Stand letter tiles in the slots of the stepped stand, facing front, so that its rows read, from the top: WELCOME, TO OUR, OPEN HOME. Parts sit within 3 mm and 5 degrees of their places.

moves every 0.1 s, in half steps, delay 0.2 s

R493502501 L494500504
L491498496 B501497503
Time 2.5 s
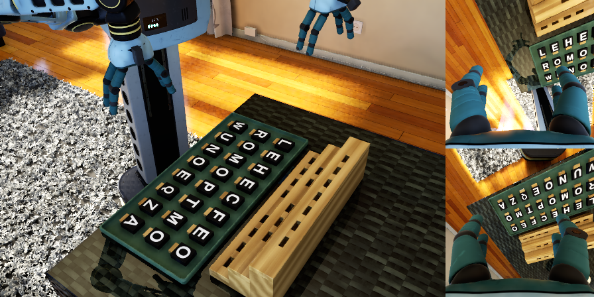C540 R451621445500600499585500552112t519434631i519566631m481566631r481434631e370579473 L558624501503600500414502448112t519566631i519434631m481434631r481566631e552580580

B504488510
B508476521
B513464533
R483504495 B518454542
B521447548
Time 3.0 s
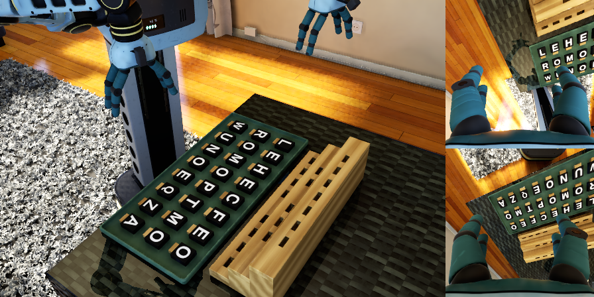C540 R452620439500600499583501556112t519434631i519566631m481566631r481434631e369579463 L557624501502600500417502444112t519566631i519434631m481434631r481566631e545579578

B522442552
B520441552
B518442549
B517445547
B517449546
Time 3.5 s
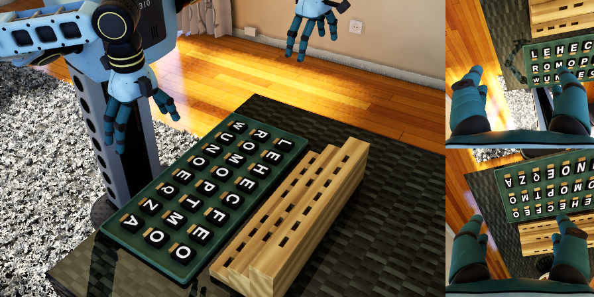C540 R457623412500600501571499571112t519434631i519566631m481566631r481434631e375577426 L549624494503600501430503428112t519566631i519434631m481434631r481566631e524580576

R490496538 L472504526503508500500 B516456542
R487510528499492504500 L459512505506514500500 B514463535
R488516525500490506500 L457518496508516500500 B510471525
R489512526 B506482516
R488508530 L465514507
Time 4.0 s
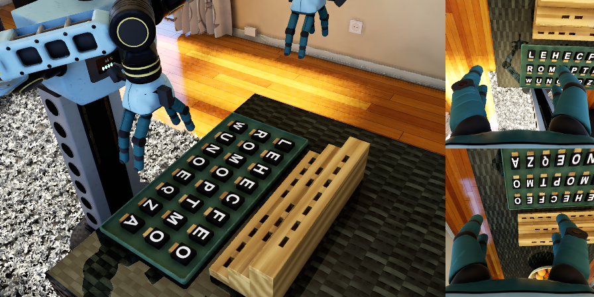C540 R466620401501600500561500580112t519434631i519566631m481566631r481434631e382576401 L545622496502600500443501418112t519566631i519434631m481434631r481566631e507581573

R489506534499492504500 L467512513504512501500
R490508532 L466514508
R489512523499490504500 L465514498507514501500
hold
R486510514
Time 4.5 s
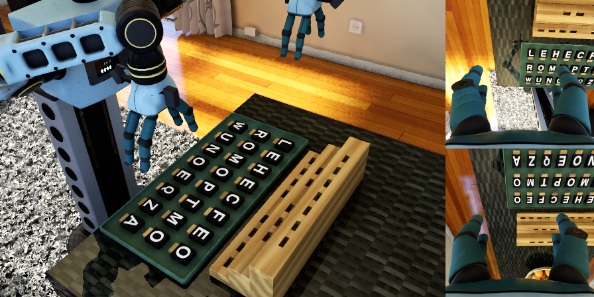C540 R467620403500600499559500581112t519434631i519566631m481566631r481434631e383576399 L544623498502600500442501418112t519566631i519434631m481434631r481566631e506581573

hold
hold
hold
hold
hold
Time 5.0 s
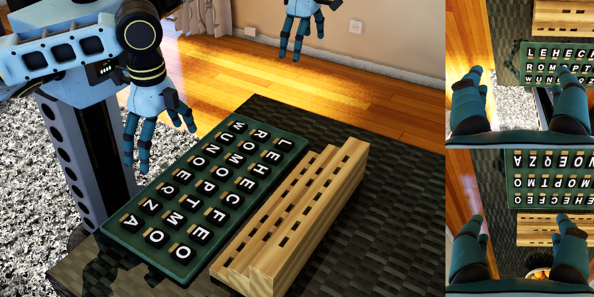C540 R466620402500600499558501582112t519434631i519566631m481566631r481434631e382576399 L543623497502600501441502419112t519566631i519434631m481434631r481566631e506581573

E502498
E515484
E532468
E539461
E529471
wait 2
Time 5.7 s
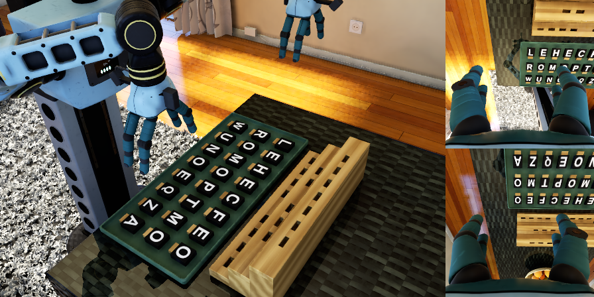C540 R466620402500600499558501582112t519434631i519566631m481566631r481434631e382576399 L543623497502600501441502419112t519566631i519434631m481434631r481566631e506581573

hold
hold
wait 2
R489508518500488503500t500507500i500493500m500493500r500507500 Lt500493500i500507500m500507500r500493500
R489508515498478504500t500512500i500488500m500488500r500512500 L472510498t500488500i500512500m500512500r500488500
R491508514496458505500t500511500i500489500m500489500r500511500 L472508496502508499500t500489500i500512500m500512500r500488500
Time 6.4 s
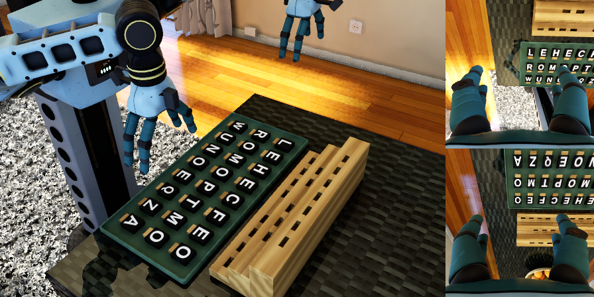C540 R466620402500600499557501582112t519436631i519564631m481564631r481436631e382576399 L543623497502600501441502419112t519564631i519436631m481436631r481565631e506581573

R492508513495438506500t500511499i500489499m500489499r500511499 L473508493500510497500t500489500i500511500m500511500r500489500
R494510512493414507500t500511500i500489500m500489500r500511500 L473508490499510496500t500489500i500511500m500511500r500489500
R497510510491396509500t500511500i500489500m500489500r500511500 L472508486499510496500t500489500i500511500m500511500r500489500
R501512509490382510500t500512500i500488500m500488500r500512500 L471508484499508496500t500489500i500511500m500511500r500489500
R506510508488372511500t500512500i500489500m500489500r500511500 L472508481499508496500t500489500i500511500m500511500r500489500
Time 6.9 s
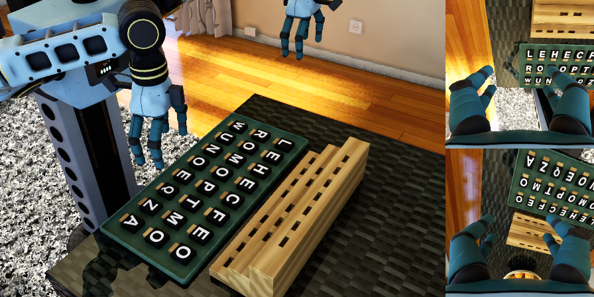C540 R467621401499600496520504598075t519455631i519546631m481546631r481454631e384577399 L543623495504600499441502419075t519545631i519454631m481454631r481547631e506581573

R511510509488364511500t500511500i500489500m500489500r500511500e574512510 L472508478498508494500t500489500i500511500m500511500r500489500
R515510511488358511500t500505500i500495500m500495500r500505500e573510512 L472508478498510494500t500495500i500510500m500510500r500490500
R519510513488354511500t500503500i500495500m500495500r500505500 L471508477497510492500t500496500i500505500m500505500r500495500
R523510515488354511500t500502499 L471508477497508492500i500502499m500502499r500498499
R526510518488354511500t500506499i500492499m500492499r500508499 L472510476496508495500t500493499i500507499m500507499r500493499
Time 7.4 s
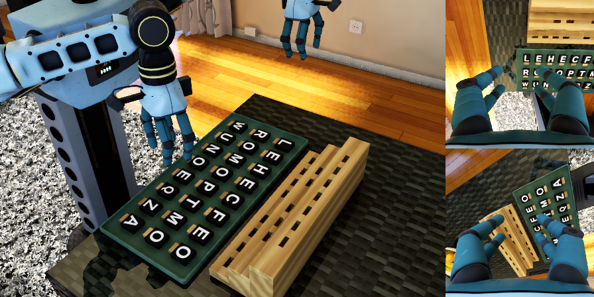C540 R471621400501599487435510575050t519468631i519534631m481534631r481466631e388578399 L543623491508600496441501419049t519532631i519468632m481468632r481532632e506580571

R528510522488358511500t500502499i500497499m500497499r500503499 L472510478496508495500t500499500i500502500m500502500r500498500
R529510526487362509500t500499501i500499500m500499500r500501500 L472510478498508494500
R527510530489368508500e568518512 L473508480498508494500
R522510531489376508500e565518512 L472508481498508494500t500501500i500499500m500499500
R519510533491384509500e564516513 L473508483
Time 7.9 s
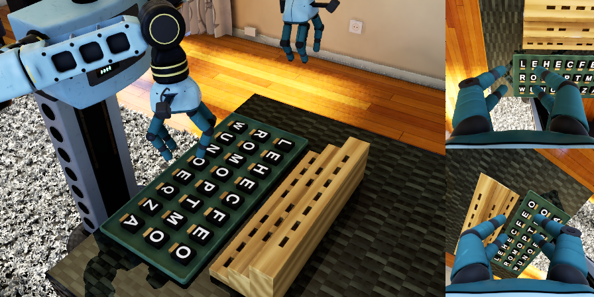C540 R479622401509598484402507483044t519470631i519530631m481530631r481470631e392580399 L542623485513599491441501419044t519530631i519470631m481470631r481530631e506580569

R515510534491396509500 L471508484499510496500
R512510533493408507500 L473510487499508496500
R509510533494424505500 L473510490
R503508532495438504500 L473510493500508497500
R500508530495454504500 L473508493
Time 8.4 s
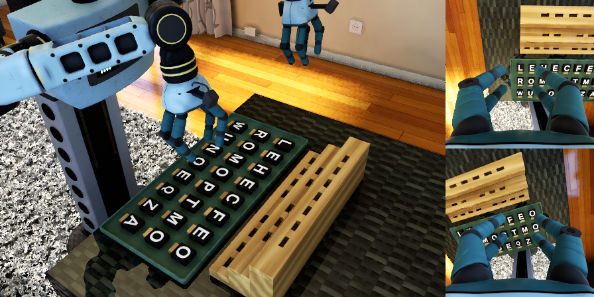C540 R484623403514598487427501432045t519470631i519530631m481530631r481470631e394581399 L542623482516598489441500419044t519530631i519470631m481470631r481530631e506579568

R496508528497468502500
hold
L473510500
R489508525
hold
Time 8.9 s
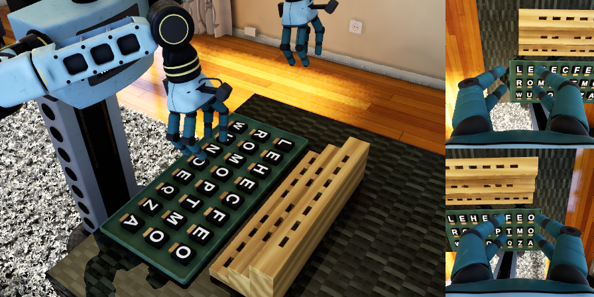C540 R485623404516598488440500420045t519470631i519530631m481530631r481470631e395582399 L542623481517598488441500420044t519530631i519470631m481470631r481530631e506579568

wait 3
R488510524 L470510502
hold
hold
R489508525
hold
hold
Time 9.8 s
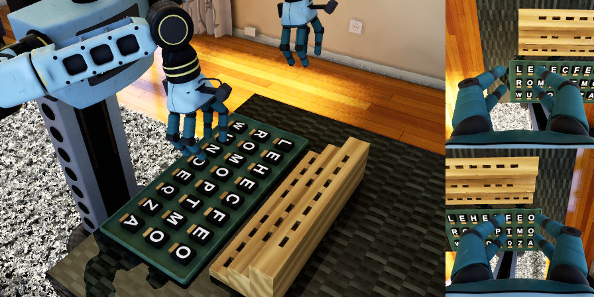C540 R485623404516598488440500420045t519470631i519530631m481530631r481470631e395582399 L542623481517598488441500420044t519530631i519470631m481470631r481530631e506579568

R488510524 L472514503
R488516524e552520514 L472520503e511516440
R489526523e552532514 L474530502e511526440
R489538523e555544515 L474540502e511540437
R489550523e555556515 L476552500e513552439
R490562520e554564513 L477564502503506500500e513560439
R490572520e553572511 L477574502e514566441
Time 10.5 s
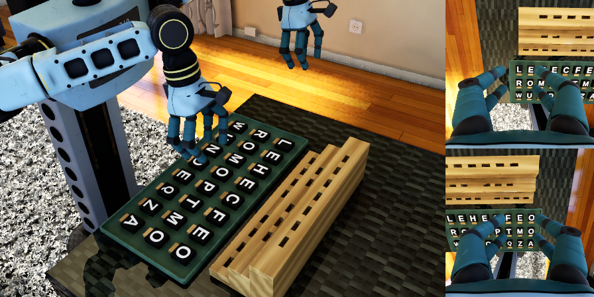C540 R485626404516598488440500420045t519470631i519530631m481530631r481470631e395586399 L542626481517598488441500420044t519530631i519470631m481470631r481530631e506583568

R491574519500494503500e553574511 L477574502e514568441
R491568519e553572511 L478570504e514568441
R491564519e551570512 L480564502e512566442
R490562517e551570512 L480562502e512566442
R490560517e549568514 L480560502e512564442
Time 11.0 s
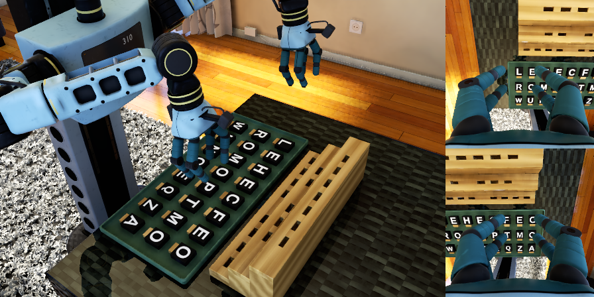C540 R485640404516598488440500420045t519470631i519530631m481530631r481470631e395598399 L542640481517598488441500420044t519530631i519470631m481470631r481530631e507595568

R492560516e548568512 L481562501503504500500e512564442
R492558516498496501500e548566512 L482560503e512562442
R492558516e548566512 L484558502e511562443
R493556515e548566512 L484556502e511562443
R492554513e548566512 L484556502500504500500e512562445
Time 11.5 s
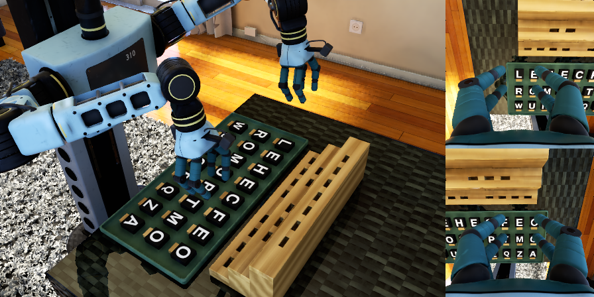C540 R485650404516598488440500420045t519470631i519530631m481530631r481470631e395609399 L542650481517598488441500420044t519530631i519470631m481470631r481530631e507606567

R494554512e548566512 L485554503e510560446
R494556512e548568512 L487558502e510562446
R494558512500498500500e547568510 L488558504e512564445
R493556510e545566512 L490558503503502500500e512562445
R494556509e545566512 L490556503e512562445
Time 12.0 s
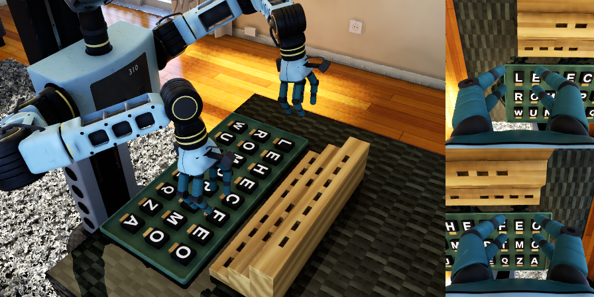C540 R485660404516598488441500420045t519470631i519530631m481530631r481470631e396619399 L542660481517598487440500420044t519530631i519470631m481470631r481530631e507617567

R493554507e545566512 L490554503e510562446
R495556506e545568512 L490556503500502500500e511564447
R495556506e545568512 L492556503e510564449
R495558506e545570512 L492558503500500500500e510566449
R496558505500500500500e545572512 L492558503e511566447
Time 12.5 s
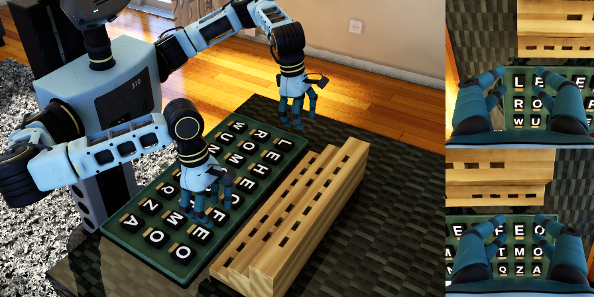C540 R485671404516598488441500420045t519470631i519530631m481530631r481470631e396630399 L542671481517598488440500420044t519530631i519470631m481470631r481530631e507627567

R496554505e545570512 L492554503e511564447
R495546504e545564512 L495546504e508560447
R495534504e545554514 L495534504e508552447
R497522502 L495522504
hold
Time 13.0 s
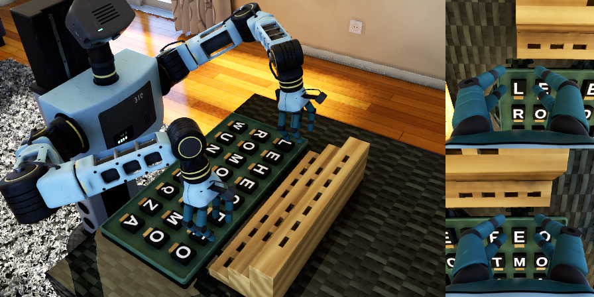C540 R485682404516598488441500420045t519470631i519530631m481530631r481470631e396641399 L542682481517598488440500420044t519530631i519470631m481470631r481530631e507638566

hold
hold
R495504504 L496504505
R493516507502500499500 L493516507
R490528510 L491530511
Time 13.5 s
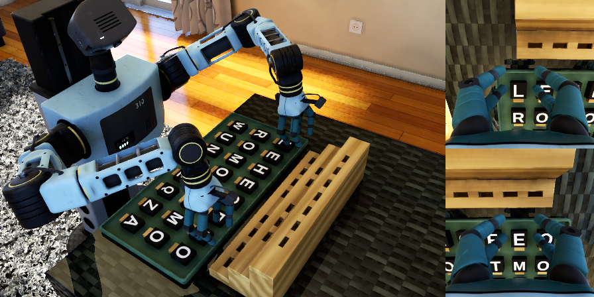C540 R485684404516598488441500420045t519470631i519530631m481530631r481470631e396642399 L542684481517598488440500420044t519530631i519470631m481470631r481530631e507640566

R488538511 L491540511
R490542510 L491542511498498501500
R493540507 L491538509
R494536505 L495534506
R495526504 L495528504
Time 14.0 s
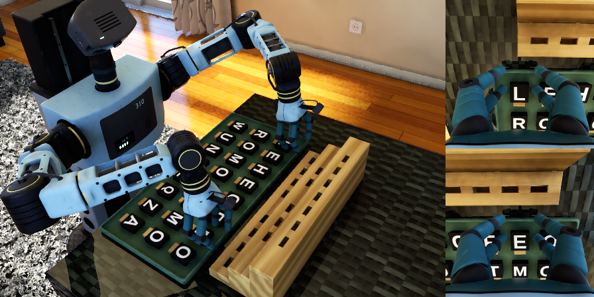C540 R484690405517598488441500420045t519470631i519530631m481530631r481470631e395645398 L541690483517598487441500419044t519530631i519470631m481470631r481530631e507642569

R495520504 L495520504
hold
hold
hold
hold
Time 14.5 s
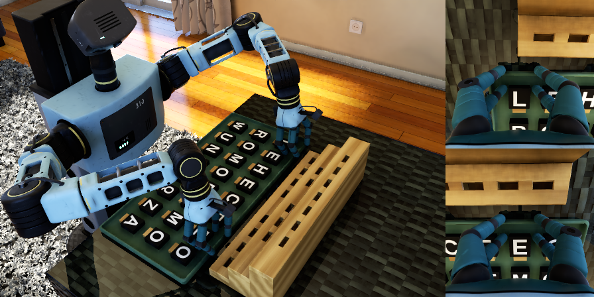C540 R484694406517598488441500420045t519470631i519530631m481530631r481470631e395646397 L541694483517598487441500419044t519530631i519470631m481470631r481530631e508644569

R497500502499500498500t500507500i500494500m500494500r500506500 L497502502500500500500t500494500i500506500m500506500r500494500
Rt500513500i500488500m500488500r500512500 L495502504499500498500t500488500i500512500m500512500r500488500
Rt500513500i500488500m500488500r500512500 Lt500487500i500512500r500488500
R497502502499500498500t500501499i500499499m500498499r500502499 L495504504499500498500t500497500i500505500m500503500r500497500
Rt500500498i500498498m500493497r500507497 L497504502499500498500t500500499i500502499m500507498r500494498
R497502502499500496500t500502498i500494497m500487496r500512496 L497502502498500497500t500498498i500506497m500512496r500488496
R495496504498500494500t500506498i500490497m500485496r500515496 L497492502496500495500t500495497i500509496m500516495r500485495
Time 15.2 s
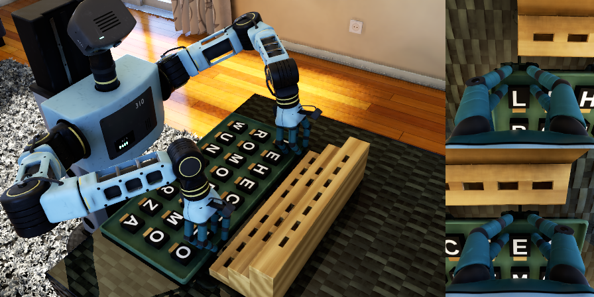C540 R484694406517598487441500419025t519480631i519521631m481527632r481474632e394646397 L541693483518598487441500419023t519519631i519481631m481472632r481525632e508644569

R495486504494500492500m500485496r500515496 L496476498493500490500
R497470502486500481500t500502499 L499448481485500479500
R497454500478500469500 L499424458475500466500
R500442493469500458500 L503404429463500453500e496472451
R504434482464500450500 L504394403457500444500
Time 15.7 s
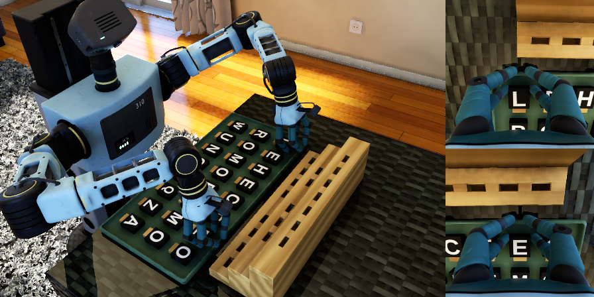C540 R484691405524595482441500420010t519485629i519512628m481526631r481475631e391645396 L541689481525595482441500419010t519515628i519489627m481473631r481524631e507642571

R512432472460500445500 L509390383453500438500
R519434464458500442500 L508388368450500435500
R524440458457500440500e490516493 L509394360449502433500
R526448457458500442500e497520492 L510400357449502433500
R526456457460500445500e504524492 L511410361453502435500
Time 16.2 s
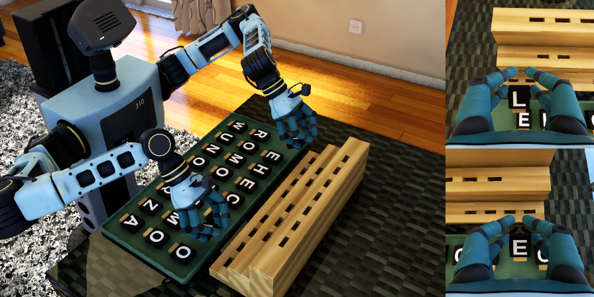C540 R487678399555573459440500420010t519485628i519512628m481526631r481475631e380646395 L545667459559569458442500419010t519515628i519489627m481474631r481524631e504634562

R527466458462500448500 L511422369457502440500
R523480461466500453500 L509438383461502447500
R521492468469498461500 L508454398464502454500
R515506477476498470500 L507474421471502464500
R511516487482498478500 L507492441480502472500
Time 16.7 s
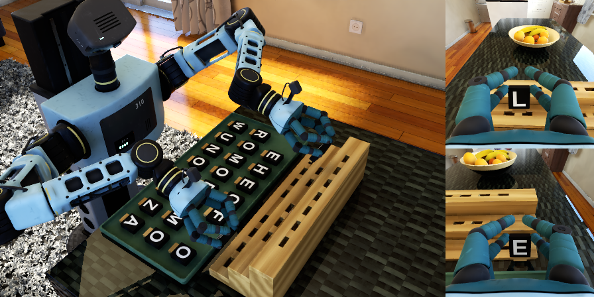C540 R494669390575536444440501420010t519485628i519512628m481526631r481475631e376651393 L549649432578526444442500419010t519515628i519489627m481474631r481524631e502632543

R505516496 L504504465
R502512499495500494500 L503510483
L499508496
hold
hold
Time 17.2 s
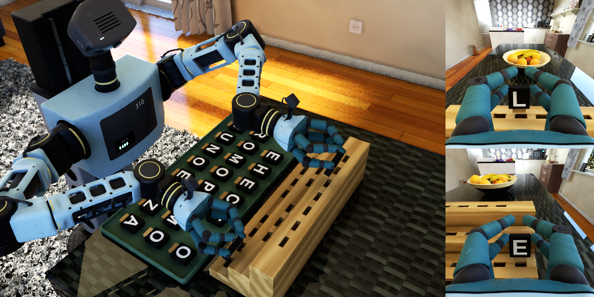C540 R496671387579521442441500419010t519485628i519512628m481526631r481475631e376654392 L550647421580508441441500419010t519515628i519489627m481474631r481525631e502635535

hold
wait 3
R499500506 L499502506
hold
hold
hold
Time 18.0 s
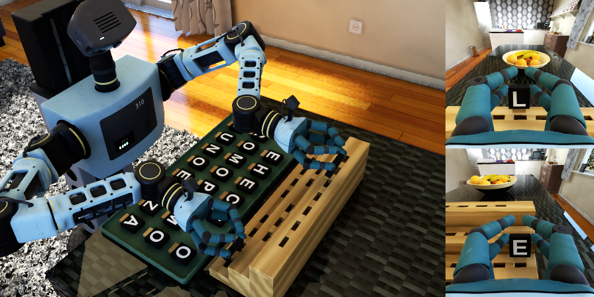C540 R496671387579521442441500419010t519485628i519512628m481526631r481475631e377654392 L551648421580507441441500419010t519515628i519489627m481474631r481525631e502635535

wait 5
R497516502 L496518501500502500500
R497530500 L494532499500506500500
R496538501 L494540499
R495536504 L497538502
R494528505 L494530505
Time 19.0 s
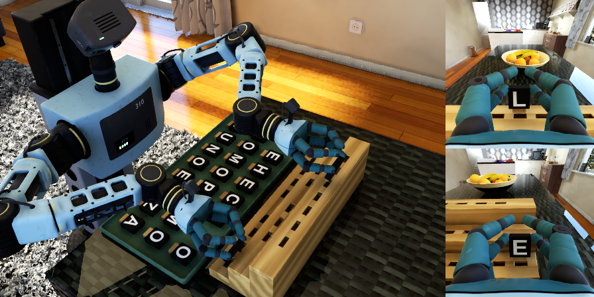C540 R496674387579521442441500419010t519485628i519512628m481526631r481475631e377656392 L550651421579507439439500421010t519515628i519489627m481474631r481525631e503637535

R494520505 L493524507
R492512506 L491518509
R490508507 L488514511
R488504511 L485510513
R483506515 L482506516500500500500e500518473
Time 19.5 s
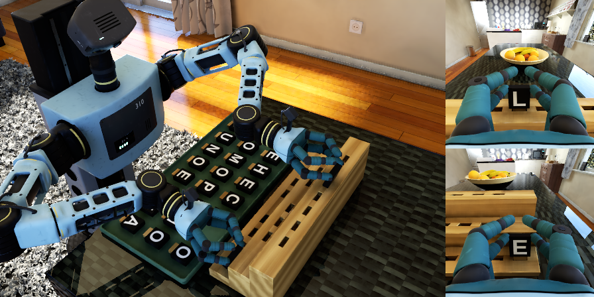C540 R495678387579521442441501419010t519485628i519512628m481526631r481475631e376657392 L549655421579507439439500421010t519515628i519489627m481474631r481525631e504639536

R480506517
R480504517
R485502513
hold
R494498505
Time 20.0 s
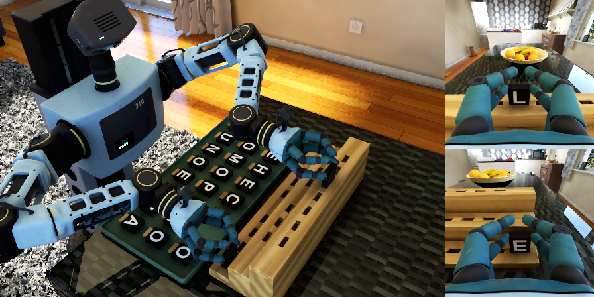C540 R492679390579521442441500419010t519485628i519512628m481526631r481475631e375658392 L548656423579507439439500421010t519515628i519489627m481474631r481525631e504638537

hold
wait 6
Ri500501500r500514496 Li500499500m500514496
R498500504500500503500t500496501i500505501m500490497r500510497 L496502505501500502500t500503501i500495501m500510497r500490497
Rt500490502i500513503m500498499r500502499 Lt500510502i500487503m500502499r500499499
Rt500486502i500517503m500504500r500496500 L498500504502500503500t500514503i500482504m500497500r500505500
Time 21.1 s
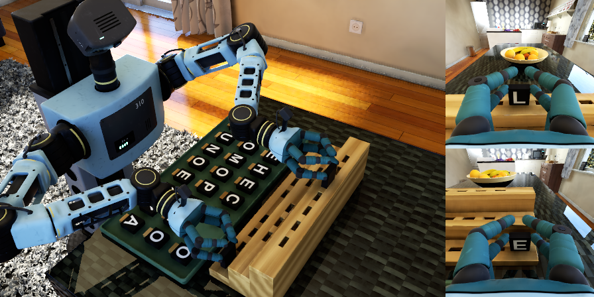C540 R491678390579521442441500419011t519485628i519512628m481526631r481475631e374658392 L547656423579507439439500421010t519515628i519489627m481474631r481525631e504637537

R498502501502500503500t500489501i500514502m500504500r500495500 Lt500512502m500496500r500505500
R497500502m500504500 L496500505502500503500t500506501i500491501r500505500
R494494505505500506500m500502500e531488502 L488494511505498506500r500503500
R488486511509500513500r500499500 L477486519509498513500r500501500
R478478521520502528500 L453486534519498526500
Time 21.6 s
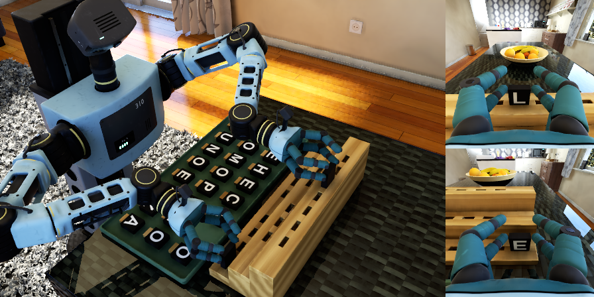C540 R491678390578523442441500419043t519471630i519529631m481530631r481470631e374657392 L547656423579509439439501421043t519530631i519471631m481470631r481530631e503637537

R467472533532502544500 L426496551529500540500
R456476549544500557500 L399518568542500554500
R448484565551498567500 L380538580549500564500
R440496578556498573500 L368560583553500570500
R439508586558498577500e576456519 L363574587556500573500e500506483
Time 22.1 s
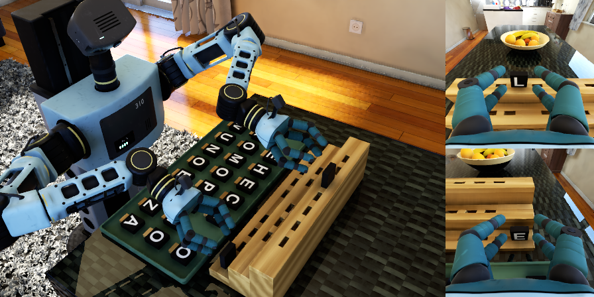C540 R486675394568551448440500420044t519470630i519530631m481530631r481470631e374649394 L535656431574536443439500420044t519530631i519470631m481469631r481531631e501630544

R439520586558498577500e583466519 L365584586554500572500e504516475
R444526583557498572500e589478517 L371588581552498568500
R450534574553498566500 L384586572549498564500
R457538561545498559500 L401580562543498556500
R468542545536500546500 L424572548534500547500
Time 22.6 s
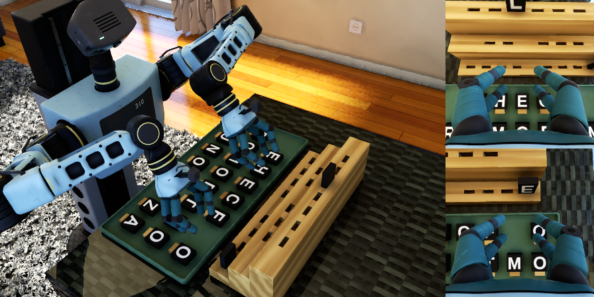C540 R474679410532592476440500420044t519470630i519530631m481530631r481470631e382641397 L510672448547581465440500420044t519530631i519470631m481469631r481531631e500629545

R480540530526500536500 L446562534526500536500
R489532518516500523500 L466546522516500523500
R493520510 L482532513
hold
R496504505 L494508505
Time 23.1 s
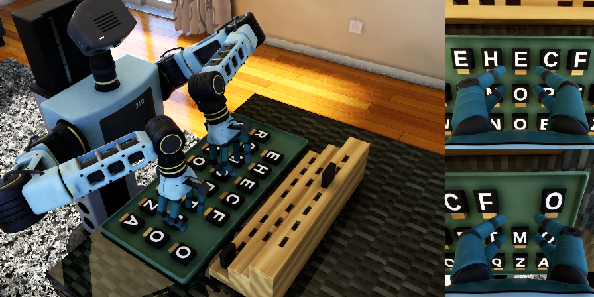C540 R468687417505600496441500419044t519470630i519530631m481530631r481470631e389643397 L497685456524596482440500420044t519530631i519470631m481469631r481531631e503633543

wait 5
L494500502
hold
hold
hold
R497512502 L493512500
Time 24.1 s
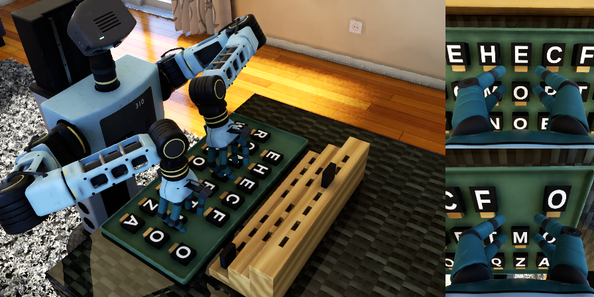C540 R468688417504600497441500419044t519470630i519530631m481530631r481470631e389643397 L496687457523596483440500420044t519530631i519470631m481469631r481531631e503633543

R495524504 L490524500
R495532504 L490532500
R495532504 L492532499
R497528502 L493526500
R497520502 L494520502
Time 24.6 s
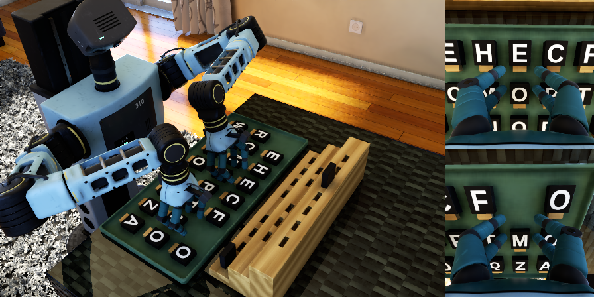C540 R468692417504600497441500420044t519470630i519530631m481530631r481470631e389645396 L496691456523596484440500420044t519530631i519470631m481469631r481531631e503635542

R497512502 L495512504
hold
L497502502
hold
hold
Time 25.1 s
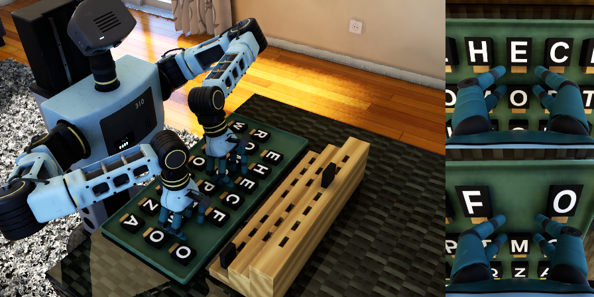C540 R468694417504600497441500420044t519470630i519530631m481530631r481470631e388646396 L495693456523596483440500420044t519530631i519470631m481469631r481531631e504636541

Rt500511500i500489500m500488500r500512500 L497500502500498500500t500488500i500512500m500512500r500488500
R498500504499500498500
Rt500511500i500488500m500488500r500512500 L497500502499500498500t500488500i500512500m500512500r500487500
Rt500499500i500499500m500496499r500504499 Li500505500m500499500r500500499
R498500504500500497500t500499499i500497498m500491497r500509497 L497502502499500498500t500499500m500503499r500496499
R498500504498500497500t500502498i500493497m500486495r500514495 L497500502498500497500t500497498i500504498m500509497r500490497
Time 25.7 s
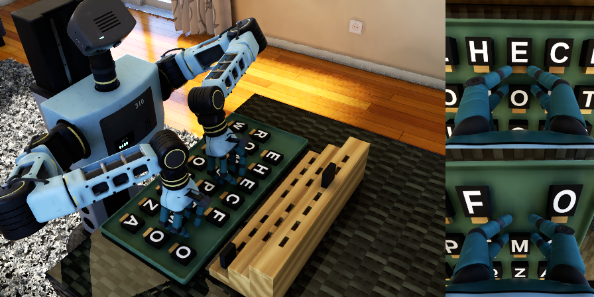C540 R468694417505600496441500420021t519481631i519519631m481526632r481474632e388646396 L495693456523596483441500420018t519516632i519482631m481474632r481526633e504636541

R496490505494500492500t500505498i500491497m500484495r500516495 L497488502495500494500t500494497i500509497m500515496r500484496
R499476506489498488500i500494498 L500470500490500490500t500492496i500512495m500518494r500481494
R508452501476496473500 L517444493480500475500t500494498m500518495
R523434494461494459500 L537424483469500461500t500497499i500505498
R543424484448492446500e509474513 L568410471460500448500e490482510
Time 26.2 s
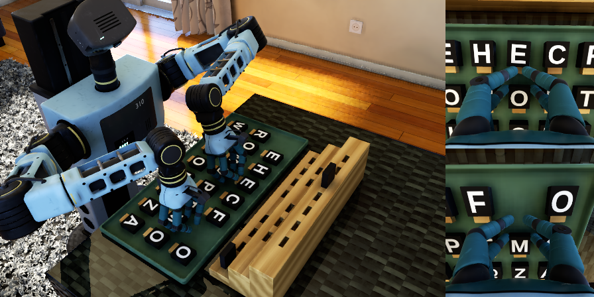C540 R469691417512599490441499419012t519484628i519512628m481525631r481474631e386645396 L497689456529593478441500420000t519509628i519493627m481474631r481525632e503634543

R562420477440492437500 L589404460453500438500
R578424471435490431500 L608404451451500432500
R586432465433490428500 L619408446448500429500
R589442463434490429500 L621418445448500429500
R587454464436490433500 L619430446451500432500
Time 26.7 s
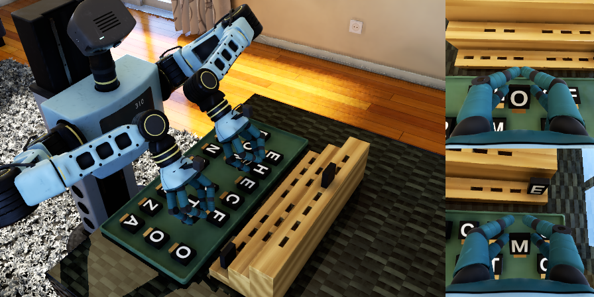C540 R482676410551574456443490418011t519484628i519511628m481525631r481474631e384639398 L516670447562564454441500419000t519508628i519494627m481474631r481525632e500628548

R581468469443490438500 L610444450455500438500
R570482474448490446500 L599460456460502445500
R554498478458492456500e558536498 L577480464468502456500
R538512485469494468500 L557498473475502466500
R524516492480496480500 L535508484485502479500
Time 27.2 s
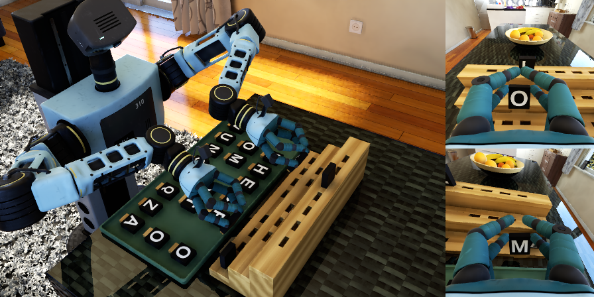C540 R499668402575528439442482421011t519484628i519511628m481525631r481474631e389643397 L539658436579519442441500419000t519508628i519494627m481474631r481525632e503633546

R510516497 L519512492
R503510500 L506510498
L500506500
L498504501499500498500
hold
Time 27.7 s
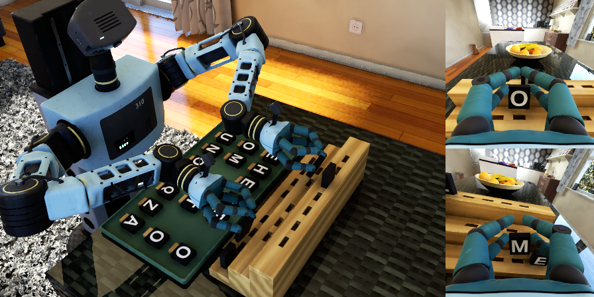C540 R502670401578516439442481421011t519484628i519511628m481525631r481474631e391645397 L543659433580508440440500420000t519508628i519494627m481474631r481525632e505636545

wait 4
L498500504
hold
hold
R500514503 L497514502498498501500e502522462
R501528502 L498528501497496502500
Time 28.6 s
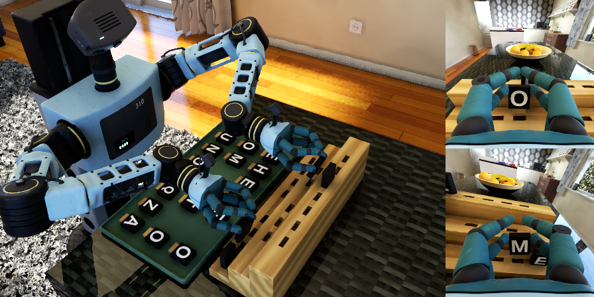C540 R502671401578516439442481421011t519484628i519511628m481525631r481474631e391645397 L544659433580507440440500420000t519508628i519494627m481474631r481525632e505637544

R501536502 L496536501
R498536501 L495536504
R497530502 L494530505
R495522506e530512503 L492522506
R493512507e529506506 L489516508
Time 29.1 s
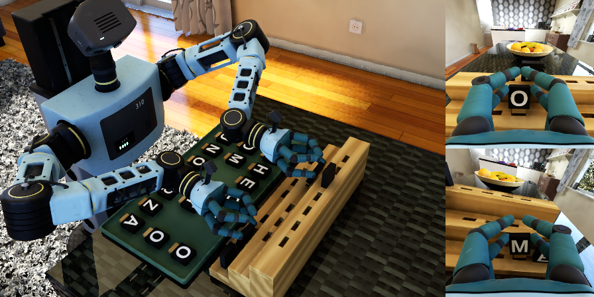C540 R502676401578516439442481421011t519484628i519511628m481525631r481474631e393648396 L543665433581507442442498419000t519508628i519494627m481474631r481525632e505638543

R490506510 L485512513
R485502511 L482508516
R485500511 L480506517
R489500508 L484502512
hold
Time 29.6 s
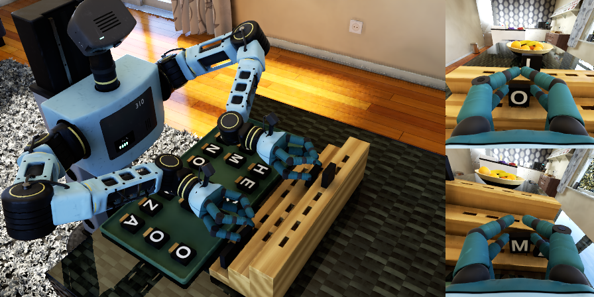C540 R501678402578515439442481421011t519484628i519511628m481525631r481475631e393647396 L541667435581507442442498419000t519508628i519494627m481474631r481525632e506639543

hold
hold
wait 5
Rt500499500i500502500m500487496r500513496 L497500502501500502500t500502501i500499501m500516496r500484496
Rt500494502i500508502m500494498r500506498 Lt500510502i500490503m500508498r500493498
R498500504501500502500t500488502i500516503m500502499r500498499 Lt500518503i500480504m500499499r500502499
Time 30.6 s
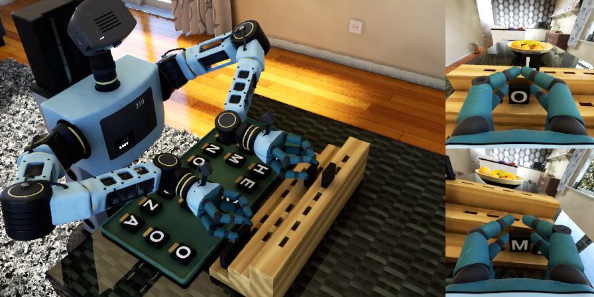C540 R500678402578516439442481421011t519484628i519511628m481525631r481474631e392647396 L540667436581507442442498419000t519508628i519493627m481474632r481525632e506639544

Rt500487502i500517503m500505500r500496500 L497500502502500503500t500519502i500478503m500496499r500505499
R498500504502500503500i500512502r500496500 Lm500496499r500505499
L498500504502500503500m500496500r500504500
R495496506505502506500 L495494506505500506500m500498500r500501500
R490490507510502510500 L489488513509500513500
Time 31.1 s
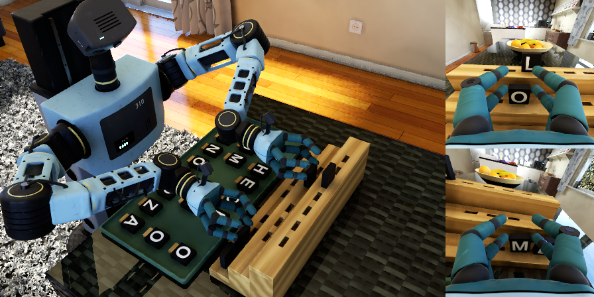C540 R500678402577517439442481421042t519470631i519529631m481530631r481471631e392647396 L540667436581509442442498419042t519529631i519472631m481470631r481530631e506638544

R480478510521504522500 L481482528520500528500
R467472509535504534500 L474480546532500544500
R450474502547506548500 L469492567542500558500
R437484491555506556500 L468508582549502568500m500501500
R427498481561508560500 L471528593553502573500e502500523
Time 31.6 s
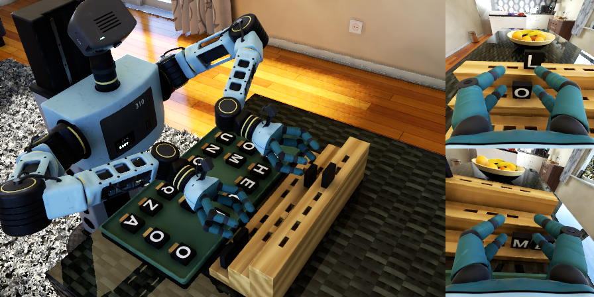C540 R497675403572535440442483420044t519470631i519530631m481530631r481470631e388643397 L538665441578529444442499418044t519530631i519470631m481469631r481531631e504633551

R426510472565508562500 L475542595555504576500e507512510
R428522468563506560500 L478554592555504576500
R431530466561506557500 L480560588551504574500
R440538469556506553500 L484562576546504568500
R450542472548506546500 L488562565543502560500
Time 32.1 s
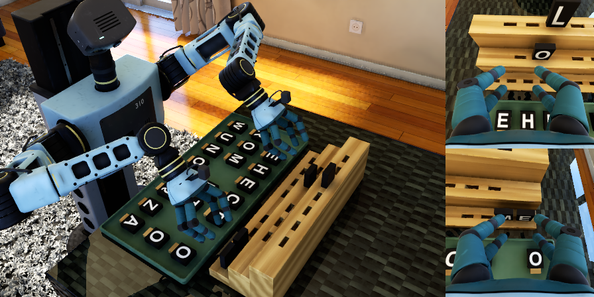C540 R483677398546580461443493418044t519470631i519530631m481530631r481470631e380642396 L533673459551578464442500419045t519530631i519470631m481470631r481531631e504633560

R466542480537504537500 L491556549535502549500
R476538488528504529500e568508505 L493550532527500534500
R486528495e564506506 L496536518518500521500
R492518499510502510500 L495524511
R494508502504500505500
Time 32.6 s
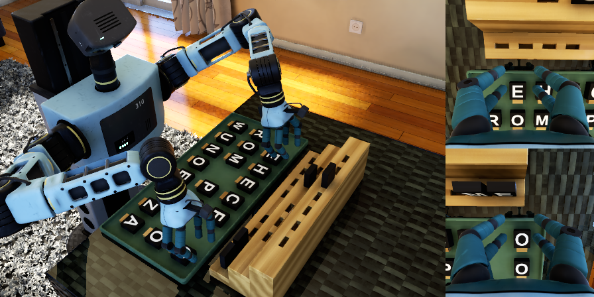C540 R475685393520597486441500419044t519470631i519530631m481530631r481470631e383644396 L531684469520597485440500420045t519530631i519470631m481470631r481530631e506637558

L496506505
hold
hold
hold
hold
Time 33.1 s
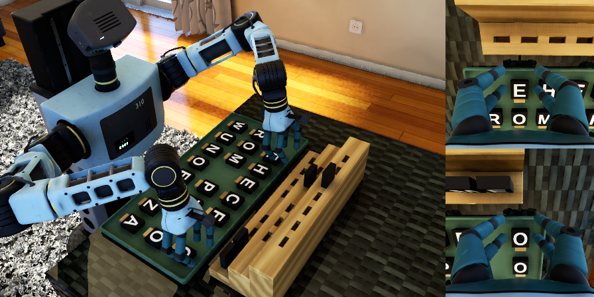C540 R474687393517598488441500419044t519470631i519530631m481530631r481470631e383644396 L531687470517598488440500420045t519530631i519470631m481470631r481530631e507638557

R497514502 L498514504
R496526501 L498526504
R496534501500502500500 L497534502
R496534501 L497534502
R495528504 L497528502
R495520504 L495520504
L496512505
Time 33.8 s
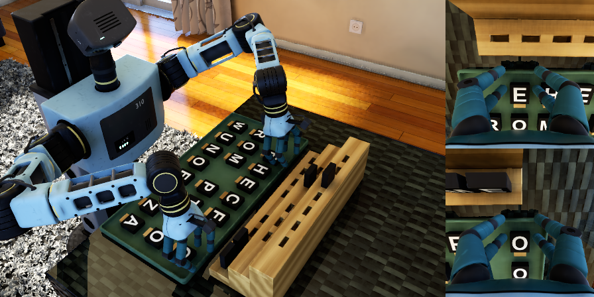C540 R474692393517598488440500420044t519470631i519530631m481530631r481470631e383646395 L531692470517598488440500420045t519530631i519470631m481470631r481530631e508640557

R497506502
hold
L497502502
hold
R495500504
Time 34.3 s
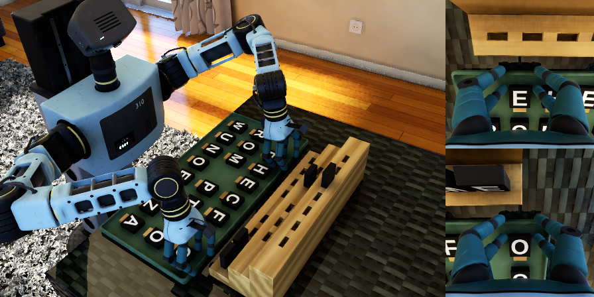C540 R474694393517598488440500420044t519470631i519530631m481530631r481470631e383647395 L531694470517598488440500420045t519530631i519470631m481470631r481530631e508640558

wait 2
Rt500512500i500488500m500488500r500512500 Lt500488500i500511500m500512500r500488500
R495500504499500498500 L496500505497498500500
Rt500512500i500488500m500487500r500512500 Lt500488500i500512500m500512500r500488500
R495500504499500498500t500499499i500499499m500495498r500504498 L496500505498500497500t500501500i500501500m500504499r500496499
R497502502499500498500t500499499i500497498m500490497r500509497 Lt500500499i500503498m500508497r500491497
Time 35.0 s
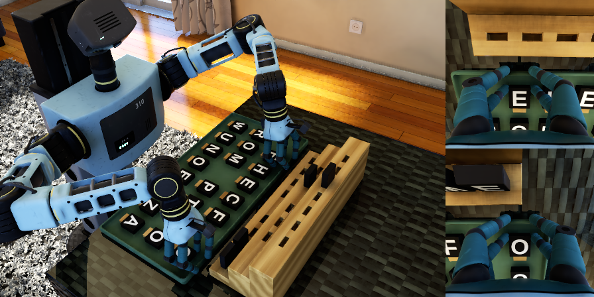C540 R474694393517598487440500420022t519481631i519519631m481526632r481474632e383647395 L531694470517598487441500419023t519519631i519480631m481474632r481526632e508640558

R497500502498500497500t500502498i500493496m500485494r500515495 L497500502498500497500t500497498i500507497m500514495r500486495
R496488505495500494500i500492496m500485495 L497488502494498495500t500495498i500509497m500515495r500484495
R499474508489498488500i500494498 L500470500489498491500i500506498
R508452514475496476500 L507440490476496478500e495490484
R522432524463494463500i500499500 L518414474463494463500
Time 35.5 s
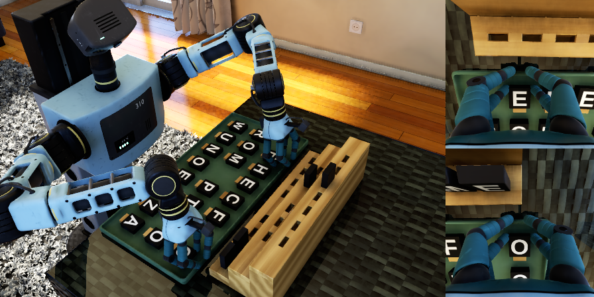C540 R474692393521597484441500420013t519483629i519512627m481525631r481474631e381646395 L531692470520597484441499419012t519515629i519487628m481475631r481526631e508640560

R543416536451492449500 L532392452450492448500
R562412549444492439500 L545382436442492441500
R579414559439490436500e559470517 L556378420437492434500
R591420565436490433500 L561378411436492433500
R597434566437490434500 L562386408436492433500
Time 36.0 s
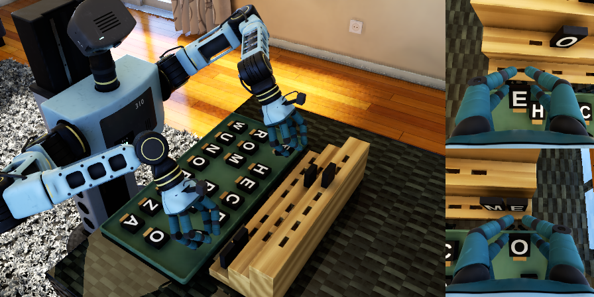C540 R484676398551574457443492419011t519484629i519511627m481525631r481474631e380642397 L540671459551575458444493417011t519515629i519488628m481475631r481526631e504635563

R599448564441488436500 L560398409439494436500
R593474556446488443500 L557416415442494441500
R581496547452490448500 L552432422450496448500
R560520531462492458500 L543458437459498458500
R537534520471494467500 L531480450469498468500
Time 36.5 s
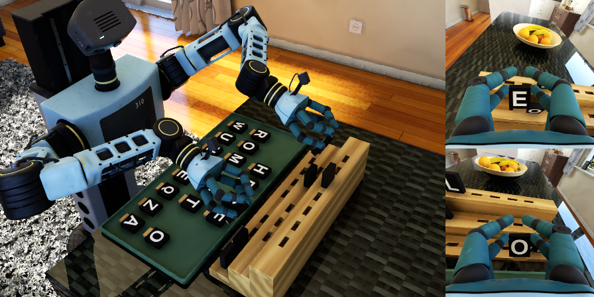C540 R504666408575526440442483420011t519484629i519511627m481525631r481474631e396638401 L554650441577527442444483419011t519515629i519488628m481475631r481526631e505634554

R518534511480496480500e555538507 L519498469480498480500
R506526505e539528506 L510506483
L504508495
hold
hold
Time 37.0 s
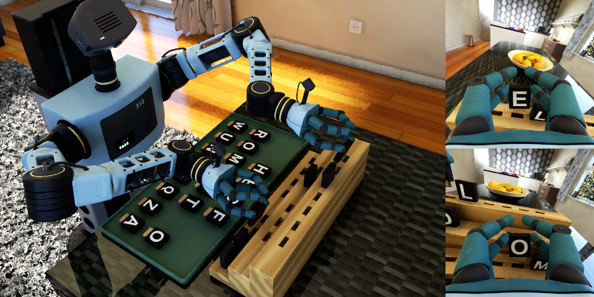C540 R510670410579507440442481421011t519484629i519511627m481525631r481474631e403642402 L559648434580507440442481421011t519515629i519488628m481475631r481526631e506638548

hold
hold
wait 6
R500516503502498499500e527506510 L498516501
R501530502e533494518 L500528500502502499500
R500536500e536490523 L500538500
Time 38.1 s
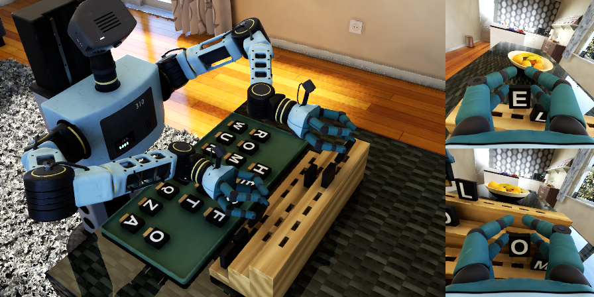C540 R510671410580507440442481421011t519484629i519511627m481525631r481474631e403642402 L559648434580507440442480421011t519515629i519488628m481475631r481526631e507639548

R498534501e536492523 L497538502
R495526504e534498520 L495528504500500500500
R494518505e529506513 L494520505
R489510508e526512508 L490512507
R485506511 L487506509
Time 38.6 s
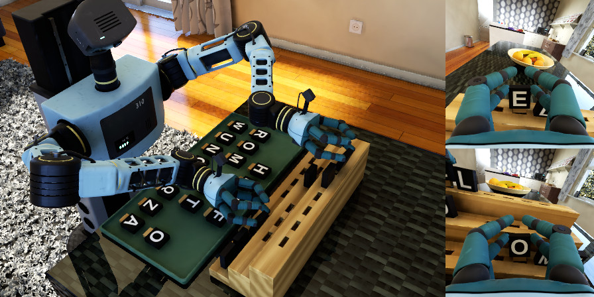C540 R510677410580506441442481420011t519484629i519511627m481525631r481474631e406637406 L559654433579507439441481421011t519515629i519488628m481475631r481526631e508641548

R482504513 L482504513
R482502513 L482502513
L485500511
R490500507 L490500507
hold
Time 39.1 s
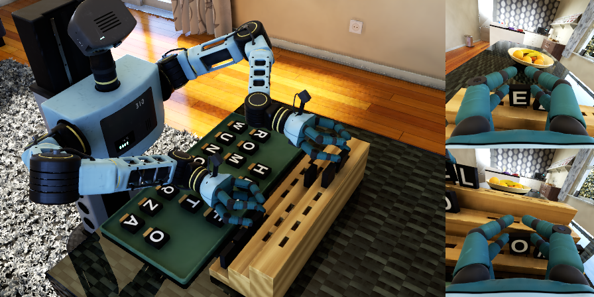C540 R507678412580507441442481420011t519484629i519511627m481525631r481474631e405636406 L557655435579507439441481421011t519515629i519488628m481475631r481526631e508641549

hold
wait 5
Ri500502500m500487496r500514496 Lt500501500i500499500m500514496r500486496
R498500504501500502500t500495501i500508502m500493498r500507498 L497500502501500502500t500506501i500493502m500507498r500493498
Rt500489502i500516503m500502499r500499499 Lt500512502i500485503m500499499r500501499
R498500504502500503500t500487502i500517503m500505500r500496500 L497500502502500503500t500513502i500483503m500495500r500504500
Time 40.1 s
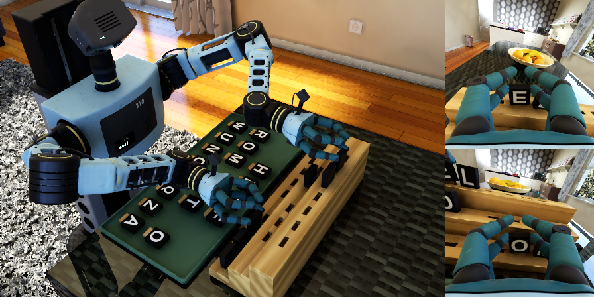C540 R507678412580507440442481420015t519483629i519513628m481525631r481474631e405636406 L557655435579507439441481421014t519517629i519487628m481475631r481526631e508641550

Rm500505500r500496500 Lm500495500r500504500
R497500502502502503500 L496500505502500503500r500504500
R495498504504502505500m500501500 L491494509504502505500t500502500m500498500r500502500e498502470
R493492507509502509500 L484488519510502510500e494492477
R491484511518502519500 L470486537521502522500
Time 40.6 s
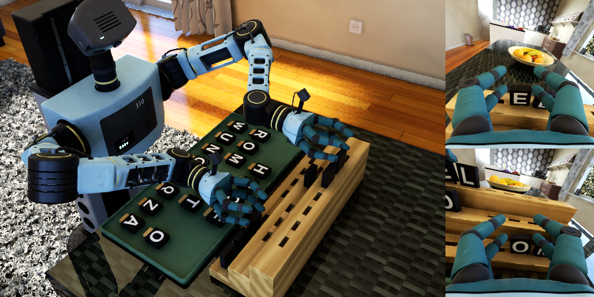C540 R507678412579510440442481420044t519470631i519530631m481531631r481470631e405636406 L556654436579510439441481421044t519530631i519470631m481469631r481531631e508640550

R489476518530504530500 L452492557534504537500r500499500
R486474528541506542500 L434508575546506550500
R485476541549508551500 L419524589555508559500
R485486551557508558500 L407546600561510567500
R488498558561506560500 L400562604564512572500
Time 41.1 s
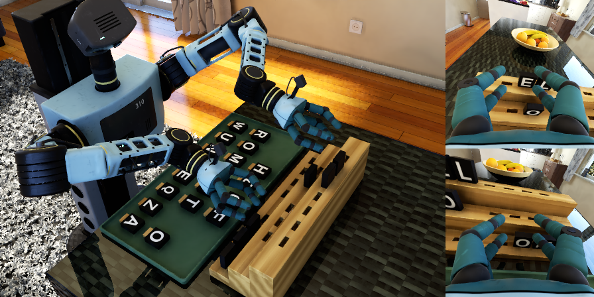C540 R505674415572537442443485419044t519470631i519530631m481531631r481470631e400630408 L548655447572541443444485418044t519530631i519470631m481469631r481530631e504633559

R490512561562506561500 L399572606564512572500
R493522562561506560500 L400580604564512572500
R494532556557506558500 L406582598562510569500e515516467
R495538548553506553500 L414580592559510564500
R495542538546504546500 L426576578551508557500
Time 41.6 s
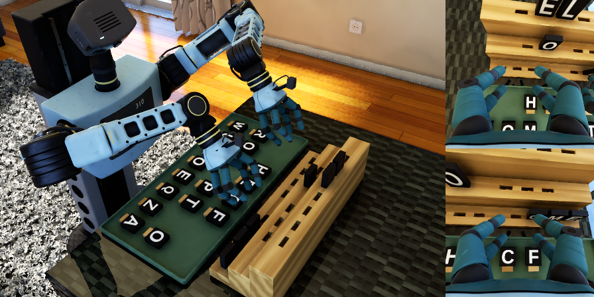C540 R503677426544582463442494419044t519470631i519530631m481531631r481470631e407629412 L529670468538586467443494418044t519530631i519470631m481469631r481530631e503633566

R496542528541504539500 L437572566545506549500
R497536517531504529500 L452562550535504539500
R495530511522502521500 L466554535527504527500
R495522506512502513500 L478538521517502517500
R495514504 L488526511
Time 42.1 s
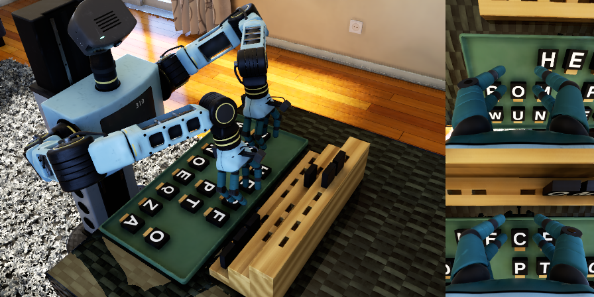C540 R503685432519597485441500419044t519470631i519530631m481531631r481470631e415635414 L517684480508599493441499420044t519530631i519470631m481469631r481530631e505636565

hold
L495506504
hold
hold
hold
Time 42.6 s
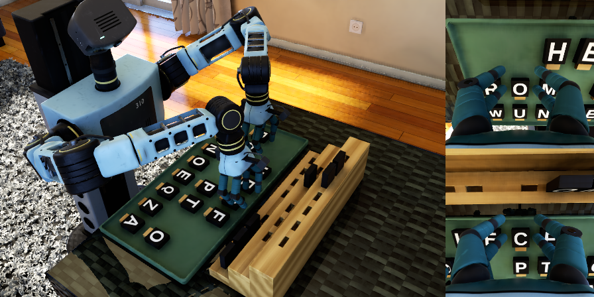C540 R503687432516598487440500420044t519470631i519530631m481531631r481470631e417636414 L516687482504600497440500420044t519530631i519470631m481469631r481530631e506637565

hold
hold
R494502502
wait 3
R492514503500498500500 L494512502
R491526501 L493524500
R493534500 L493534500
R493534500 L494534502
R494530502 L494528502
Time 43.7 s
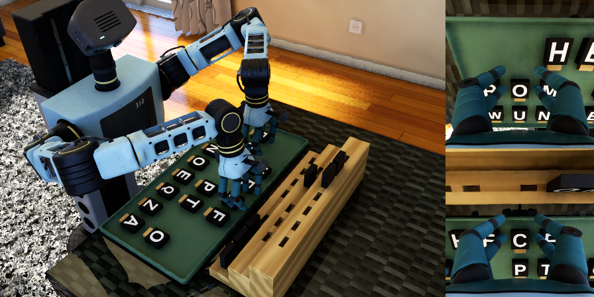C540 R503689431516598487441500420044t519470631i519530631m481531631r481470631e416637413 L515690482504600497440500420044t519530631i519470631m481469631r481530631e506638564

R495522504 L495520504498498501500
hold
R495506504502500499500
L496502501
hold
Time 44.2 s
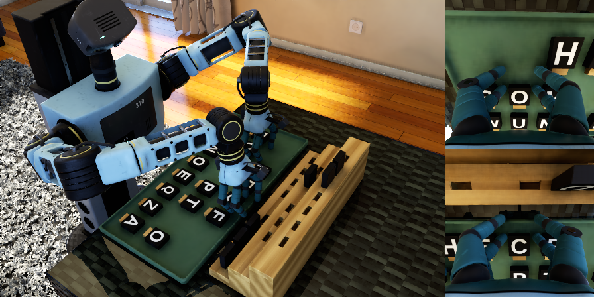C540 R503694431516598488441500419044t519470631i519530631m481531631r481470631e416639412 L515694482504600496441500419044t519530631i519470631m481469631r481530631e507640565

hold
hold
Rt500506500i500495500m500494500r500506500 Lt500494500i500506500m500506500r500494500
R496500501499500498500t500512500i500489500m500488500r500512500 Lt500488500i500512500m500512500r500488500
Rt500512500i500489500m500488500r500512500 L497500502499500498500t500488500i500512500m500512500r500488500
R496500501498500497500t500505500i500489501m500501500r500500499 Lt500495500i500505500m500501500r500499500
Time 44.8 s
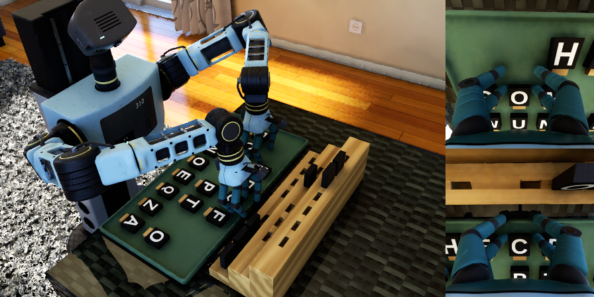C540 R502694431517598488441500419034t519476631i519526631m481527631r481473631e416639412 L515694482504600496441499419034t519525631i519475631m481473631r481526631e507640565

Rt500505500i500496500r500499499 L497500502498500497500t500501499i500501499m500506498r500494498
R497500502498500497500t500501500m500497499r500504499 L496498501498500497500t500499498i500505497m500511496r500488496
R495488504495500494500t500503499i500497498m500490498r500510498e523510515 L496488501495500494500t500496497i500509496m500515495r500484495
R498470501493502487500t500505498i500492497m500485497r500515497 L497474502491500487500t500496498e500494476
R510440493484504472500t500508497i500488496m500482495r500518495 L506454498480500472500
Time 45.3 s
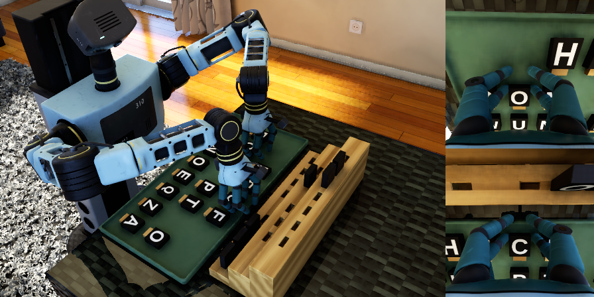C540 R503693431519597486441500419017t519484631i519517631m481526632r481474631e416638412 L515694482506600495441500419017t519518629i519484629m481474631r481525631e507640566

R525414484476506453500 L521436492469500458500t500499500i500501500m500514496
R546394472464506437500i500495498 L543426481459500443500
R565382463459508426500 L563422474452500434500
R580378454457508420500 L579426465447500427500
R590380450456508418500 L588432461445500424500e506514505
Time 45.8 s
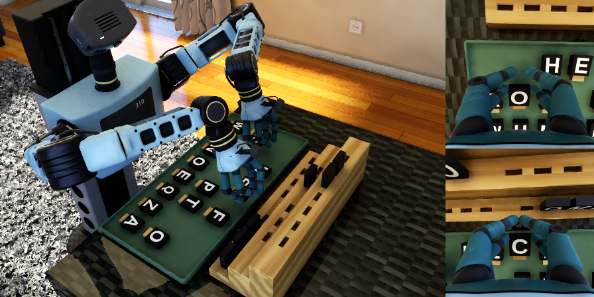C540 R510676426547582469438505421000t519491628i519506627m481526632r481475631e409630413 L523682479535590475441500419011t519515628i519488627m481474631r481525631e504637573

R593388448454508420500 L591442459443500425500e512522496
R590398447456508423500 L588452461446502428500
R585414453460506431500 L579466462453502435500
R577432456465504439500 L568482468459502443500
R563458464472504451500 L553498474467502455500
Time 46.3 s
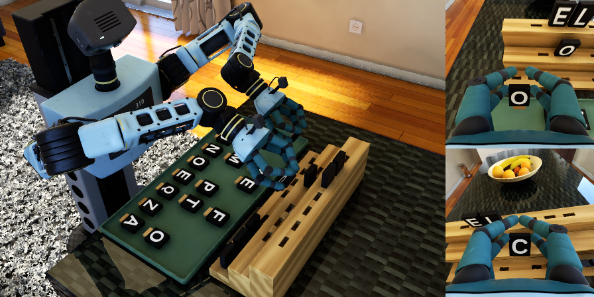C540 R530653415577536446439515422000t519491628i519506627m481526632r481475631e411627417 L542670470571549449441500419011t519515628i519488628m481474631r481525631e504641579

R548480470477502462500 L538512480474502464500
R529498482 L521516488484502477500
R513508491492500486500 L508516494
L502510499
hold
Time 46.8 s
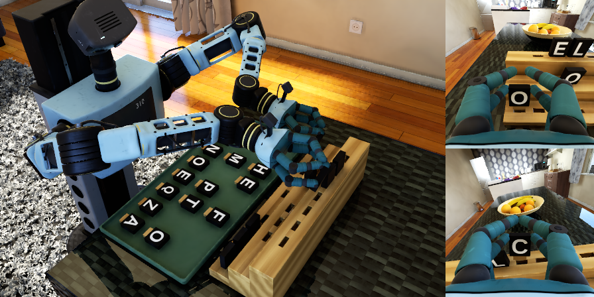C540 R540647409581508442442518421000t519491628i519506627m481526632r481475631e417631419 L551670465578522442441500420011t519515628i519488628m481474631r481525631e507647578

R497504500
hold
R496504501
hold
hold
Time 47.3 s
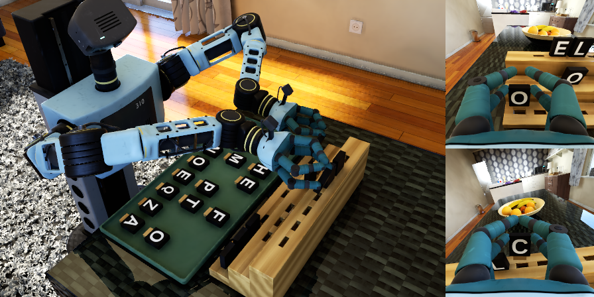C540 R541648409581507442442519421000t519491628i519506627m481526632r481475631e418632419 L551670465578521442440500420011t519515628i519488628m481474631r481525631e507648578

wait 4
R495516504500500503500 L497514500
R495530504 L499528498500502500500
R495538504 L499536498
R494538502498500501500 L497536500e515510459
R492530503e540538511 L492532503
R491522504 L487526507
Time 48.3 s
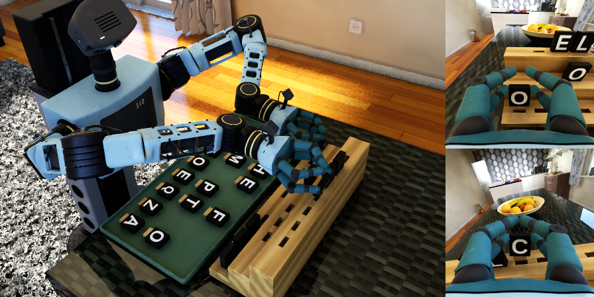C540 R541652409581507442442518421000t519491628i519506627m481526632r481475631e419634419 L551675465578521441440500420011t519515628i519488628m481474631r481525631e508650577

R487512507 L484518512
R484508509 L481512514
R483504510 L484506512
R481502511
hold
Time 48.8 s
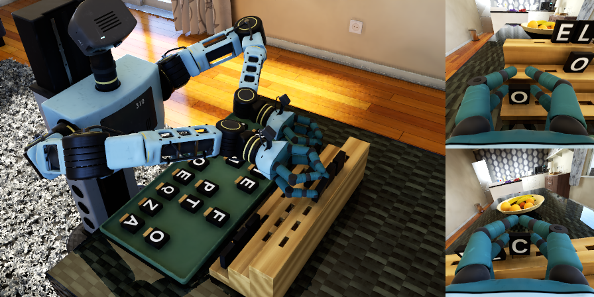C540 R540655410581507442442518421000t519491628i519506627m481526631r481475631e419633418 L549678466578521441440500420011t519515628i519488628m481474631r481525631e508651578

L495500504
hold
hold
hold
hold
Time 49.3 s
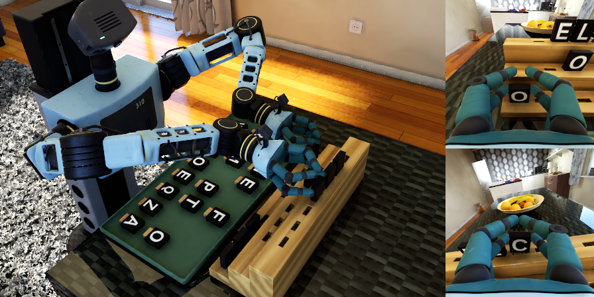C540 R538655411581507442442518421000t519491628i519506627m481526631r481475631e418633418 L548678467578521441440500420011t519515628i519488628m481474631r481525631e508651578

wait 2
Rt500499500r500517495
R494502502501500502500t500495501i500505501m500487496r500512496 L497500502501500502500t500503501i500496501m500510497r500489497
R494502502502500503500t500487503i500515504m500496499r500503499 Lt500509502i500489503m500503499r500498499
Rt500481503i500522504m500504500r500496500 Lt500514502i500483503m500497500r500504499
Rt500484502i500519503m500505500r500495500 L497500502502500503500t500511502i500485502m500496500r500505500
R496500501502500503500 Lm500496500r500504500
R488494504504500505500 L494496505502500503500
R478488511506500508500r500499500 L487488509504500505500t500501500m500499500r500501500
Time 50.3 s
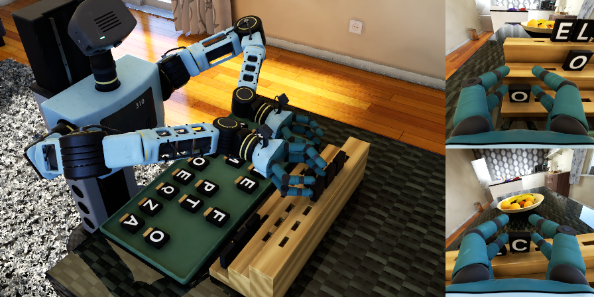C540 R538655411581508442442517421039t519471631i519526631m481529631r481471631e418633418 L548678467578523441440499420040t519529631i519473631m481471631r481529631e507651579

R458486528512500521500 L475480520511498512500
R440488546520498535500 L463474531519498523500
R420502567531496549500 L448474545526500533500
R405516586536494560500 L435480557531500542500
R393534605541492567500e500492507 L423488571534500547500e484470509
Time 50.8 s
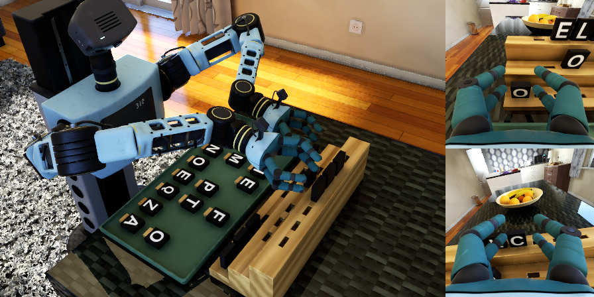C540 R532653416579523444440516422044t519470631i519530631m481531631r481469631e412628418 L545676470576533444440500420044t519530631i519470631m481470631r481530631e505648582

R387548617544490572500e511500509 L416496578536500550500e485472506
R383558624547490575500 L411504582538502552500
R379566627545492576500 L411510585539502553500
R383572624544492574500 L411516585540502552500
R386574619543492573500 L414518582538500549500
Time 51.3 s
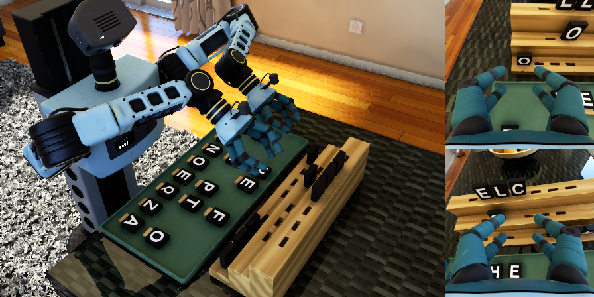C540 R511662436561568460438510422044t519470631i519530631m481531631r481469631e408623419 L530675485560566455440500420044t519530631i519470631m481470631r481530631e499645591

R397574610541492567500 L421522575536500546500
R406570598537494562500 L429526569532500544500
R419566586533494555500 L439528559528500539500e509490479
R433560571528496546500 L449528549523500532500
R448554555522496534500 L463528534519500523500
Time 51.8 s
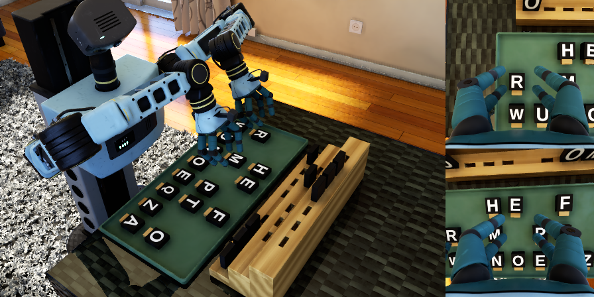C540 R489677459524596484439502421044t519470631i519530631m481531631r481469631e414627420 L515680501536590473440500420044t519530631i519470631m481470631r481530631e497647594

R463546537515498524500 L474526522513500518500
R476534522 L484522512
R487522512506500508500 L490514507505500506500
R493512507
L494502502
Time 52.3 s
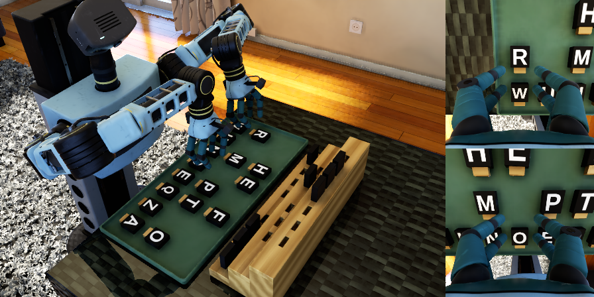C540 R481687467505600496440500420044t519470631i519530631m481531631r481469631e418632420 L509686506523596483440500420044t519530631i519470631m481470631r481530631e497648595

hold
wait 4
L493496500
hold
hold
hold
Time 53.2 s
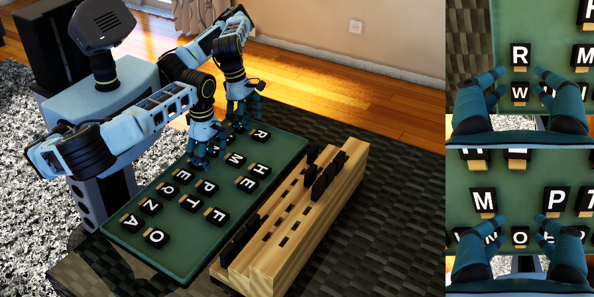C540 R481687468504600497440500420044t519470631i519530631m481531631r481469631e418632419 L509686507522596484440500420044t519530631i519470631m481470631r481530631e497647595

hold
R494512502e517520500 L491510501
R492524503 L491522501
R492532503 L491532501498498501500
R494534502 L491532501
R495528504 L492526503
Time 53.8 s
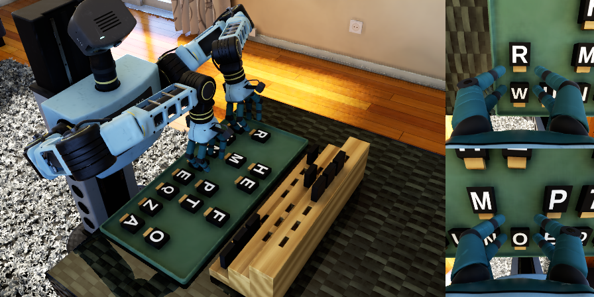C540 R480690468504600497440500420044t519470631i519530631m481531631r481469631e418632419 L508689506522596484440500420044t519530631i519470631m481470631r481530631e498648595

R497520502500498500500 L494518502
R497512502 L494510502
hold
hold
hold
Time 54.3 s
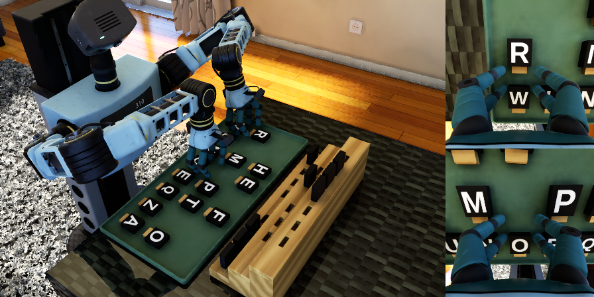C540 R480694468504600497441500419044t519470631i519530631m481531631r481469631e419634419 L508693507522596483441500419044t519530631i519470631m481470631r481530631e498650595

hold
hold
hold
R495500504
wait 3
Rt500507500i500494500m500494500r500506500 Lt500494500i500505500m500506500r500494500
R497500502499500498500t500513500i500488500m500488500r500512500 Lt500488500i500511500m500512500r500488500
Rt500513500i500488500m500487500r500512500 L494500502499500498500t500488500i500511500r500488500
R497500502498500497500t500501499i500498499m500498499r500502499 Lt500495500i500511500m500499500r500501500
R497500502t500500498i500498498m500493497r500507497 L494500502498500497500t500495500i500504500
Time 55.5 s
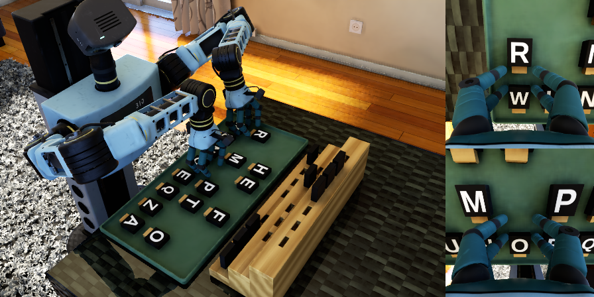C540 R480694468504600496441500419028t519479632i519523631m481526632r481474632e419634419 L508693507522596483441500419030t519522631i519476631m481474631r481526632e498650595

R497498502499500496500t500502498i500494497m500488496r500512496 L496498501i500504500r500501499
R497490502499502496500t500506498i500490497m500484496r500515496 L496488501t500497499i500502499m500507498r500492498
R499476498498502494500m500485496r500515496 L498476497496500498500t500496498i500507498m500512498r500487497
R508456484491502484500 L509456486489498488500t500496498i500507497m500513497r500486497
R521438468486502473500 L523438471480498480500t500496498i500507497m500514496r500486496
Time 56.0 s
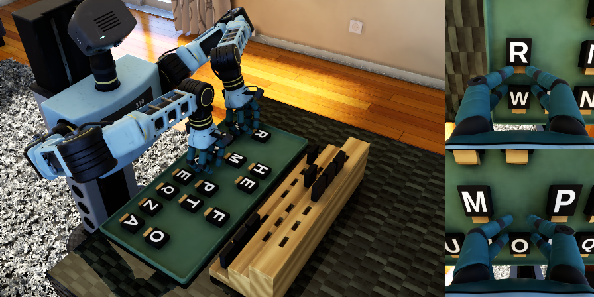C540 R480693468507600495441500420014t519484629i519514628m481525631r481474631e418633419 L508692507524595482441500419015t519515631i519484630m481473631r481526631e498650596

R539424445478504459500i500500499 L543424447472496471500t500497499i500505498m500515496r500485496
R554414424472506451500 L559416428465496466500t500497499i500504499m500516496r500484496e516458451
R568410404470506445500 L576412410459494461500i500503499e519454442
R578406389467506440500 L588410397456494456500e522454432
R587406378464508437500i500500501 L598410387453494452500e527458418
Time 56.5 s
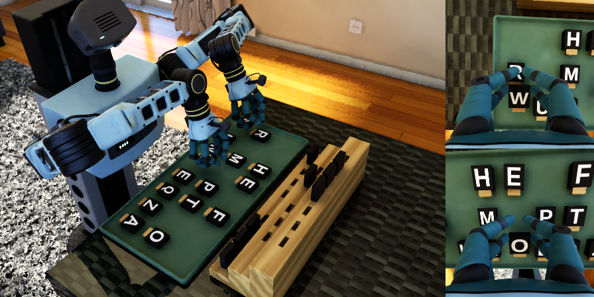C540 R488680458528594482439504421010t519485629i519511627m481525631r481474631e411626418 L517679497539586469443496418001t519510628i519493627m481474631r481525631e498645593

R590408373463508435500 L604412380452496451500e530464409
R594412370463508435500 L605416379452496451500
R594418370463506435500e511520487 L605422379455496451500r500484495
R589426374464506440500 L600430383456496453500
R584434380466506443500 L595438389457496454500
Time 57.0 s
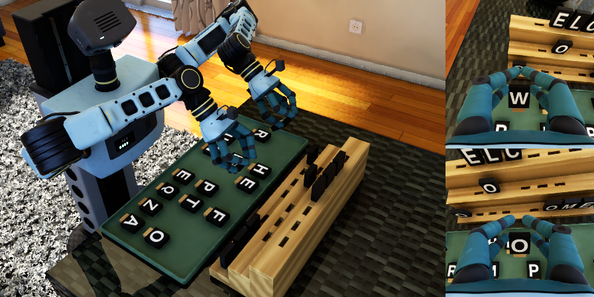C540 R508661433562568461438512422010t519486629i519511628m481525631r481474631e404624415 L538661474564557449444489418000t519509628i519494627m481474631r481525631e501638581

R576444390468506446500 L585448399461496459500
R570456402470504452500 L576458408464498464500e532518381
R559468418475504459500 L566470420469498468500e527522384
R548480430480502465500 L556480435476498473500
R538494447485502476500 L544492451480498480500
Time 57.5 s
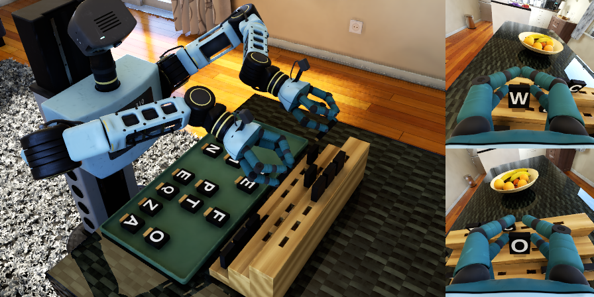C540 R525648409578532447440517422010t519486629i519511628m481525631r481474631e405628413 L558649452577523441443483419000t519509628i519494627m481474631r481525631e506637564

R527504463490500483500 L531502465488500487500
R515512477 L518510480491500491500
R506512488 L507512490
hold
hold
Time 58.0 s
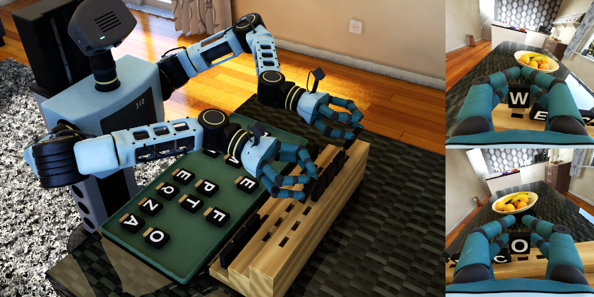C540 R533647400581516444442519421010t519486629i519511628m481525631r481474631e408631412 L566647443579508440442481421000t519509628i519494627m481474631r481525631e508640557

hold
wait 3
L498502504
hold
hold
hold
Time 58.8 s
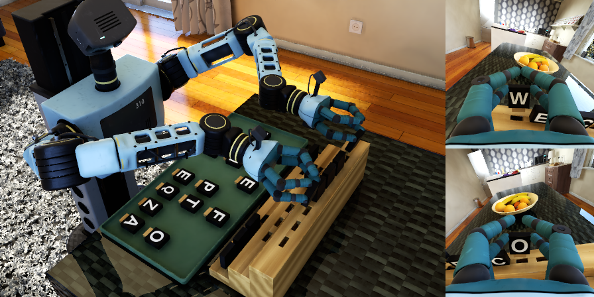C540 R533647400581515444442519421010t519486629i519511628m481525631r481474631e409632411 L567648443579507440442481421000t519509628i519494627m481474631r481525631e508641557

hold
L497502502
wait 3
R497516500500502500500 L495514504
R498530501 L496528505500498503500
R498540501500502503500 L496536505
R497538502 L495536504
R492530503 L494528505498500501500
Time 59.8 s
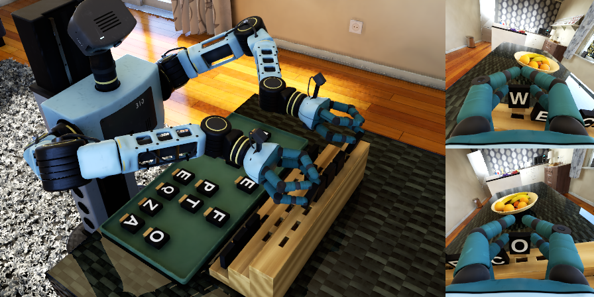C540 R533651399581515443441519421010t519486629i519511628m481525631r481474631e410633411 L567651443580507440442480421000t519509628i519494627m481474631r481525631e509642557

R489522505 L492520506
R486514508 L489512508
R484508512 L487506509
R485504511 L484504512
L482502513
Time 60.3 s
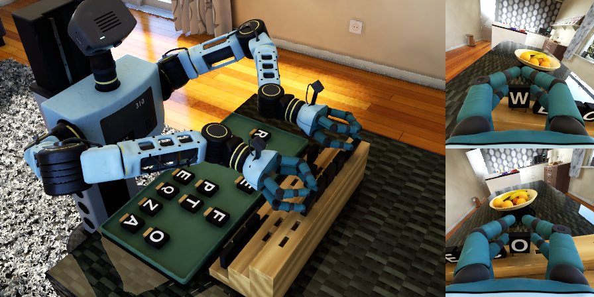C540 R532655400581516443441518421010t519486629i519511628m481525631r481474631e410634410 L565655444580507440442479421000t519509628i519494627m481474631r481525631e510644558

R494502505500500500500 L485502511
hold
R494502502
hold
hold
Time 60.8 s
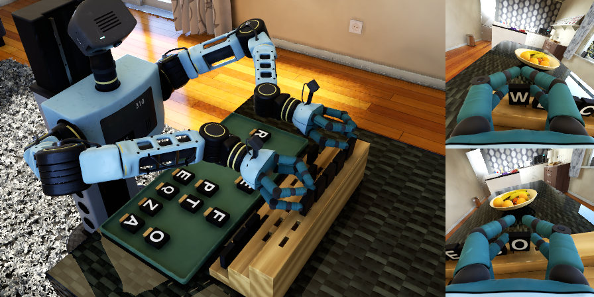C540 R531655401581515443441519421010t519486629i519511628m481525631r481474631e409634410 L564655445580507440442479421000t519509628i519494627m481474631r481525631e509644559

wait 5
R497502502501500502500t500497501i500503501m500489497r500512497 L495500504503500500500t500504501i500496501m500513497r500488497
R497502502502500503500t500491502i500511503m500497499r500504499 Lt500512502i500486503m500504499r500496499
Rt500486502i500517503m500504500r500497500 L497500502502500503500t500519503i500478504m500497500r500504500
R494500502502500503500t500488501i500516502m500505500r500495500 L497500502502500503500t500517502i500480503m500496500r500505500
R494500502502500503500 L497500502502500503500t500510501m500496500r500505500
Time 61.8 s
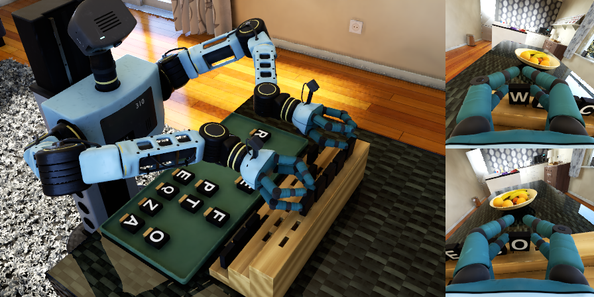C540 R532655401581516443441518421021t519480630i519517630m481526631r481474631e409634410 L563655445580507440442480421015t519517630i519486629m481473631r481526631e509644559

R487494507504500505500 L493496507r500503500
R480488517504500509500m500501500r500499500e525506514 L488490514505500504500m500499500r500501500
R466488542510498520500e520492520 L478482531513502508500e493486487
R454494570519498533500 L470478551519502513500e489476505
R446510603526496546500 L465486575527504520500e486474525
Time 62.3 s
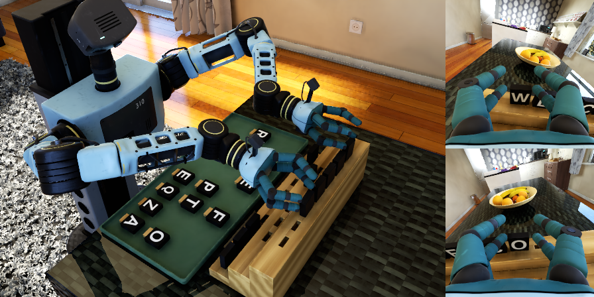C540 R530654402580520444441518422044t519470631i519530631m481530631r481469631e407631411 L563654446579511440443480421044t519530631i519470631m481470631r481531631e508642561

R443528630531494557500 L462498591532504527500
R443548650533492563500 L460514605536504529500
R445562663537492567500 L461524613538506532500
R446572668536492567500 L460532615538506532500
R448578666538492566500 L460536615538506532500
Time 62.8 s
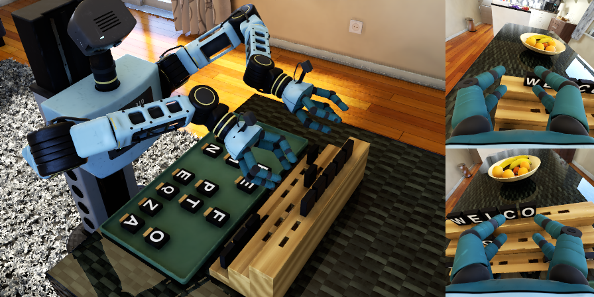C540 R520658424569554453438512422044t519470631i519530631m481530631r481469631e409625418 L556653462575533442443488419044t519530631i519470631m481470631r481531631e503639577

R449580658536492563500 L463536609537506530500
R454580644533492560500 L465534602536504529500
R460574625530494552500 L469528589530504525500
R466568606524494544500 L469522577526504523500
R471562580520496535500 L474516563520502518500
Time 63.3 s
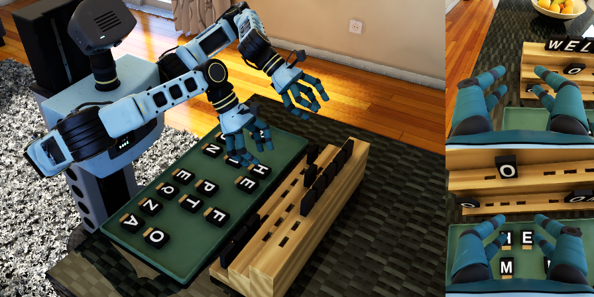C540 R510674455540587472439503421044t519470631i519530631m481530631r481469631e422628429 L549660484564559451442496419044t519530631i519470631m481470631r481531631e499644591

R479552557515496524500 L478512548517502513500e505490484
R486538532511498515500 L485508533
R490526517 L490504520
R493514507
hold
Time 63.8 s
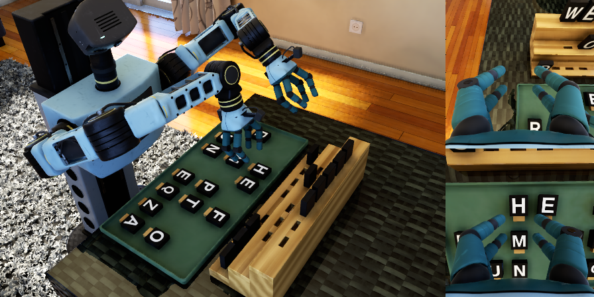C540 R506685469523596483440500420044t519470631i519530631m481530631r481469631e429633433 L546664495557570457440500420044t519530631i519470631m481470631r481531631e497647595

L495500504
hold
hold
L494500502
hold
hold
R494502499
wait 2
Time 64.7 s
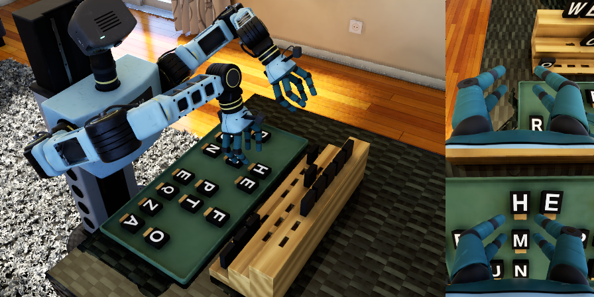C540 R506686469522596484441500420044t519470631i519530631m481530631r481469631e429633433 L545664495557571458441500420044t519530631i519470631m481470631r481531631e497647595

R496500501
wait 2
R494512502
R492526503
R492534503
R494534502
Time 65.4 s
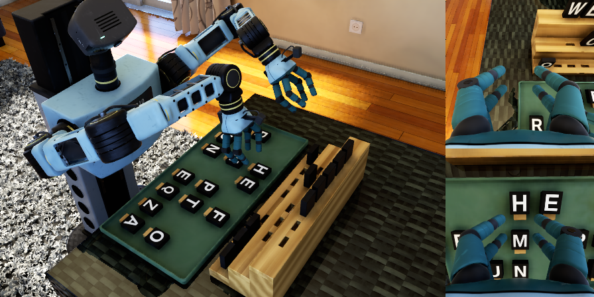C540 R506687469522596484441500420044t519470631i519530631m481530631r481469631e429634433 L545664495557571458441500420044t519530631i519470631m481470631r481531631e497647595

R494528502
R494520502
R496512501
hold
hold
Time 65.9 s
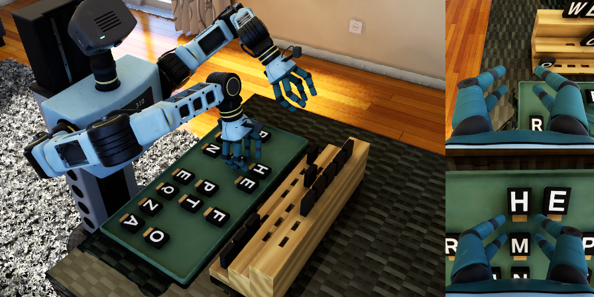C540 R505693469522596484440500420044t519470631i519530631m481530631r481469631e430636432 L545664495557571458441500420044t519530631i519470631m481470631r481531631e497647595

hold
hold
Rt500511500i500488500m500488500r500512500 L494500502501500502500
R494500502499500498500
Rt500511500i500488500m500487500r500512500 L496500501502500503500
R494500502498500497500t500499500i500500499m500495499r500504499
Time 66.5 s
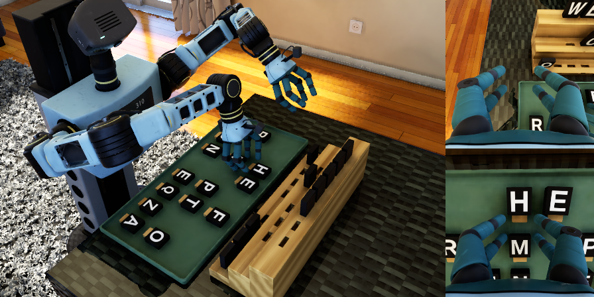C540 R506693469522596484441500420033t519476631i519525631m481526632r481474631e430636432 L545664495557571458441500420044t519530631i519470631m481470631r481531631e497647595

Rt500499499i500498498m500490496r500509496 L496500501502500503500
Rt500502498i500493497m500485495r500515495
R496492501500500500500t500505498i500491497m500484495r500516495 L492500499
R498478497502500503500m500485495 L488504494
R502458482i500497499 L483510483504500505500
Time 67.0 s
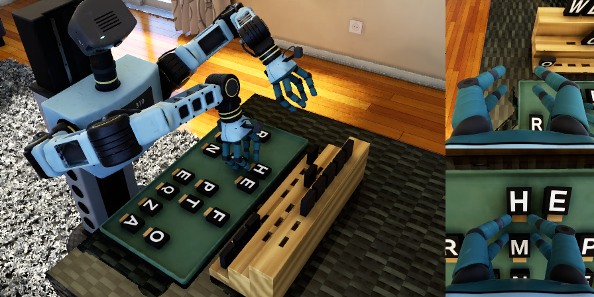C540 R505693469523596482441500420018t519482629i519516629m481525632r481474631e429635432 L545664495556572459441500419044t519530631i519470631m481470631r481531631e497646594

R506442461 L477514472507500510500
R515424432498500494500 L471520460511500515500
R519414407494502485500 L465524449514500519500
R523406385486504473500 L458526439515502521500
R525400368479504461500 L454528432516502523500
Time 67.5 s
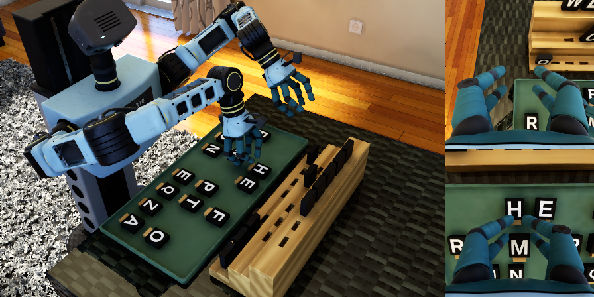C540 R508683462524596483441500420011t519484629i519511627m481525631r481474631e426632429 L542667490552577462441501419044t519530631i519470631m481470631r481531631e499641588

R529398356472506448500e461490459 L450530428518500524500e524456369
R530398347467508440500 L448532424516500525500
R529402346463508435500 L448532424516500525500
R529410346461508432500 L448532424516502525500
R528420351461506432500 L451532429516500523500
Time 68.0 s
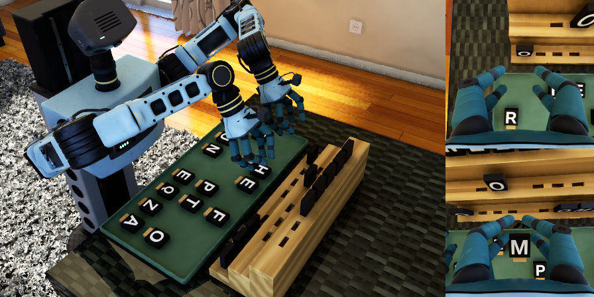C540 R515663434550580467438506422011t519484629i519511627m481525631r481474631e412626420 L534673476539588472441501419044t519530631i519470631m481470631r481531631e501632570

R527430360461506432500 L455534434516500523500
R523446372463506435500 L458534442514500519500
R523460385465506439500 L462534451511502519500
R521480403470504445500 L469534461509500516500
R521498420474504454500 L476532470507500513500
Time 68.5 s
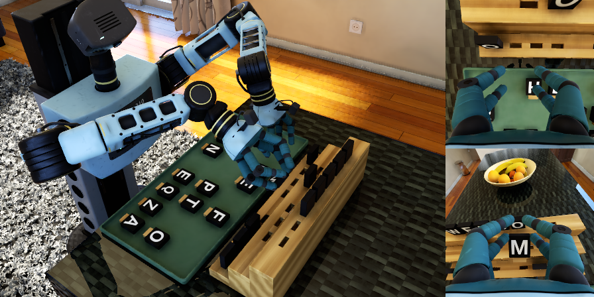C540 R522646404575540448439514422011t519484629i519511627m481525631r481474631e402629410 L525680463524596483441501420044t519530631i519470631m481470631r481531631e502631552

R516516447480502465500 L484528482506500508500
R511528467484502475500 L490524493504500505500
R507528485 L494518499502500503500
R504522495496500491500
hold
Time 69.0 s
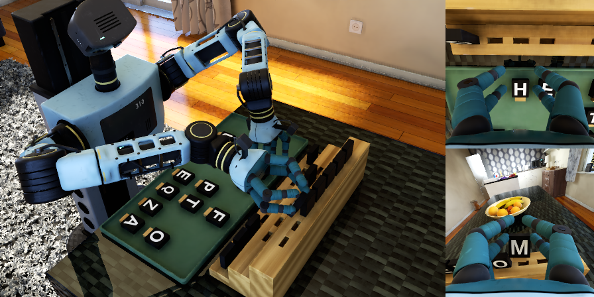C540 R527646390581510442441519421011t519484629i519511627m481525631r481474631e402636405 L522686457517598488440501420044t519530631i519470631m481470631r481531631e503632545

L495502504
hold
hold
hold
hold
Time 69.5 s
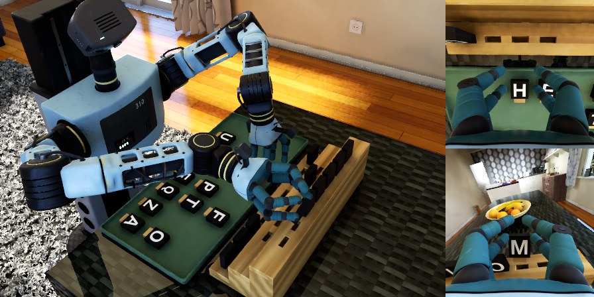C540 R527648389581507442442519421011t519484629i519511627m481525631r481474631e402637405 L521686457517598488440500420044t519530631i519470631m481470631r481531631e503633545

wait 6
R497516502 L497506502
R498528501e546526509 L497512502
R498536501 L497518502
R497534502 L497520502
R494528505 L497522502
R494520505 L498520504
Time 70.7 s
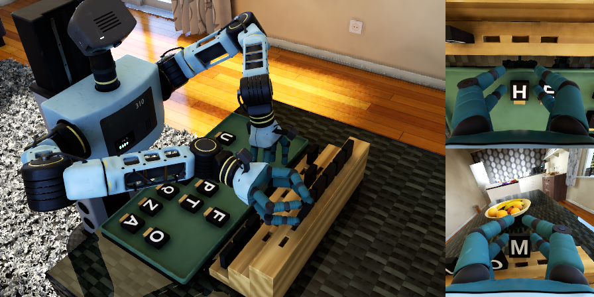C540 R528652389581507442442520421011t519484629i519511627m481525631r481474631e403638404 L522689457517598488440500420044t519530631i519470631m481470631r481531631e503633545

R492512506498500501500 L498518504
R489506505 L498516504
R486502508 L497514502
R484502512 L495512504
R482502513 L495508504
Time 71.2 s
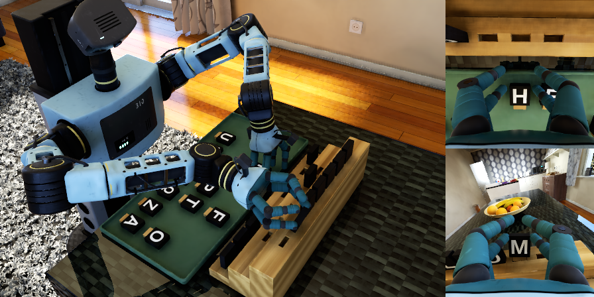C540 R526655390581506442442519421011t519484629i519511627m481525631r481474631e403639404 L522692457517598488440500420044t519530631i519470631m481470631r481531631e504634545

R481500514 L495506504
hold
hold
hold
R495502504
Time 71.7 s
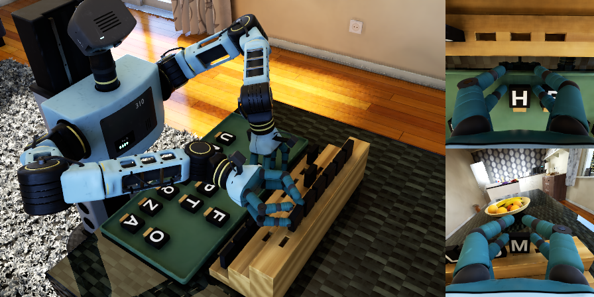C540 R524655392581506442442519421011t519484629i519511627m481525631r481474631e401639403 L522693457517598488440500420044t519530631i519470631m481470631r481531631e504635545

hold
hold
hold
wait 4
Rt500499500i500501500m500486496r500514496 Lt500489500i500510500m500511500r500489500
R497500502501500502500t500494501i500508502m500493498r500508498 L497500502499500498500t500488500i500512500m500512500r500488500
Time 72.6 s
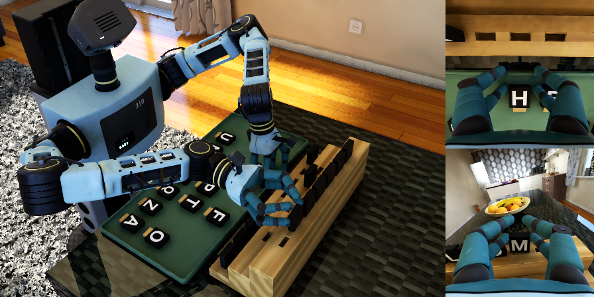C540 R524655392581506442442519421011t519484629i519511627m481525631r481474631e401639403 L522693457517598488440500420044t519530631i519470631m481470631r481531631e504635545

Rt500488502i500516503m500502499r500499499 Lt500487500i500512500m500512500r500488500
R497500502502498503500t500487502i500517503m500505500r500496500 L496500505496500498500t500494499i500505500m500499499r500500499e501516464
Rm500505500r500496500 Lt500497500i500505500r500501499
R496500501502500503500 L498500504498500497500t500498499i500503499m500508498r500492498
R488494504505500506500m500502500 L497492502496498495500t500495498i500507498m500514497r500486497
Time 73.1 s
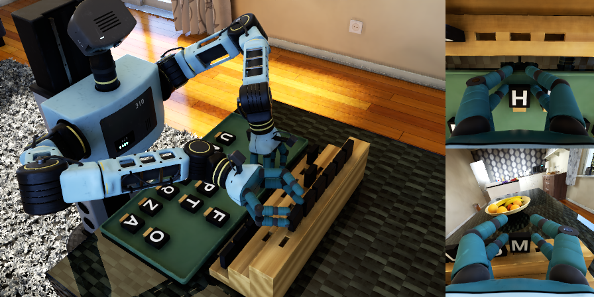C540 R524655392581508443442519421041t519471631i519527631m481529631r481471631e401638403 L522693457517598487440500420018t519516631i519482631m481473632r481527632e504634546

R477486509508500511500 L494482502491498491500t500492497i500511496m500519495r500481495
R452486515516498525500 L492464496482496481500i500510496m500519495r500481495
R424492521525496541500 L489446485469496471500i500506497
R394508525535494559500e462472505 L487436468459494458500
R374526527540492569500 L482432449451494449500
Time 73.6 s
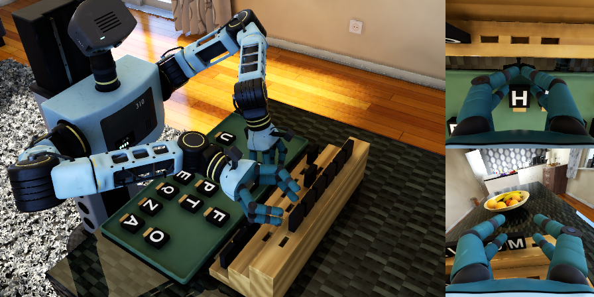C540 R518653393580522444440517422044t519470631i519530631m481531631r481470631e395635403 L522689456527594479442498419000t519508628i519493627m481475631r481525632e502631549

R359546530546490578500 L480434431446492443500
R351560534550490582500 L477438420442492441500
R350572535551490584500 L475446412442494441500
R351578534550490582500 L474452410442494441500
R357580532548490579500 L475464412445496444500
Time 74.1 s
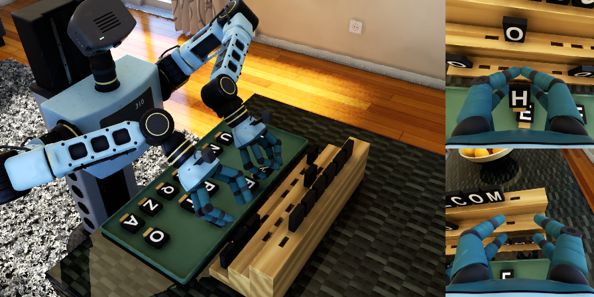C540 R491663398558571461437509423044t519470631i519530631m481531631r481470631e379632402 L520675442560564453445491417000t519508628i519493627m481475632r481525632e496623546

R367580527544490574500e523522488 L478472415447496447500
R384576524540492565500 L481484422454496454500
R404572520534494557500 L485494435461498459500
R427564516527496544500 L489506451468498469500
R449554512520496535500 L494514467476498478500
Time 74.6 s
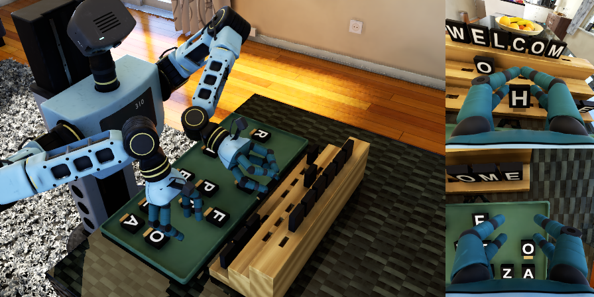C540 R465679403519597488440502420044t519470631i519530631m481531631r481470631e374637399 L517668425578522441443483419000t519508628i519493627m481475632r481525632e490624529

R469538508 L495516484485500486500
R482524506507500513500 L498514494
R491512504
hold
hold
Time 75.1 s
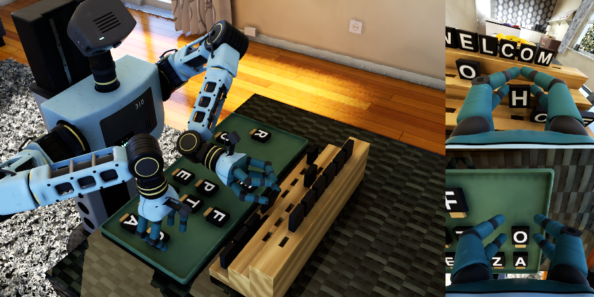C540 R459687404505600497441500420044t519470631i519530631m481531631r481470631e375640397 L517670420579507439441481421000t519508628i519493627m481475632r481525632e489628522

hold
hold
R496508505 L497516502
R496514505 L497530502e508536470
R495522504 L497538502
R495522504 L496534505
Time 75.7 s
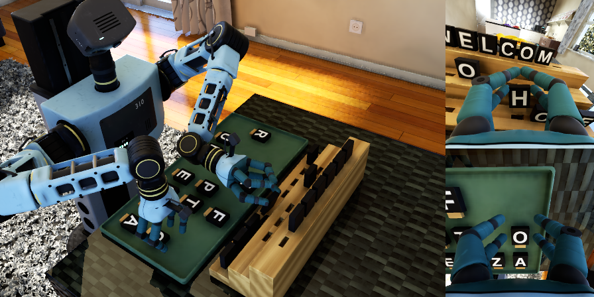C540 R459689405504600497440500420044t519470631i519530631m481531631r481470631e375640397 L517673420579507439441481421000t519508628i519493627m481475632r481525632e489629521

R495522504 L495528506
R495520504 L495520506
R496518505 L491512509
R495516504 L487506509
R496512505 L484502512
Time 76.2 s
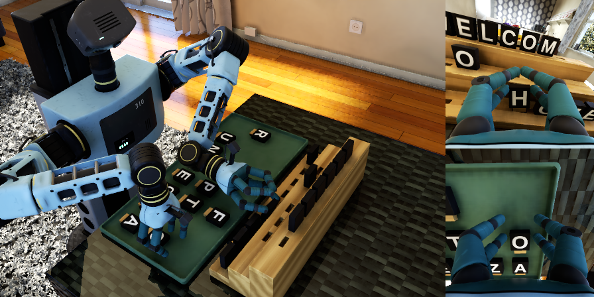C540 R458693404504600497440500420044t519470631i519530631m481531631r481470631e375642397 L516678420579507439441481421000t519508628i519493627m481475632r481525632e489631519

R497508502 L482502513
L487500512
hold
hold
hold
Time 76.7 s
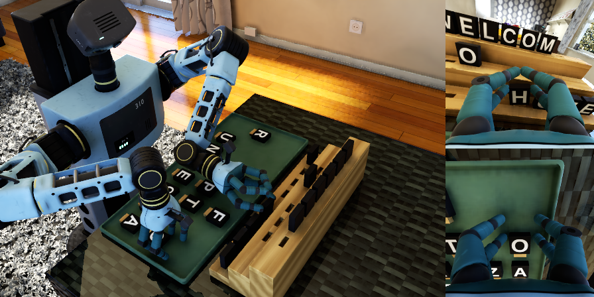C540 R458694404504600497440500420044t519470631i519530631m481531631r481470631e375642396 L514678422579507439441481421000t519508628i519493627m481475632r481525632e489630519

R496500505
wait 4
L496500505
hold
hold
hold
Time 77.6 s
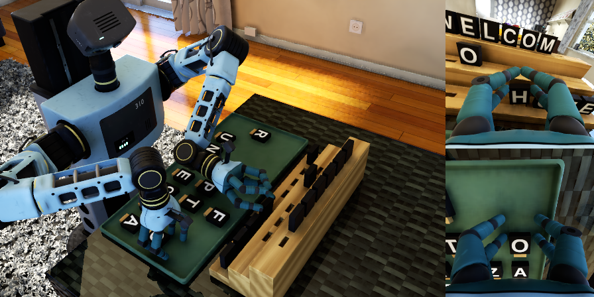C540 R458694405504600497440500420044t519470631i519530631m481531631r481470631e374642396 L514678422579507439441481421000t519508628i519493627m481475632r481525632e489630519

Rt500506500i500494500m500494500r500506500 Lm500518495
R496498505499500498500t500512500i500488500m500488500r500512500 L498500504501500502500t500505501i500495502m500513496r500487496
Rt500512500m500488500r500512500 Lt500515503i500484504m500503499r500497499
R496498505498500497500t500503500i500498500m500499499r500502499 L498500504502500503500t500520502i500478504m500496499r500504499
Rt500499499i500499499m500494498r500506498 Lt500516501i500481502m500495499r500505499
R498498504498500497500t500501498i500494497m500488496r500512496 L498500504502500503500i500489501m500495499
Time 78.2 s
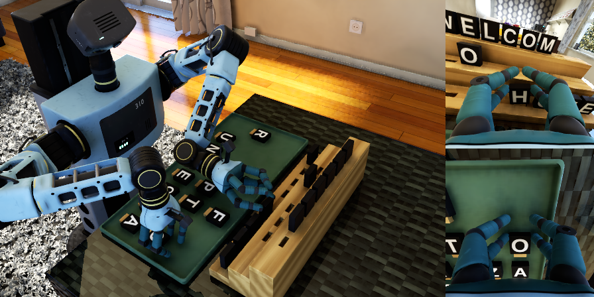C540 R458694405505600497441500420023t519481631i519520631m481526632r481474632e374642396 L514678422579507439441481421017t519518630i519485629m481474631r481527632e489630519

R499488506496500495500t500504498i500490497m500485496r500515496 L493494510505500506500m500497500r500502500
R505472506493500490500i500492497 L487484519510500510500m500499500
R524448510485500479500r500514496 L481476546521502522500
R551428515473500466500i500499499e543466516 L476472572533504535500i500499500
R584414521462500451500e558456522 L473476606545506549500
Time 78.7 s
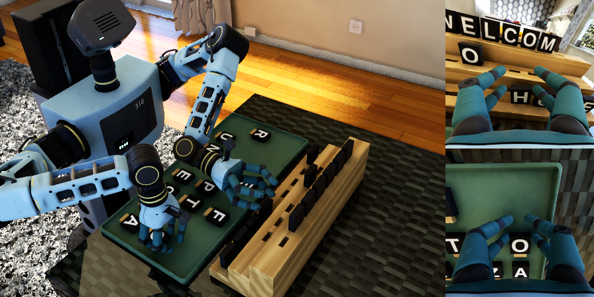C540 R459692405509599493440500420013t519483629i519512628m481526631r481475631e373641397 L513676424579513440442482421043t519530631i519470631m481469631r481531631e490627523

R613410527455500441500e573452526 L471484630553508560500
R637410532452500434500e592454532 L468494649558508567500
R652412536448498429500e606458537 L466504661562510571500
R660418537447498427500e620464544 L465512666563510573500
R660424537448498429500 L465518663563512573500
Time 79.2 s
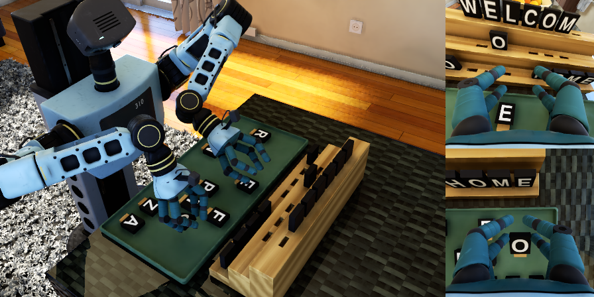C540 R480675407542585467440499420013t519483629i519512627m481526631r481475631e381631402 L509674447565557449444489418044t519530631i519470631m481469631r481531631e494621552

R655436536451498432500 L468524657560510570500
R645448533454496437500 L471530647557510565500
R628462531459496443500 L475532629551508557500
R610474526464496450500 L478534610545506549500
R586488519473496460500 L482534585535504539500
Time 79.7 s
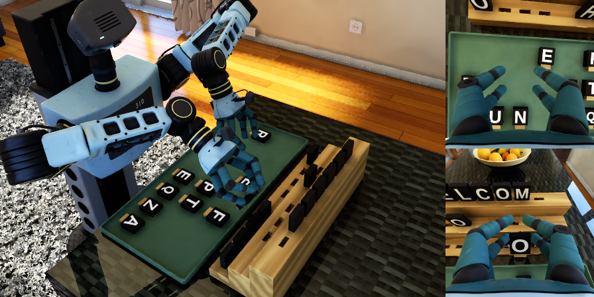C540 R512660412571543445439499421013t519483629i519512627m481526631r481475631e401626412 L503680479527594477442496418044t519530631i519470631m481469631r481531631e499629572

R564502513480498470500 L485534561527504527500
R539508506 L490528537517502517500
R518512502493500490500 L492520520
L494512509
hold
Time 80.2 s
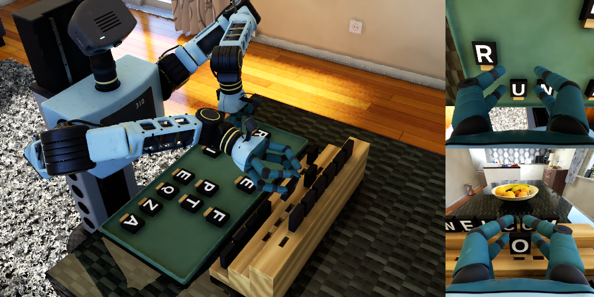C540 R528658415579517441440500420013t519483629i519512627m481526631r481475631e413629417 L500686493506600496440500420044t519530631i519470631m481469631r481531631e501635576

hold
hold
hold
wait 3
R497516500 L493508500
R499530498 L492516499
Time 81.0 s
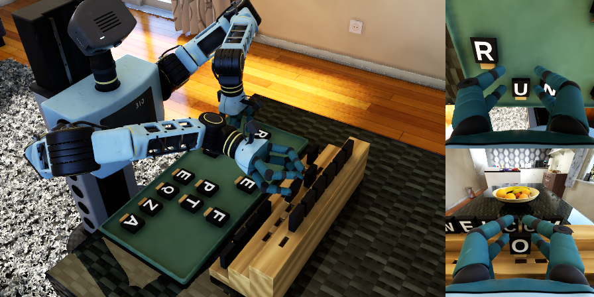C540 R529659415579515441440500420013t519483629i519512627m481526631r481475631e413629417 L500687494505600497440500420044t519530631i519470631m481469631r481531631e501635576

R497538500 L490524500e513504463
R496538501 L490526500
R492534503e534534503 L493524500
R489528505502500499500 L494522502
R487520509 L496516501
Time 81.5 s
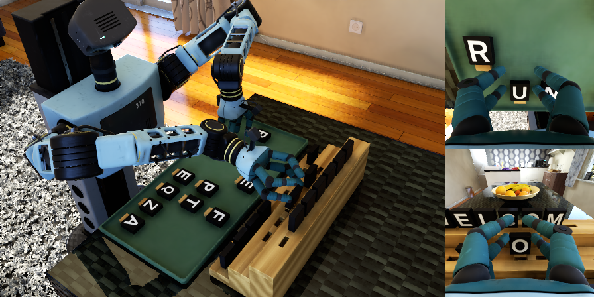C540 R529665415579515441440500420013t519483629i519512627m481526631r481475631e415632416 L499692494505600497440500420044t519530631i519470631m481469631r481531631e502635575

R484512512 L496512501
R484506509
hold
hold
hold
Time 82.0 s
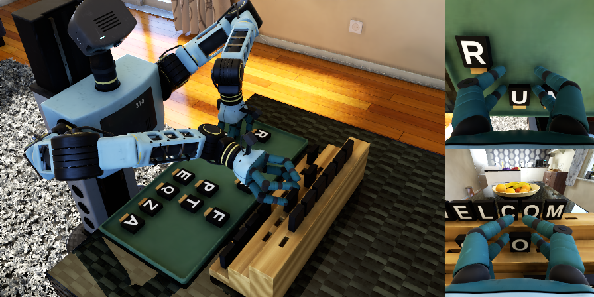C540 R527667416579515441440500420013t519483629i519512627m481526631r481475631e415632416 L499694494505600497440500420044t519530631i519470631m481469631r481531631e502636575

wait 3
R494500499 L493498500
L492498499
hold
R496502501
hold
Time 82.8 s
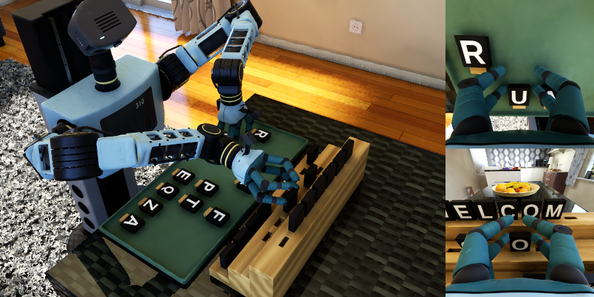C540 R527667416579515441440500420013t519483629i519512627m481526631r481475631e414632416 L499694493505600497440500420044t519530631i519470631m481469631r481531631e502636575

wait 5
R496500501501500502500t500499500i500501500m500487496r500513496 Lt500490500i500510500m500510500r500489500
Rt500495501i500507502m500493498r500506498 Lt500489500i500512500m500511500r500488500
R496500501502500503500t500489502i500515504m500501500r500498500 L496498501499500498500t500489500i500512500m500511500r500488500
Rt500488502i500517503m500504500r500495500 Lt500501500i500501499m500502499r500497499
R497500502i500512502m500504500r500495500 Lt500501499i500502498m500508498r500492497
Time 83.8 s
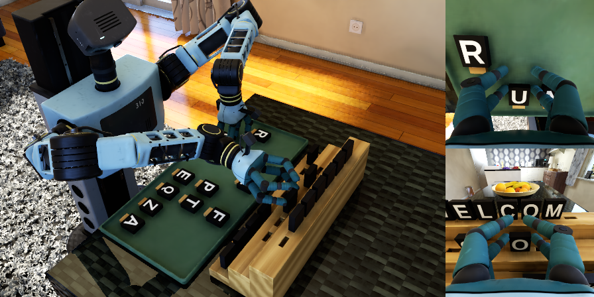C540 R527667416579516441440500420019t519480629i519515628m481526631r481474631e414631416 L499694493505600497440500420026t519521631i519478631m481473631r481526632e502636575

R497500502501500502500 L496498501497500500500t500498498i500506497m500513496r500486495
R492496506r500499500 L497490500498500501500t500495498i500509497m500515496r500485495
R486490508501500502500 L498478494501500502500i500507498
R470482507504500505500i500501500 L501460474502500503500
R455478503508500511500 L506444451501500502500i500501500
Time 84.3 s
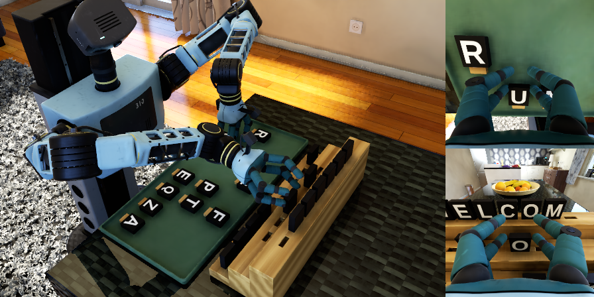C540 R526667416579517441441500420043t519470631i519529631m481530631r481469631e414631416 L499693493505600496440500420015t519517629i519486628m481473631r481525631e502636575

R433480492513500515500 L513430419496500495500
R415486478517500520500 L519422390492502486500e493462371
R401494463518500524500 L522418363483502470500e482458360
R392502453519500526500 L523416345474504457500e470460356
R386508445520500528500 L524416332466506443500
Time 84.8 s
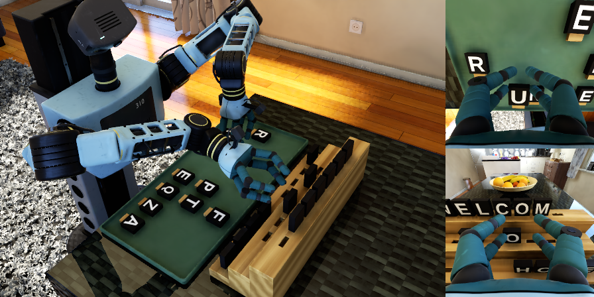C540 R515663415577528443441500419044t519470631i519530631m481530631r481470631e401627411 L503681479508600495440501420012t519516629i519488628m481473631r481524631e500627560

R382514442521500529500e415526458 L525418326459508433500
R382516440521502529500e416532462 L525422324456510426500
R385518440523502528500e422538468 L525428326454510422500
R389518442520502528500 L524438332454510422500
R394516446519500526500 L521448342454510422500
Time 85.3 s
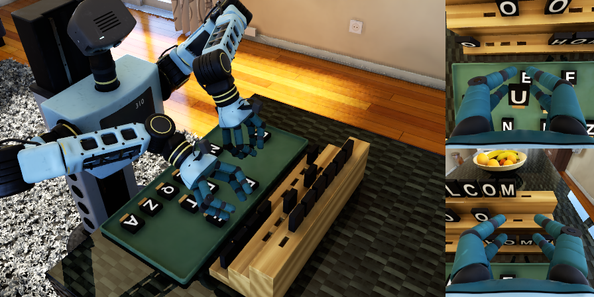C540 R493666403571549448441500419044t519470631i519530631m481530631r481470631e377631402 L510665445546585473439508421012t519516628i519488628m481473631r481524631e489618538

R403514452516500523500 L520462357456510426500
R412514457515500521500 L519474373458510432500
R425510465514502519500 L517490394464510440500
R436508473512502516500 L514504413470510448500e496582402
R449504480508502511500 L509520441475508459500e516588419
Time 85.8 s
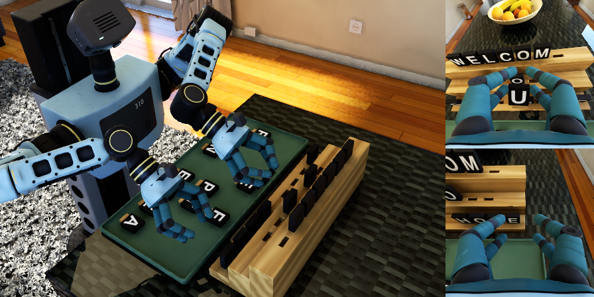C540 R472669392561566456441500419044t519470631i519530631m481530631r481470631e360642399 L517655411578539451441517421012t519516628i519488628m481473631r481524631e477620519

R461502487506500508500 L507528465480506470500e530588436
R473502493 L505528484e529576452
R480500497 L504520495
L501512502
hold
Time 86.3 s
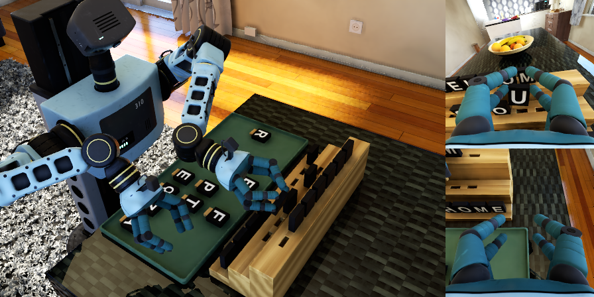C540 R465670389558570458441501419044t519470631i519530631m481530631r481470631e354646398 L519658402581517445442519421012t519516628i519488628m481473631r481524631e478628511

hold
L499502506500500500500
hold
hold
L497502507
hold
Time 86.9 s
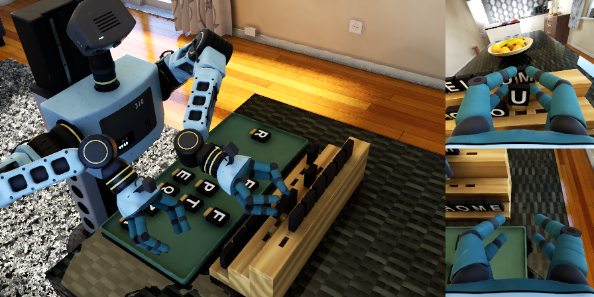C540 R464670388557571458441500419044t519470631i519530631m481530631r481470631e354647398 L519659402581516444442519421012t519516628i519488628m481473631r481524631e479628511

hold
L499512506498498501500
L501526504497496502500
L501536504497494502500e519568462
L498538504498496501500e523570464
R498500504 L496532508e522564469
L494524509
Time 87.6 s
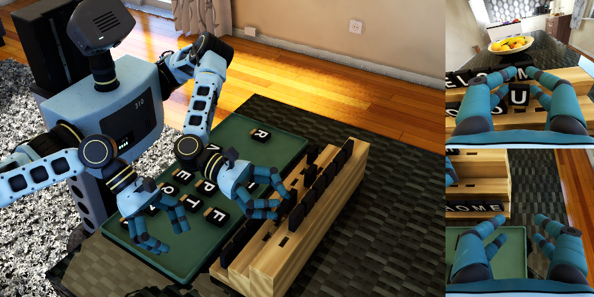C540 R464670388557571458441500419044t519470631i519530631m481530631r481470631e354647398 L519663402582516446443518419012t519516628i519488628m481473631r481524631e480631509

L489516513
L485508516
L486504515
hold
hold
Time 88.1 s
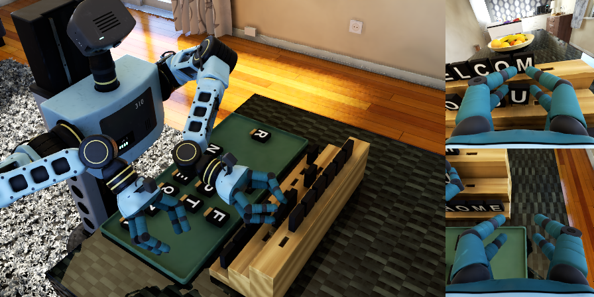C540 R465670388557571458441500419044t519470631i519530631m481530631r481470631e354647398 L517666403582515446444518419012t519516628i519488628m481473631r481524631e481632510

hold
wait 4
Lt500503501i500496501m500510497r500491497
L496500505501500502500t500509502i500488503m500502499r500499499
L496500505502500503500t500513502i500483503m500497500r500505500
Li500485502m500496500r500505500
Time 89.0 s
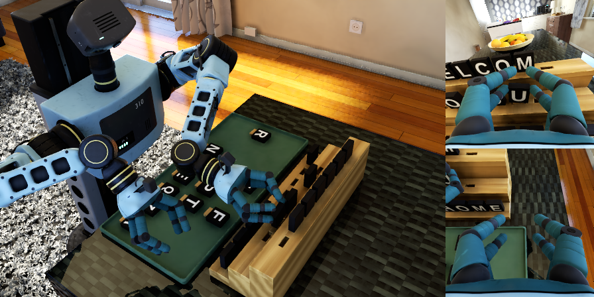C540 R465670388557570458441500419044t519470631i519530631m481530631r481470631e354647398 L517666404583516446444518419019t519520630i519484629m481473631r481525631e481632510

L497500507501498504500t500506501i500491501r500505500
L493494510503498508500r500503500
L485486516509498516500r500501500
L468482531518498531500
L452484550526496550500
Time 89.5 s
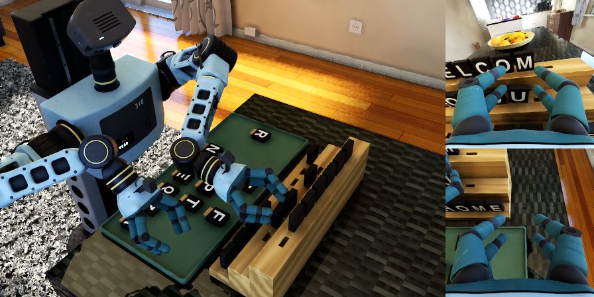C540 R465670388557571458441500419044t519470631i519530631m481530631r481470631e354647398 L516665404582520447443517419044t519530631i519470631m481469631r481531631e481631510

L437498573537494567500
L427516590545494579500
L421532602548494586500
L420546608549496588500
L423556608548496586500
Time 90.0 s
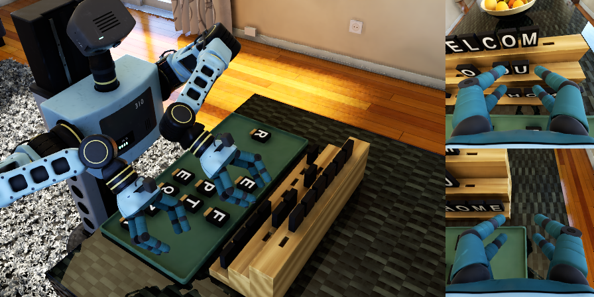C540 R465670388557570458441500419044t519470631i519530631m481530631r481470631e354647398 L503668420562569462440510420044t519530631i519470631m481469631r481531631e485627518

L427564604548496584500
L436564593545494576500
L446564579539494568500
L459560562532496554500
L470554544524496540500
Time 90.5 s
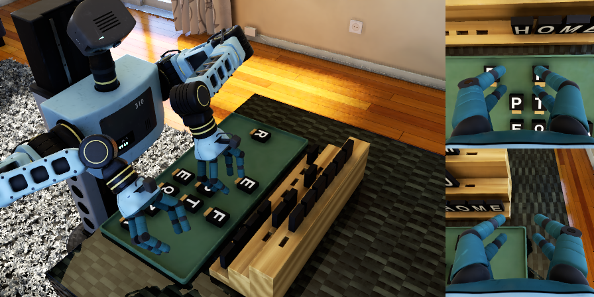C540 R465670388557570458441500419044t519470631i519530631m481530631r481470631e354647398 L491679438522596486440503420044t519530631i519470631m481469631r481531631e494634523

L483540527516498525500
L489528515
hold
hold
hold
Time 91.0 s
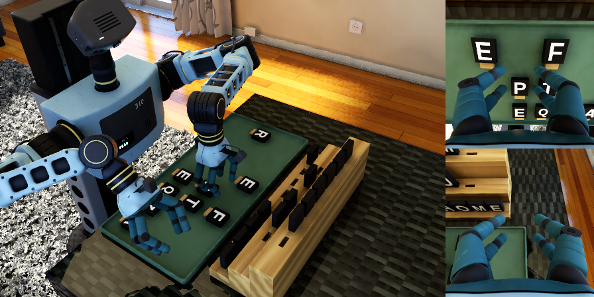C540 R465670388557571458441500419044t519470631i519530631m481530631r481470631e354647398 L487687443505600497440501420044t519530631i519470631m481469631r481531631e498639523

hold
hold
hold
L499502506
L501502504
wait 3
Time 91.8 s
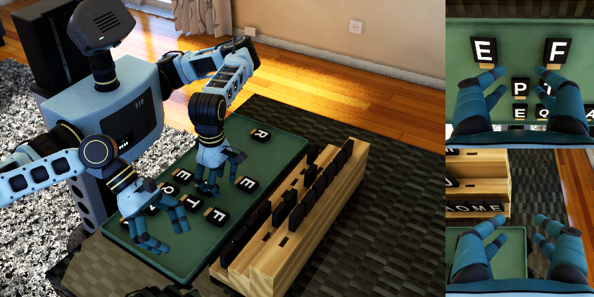C540 R465670388557570458441500419044t519470631i519530631m481530631r481470631e354647398 L487687443505600497440501420044t519530631i519470631m481469631r481531631e498639523

hold
L495514504498500501500
L495526504
L495534504
L495534504
L495528504
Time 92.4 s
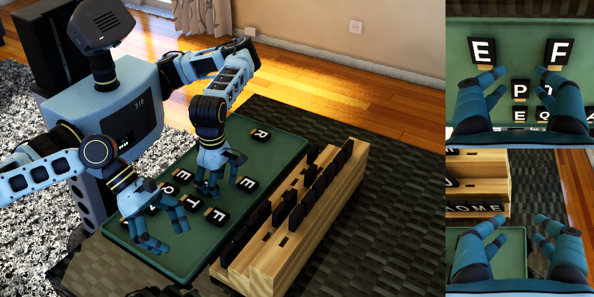C540 R465670388557570458441500419044t519470631i519530631m481530631r481470631e354647398 L487690443504600497440500420044t519530631i519470631m481469631r481531631e499641523

L495520504
hold
hold
L497504502
hold
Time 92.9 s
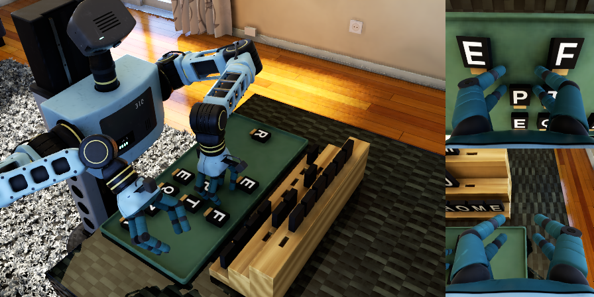C540 R465670388557570458441500419044t519470631i519530631m481530631r481470631e354647398 L487694443504600497440500420044t519530631i519470631m481469631r481531631e500642523

hold
hold
R496500505501500502500 L496500505t500494500i500506500m500506500r500494500
L496500505499498498500t500488500i500512500m500512500r500488500
R498500504502500503500 Lt500488500i500512500m500512500
L498500504498500497500t500497500i500502500m500501500r500499500
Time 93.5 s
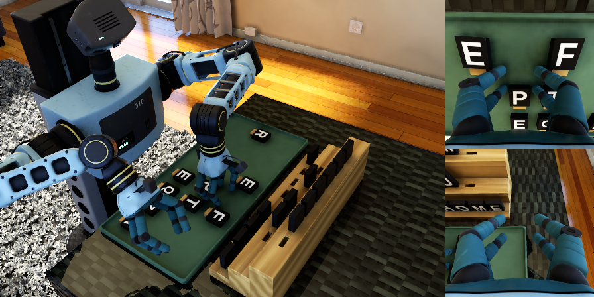C540 R465670388557571458441500419044t519470631i519530631m481530631r481470631e354647398 L487694443504600497441500420034t519525631i519475631m481473631r481527631e500642523

R497500502502500503500 Lt500500499i500502499m500506498r500494498
R496500505 L498500504498500497500t500498498i500506497m500512496r500489497
R497502517502500503500 L498488504495500494500t500495497i500510496m500515495r500485496
R500506534505500506500 L502472506492502486500i500508497
R504510564511500515500e570444504 L521448512482504469500t500498499
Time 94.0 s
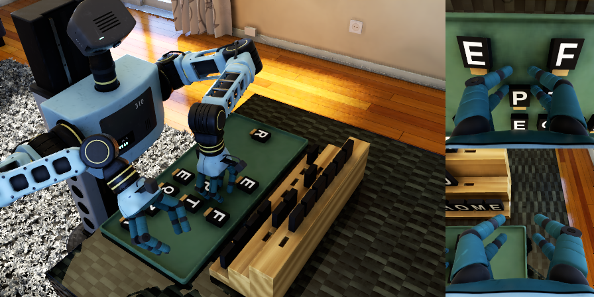C540 R465670389556572459441500419044t519470631i519530631m481530631r481470631e355646398 L487694443507600495441500419017t519517629i519485629m481475631r481526631e500641524

R509516595518500524500e591428510 L547430518472506451500i500501499
R513520627523500532500e615416518 L579422524463506435500
R518524650530500538500e633418527 L606422530456508426500
R518526668532500541500e649424535 L626428534453508418500e518482586
R519528676533500543500e657438542 L636436537452510416500
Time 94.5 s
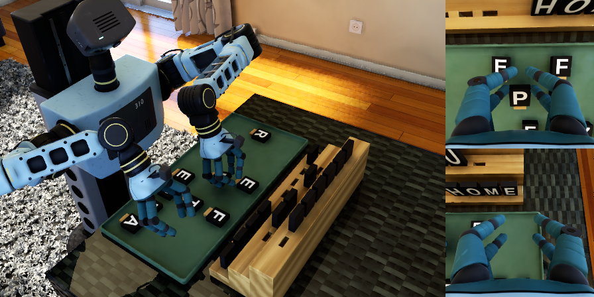C540 R467674407543584468440499420044t519470631i519530631m481530631r481470631e366634401 L499681445539589476439505421011t519515628i519489627m481475631r481526631e500633535

R517530678533498543500e660454547 L636446537453510415500
R516532671532498541500 L631458538454510420500
R514534655530498538500 L619470532460508428500
R511534635526498533500 L604484528464508437500
R509536605522500524500 L581500520472506448500
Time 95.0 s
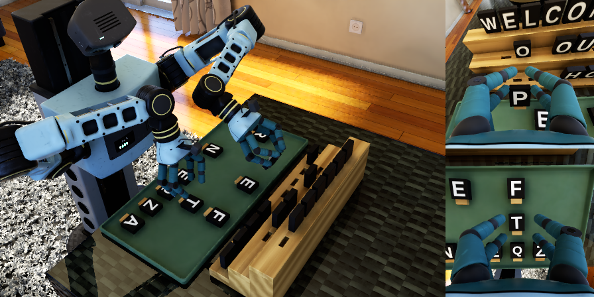C540 R470680440516598486440498420044t519470631i519530631m481530631r481470631e390622411 L528669451575544450440514421011t519515628i519488627m481475631r481526631e504633555

R506536577517500517500 L561512515479504461500
R502530548513500511500 L536518509487502475500
R499522526 L518518504
hold
R496506505
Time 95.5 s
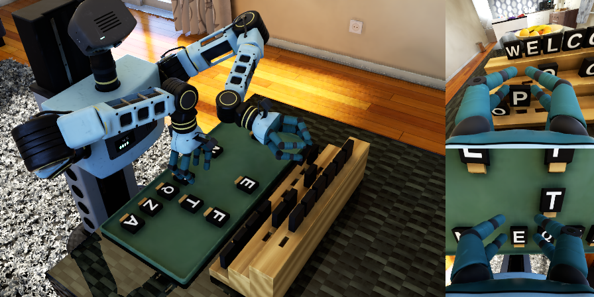C540 R471686455504600496441499420044t519470631i519530631m481530631r481470631e402623416 L541670454581516444442518421011t519515628i519488627m481475631r481526631e507640561

hold
hold
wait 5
R497508502 L497514500502502499500
R494516502 L498528497503504498500
R494522502 L499536498
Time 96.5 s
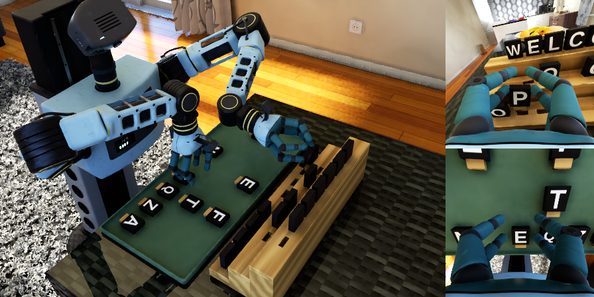C540 R471687455504600497441500420044t519470631i519530631m481530631r481470631e402623415 L541670454581515444442518421011t519515628i519488627m481475631r481526631e508641561

R494522502 L497536500
R495522504 L494528502
R495520504 L492522503
R497518502e530520498 L492512506
R498516504 L489506508
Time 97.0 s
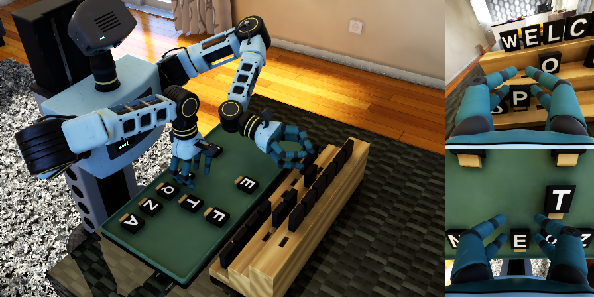C540 R471691455504600497441500419044t519470631i519530631m481530631r481470631e403624415 L541676453581515443441520422011t519515628i519488627m481475631r481526631e509644560

R498512504 L485502511
L485500511
R497504502 L489500508
hold
hold
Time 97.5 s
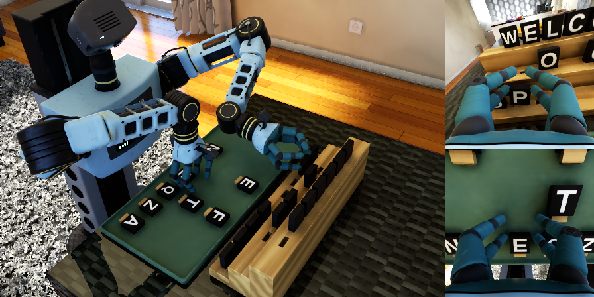C540 R471694455504600497441500420044t519470631i519530631m481530631r481470631e403624415 L540677455580515442441520422011t519515628i519488627m481475631r481526631e509644561

hold
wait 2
R496500505 L494500502
R497500507
hold
L496500501
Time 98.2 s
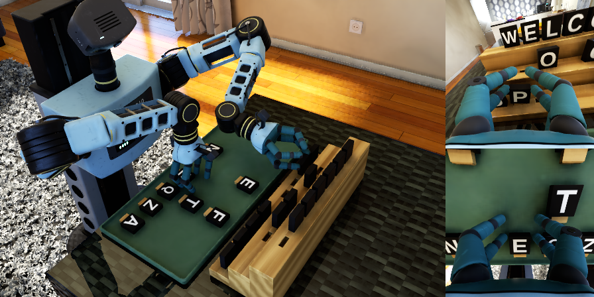C540 R471694455504600497441500420044t519470631i519530631m481530631r481470631e403624415 L539677455580515443441520422011t519515628i519488627m481475631r481526631e509644561

hold
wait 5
Rt500505500i500495500m500495500r500505500 L496500501501500502500
R497498502499500498500t500512500i500488500m500488500r500512500 Lt500503501i500496502m500510498r500489497e502502472
Rt500512500i500488500m500488500r500512500 L496500501502498503500t500509502i500488503m500502499r500497499
R497498502498500497500m500499500r500501500 Lt500514502i500483504m500496500r500503500
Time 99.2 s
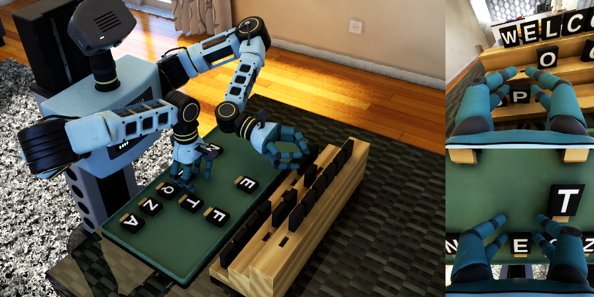C540 R471694455504600497441500419039t519473631i519528631m481528631r481472631e403624415 L539677455580515443441520422011t519516628i519488627m481475631r481526631e509643561

Rt500499499i500499499m500495498r500506498 Li500485503m500495500r500504500
R498498504499500496500t500500498i500496497m500489496r500512496 L497502502502500503500i500491501m500495500r500504500
R498490501499500496500t500503497i500492496m500485495r500516495 L495498504m500497500
R500476497498500494500t500504498i500493497 L492494503502500506500m500499500r500501500
R508454484491502484500 L486486505508498514500
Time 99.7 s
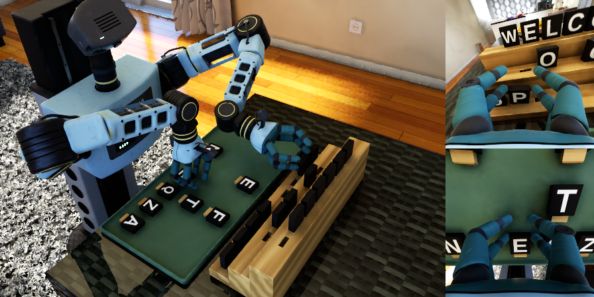C540 R471694455506600496441500420020t519481630i519517629m481526631r481474631e402623415 L539677455581517443441520422043t519530631i519471631m481470631r481530631e508642561

R520434466484504472500t500501500 L481480504513496525500
R534416441478504459500 L470476502519496536500
R546406417473506453500 L460478497523494542500
R560400395470506445500e473498490 L450484489526494550500
R571396380467506440500 L443490482529494553500
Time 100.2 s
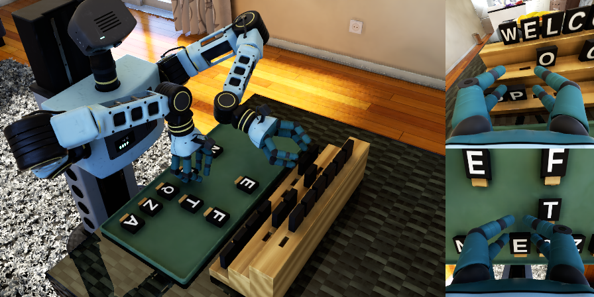C540 R475683448522597487439503420011t519485628i519512627m481526631r481475631e394620415 L536675456578533447440517422044t519530631i519470631m481469631r481531631e506637561

R579396366464506437500 L439498477529494558500
R581396360463508435500 L437506474531494559500
R583402356461508437500 L437516471531494559500
R583408356461508437500e524524482 L439522470529496558500
R581420360464506440500e537526483 L442524471528496556500
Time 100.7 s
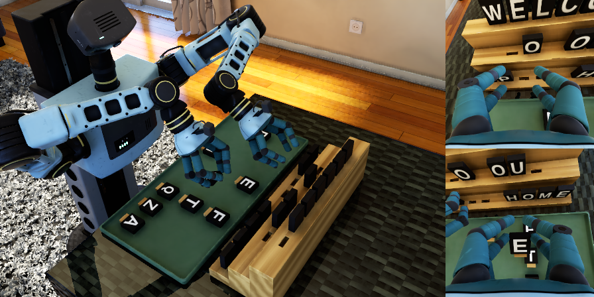C540 R492662422556575466438510422011t519485628i519512627m481526631r481475631e385620412 L526674452562568461439510422044t519530631i519470631m481469631r481531631e503632551

R577430368465506441500 L446528473528496552500
R572446378468506446500 L454530477524496547500
R566460390470504452500 L462534481522496544500
R556480407476504460500 L471534487519496536500
R548496423479502468500 L479532491514498529500
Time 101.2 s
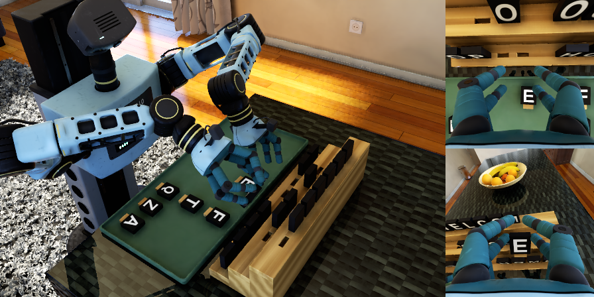C540 R509646395577539449440517422011t519485628i519512627m481526631r481475631e386624409 L515680446534592478439503421044t519530631i519470631m481469631r481531631e502634538

R535514445485502476500 L485526496511498522500
R524526465490502483500 L491522501508498514500
R511526482 L494516502
R505520494
R499512498498500497500
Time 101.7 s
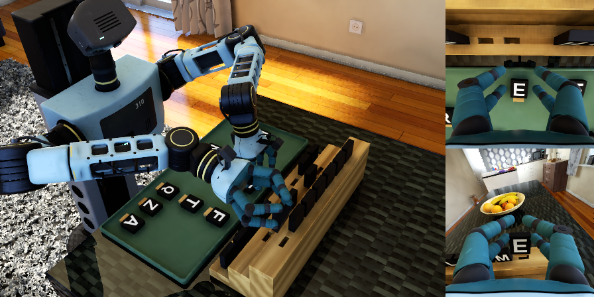C540 R518646381581518444442519421011t519485628i519512627m481526631r481475631e391630405 L512686444517598487440500420044t519530631i519470631m481469631r481531631e502637532

hold
hold
R497502502
hold
hold
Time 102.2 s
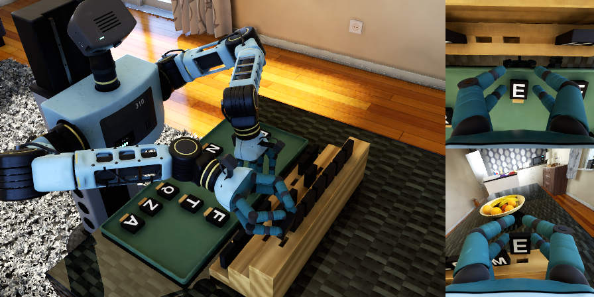C540 R519647380582515444442519421011t519485628i519512627m481526631r481475631e392631404 L512686444517598488441500419044t519530631i519470631m481469631r481531631e502638532

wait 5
R496516501503502500500e552518507 L494512505500506500500
R497530500e554522503 L494520505500508500500
R497538500e554528500 L494528505500510500500
R497538502e553530498 L495530504500508500500
R494530505e549528499 L495528504
R490522507 L495524504
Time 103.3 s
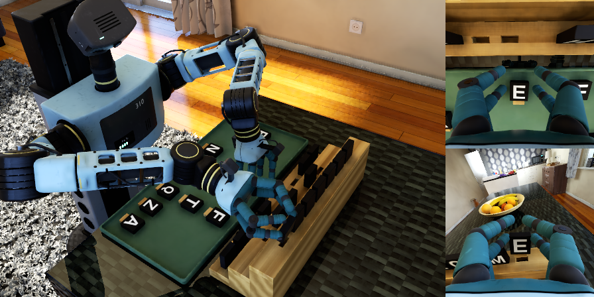C540 R519651380581516444442520421011t519485628i519512627m481526631r481475631e393632404 L512689444516598487438500422044t519530631i519470631m481469631r481531631e503639532

R485512511500500500500 L495518504
R484508512 L496514505
R485504511
hold
L495502504
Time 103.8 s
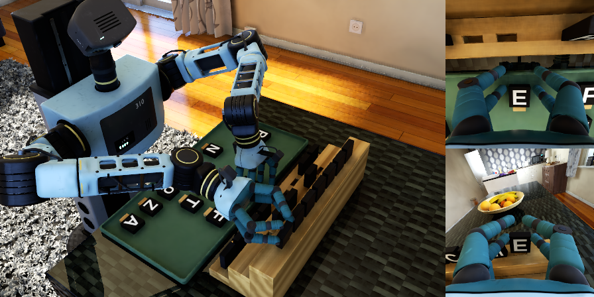C540 R518655382581515444442520421011t519485628i519512627m481526631r481475631e392633403 L512693444516598487437500423044t519530631i519470631m481469631r481531631e504640533

hold
hold
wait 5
R496500501 Lt500496500i500504500m500505500r500495500
R496500501501500502500t500497501i500504501m500489497r500511497 Lt500489500i500512500m500512500r500488500
Rt500490502i500512503m500497499r500502499 L494500505499500498500t500489500m500512500r500488500
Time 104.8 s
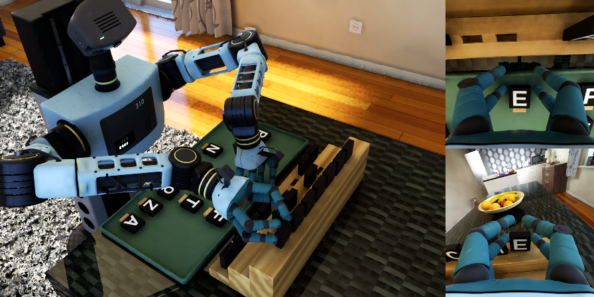C540 R517655382581515444442520421011t519485628i519512627m481526631r481475631e392633403 L512694444516598487437500423042t519529631i519471631m481470631r481530631e504640533

R497500502502500503500t500486503i500517504m500503500r500496500 Lt500492501m500502500r500497500
Ri500515503m500504500r500495500 Lt500502500i500501499m500505498r500494498
R495500504502500503500t500494501m500504500r500496500 L496500505498500497500t500500498i500504497m500511496r500489496
R486494508505500506500 L496494505495502494500t500497497i500508496m500516495r500485495
R475486516507500513500m500501500r500499500 L496482505491502487500t500496498i500507497m500515496
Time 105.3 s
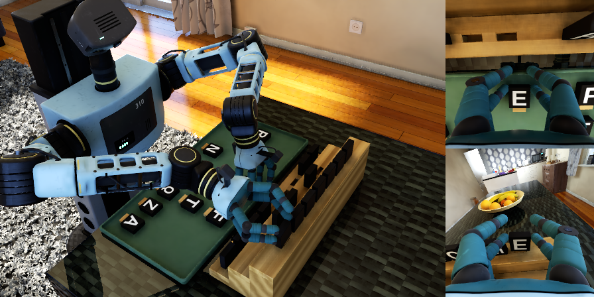C540 R517655382581517444442520421040t519471631i519527631m481529631r481471631e391633403 L512693444517598487437500423023t519520631i519481630m481473631r481526632e504640533

R454490538514498527500 L498464504482502471500e494490495
R434498565521496542500 L504446505474502454500
R416520593528494556500 L515432507465504439500
R405542614535492566500e510470527 L527424507458506429500
R401564629538490573500 L542428507454506422500
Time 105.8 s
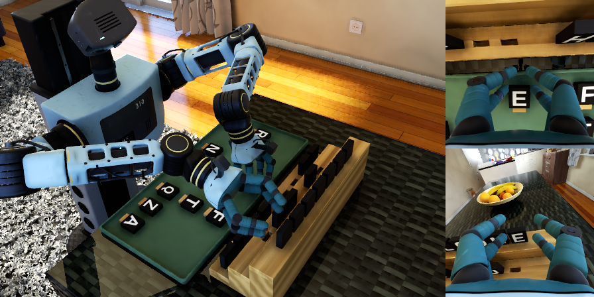C540 R510654388578533447440517422044t519470631i519530631m481530631r481469631e385626406 L513687444534591476436504423013t519517628i519488627m481474631r481525631e502634539

R399578637541490577500 L551432505452506421500
R401586636541490577500 L555442505454506422500
R406590630538490573500 L557452503456506426500
R417588614535492566500 L554468500461506432500
R430582598532492558500e577514504 L549482499465506441500
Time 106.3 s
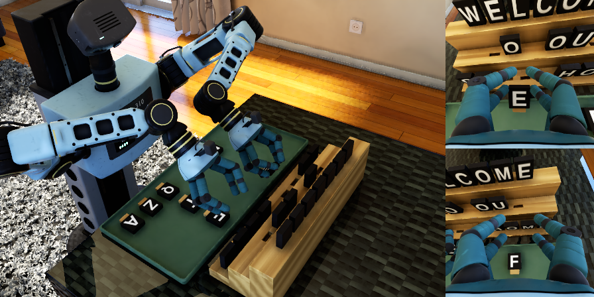C540 R489670415550580467438506422044t519470631i519530631m481530631r481469631e383622410 L526671445574545450439515422012t519517628i519488627m481474631r481525631e501629548

R446574576526494546500e576518502 L536500499472504454500
R459562557519496536500 L524514500479504464500
R474546536512498523500 L514518499486502478500
R484532519 L506516501
hold
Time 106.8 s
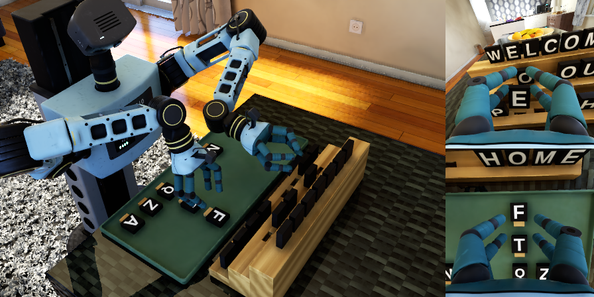C540 R478683429525595481440500420044t519470631i519530631m481530631r481469631e390622411 L533669444581511442441519421012t519517628i519488627m481474631r481525631e504634548

hold
hold
L498502501
R498500504
hold
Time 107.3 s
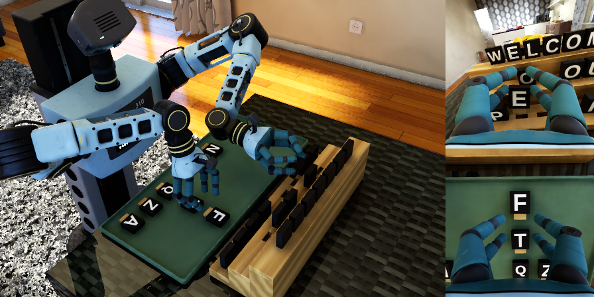C540 R477686431522596483440500420044t519470631i519530631m481530631r481469631e391623410 L534671444581507442442519421012t519517628i519488627m481474631r481525631e505635548

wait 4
R497506502 L497514500502500499500
R495514504 L498528497
R495522504 L498536497e508528460
R495524504 L496536501e506526461
R495522504 L495528504e504522465
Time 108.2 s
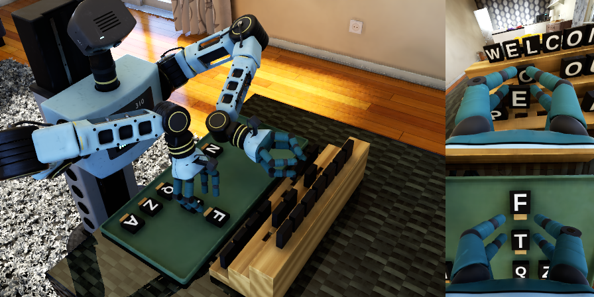C540 R477688431522596483440500420044t519470631i519530631m481530631r481469631e391623410 L534674443581507442442520421012t519517628i519488627m481474631r481525631e505636546

R495520504 L494520505e502518469
R497518502 L490512507
R497516502 L487506509
R497512502 L482502513
R497508502 L482502513
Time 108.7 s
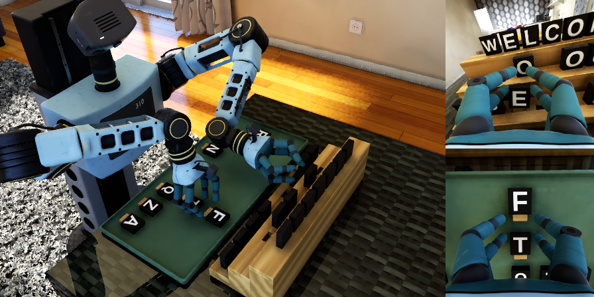C540 R477692431522596483440500420044t519470631i519530631m481530631r481469631e392624409 L533678444581507442442520421012t519517628i519488627m481474631r481525631e505636544

L485500511
hold
hold
hold
hold
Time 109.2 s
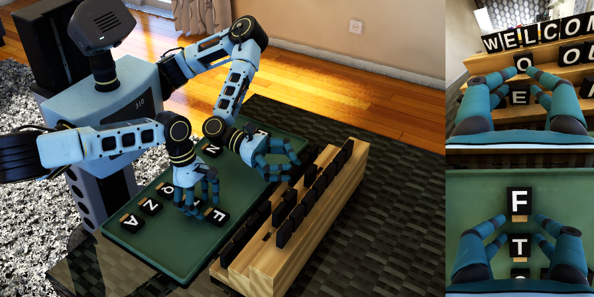C540 R477693430522596483440500420044t519470631i519530631m481530631r481469631e392625409 L532678445581507442442520421012t519517628i519488627m481474631r481525631e505636545

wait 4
Rt500506500i500494500m500494500r500506500 Li500500501
R496500505499500498500t500512500i500488500m500488500r500512500 Lt500503501i500495502m500510497r500490497
Rt500513500i500488500m500488500r500512500 L497502502501498502500t500509502i500488503m500502499r500499499
Rt500501499i500499499m500499499r500502499 Lt500513502i500483503m500496500r500504500
R498500504500500497500t500499499i500498499m500494498r500507498 Li500486502m500496500r500505500
R498500504499500496500t500502498i500494497m500488496r500512496 L496500501502500503500m500496500r500504500
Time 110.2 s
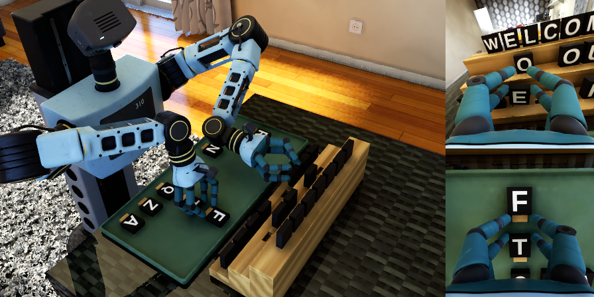C540 R477693431523596483440500420022t519482631i519520631m481526632r481474632e392625409 L532678445581508442442520421025t519522630i519481629m481473631r481526631e505636545

R498488504498498497500t500506498i500490497m500485496r500515496 L491494504m500498500
R502474506494498495500i500492497r500514496 L487488509501500504500r500501500
R520450510485498486500t500502499 L485478523503500510500
R543430518477496475500i500499499 L488470541506498518500
R572410527468496466500e560472553 L498468566509496526500
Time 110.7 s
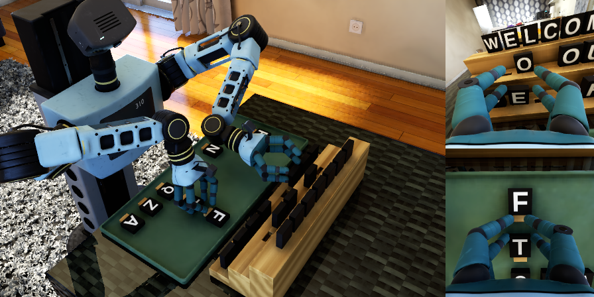C540 R478691431525595481441499419012t519485629i519512628m481526631r481475631e391623410 L531677446581510442442520421044t519530631i519470631m481470631r481530631e504635547

R599400534461494459500 L512470585511496532500
R624394541454494454500 L527478602514496537500
R643394547451492449500 L539484612517496540500e495520612
R656398548450492448500 L546488618515496541500e491530610
R661404549451492446500 L547492619515496541500e490542599
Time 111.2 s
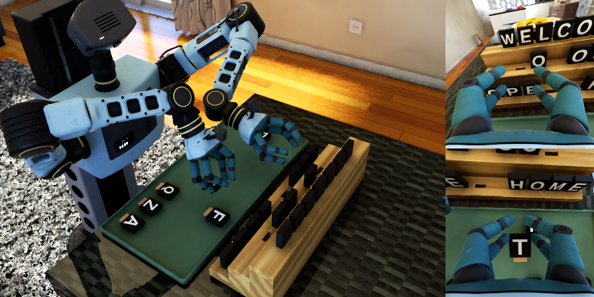C540 R496672435548579460443493418011t519485628i519512627m481526631r481475631e400614425 L533672461579530446440514421044t519530631i519470631m481470631r481530631e503633569

R663416547451492446500 L547494616514496539500e495560582
R659430543452492448500 L548494614514496539500
R651450538455490451500e636592575 L545494606514496537500
R638470531458492456500e635620550 L539496598513496532500
R614502521465492461500r500514496e625636526 L531496584511496529500
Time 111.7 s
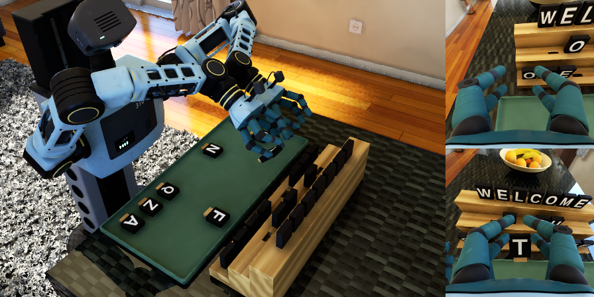C540 R530654443570542442442486419011t519485628i519512627m481526631r481475631e419617447 L543671484568555452439506421044t519530631i519470631m481470631r481530631e498646593

R587530511469494468500e608642513 L524496571510498525500
R556548502477494475500e584628501 L517496557508498519500
R530552498484496482500e564612493 L510494545507498513500
R510542497e547592490 L505496531
R501528494495498494500e536574491
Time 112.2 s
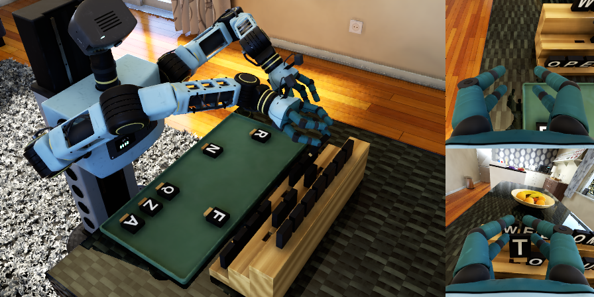C540 R551655447579512440442481421011t519485628i519512627m481526631r481475631e435634450 L549670499558569457440500420044t519530631i519470631m481470631r481530631e495652600

R495516496e529562496
L496500505
R493506500
hold
hold
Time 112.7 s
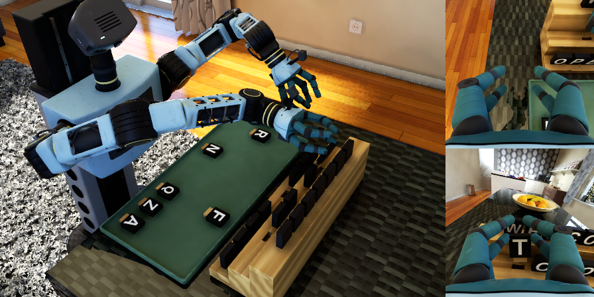C540 R553659446580507440442481421011t519485628i519512627m481526631r481475631e436638448 L550670502557571458441500420044t519530631i519470631m481470631r481530631e495653600

hold
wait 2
R493520500
R493534500
R493542500
R491538501500502500500
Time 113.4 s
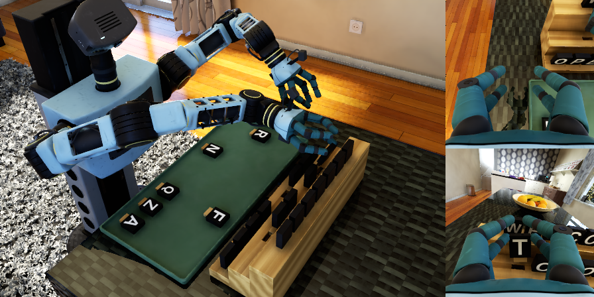C540 R553661446580507440442481421011t519485628i519512627m481526631r481475631e437639448 L550670502557571458441500419044t519530631i519470631m481470631r481530631e495653600

R490530503
R488520504
R486512505
R485508506
R483506510
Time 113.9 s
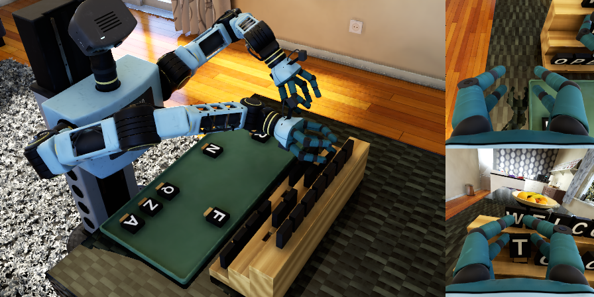C540 R553666446579507439441481421011t519485628i519512627m481526631r481475631e438641448 L550670502557571458441500419044t519530631i519470631m481470631r481530631e495653600

R481504511
R478502511
R478502511
R481502508503500500500
hold
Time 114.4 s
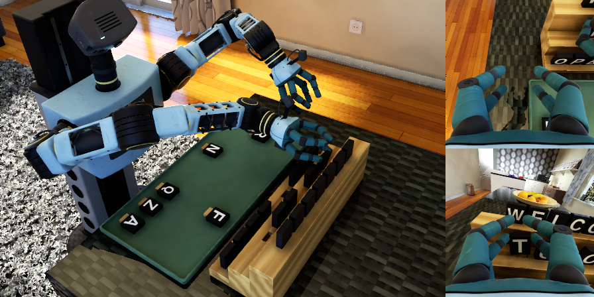C540 R550666448579507439441481421011t519485628i519512627m481526631r481475631e437639447 L550670502557571458441500419044t519530631i519470631m481470631r481530631e495653600

hold
hold
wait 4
R493502500501500502500t500498501i500503501m500489497r500511497
Rt500492502i500510503m500496499r500504499
R493500500502500503500t500487502i500516504m500503500r500497500
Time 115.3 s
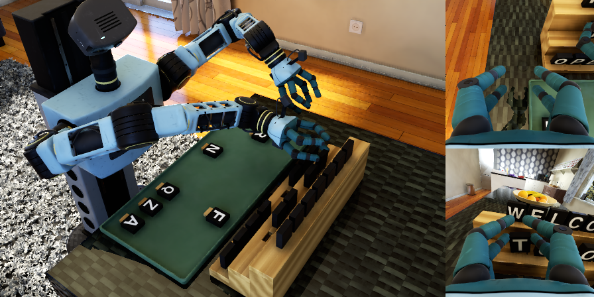C540 R549666448579507440442481421012t519484629i519513627m481526631r481475631e437639447 L550670502557571458441500419044t519530631i519470631m481470631r481530631e495653600

Rt500488502i500515503m500504500r500495500
R493500500504502502500m500504500r500495500
R488494504506502505500
R479488512510502510500m500501500r500499500
R459482525521502522500
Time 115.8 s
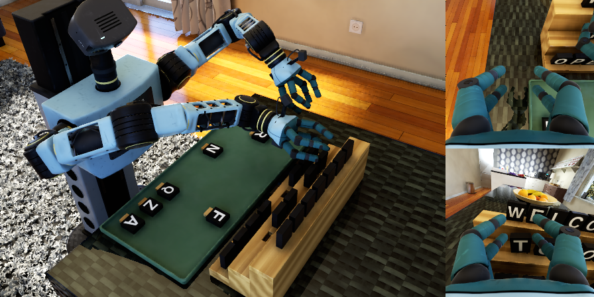C540 R549666449579510439442482421043t519470631i519529631m481530631r481470631e437639447 L550670502557571458441500419044t519530631i519470631m481470631r481530631e495653600

R437482539533504535500
R410492553547506548500
R391504564555508559500
R374520572561508567500
R365534576565508569500
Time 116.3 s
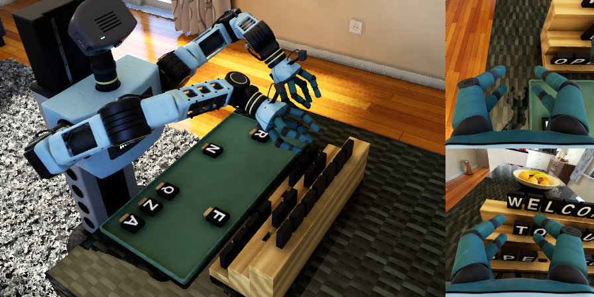C540 R537664456571541443443486419044t519470631i519530631m481531631r481470631e432632444 L550670502557571458441500420044t519530631i519470631m481470631r481530631e495653600

R358544576566508571500
R358550573564508572500
R366554570562508569500
R375556563557508565500
R391558557551506557500
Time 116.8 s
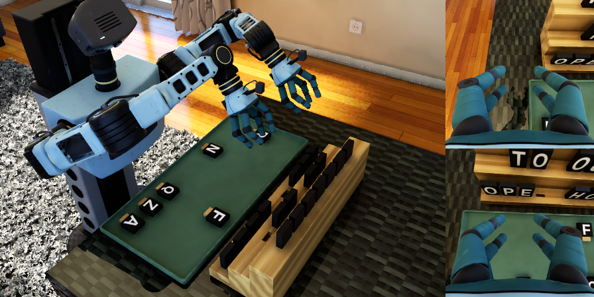C540 R510673471538587468443495418044t519470631i519530631m481531631r481470631e430633437 L550670502557571458441500420044t519530631i519470631m481470631r481530631e495653600

R407556545542506548500
R429552534534504537500
R449546525526504528500
R469534515
R483524510
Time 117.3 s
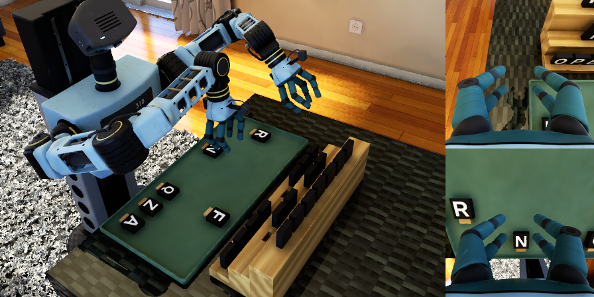C540 R492684480509599493441500419044t519470631i519530631m481531631r481470631e432641430 L550670502557571458441500420044t519530631i519470631m481470631r481530631e495653600

R491512504504500505500
hold
hold
hold
hold
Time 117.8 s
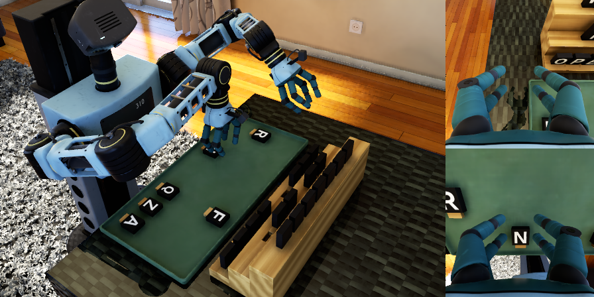C540 R490687481504600497441500419044t519470631i519530631m481531631r481470631e433643430 L550670502557571458441500419044t519530631i519470631m481470631r481530631e495653600

hold
R496502501
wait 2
R494514502
R491526501
R491534501
R491534501
R494528502
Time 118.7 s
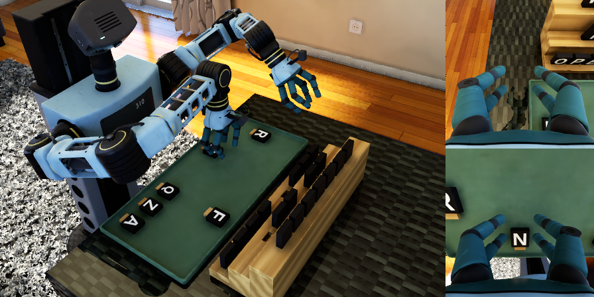C540 R490690481504600497441500420044t519470631i519530631m481531631r481470631e433645428 L550670502557571458441500419044t519530631i519470631m481470631r481530631e495653600

R495520504
R495512504
hold
hold
hold
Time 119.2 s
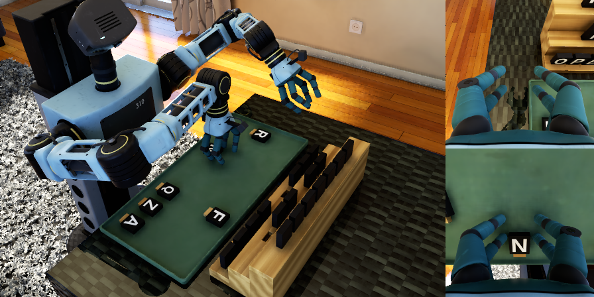C540 R490694481504600497441500419044t519470631i519530631m481531631r481470631e433646428 L550670502557571458441500419044t519530631i519470631m481470631r481530631e495653600

Rt500507500i500494500m500494500r500506500
R497500502499502498500t500513500i500488500m500488500r500512500 L495498504501500502500
Rt500513500i500488500m500488500r500512500 L495500504502500503500
R497500502498500497500t500506500i500493500m500501500r500499500
Rt500504499i500495500r500499499 L496500501502500503500
R496500501498500497500t500503499i500497499m500493498r500508498
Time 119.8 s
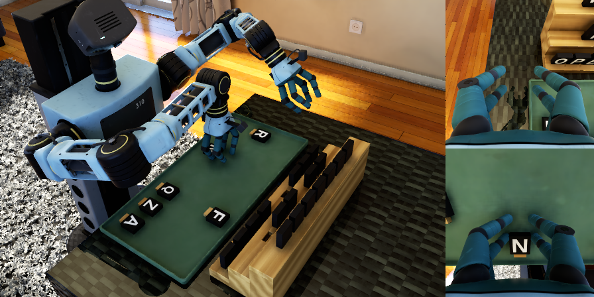C540 R490694481505600496440500420019t519483632i519519631m481527632r481474632e433646428 L550670502557571459441500419044t519530631i519470631m481470631r481530631e495653600

R497486500497502492500t500506498i500493497m500487497r500514497 L490502500502500503500
R499470496492502486500t500508497i500489495m500482495r500518495 L483506500505500506500
R514448478482504469500i500490496m500482495r500518495 L471512494511500515500
R530432456472504451500r500517495 L460518489518500524500
R550424426465506434500 L447522484523500532500
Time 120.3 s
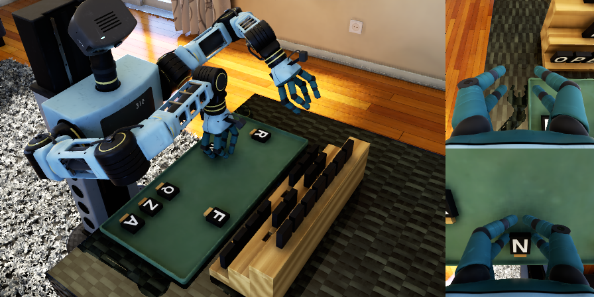C540 R491691479513599491440501420001t519492628i519508627m481526631r481475631e431643428 L549671502554574461441500419044t519530631i519470631m481470631r481530631e495651599

R568422406458508424500i500499500 L437526481528500539500
R581428390453510418500 L432528480531500542500
R588434382451510415500 L428530478532502544500
R588446379452508416500 L426532480531502542500
R584458385454508420500 L430534482529500540500e528456396
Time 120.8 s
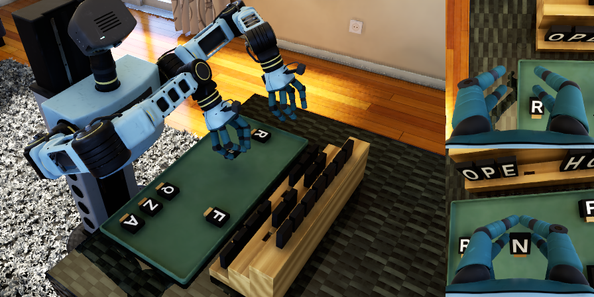C540 R506676460556574464437510423000t519492628i519507627m481526631r481475631e423633423 L537676498533591476441501419044t519530631i519470631m481470631r481530631e498641589

R577472395457506427500 L439536485527500537500
R568484409463506435500 L452538488522500534500
R554498428470504448500 L467536492517500527500
R540510446476502460500 L480532497512500521500
R524516468 L487524499509500513500
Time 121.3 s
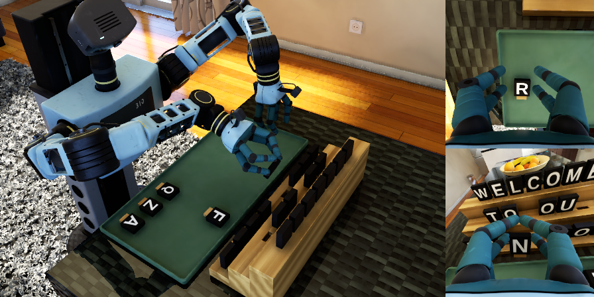C540 R523668439579528446440518422000t519492628i519507627m481526631r481475631e421635420 L526684495509599493441500420044t519530631i519470631m481470631r481530631e501636578

R513518483492500486500 L491514501
hold
L497502502
R496504501500500500500
hold
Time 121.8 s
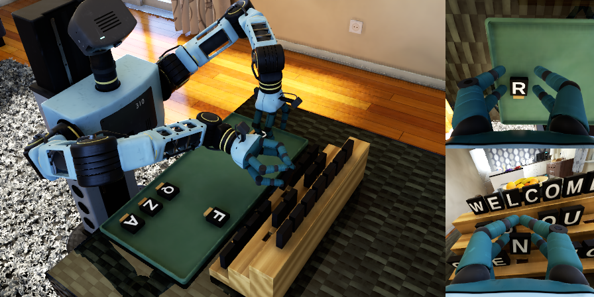C540 R527670434581515444442520421000t519492628i519507627m481526631r481475631e422638419 L525687494504600497441500420044t519530631i519470631m481470631r481530631e502636576

R496502501
hold
R497504502 L495502504
R498516501 L495510504
R500528503498500501500e525530507 L495518504500502500500
R500536503 L495524504
R495536504 L495528504
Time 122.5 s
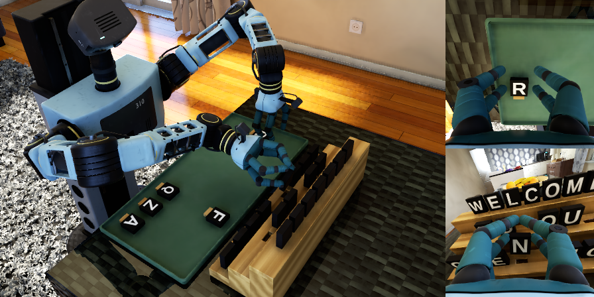C540 R527672434581515444442519421000t519492628i519507627m481526631r481475631e423639419 L525688495504600497440500420044t519530631i519470631m481470631r481530631e502637576

R492528503 L495526504500502500500
R489520505 L497522502
R487512509 L497516502
R484508512 L495512504
R485504511
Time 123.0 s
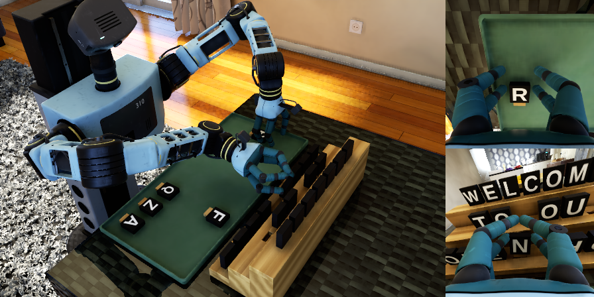C540 R526677435582515444442518421000t519492628i519507627m481526631r481475631e424640419 L525693495504600497439500421044t519530631i519470631m481470631r481530631e503638576

L494504502
hold
hold
hold
Lt500495500i500506500m500506500r500494500
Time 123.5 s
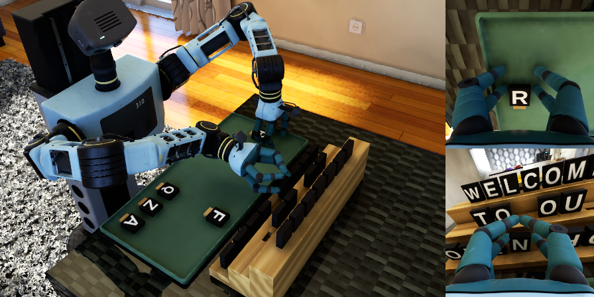C540 R525678436581515444442518421000t519492628i519507627m481526631r481475631e424640420 L525694495504600497439500421044t519530631i519470631m481470631r481530631e503639576

R496500501501500502500t500495501i500505501m500488497r500512497 L497498502499500498500t500489500i500512500m500512500r500488500
Rt500485503i500515504m500497499r500502499 Lt500489500r500488500
R496500501502500503500t500479503i500522504m500503500r500495500 L495498504498500497500t500495500i500505500m500501500r500499500
Ri500519503m500504500r500495500 L495500504t500501499i500501499m500506498r500494498
R497500502502500503500t500491500m500504500r500496499 L495498504t500499498i500505497m500511496r500488496
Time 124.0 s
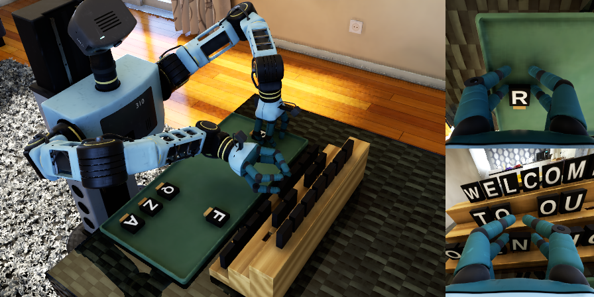C540 R525678436581516444442518421024t519479631i519519630m481527631r481473631e424640419 L525694495505600496439500421023t519519631i519480631m481474632r481526632e503639577

R492496503501500502500 L496490501499500498500t500496498i500509496m500515495r500484495
R484490505m500501500r500499500 L495478496498500497500t500496499
R467480502501500504500 L489458478493500487500i500504499m500514496
R450472492503500510500 L484440457488502477500e499466441
R428466476506500515500 L479426426481504467500e495454425
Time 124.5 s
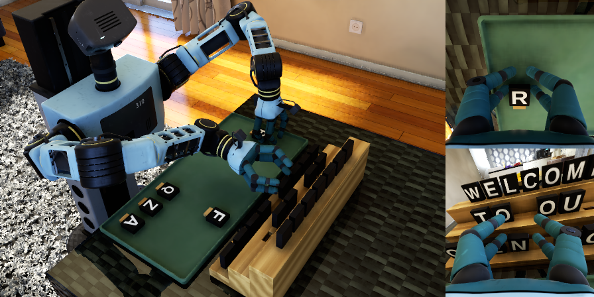C540 R523676436581518444442518421044t519470631i519530631m481530631r481469631e423639419 L525691494508600494439500421012t519516629i519488627m481474631r481525631e503638577

R412468457507500520500 L473418398475504459500
R397470439509498523500 L469412372472504451500
R387474426509498526500e386498432 L465410353470506448500
R379476415510498527500e370508433 L460410336467506445500
R374478408510498527500e362520439 L456412324465506444500
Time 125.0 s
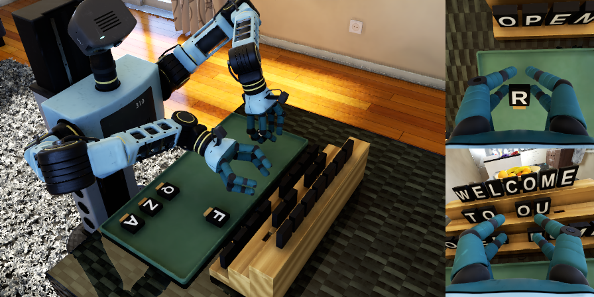C540 R506671427579530446441513421045t519470631i519530631m481530631r481469631e405633408 L522675473535591479438506422012t519516629i519488627m481474631r481525631e498626566

R371478403511498529500 L456416317463508443500
R371480403511500529500 L455422312463508443500
R372482405511498529500 L458430316463508443500
R377484409510498527500 L461440321465508444500e433522326
R383484414510498525500 L466454330467508447500
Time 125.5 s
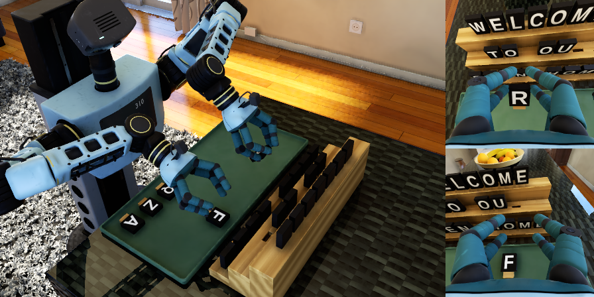C540 R481667407572548450440507420045t519470631i519530631m481530631r481469631e371639398 L516658436565565460439513422012t519516629i519488627m481474631r481525631e486616538

R393484420509500523500 L469466342469508451500
R402484430508500521500 L474484358472506454500e454590351
R414484439507500520500 L482500377473506460500e473614364
R425486448507498517500 L491522405478506466500e493622384
R436488460506498515500 L498540432482504471500e505622408
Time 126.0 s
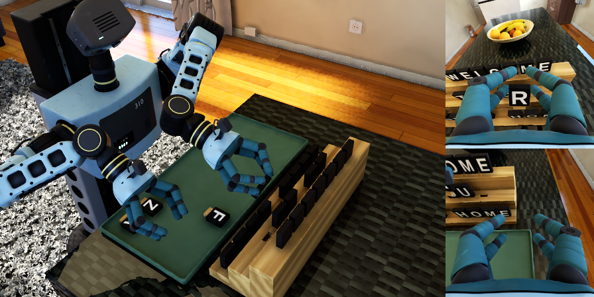C540 R461664391564561454440502420045t519470631i519530631m481530631r481469631e350653398 L511651403579532448441518421012t519516629i519488627m481474631r481525631e472623512

R451490469 L503548460488504479500e512606432
R463490480502500506500 L506546481491502487500e515590449
R475494489 L504534495e516576461
R484496495 L502522503e517566468
R490498500 L502514506499500498500
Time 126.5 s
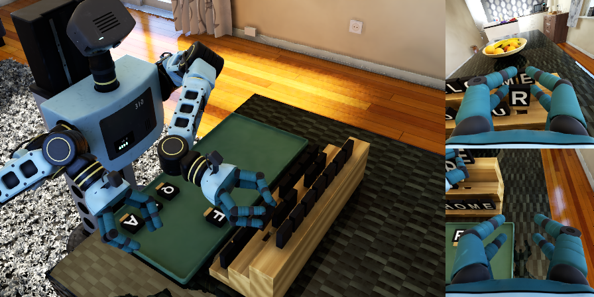C540 R451662384560566456441500419045t519470631i519530631m481530631r481469631e345659399 L511658393581517444442519421012t519516629i519488627m481474631r481525631e473634503

hold
hold
hold
hold
hold
hold
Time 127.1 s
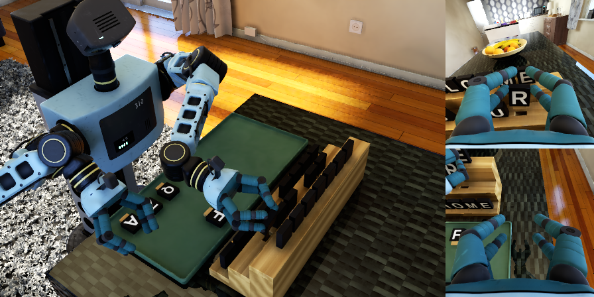C540 R450662384560567456441500420045t519470631i519530631m481530631r481469631e344660399 L512659392582515444442519421012t519516629i519488627m481474631r481525631e475636502

L497518507
L499532508501502502500
L499540508
L497540510
L494532509
L490524510
L485514513
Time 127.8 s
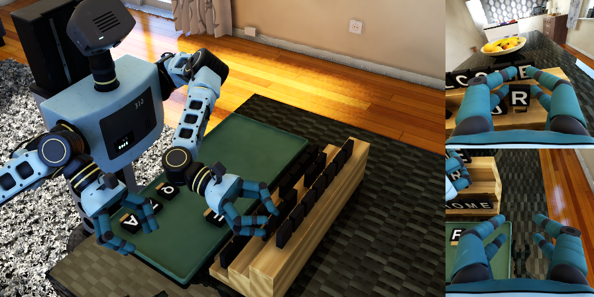C540 R450662384560567456441500420045t519470631i519530631m481530631r481469631e344660399 L513664393581516444442519421012t519516629i519488627m481474631r481525631e476638502

L483508517
Lr500486496
L492502513
L494502509
hold
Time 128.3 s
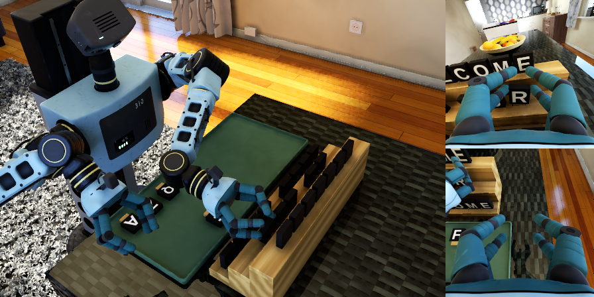C540 R450662384560567456441500420045t519470631i519530631m481530631r481469631e344660399 L510666394581516443441519421012t519516629i519488627m481474631r481525631e476637502

hold
hold
L497502507500500500500
hold
Lt500502501i500498501m500512497r500488497
L497500507501500502500t500507502i500491503m500505499r500495499
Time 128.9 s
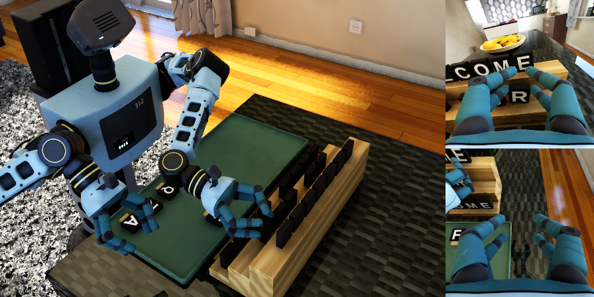C540 R450662384560567456441500420045t519470631i519530631m481530631r481469631e344660399 L510666394581515443441519421012t519516629i519488627m481474631r481525631e476637502

Lt500512502i500484503m500498500r500503500
L499500506502498503500t500512501i500484502m500496500r500505500
Li500489501m500496500r500505500
L499502508502498503500
L494498512501500504500r500501500
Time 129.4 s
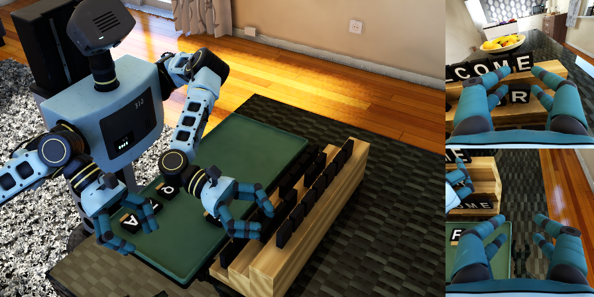C540 R450662384560567456441500420045t519470631i519530631m481530631r481469631e344660399 L510666394581516444442519421039t519529631i519474630m481471631r481529631e476637502

L487488517
L485480538500500507500
L488474565502500513500
L501474603504498519500
L514480635508496524500
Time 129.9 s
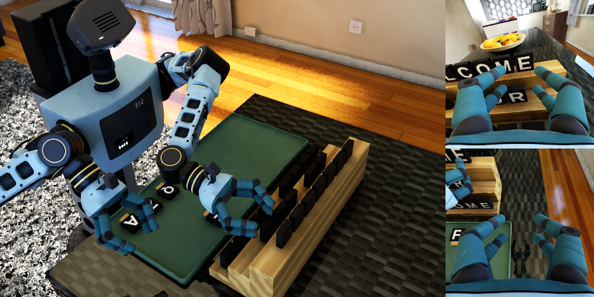C540 R450662384560567456441500420045t519470631i519530631m481530631r481469631e344660399 L509664397581519444441518421044t519531631i519470631m481469631r481531631e478633506

L527486663511496529500
L537492683512496533500e587482640
L544498698513494535500e582496658
L548502702513494535500e575512668
L548504702513494535500e563532672
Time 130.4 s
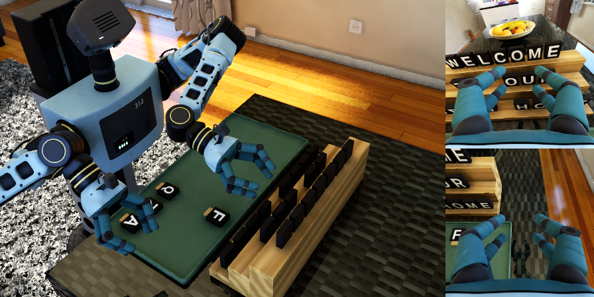C540 R450662384560567456441500419045t519470631i519530631m481530631r481469631e344660399 L513661425576535446439512422044t519531631i519470631m481469631r481531631e492623534

L549506697513494535500e549548667
L543506686512494533500e534560656
L540504671511496529500e520568636
L532504650510496527500e511568611
L527502629509496523500e504562584
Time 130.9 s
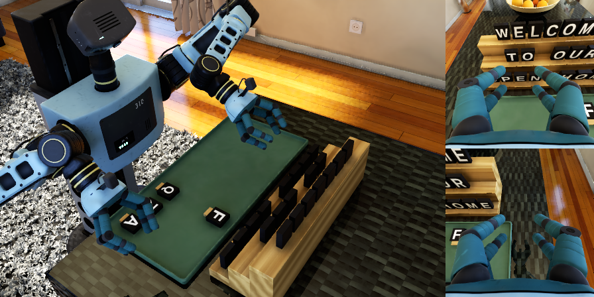C540 R450662384560567456441500419045t519470631i519530631m481530631r481469631e344660400 L523662464568555451439504421044t519531631i519470631m481469631r481531631e499630573

L519500605507496520500e502550558
L513500582505498514500
L508498559504498509500
L505500538
L501500522
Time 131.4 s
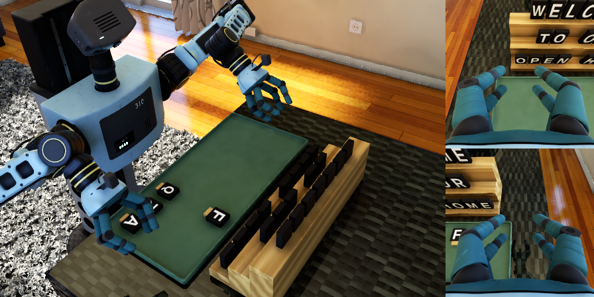C540 R450662384560567456441500419045t519470631i519530631m481530631r481469631e344660399 L528662486561565454440500420044t519531631i519470631m481469631r481531631e497642591

L498500511
hold
hold
hold
hold
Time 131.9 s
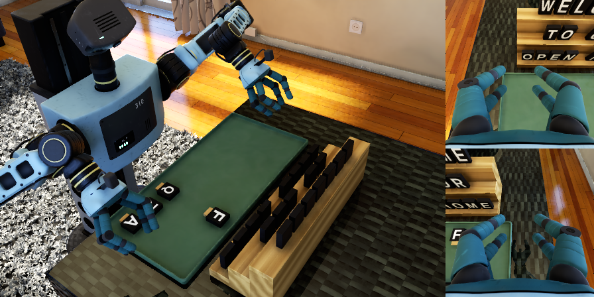C540 R450662384560567456441500420045t519470631i519530631m481530631r481469631e344660399 L529662490560567456441500420044t519531631i519470631m481469631r481531631e497643593

hold
hold
hold
hold
hold
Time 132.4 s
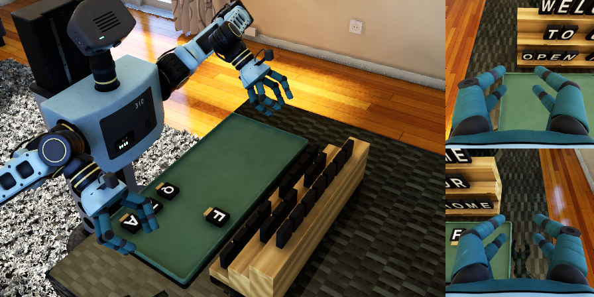C540 R450662384560567456441500420045t519470631i519530631m481530631r481469631e344660399 L529662490560567456441500419044t519531631i519470631m481469631r481531631e497643593

hold
hold
hold
hold
hold
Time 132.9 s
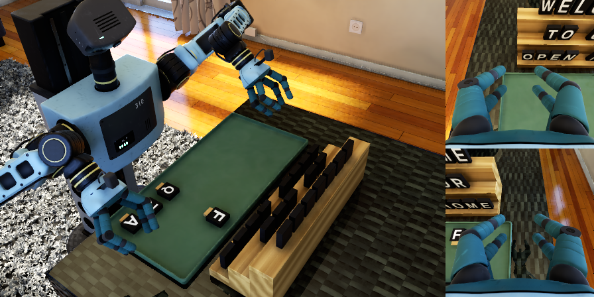C540 R450662384560567456441500420045t519470631i519530631m481530631r481469631e344660399 L529662490560567456441500419044t519531631i519470631m481469631r481531631e497643593

done
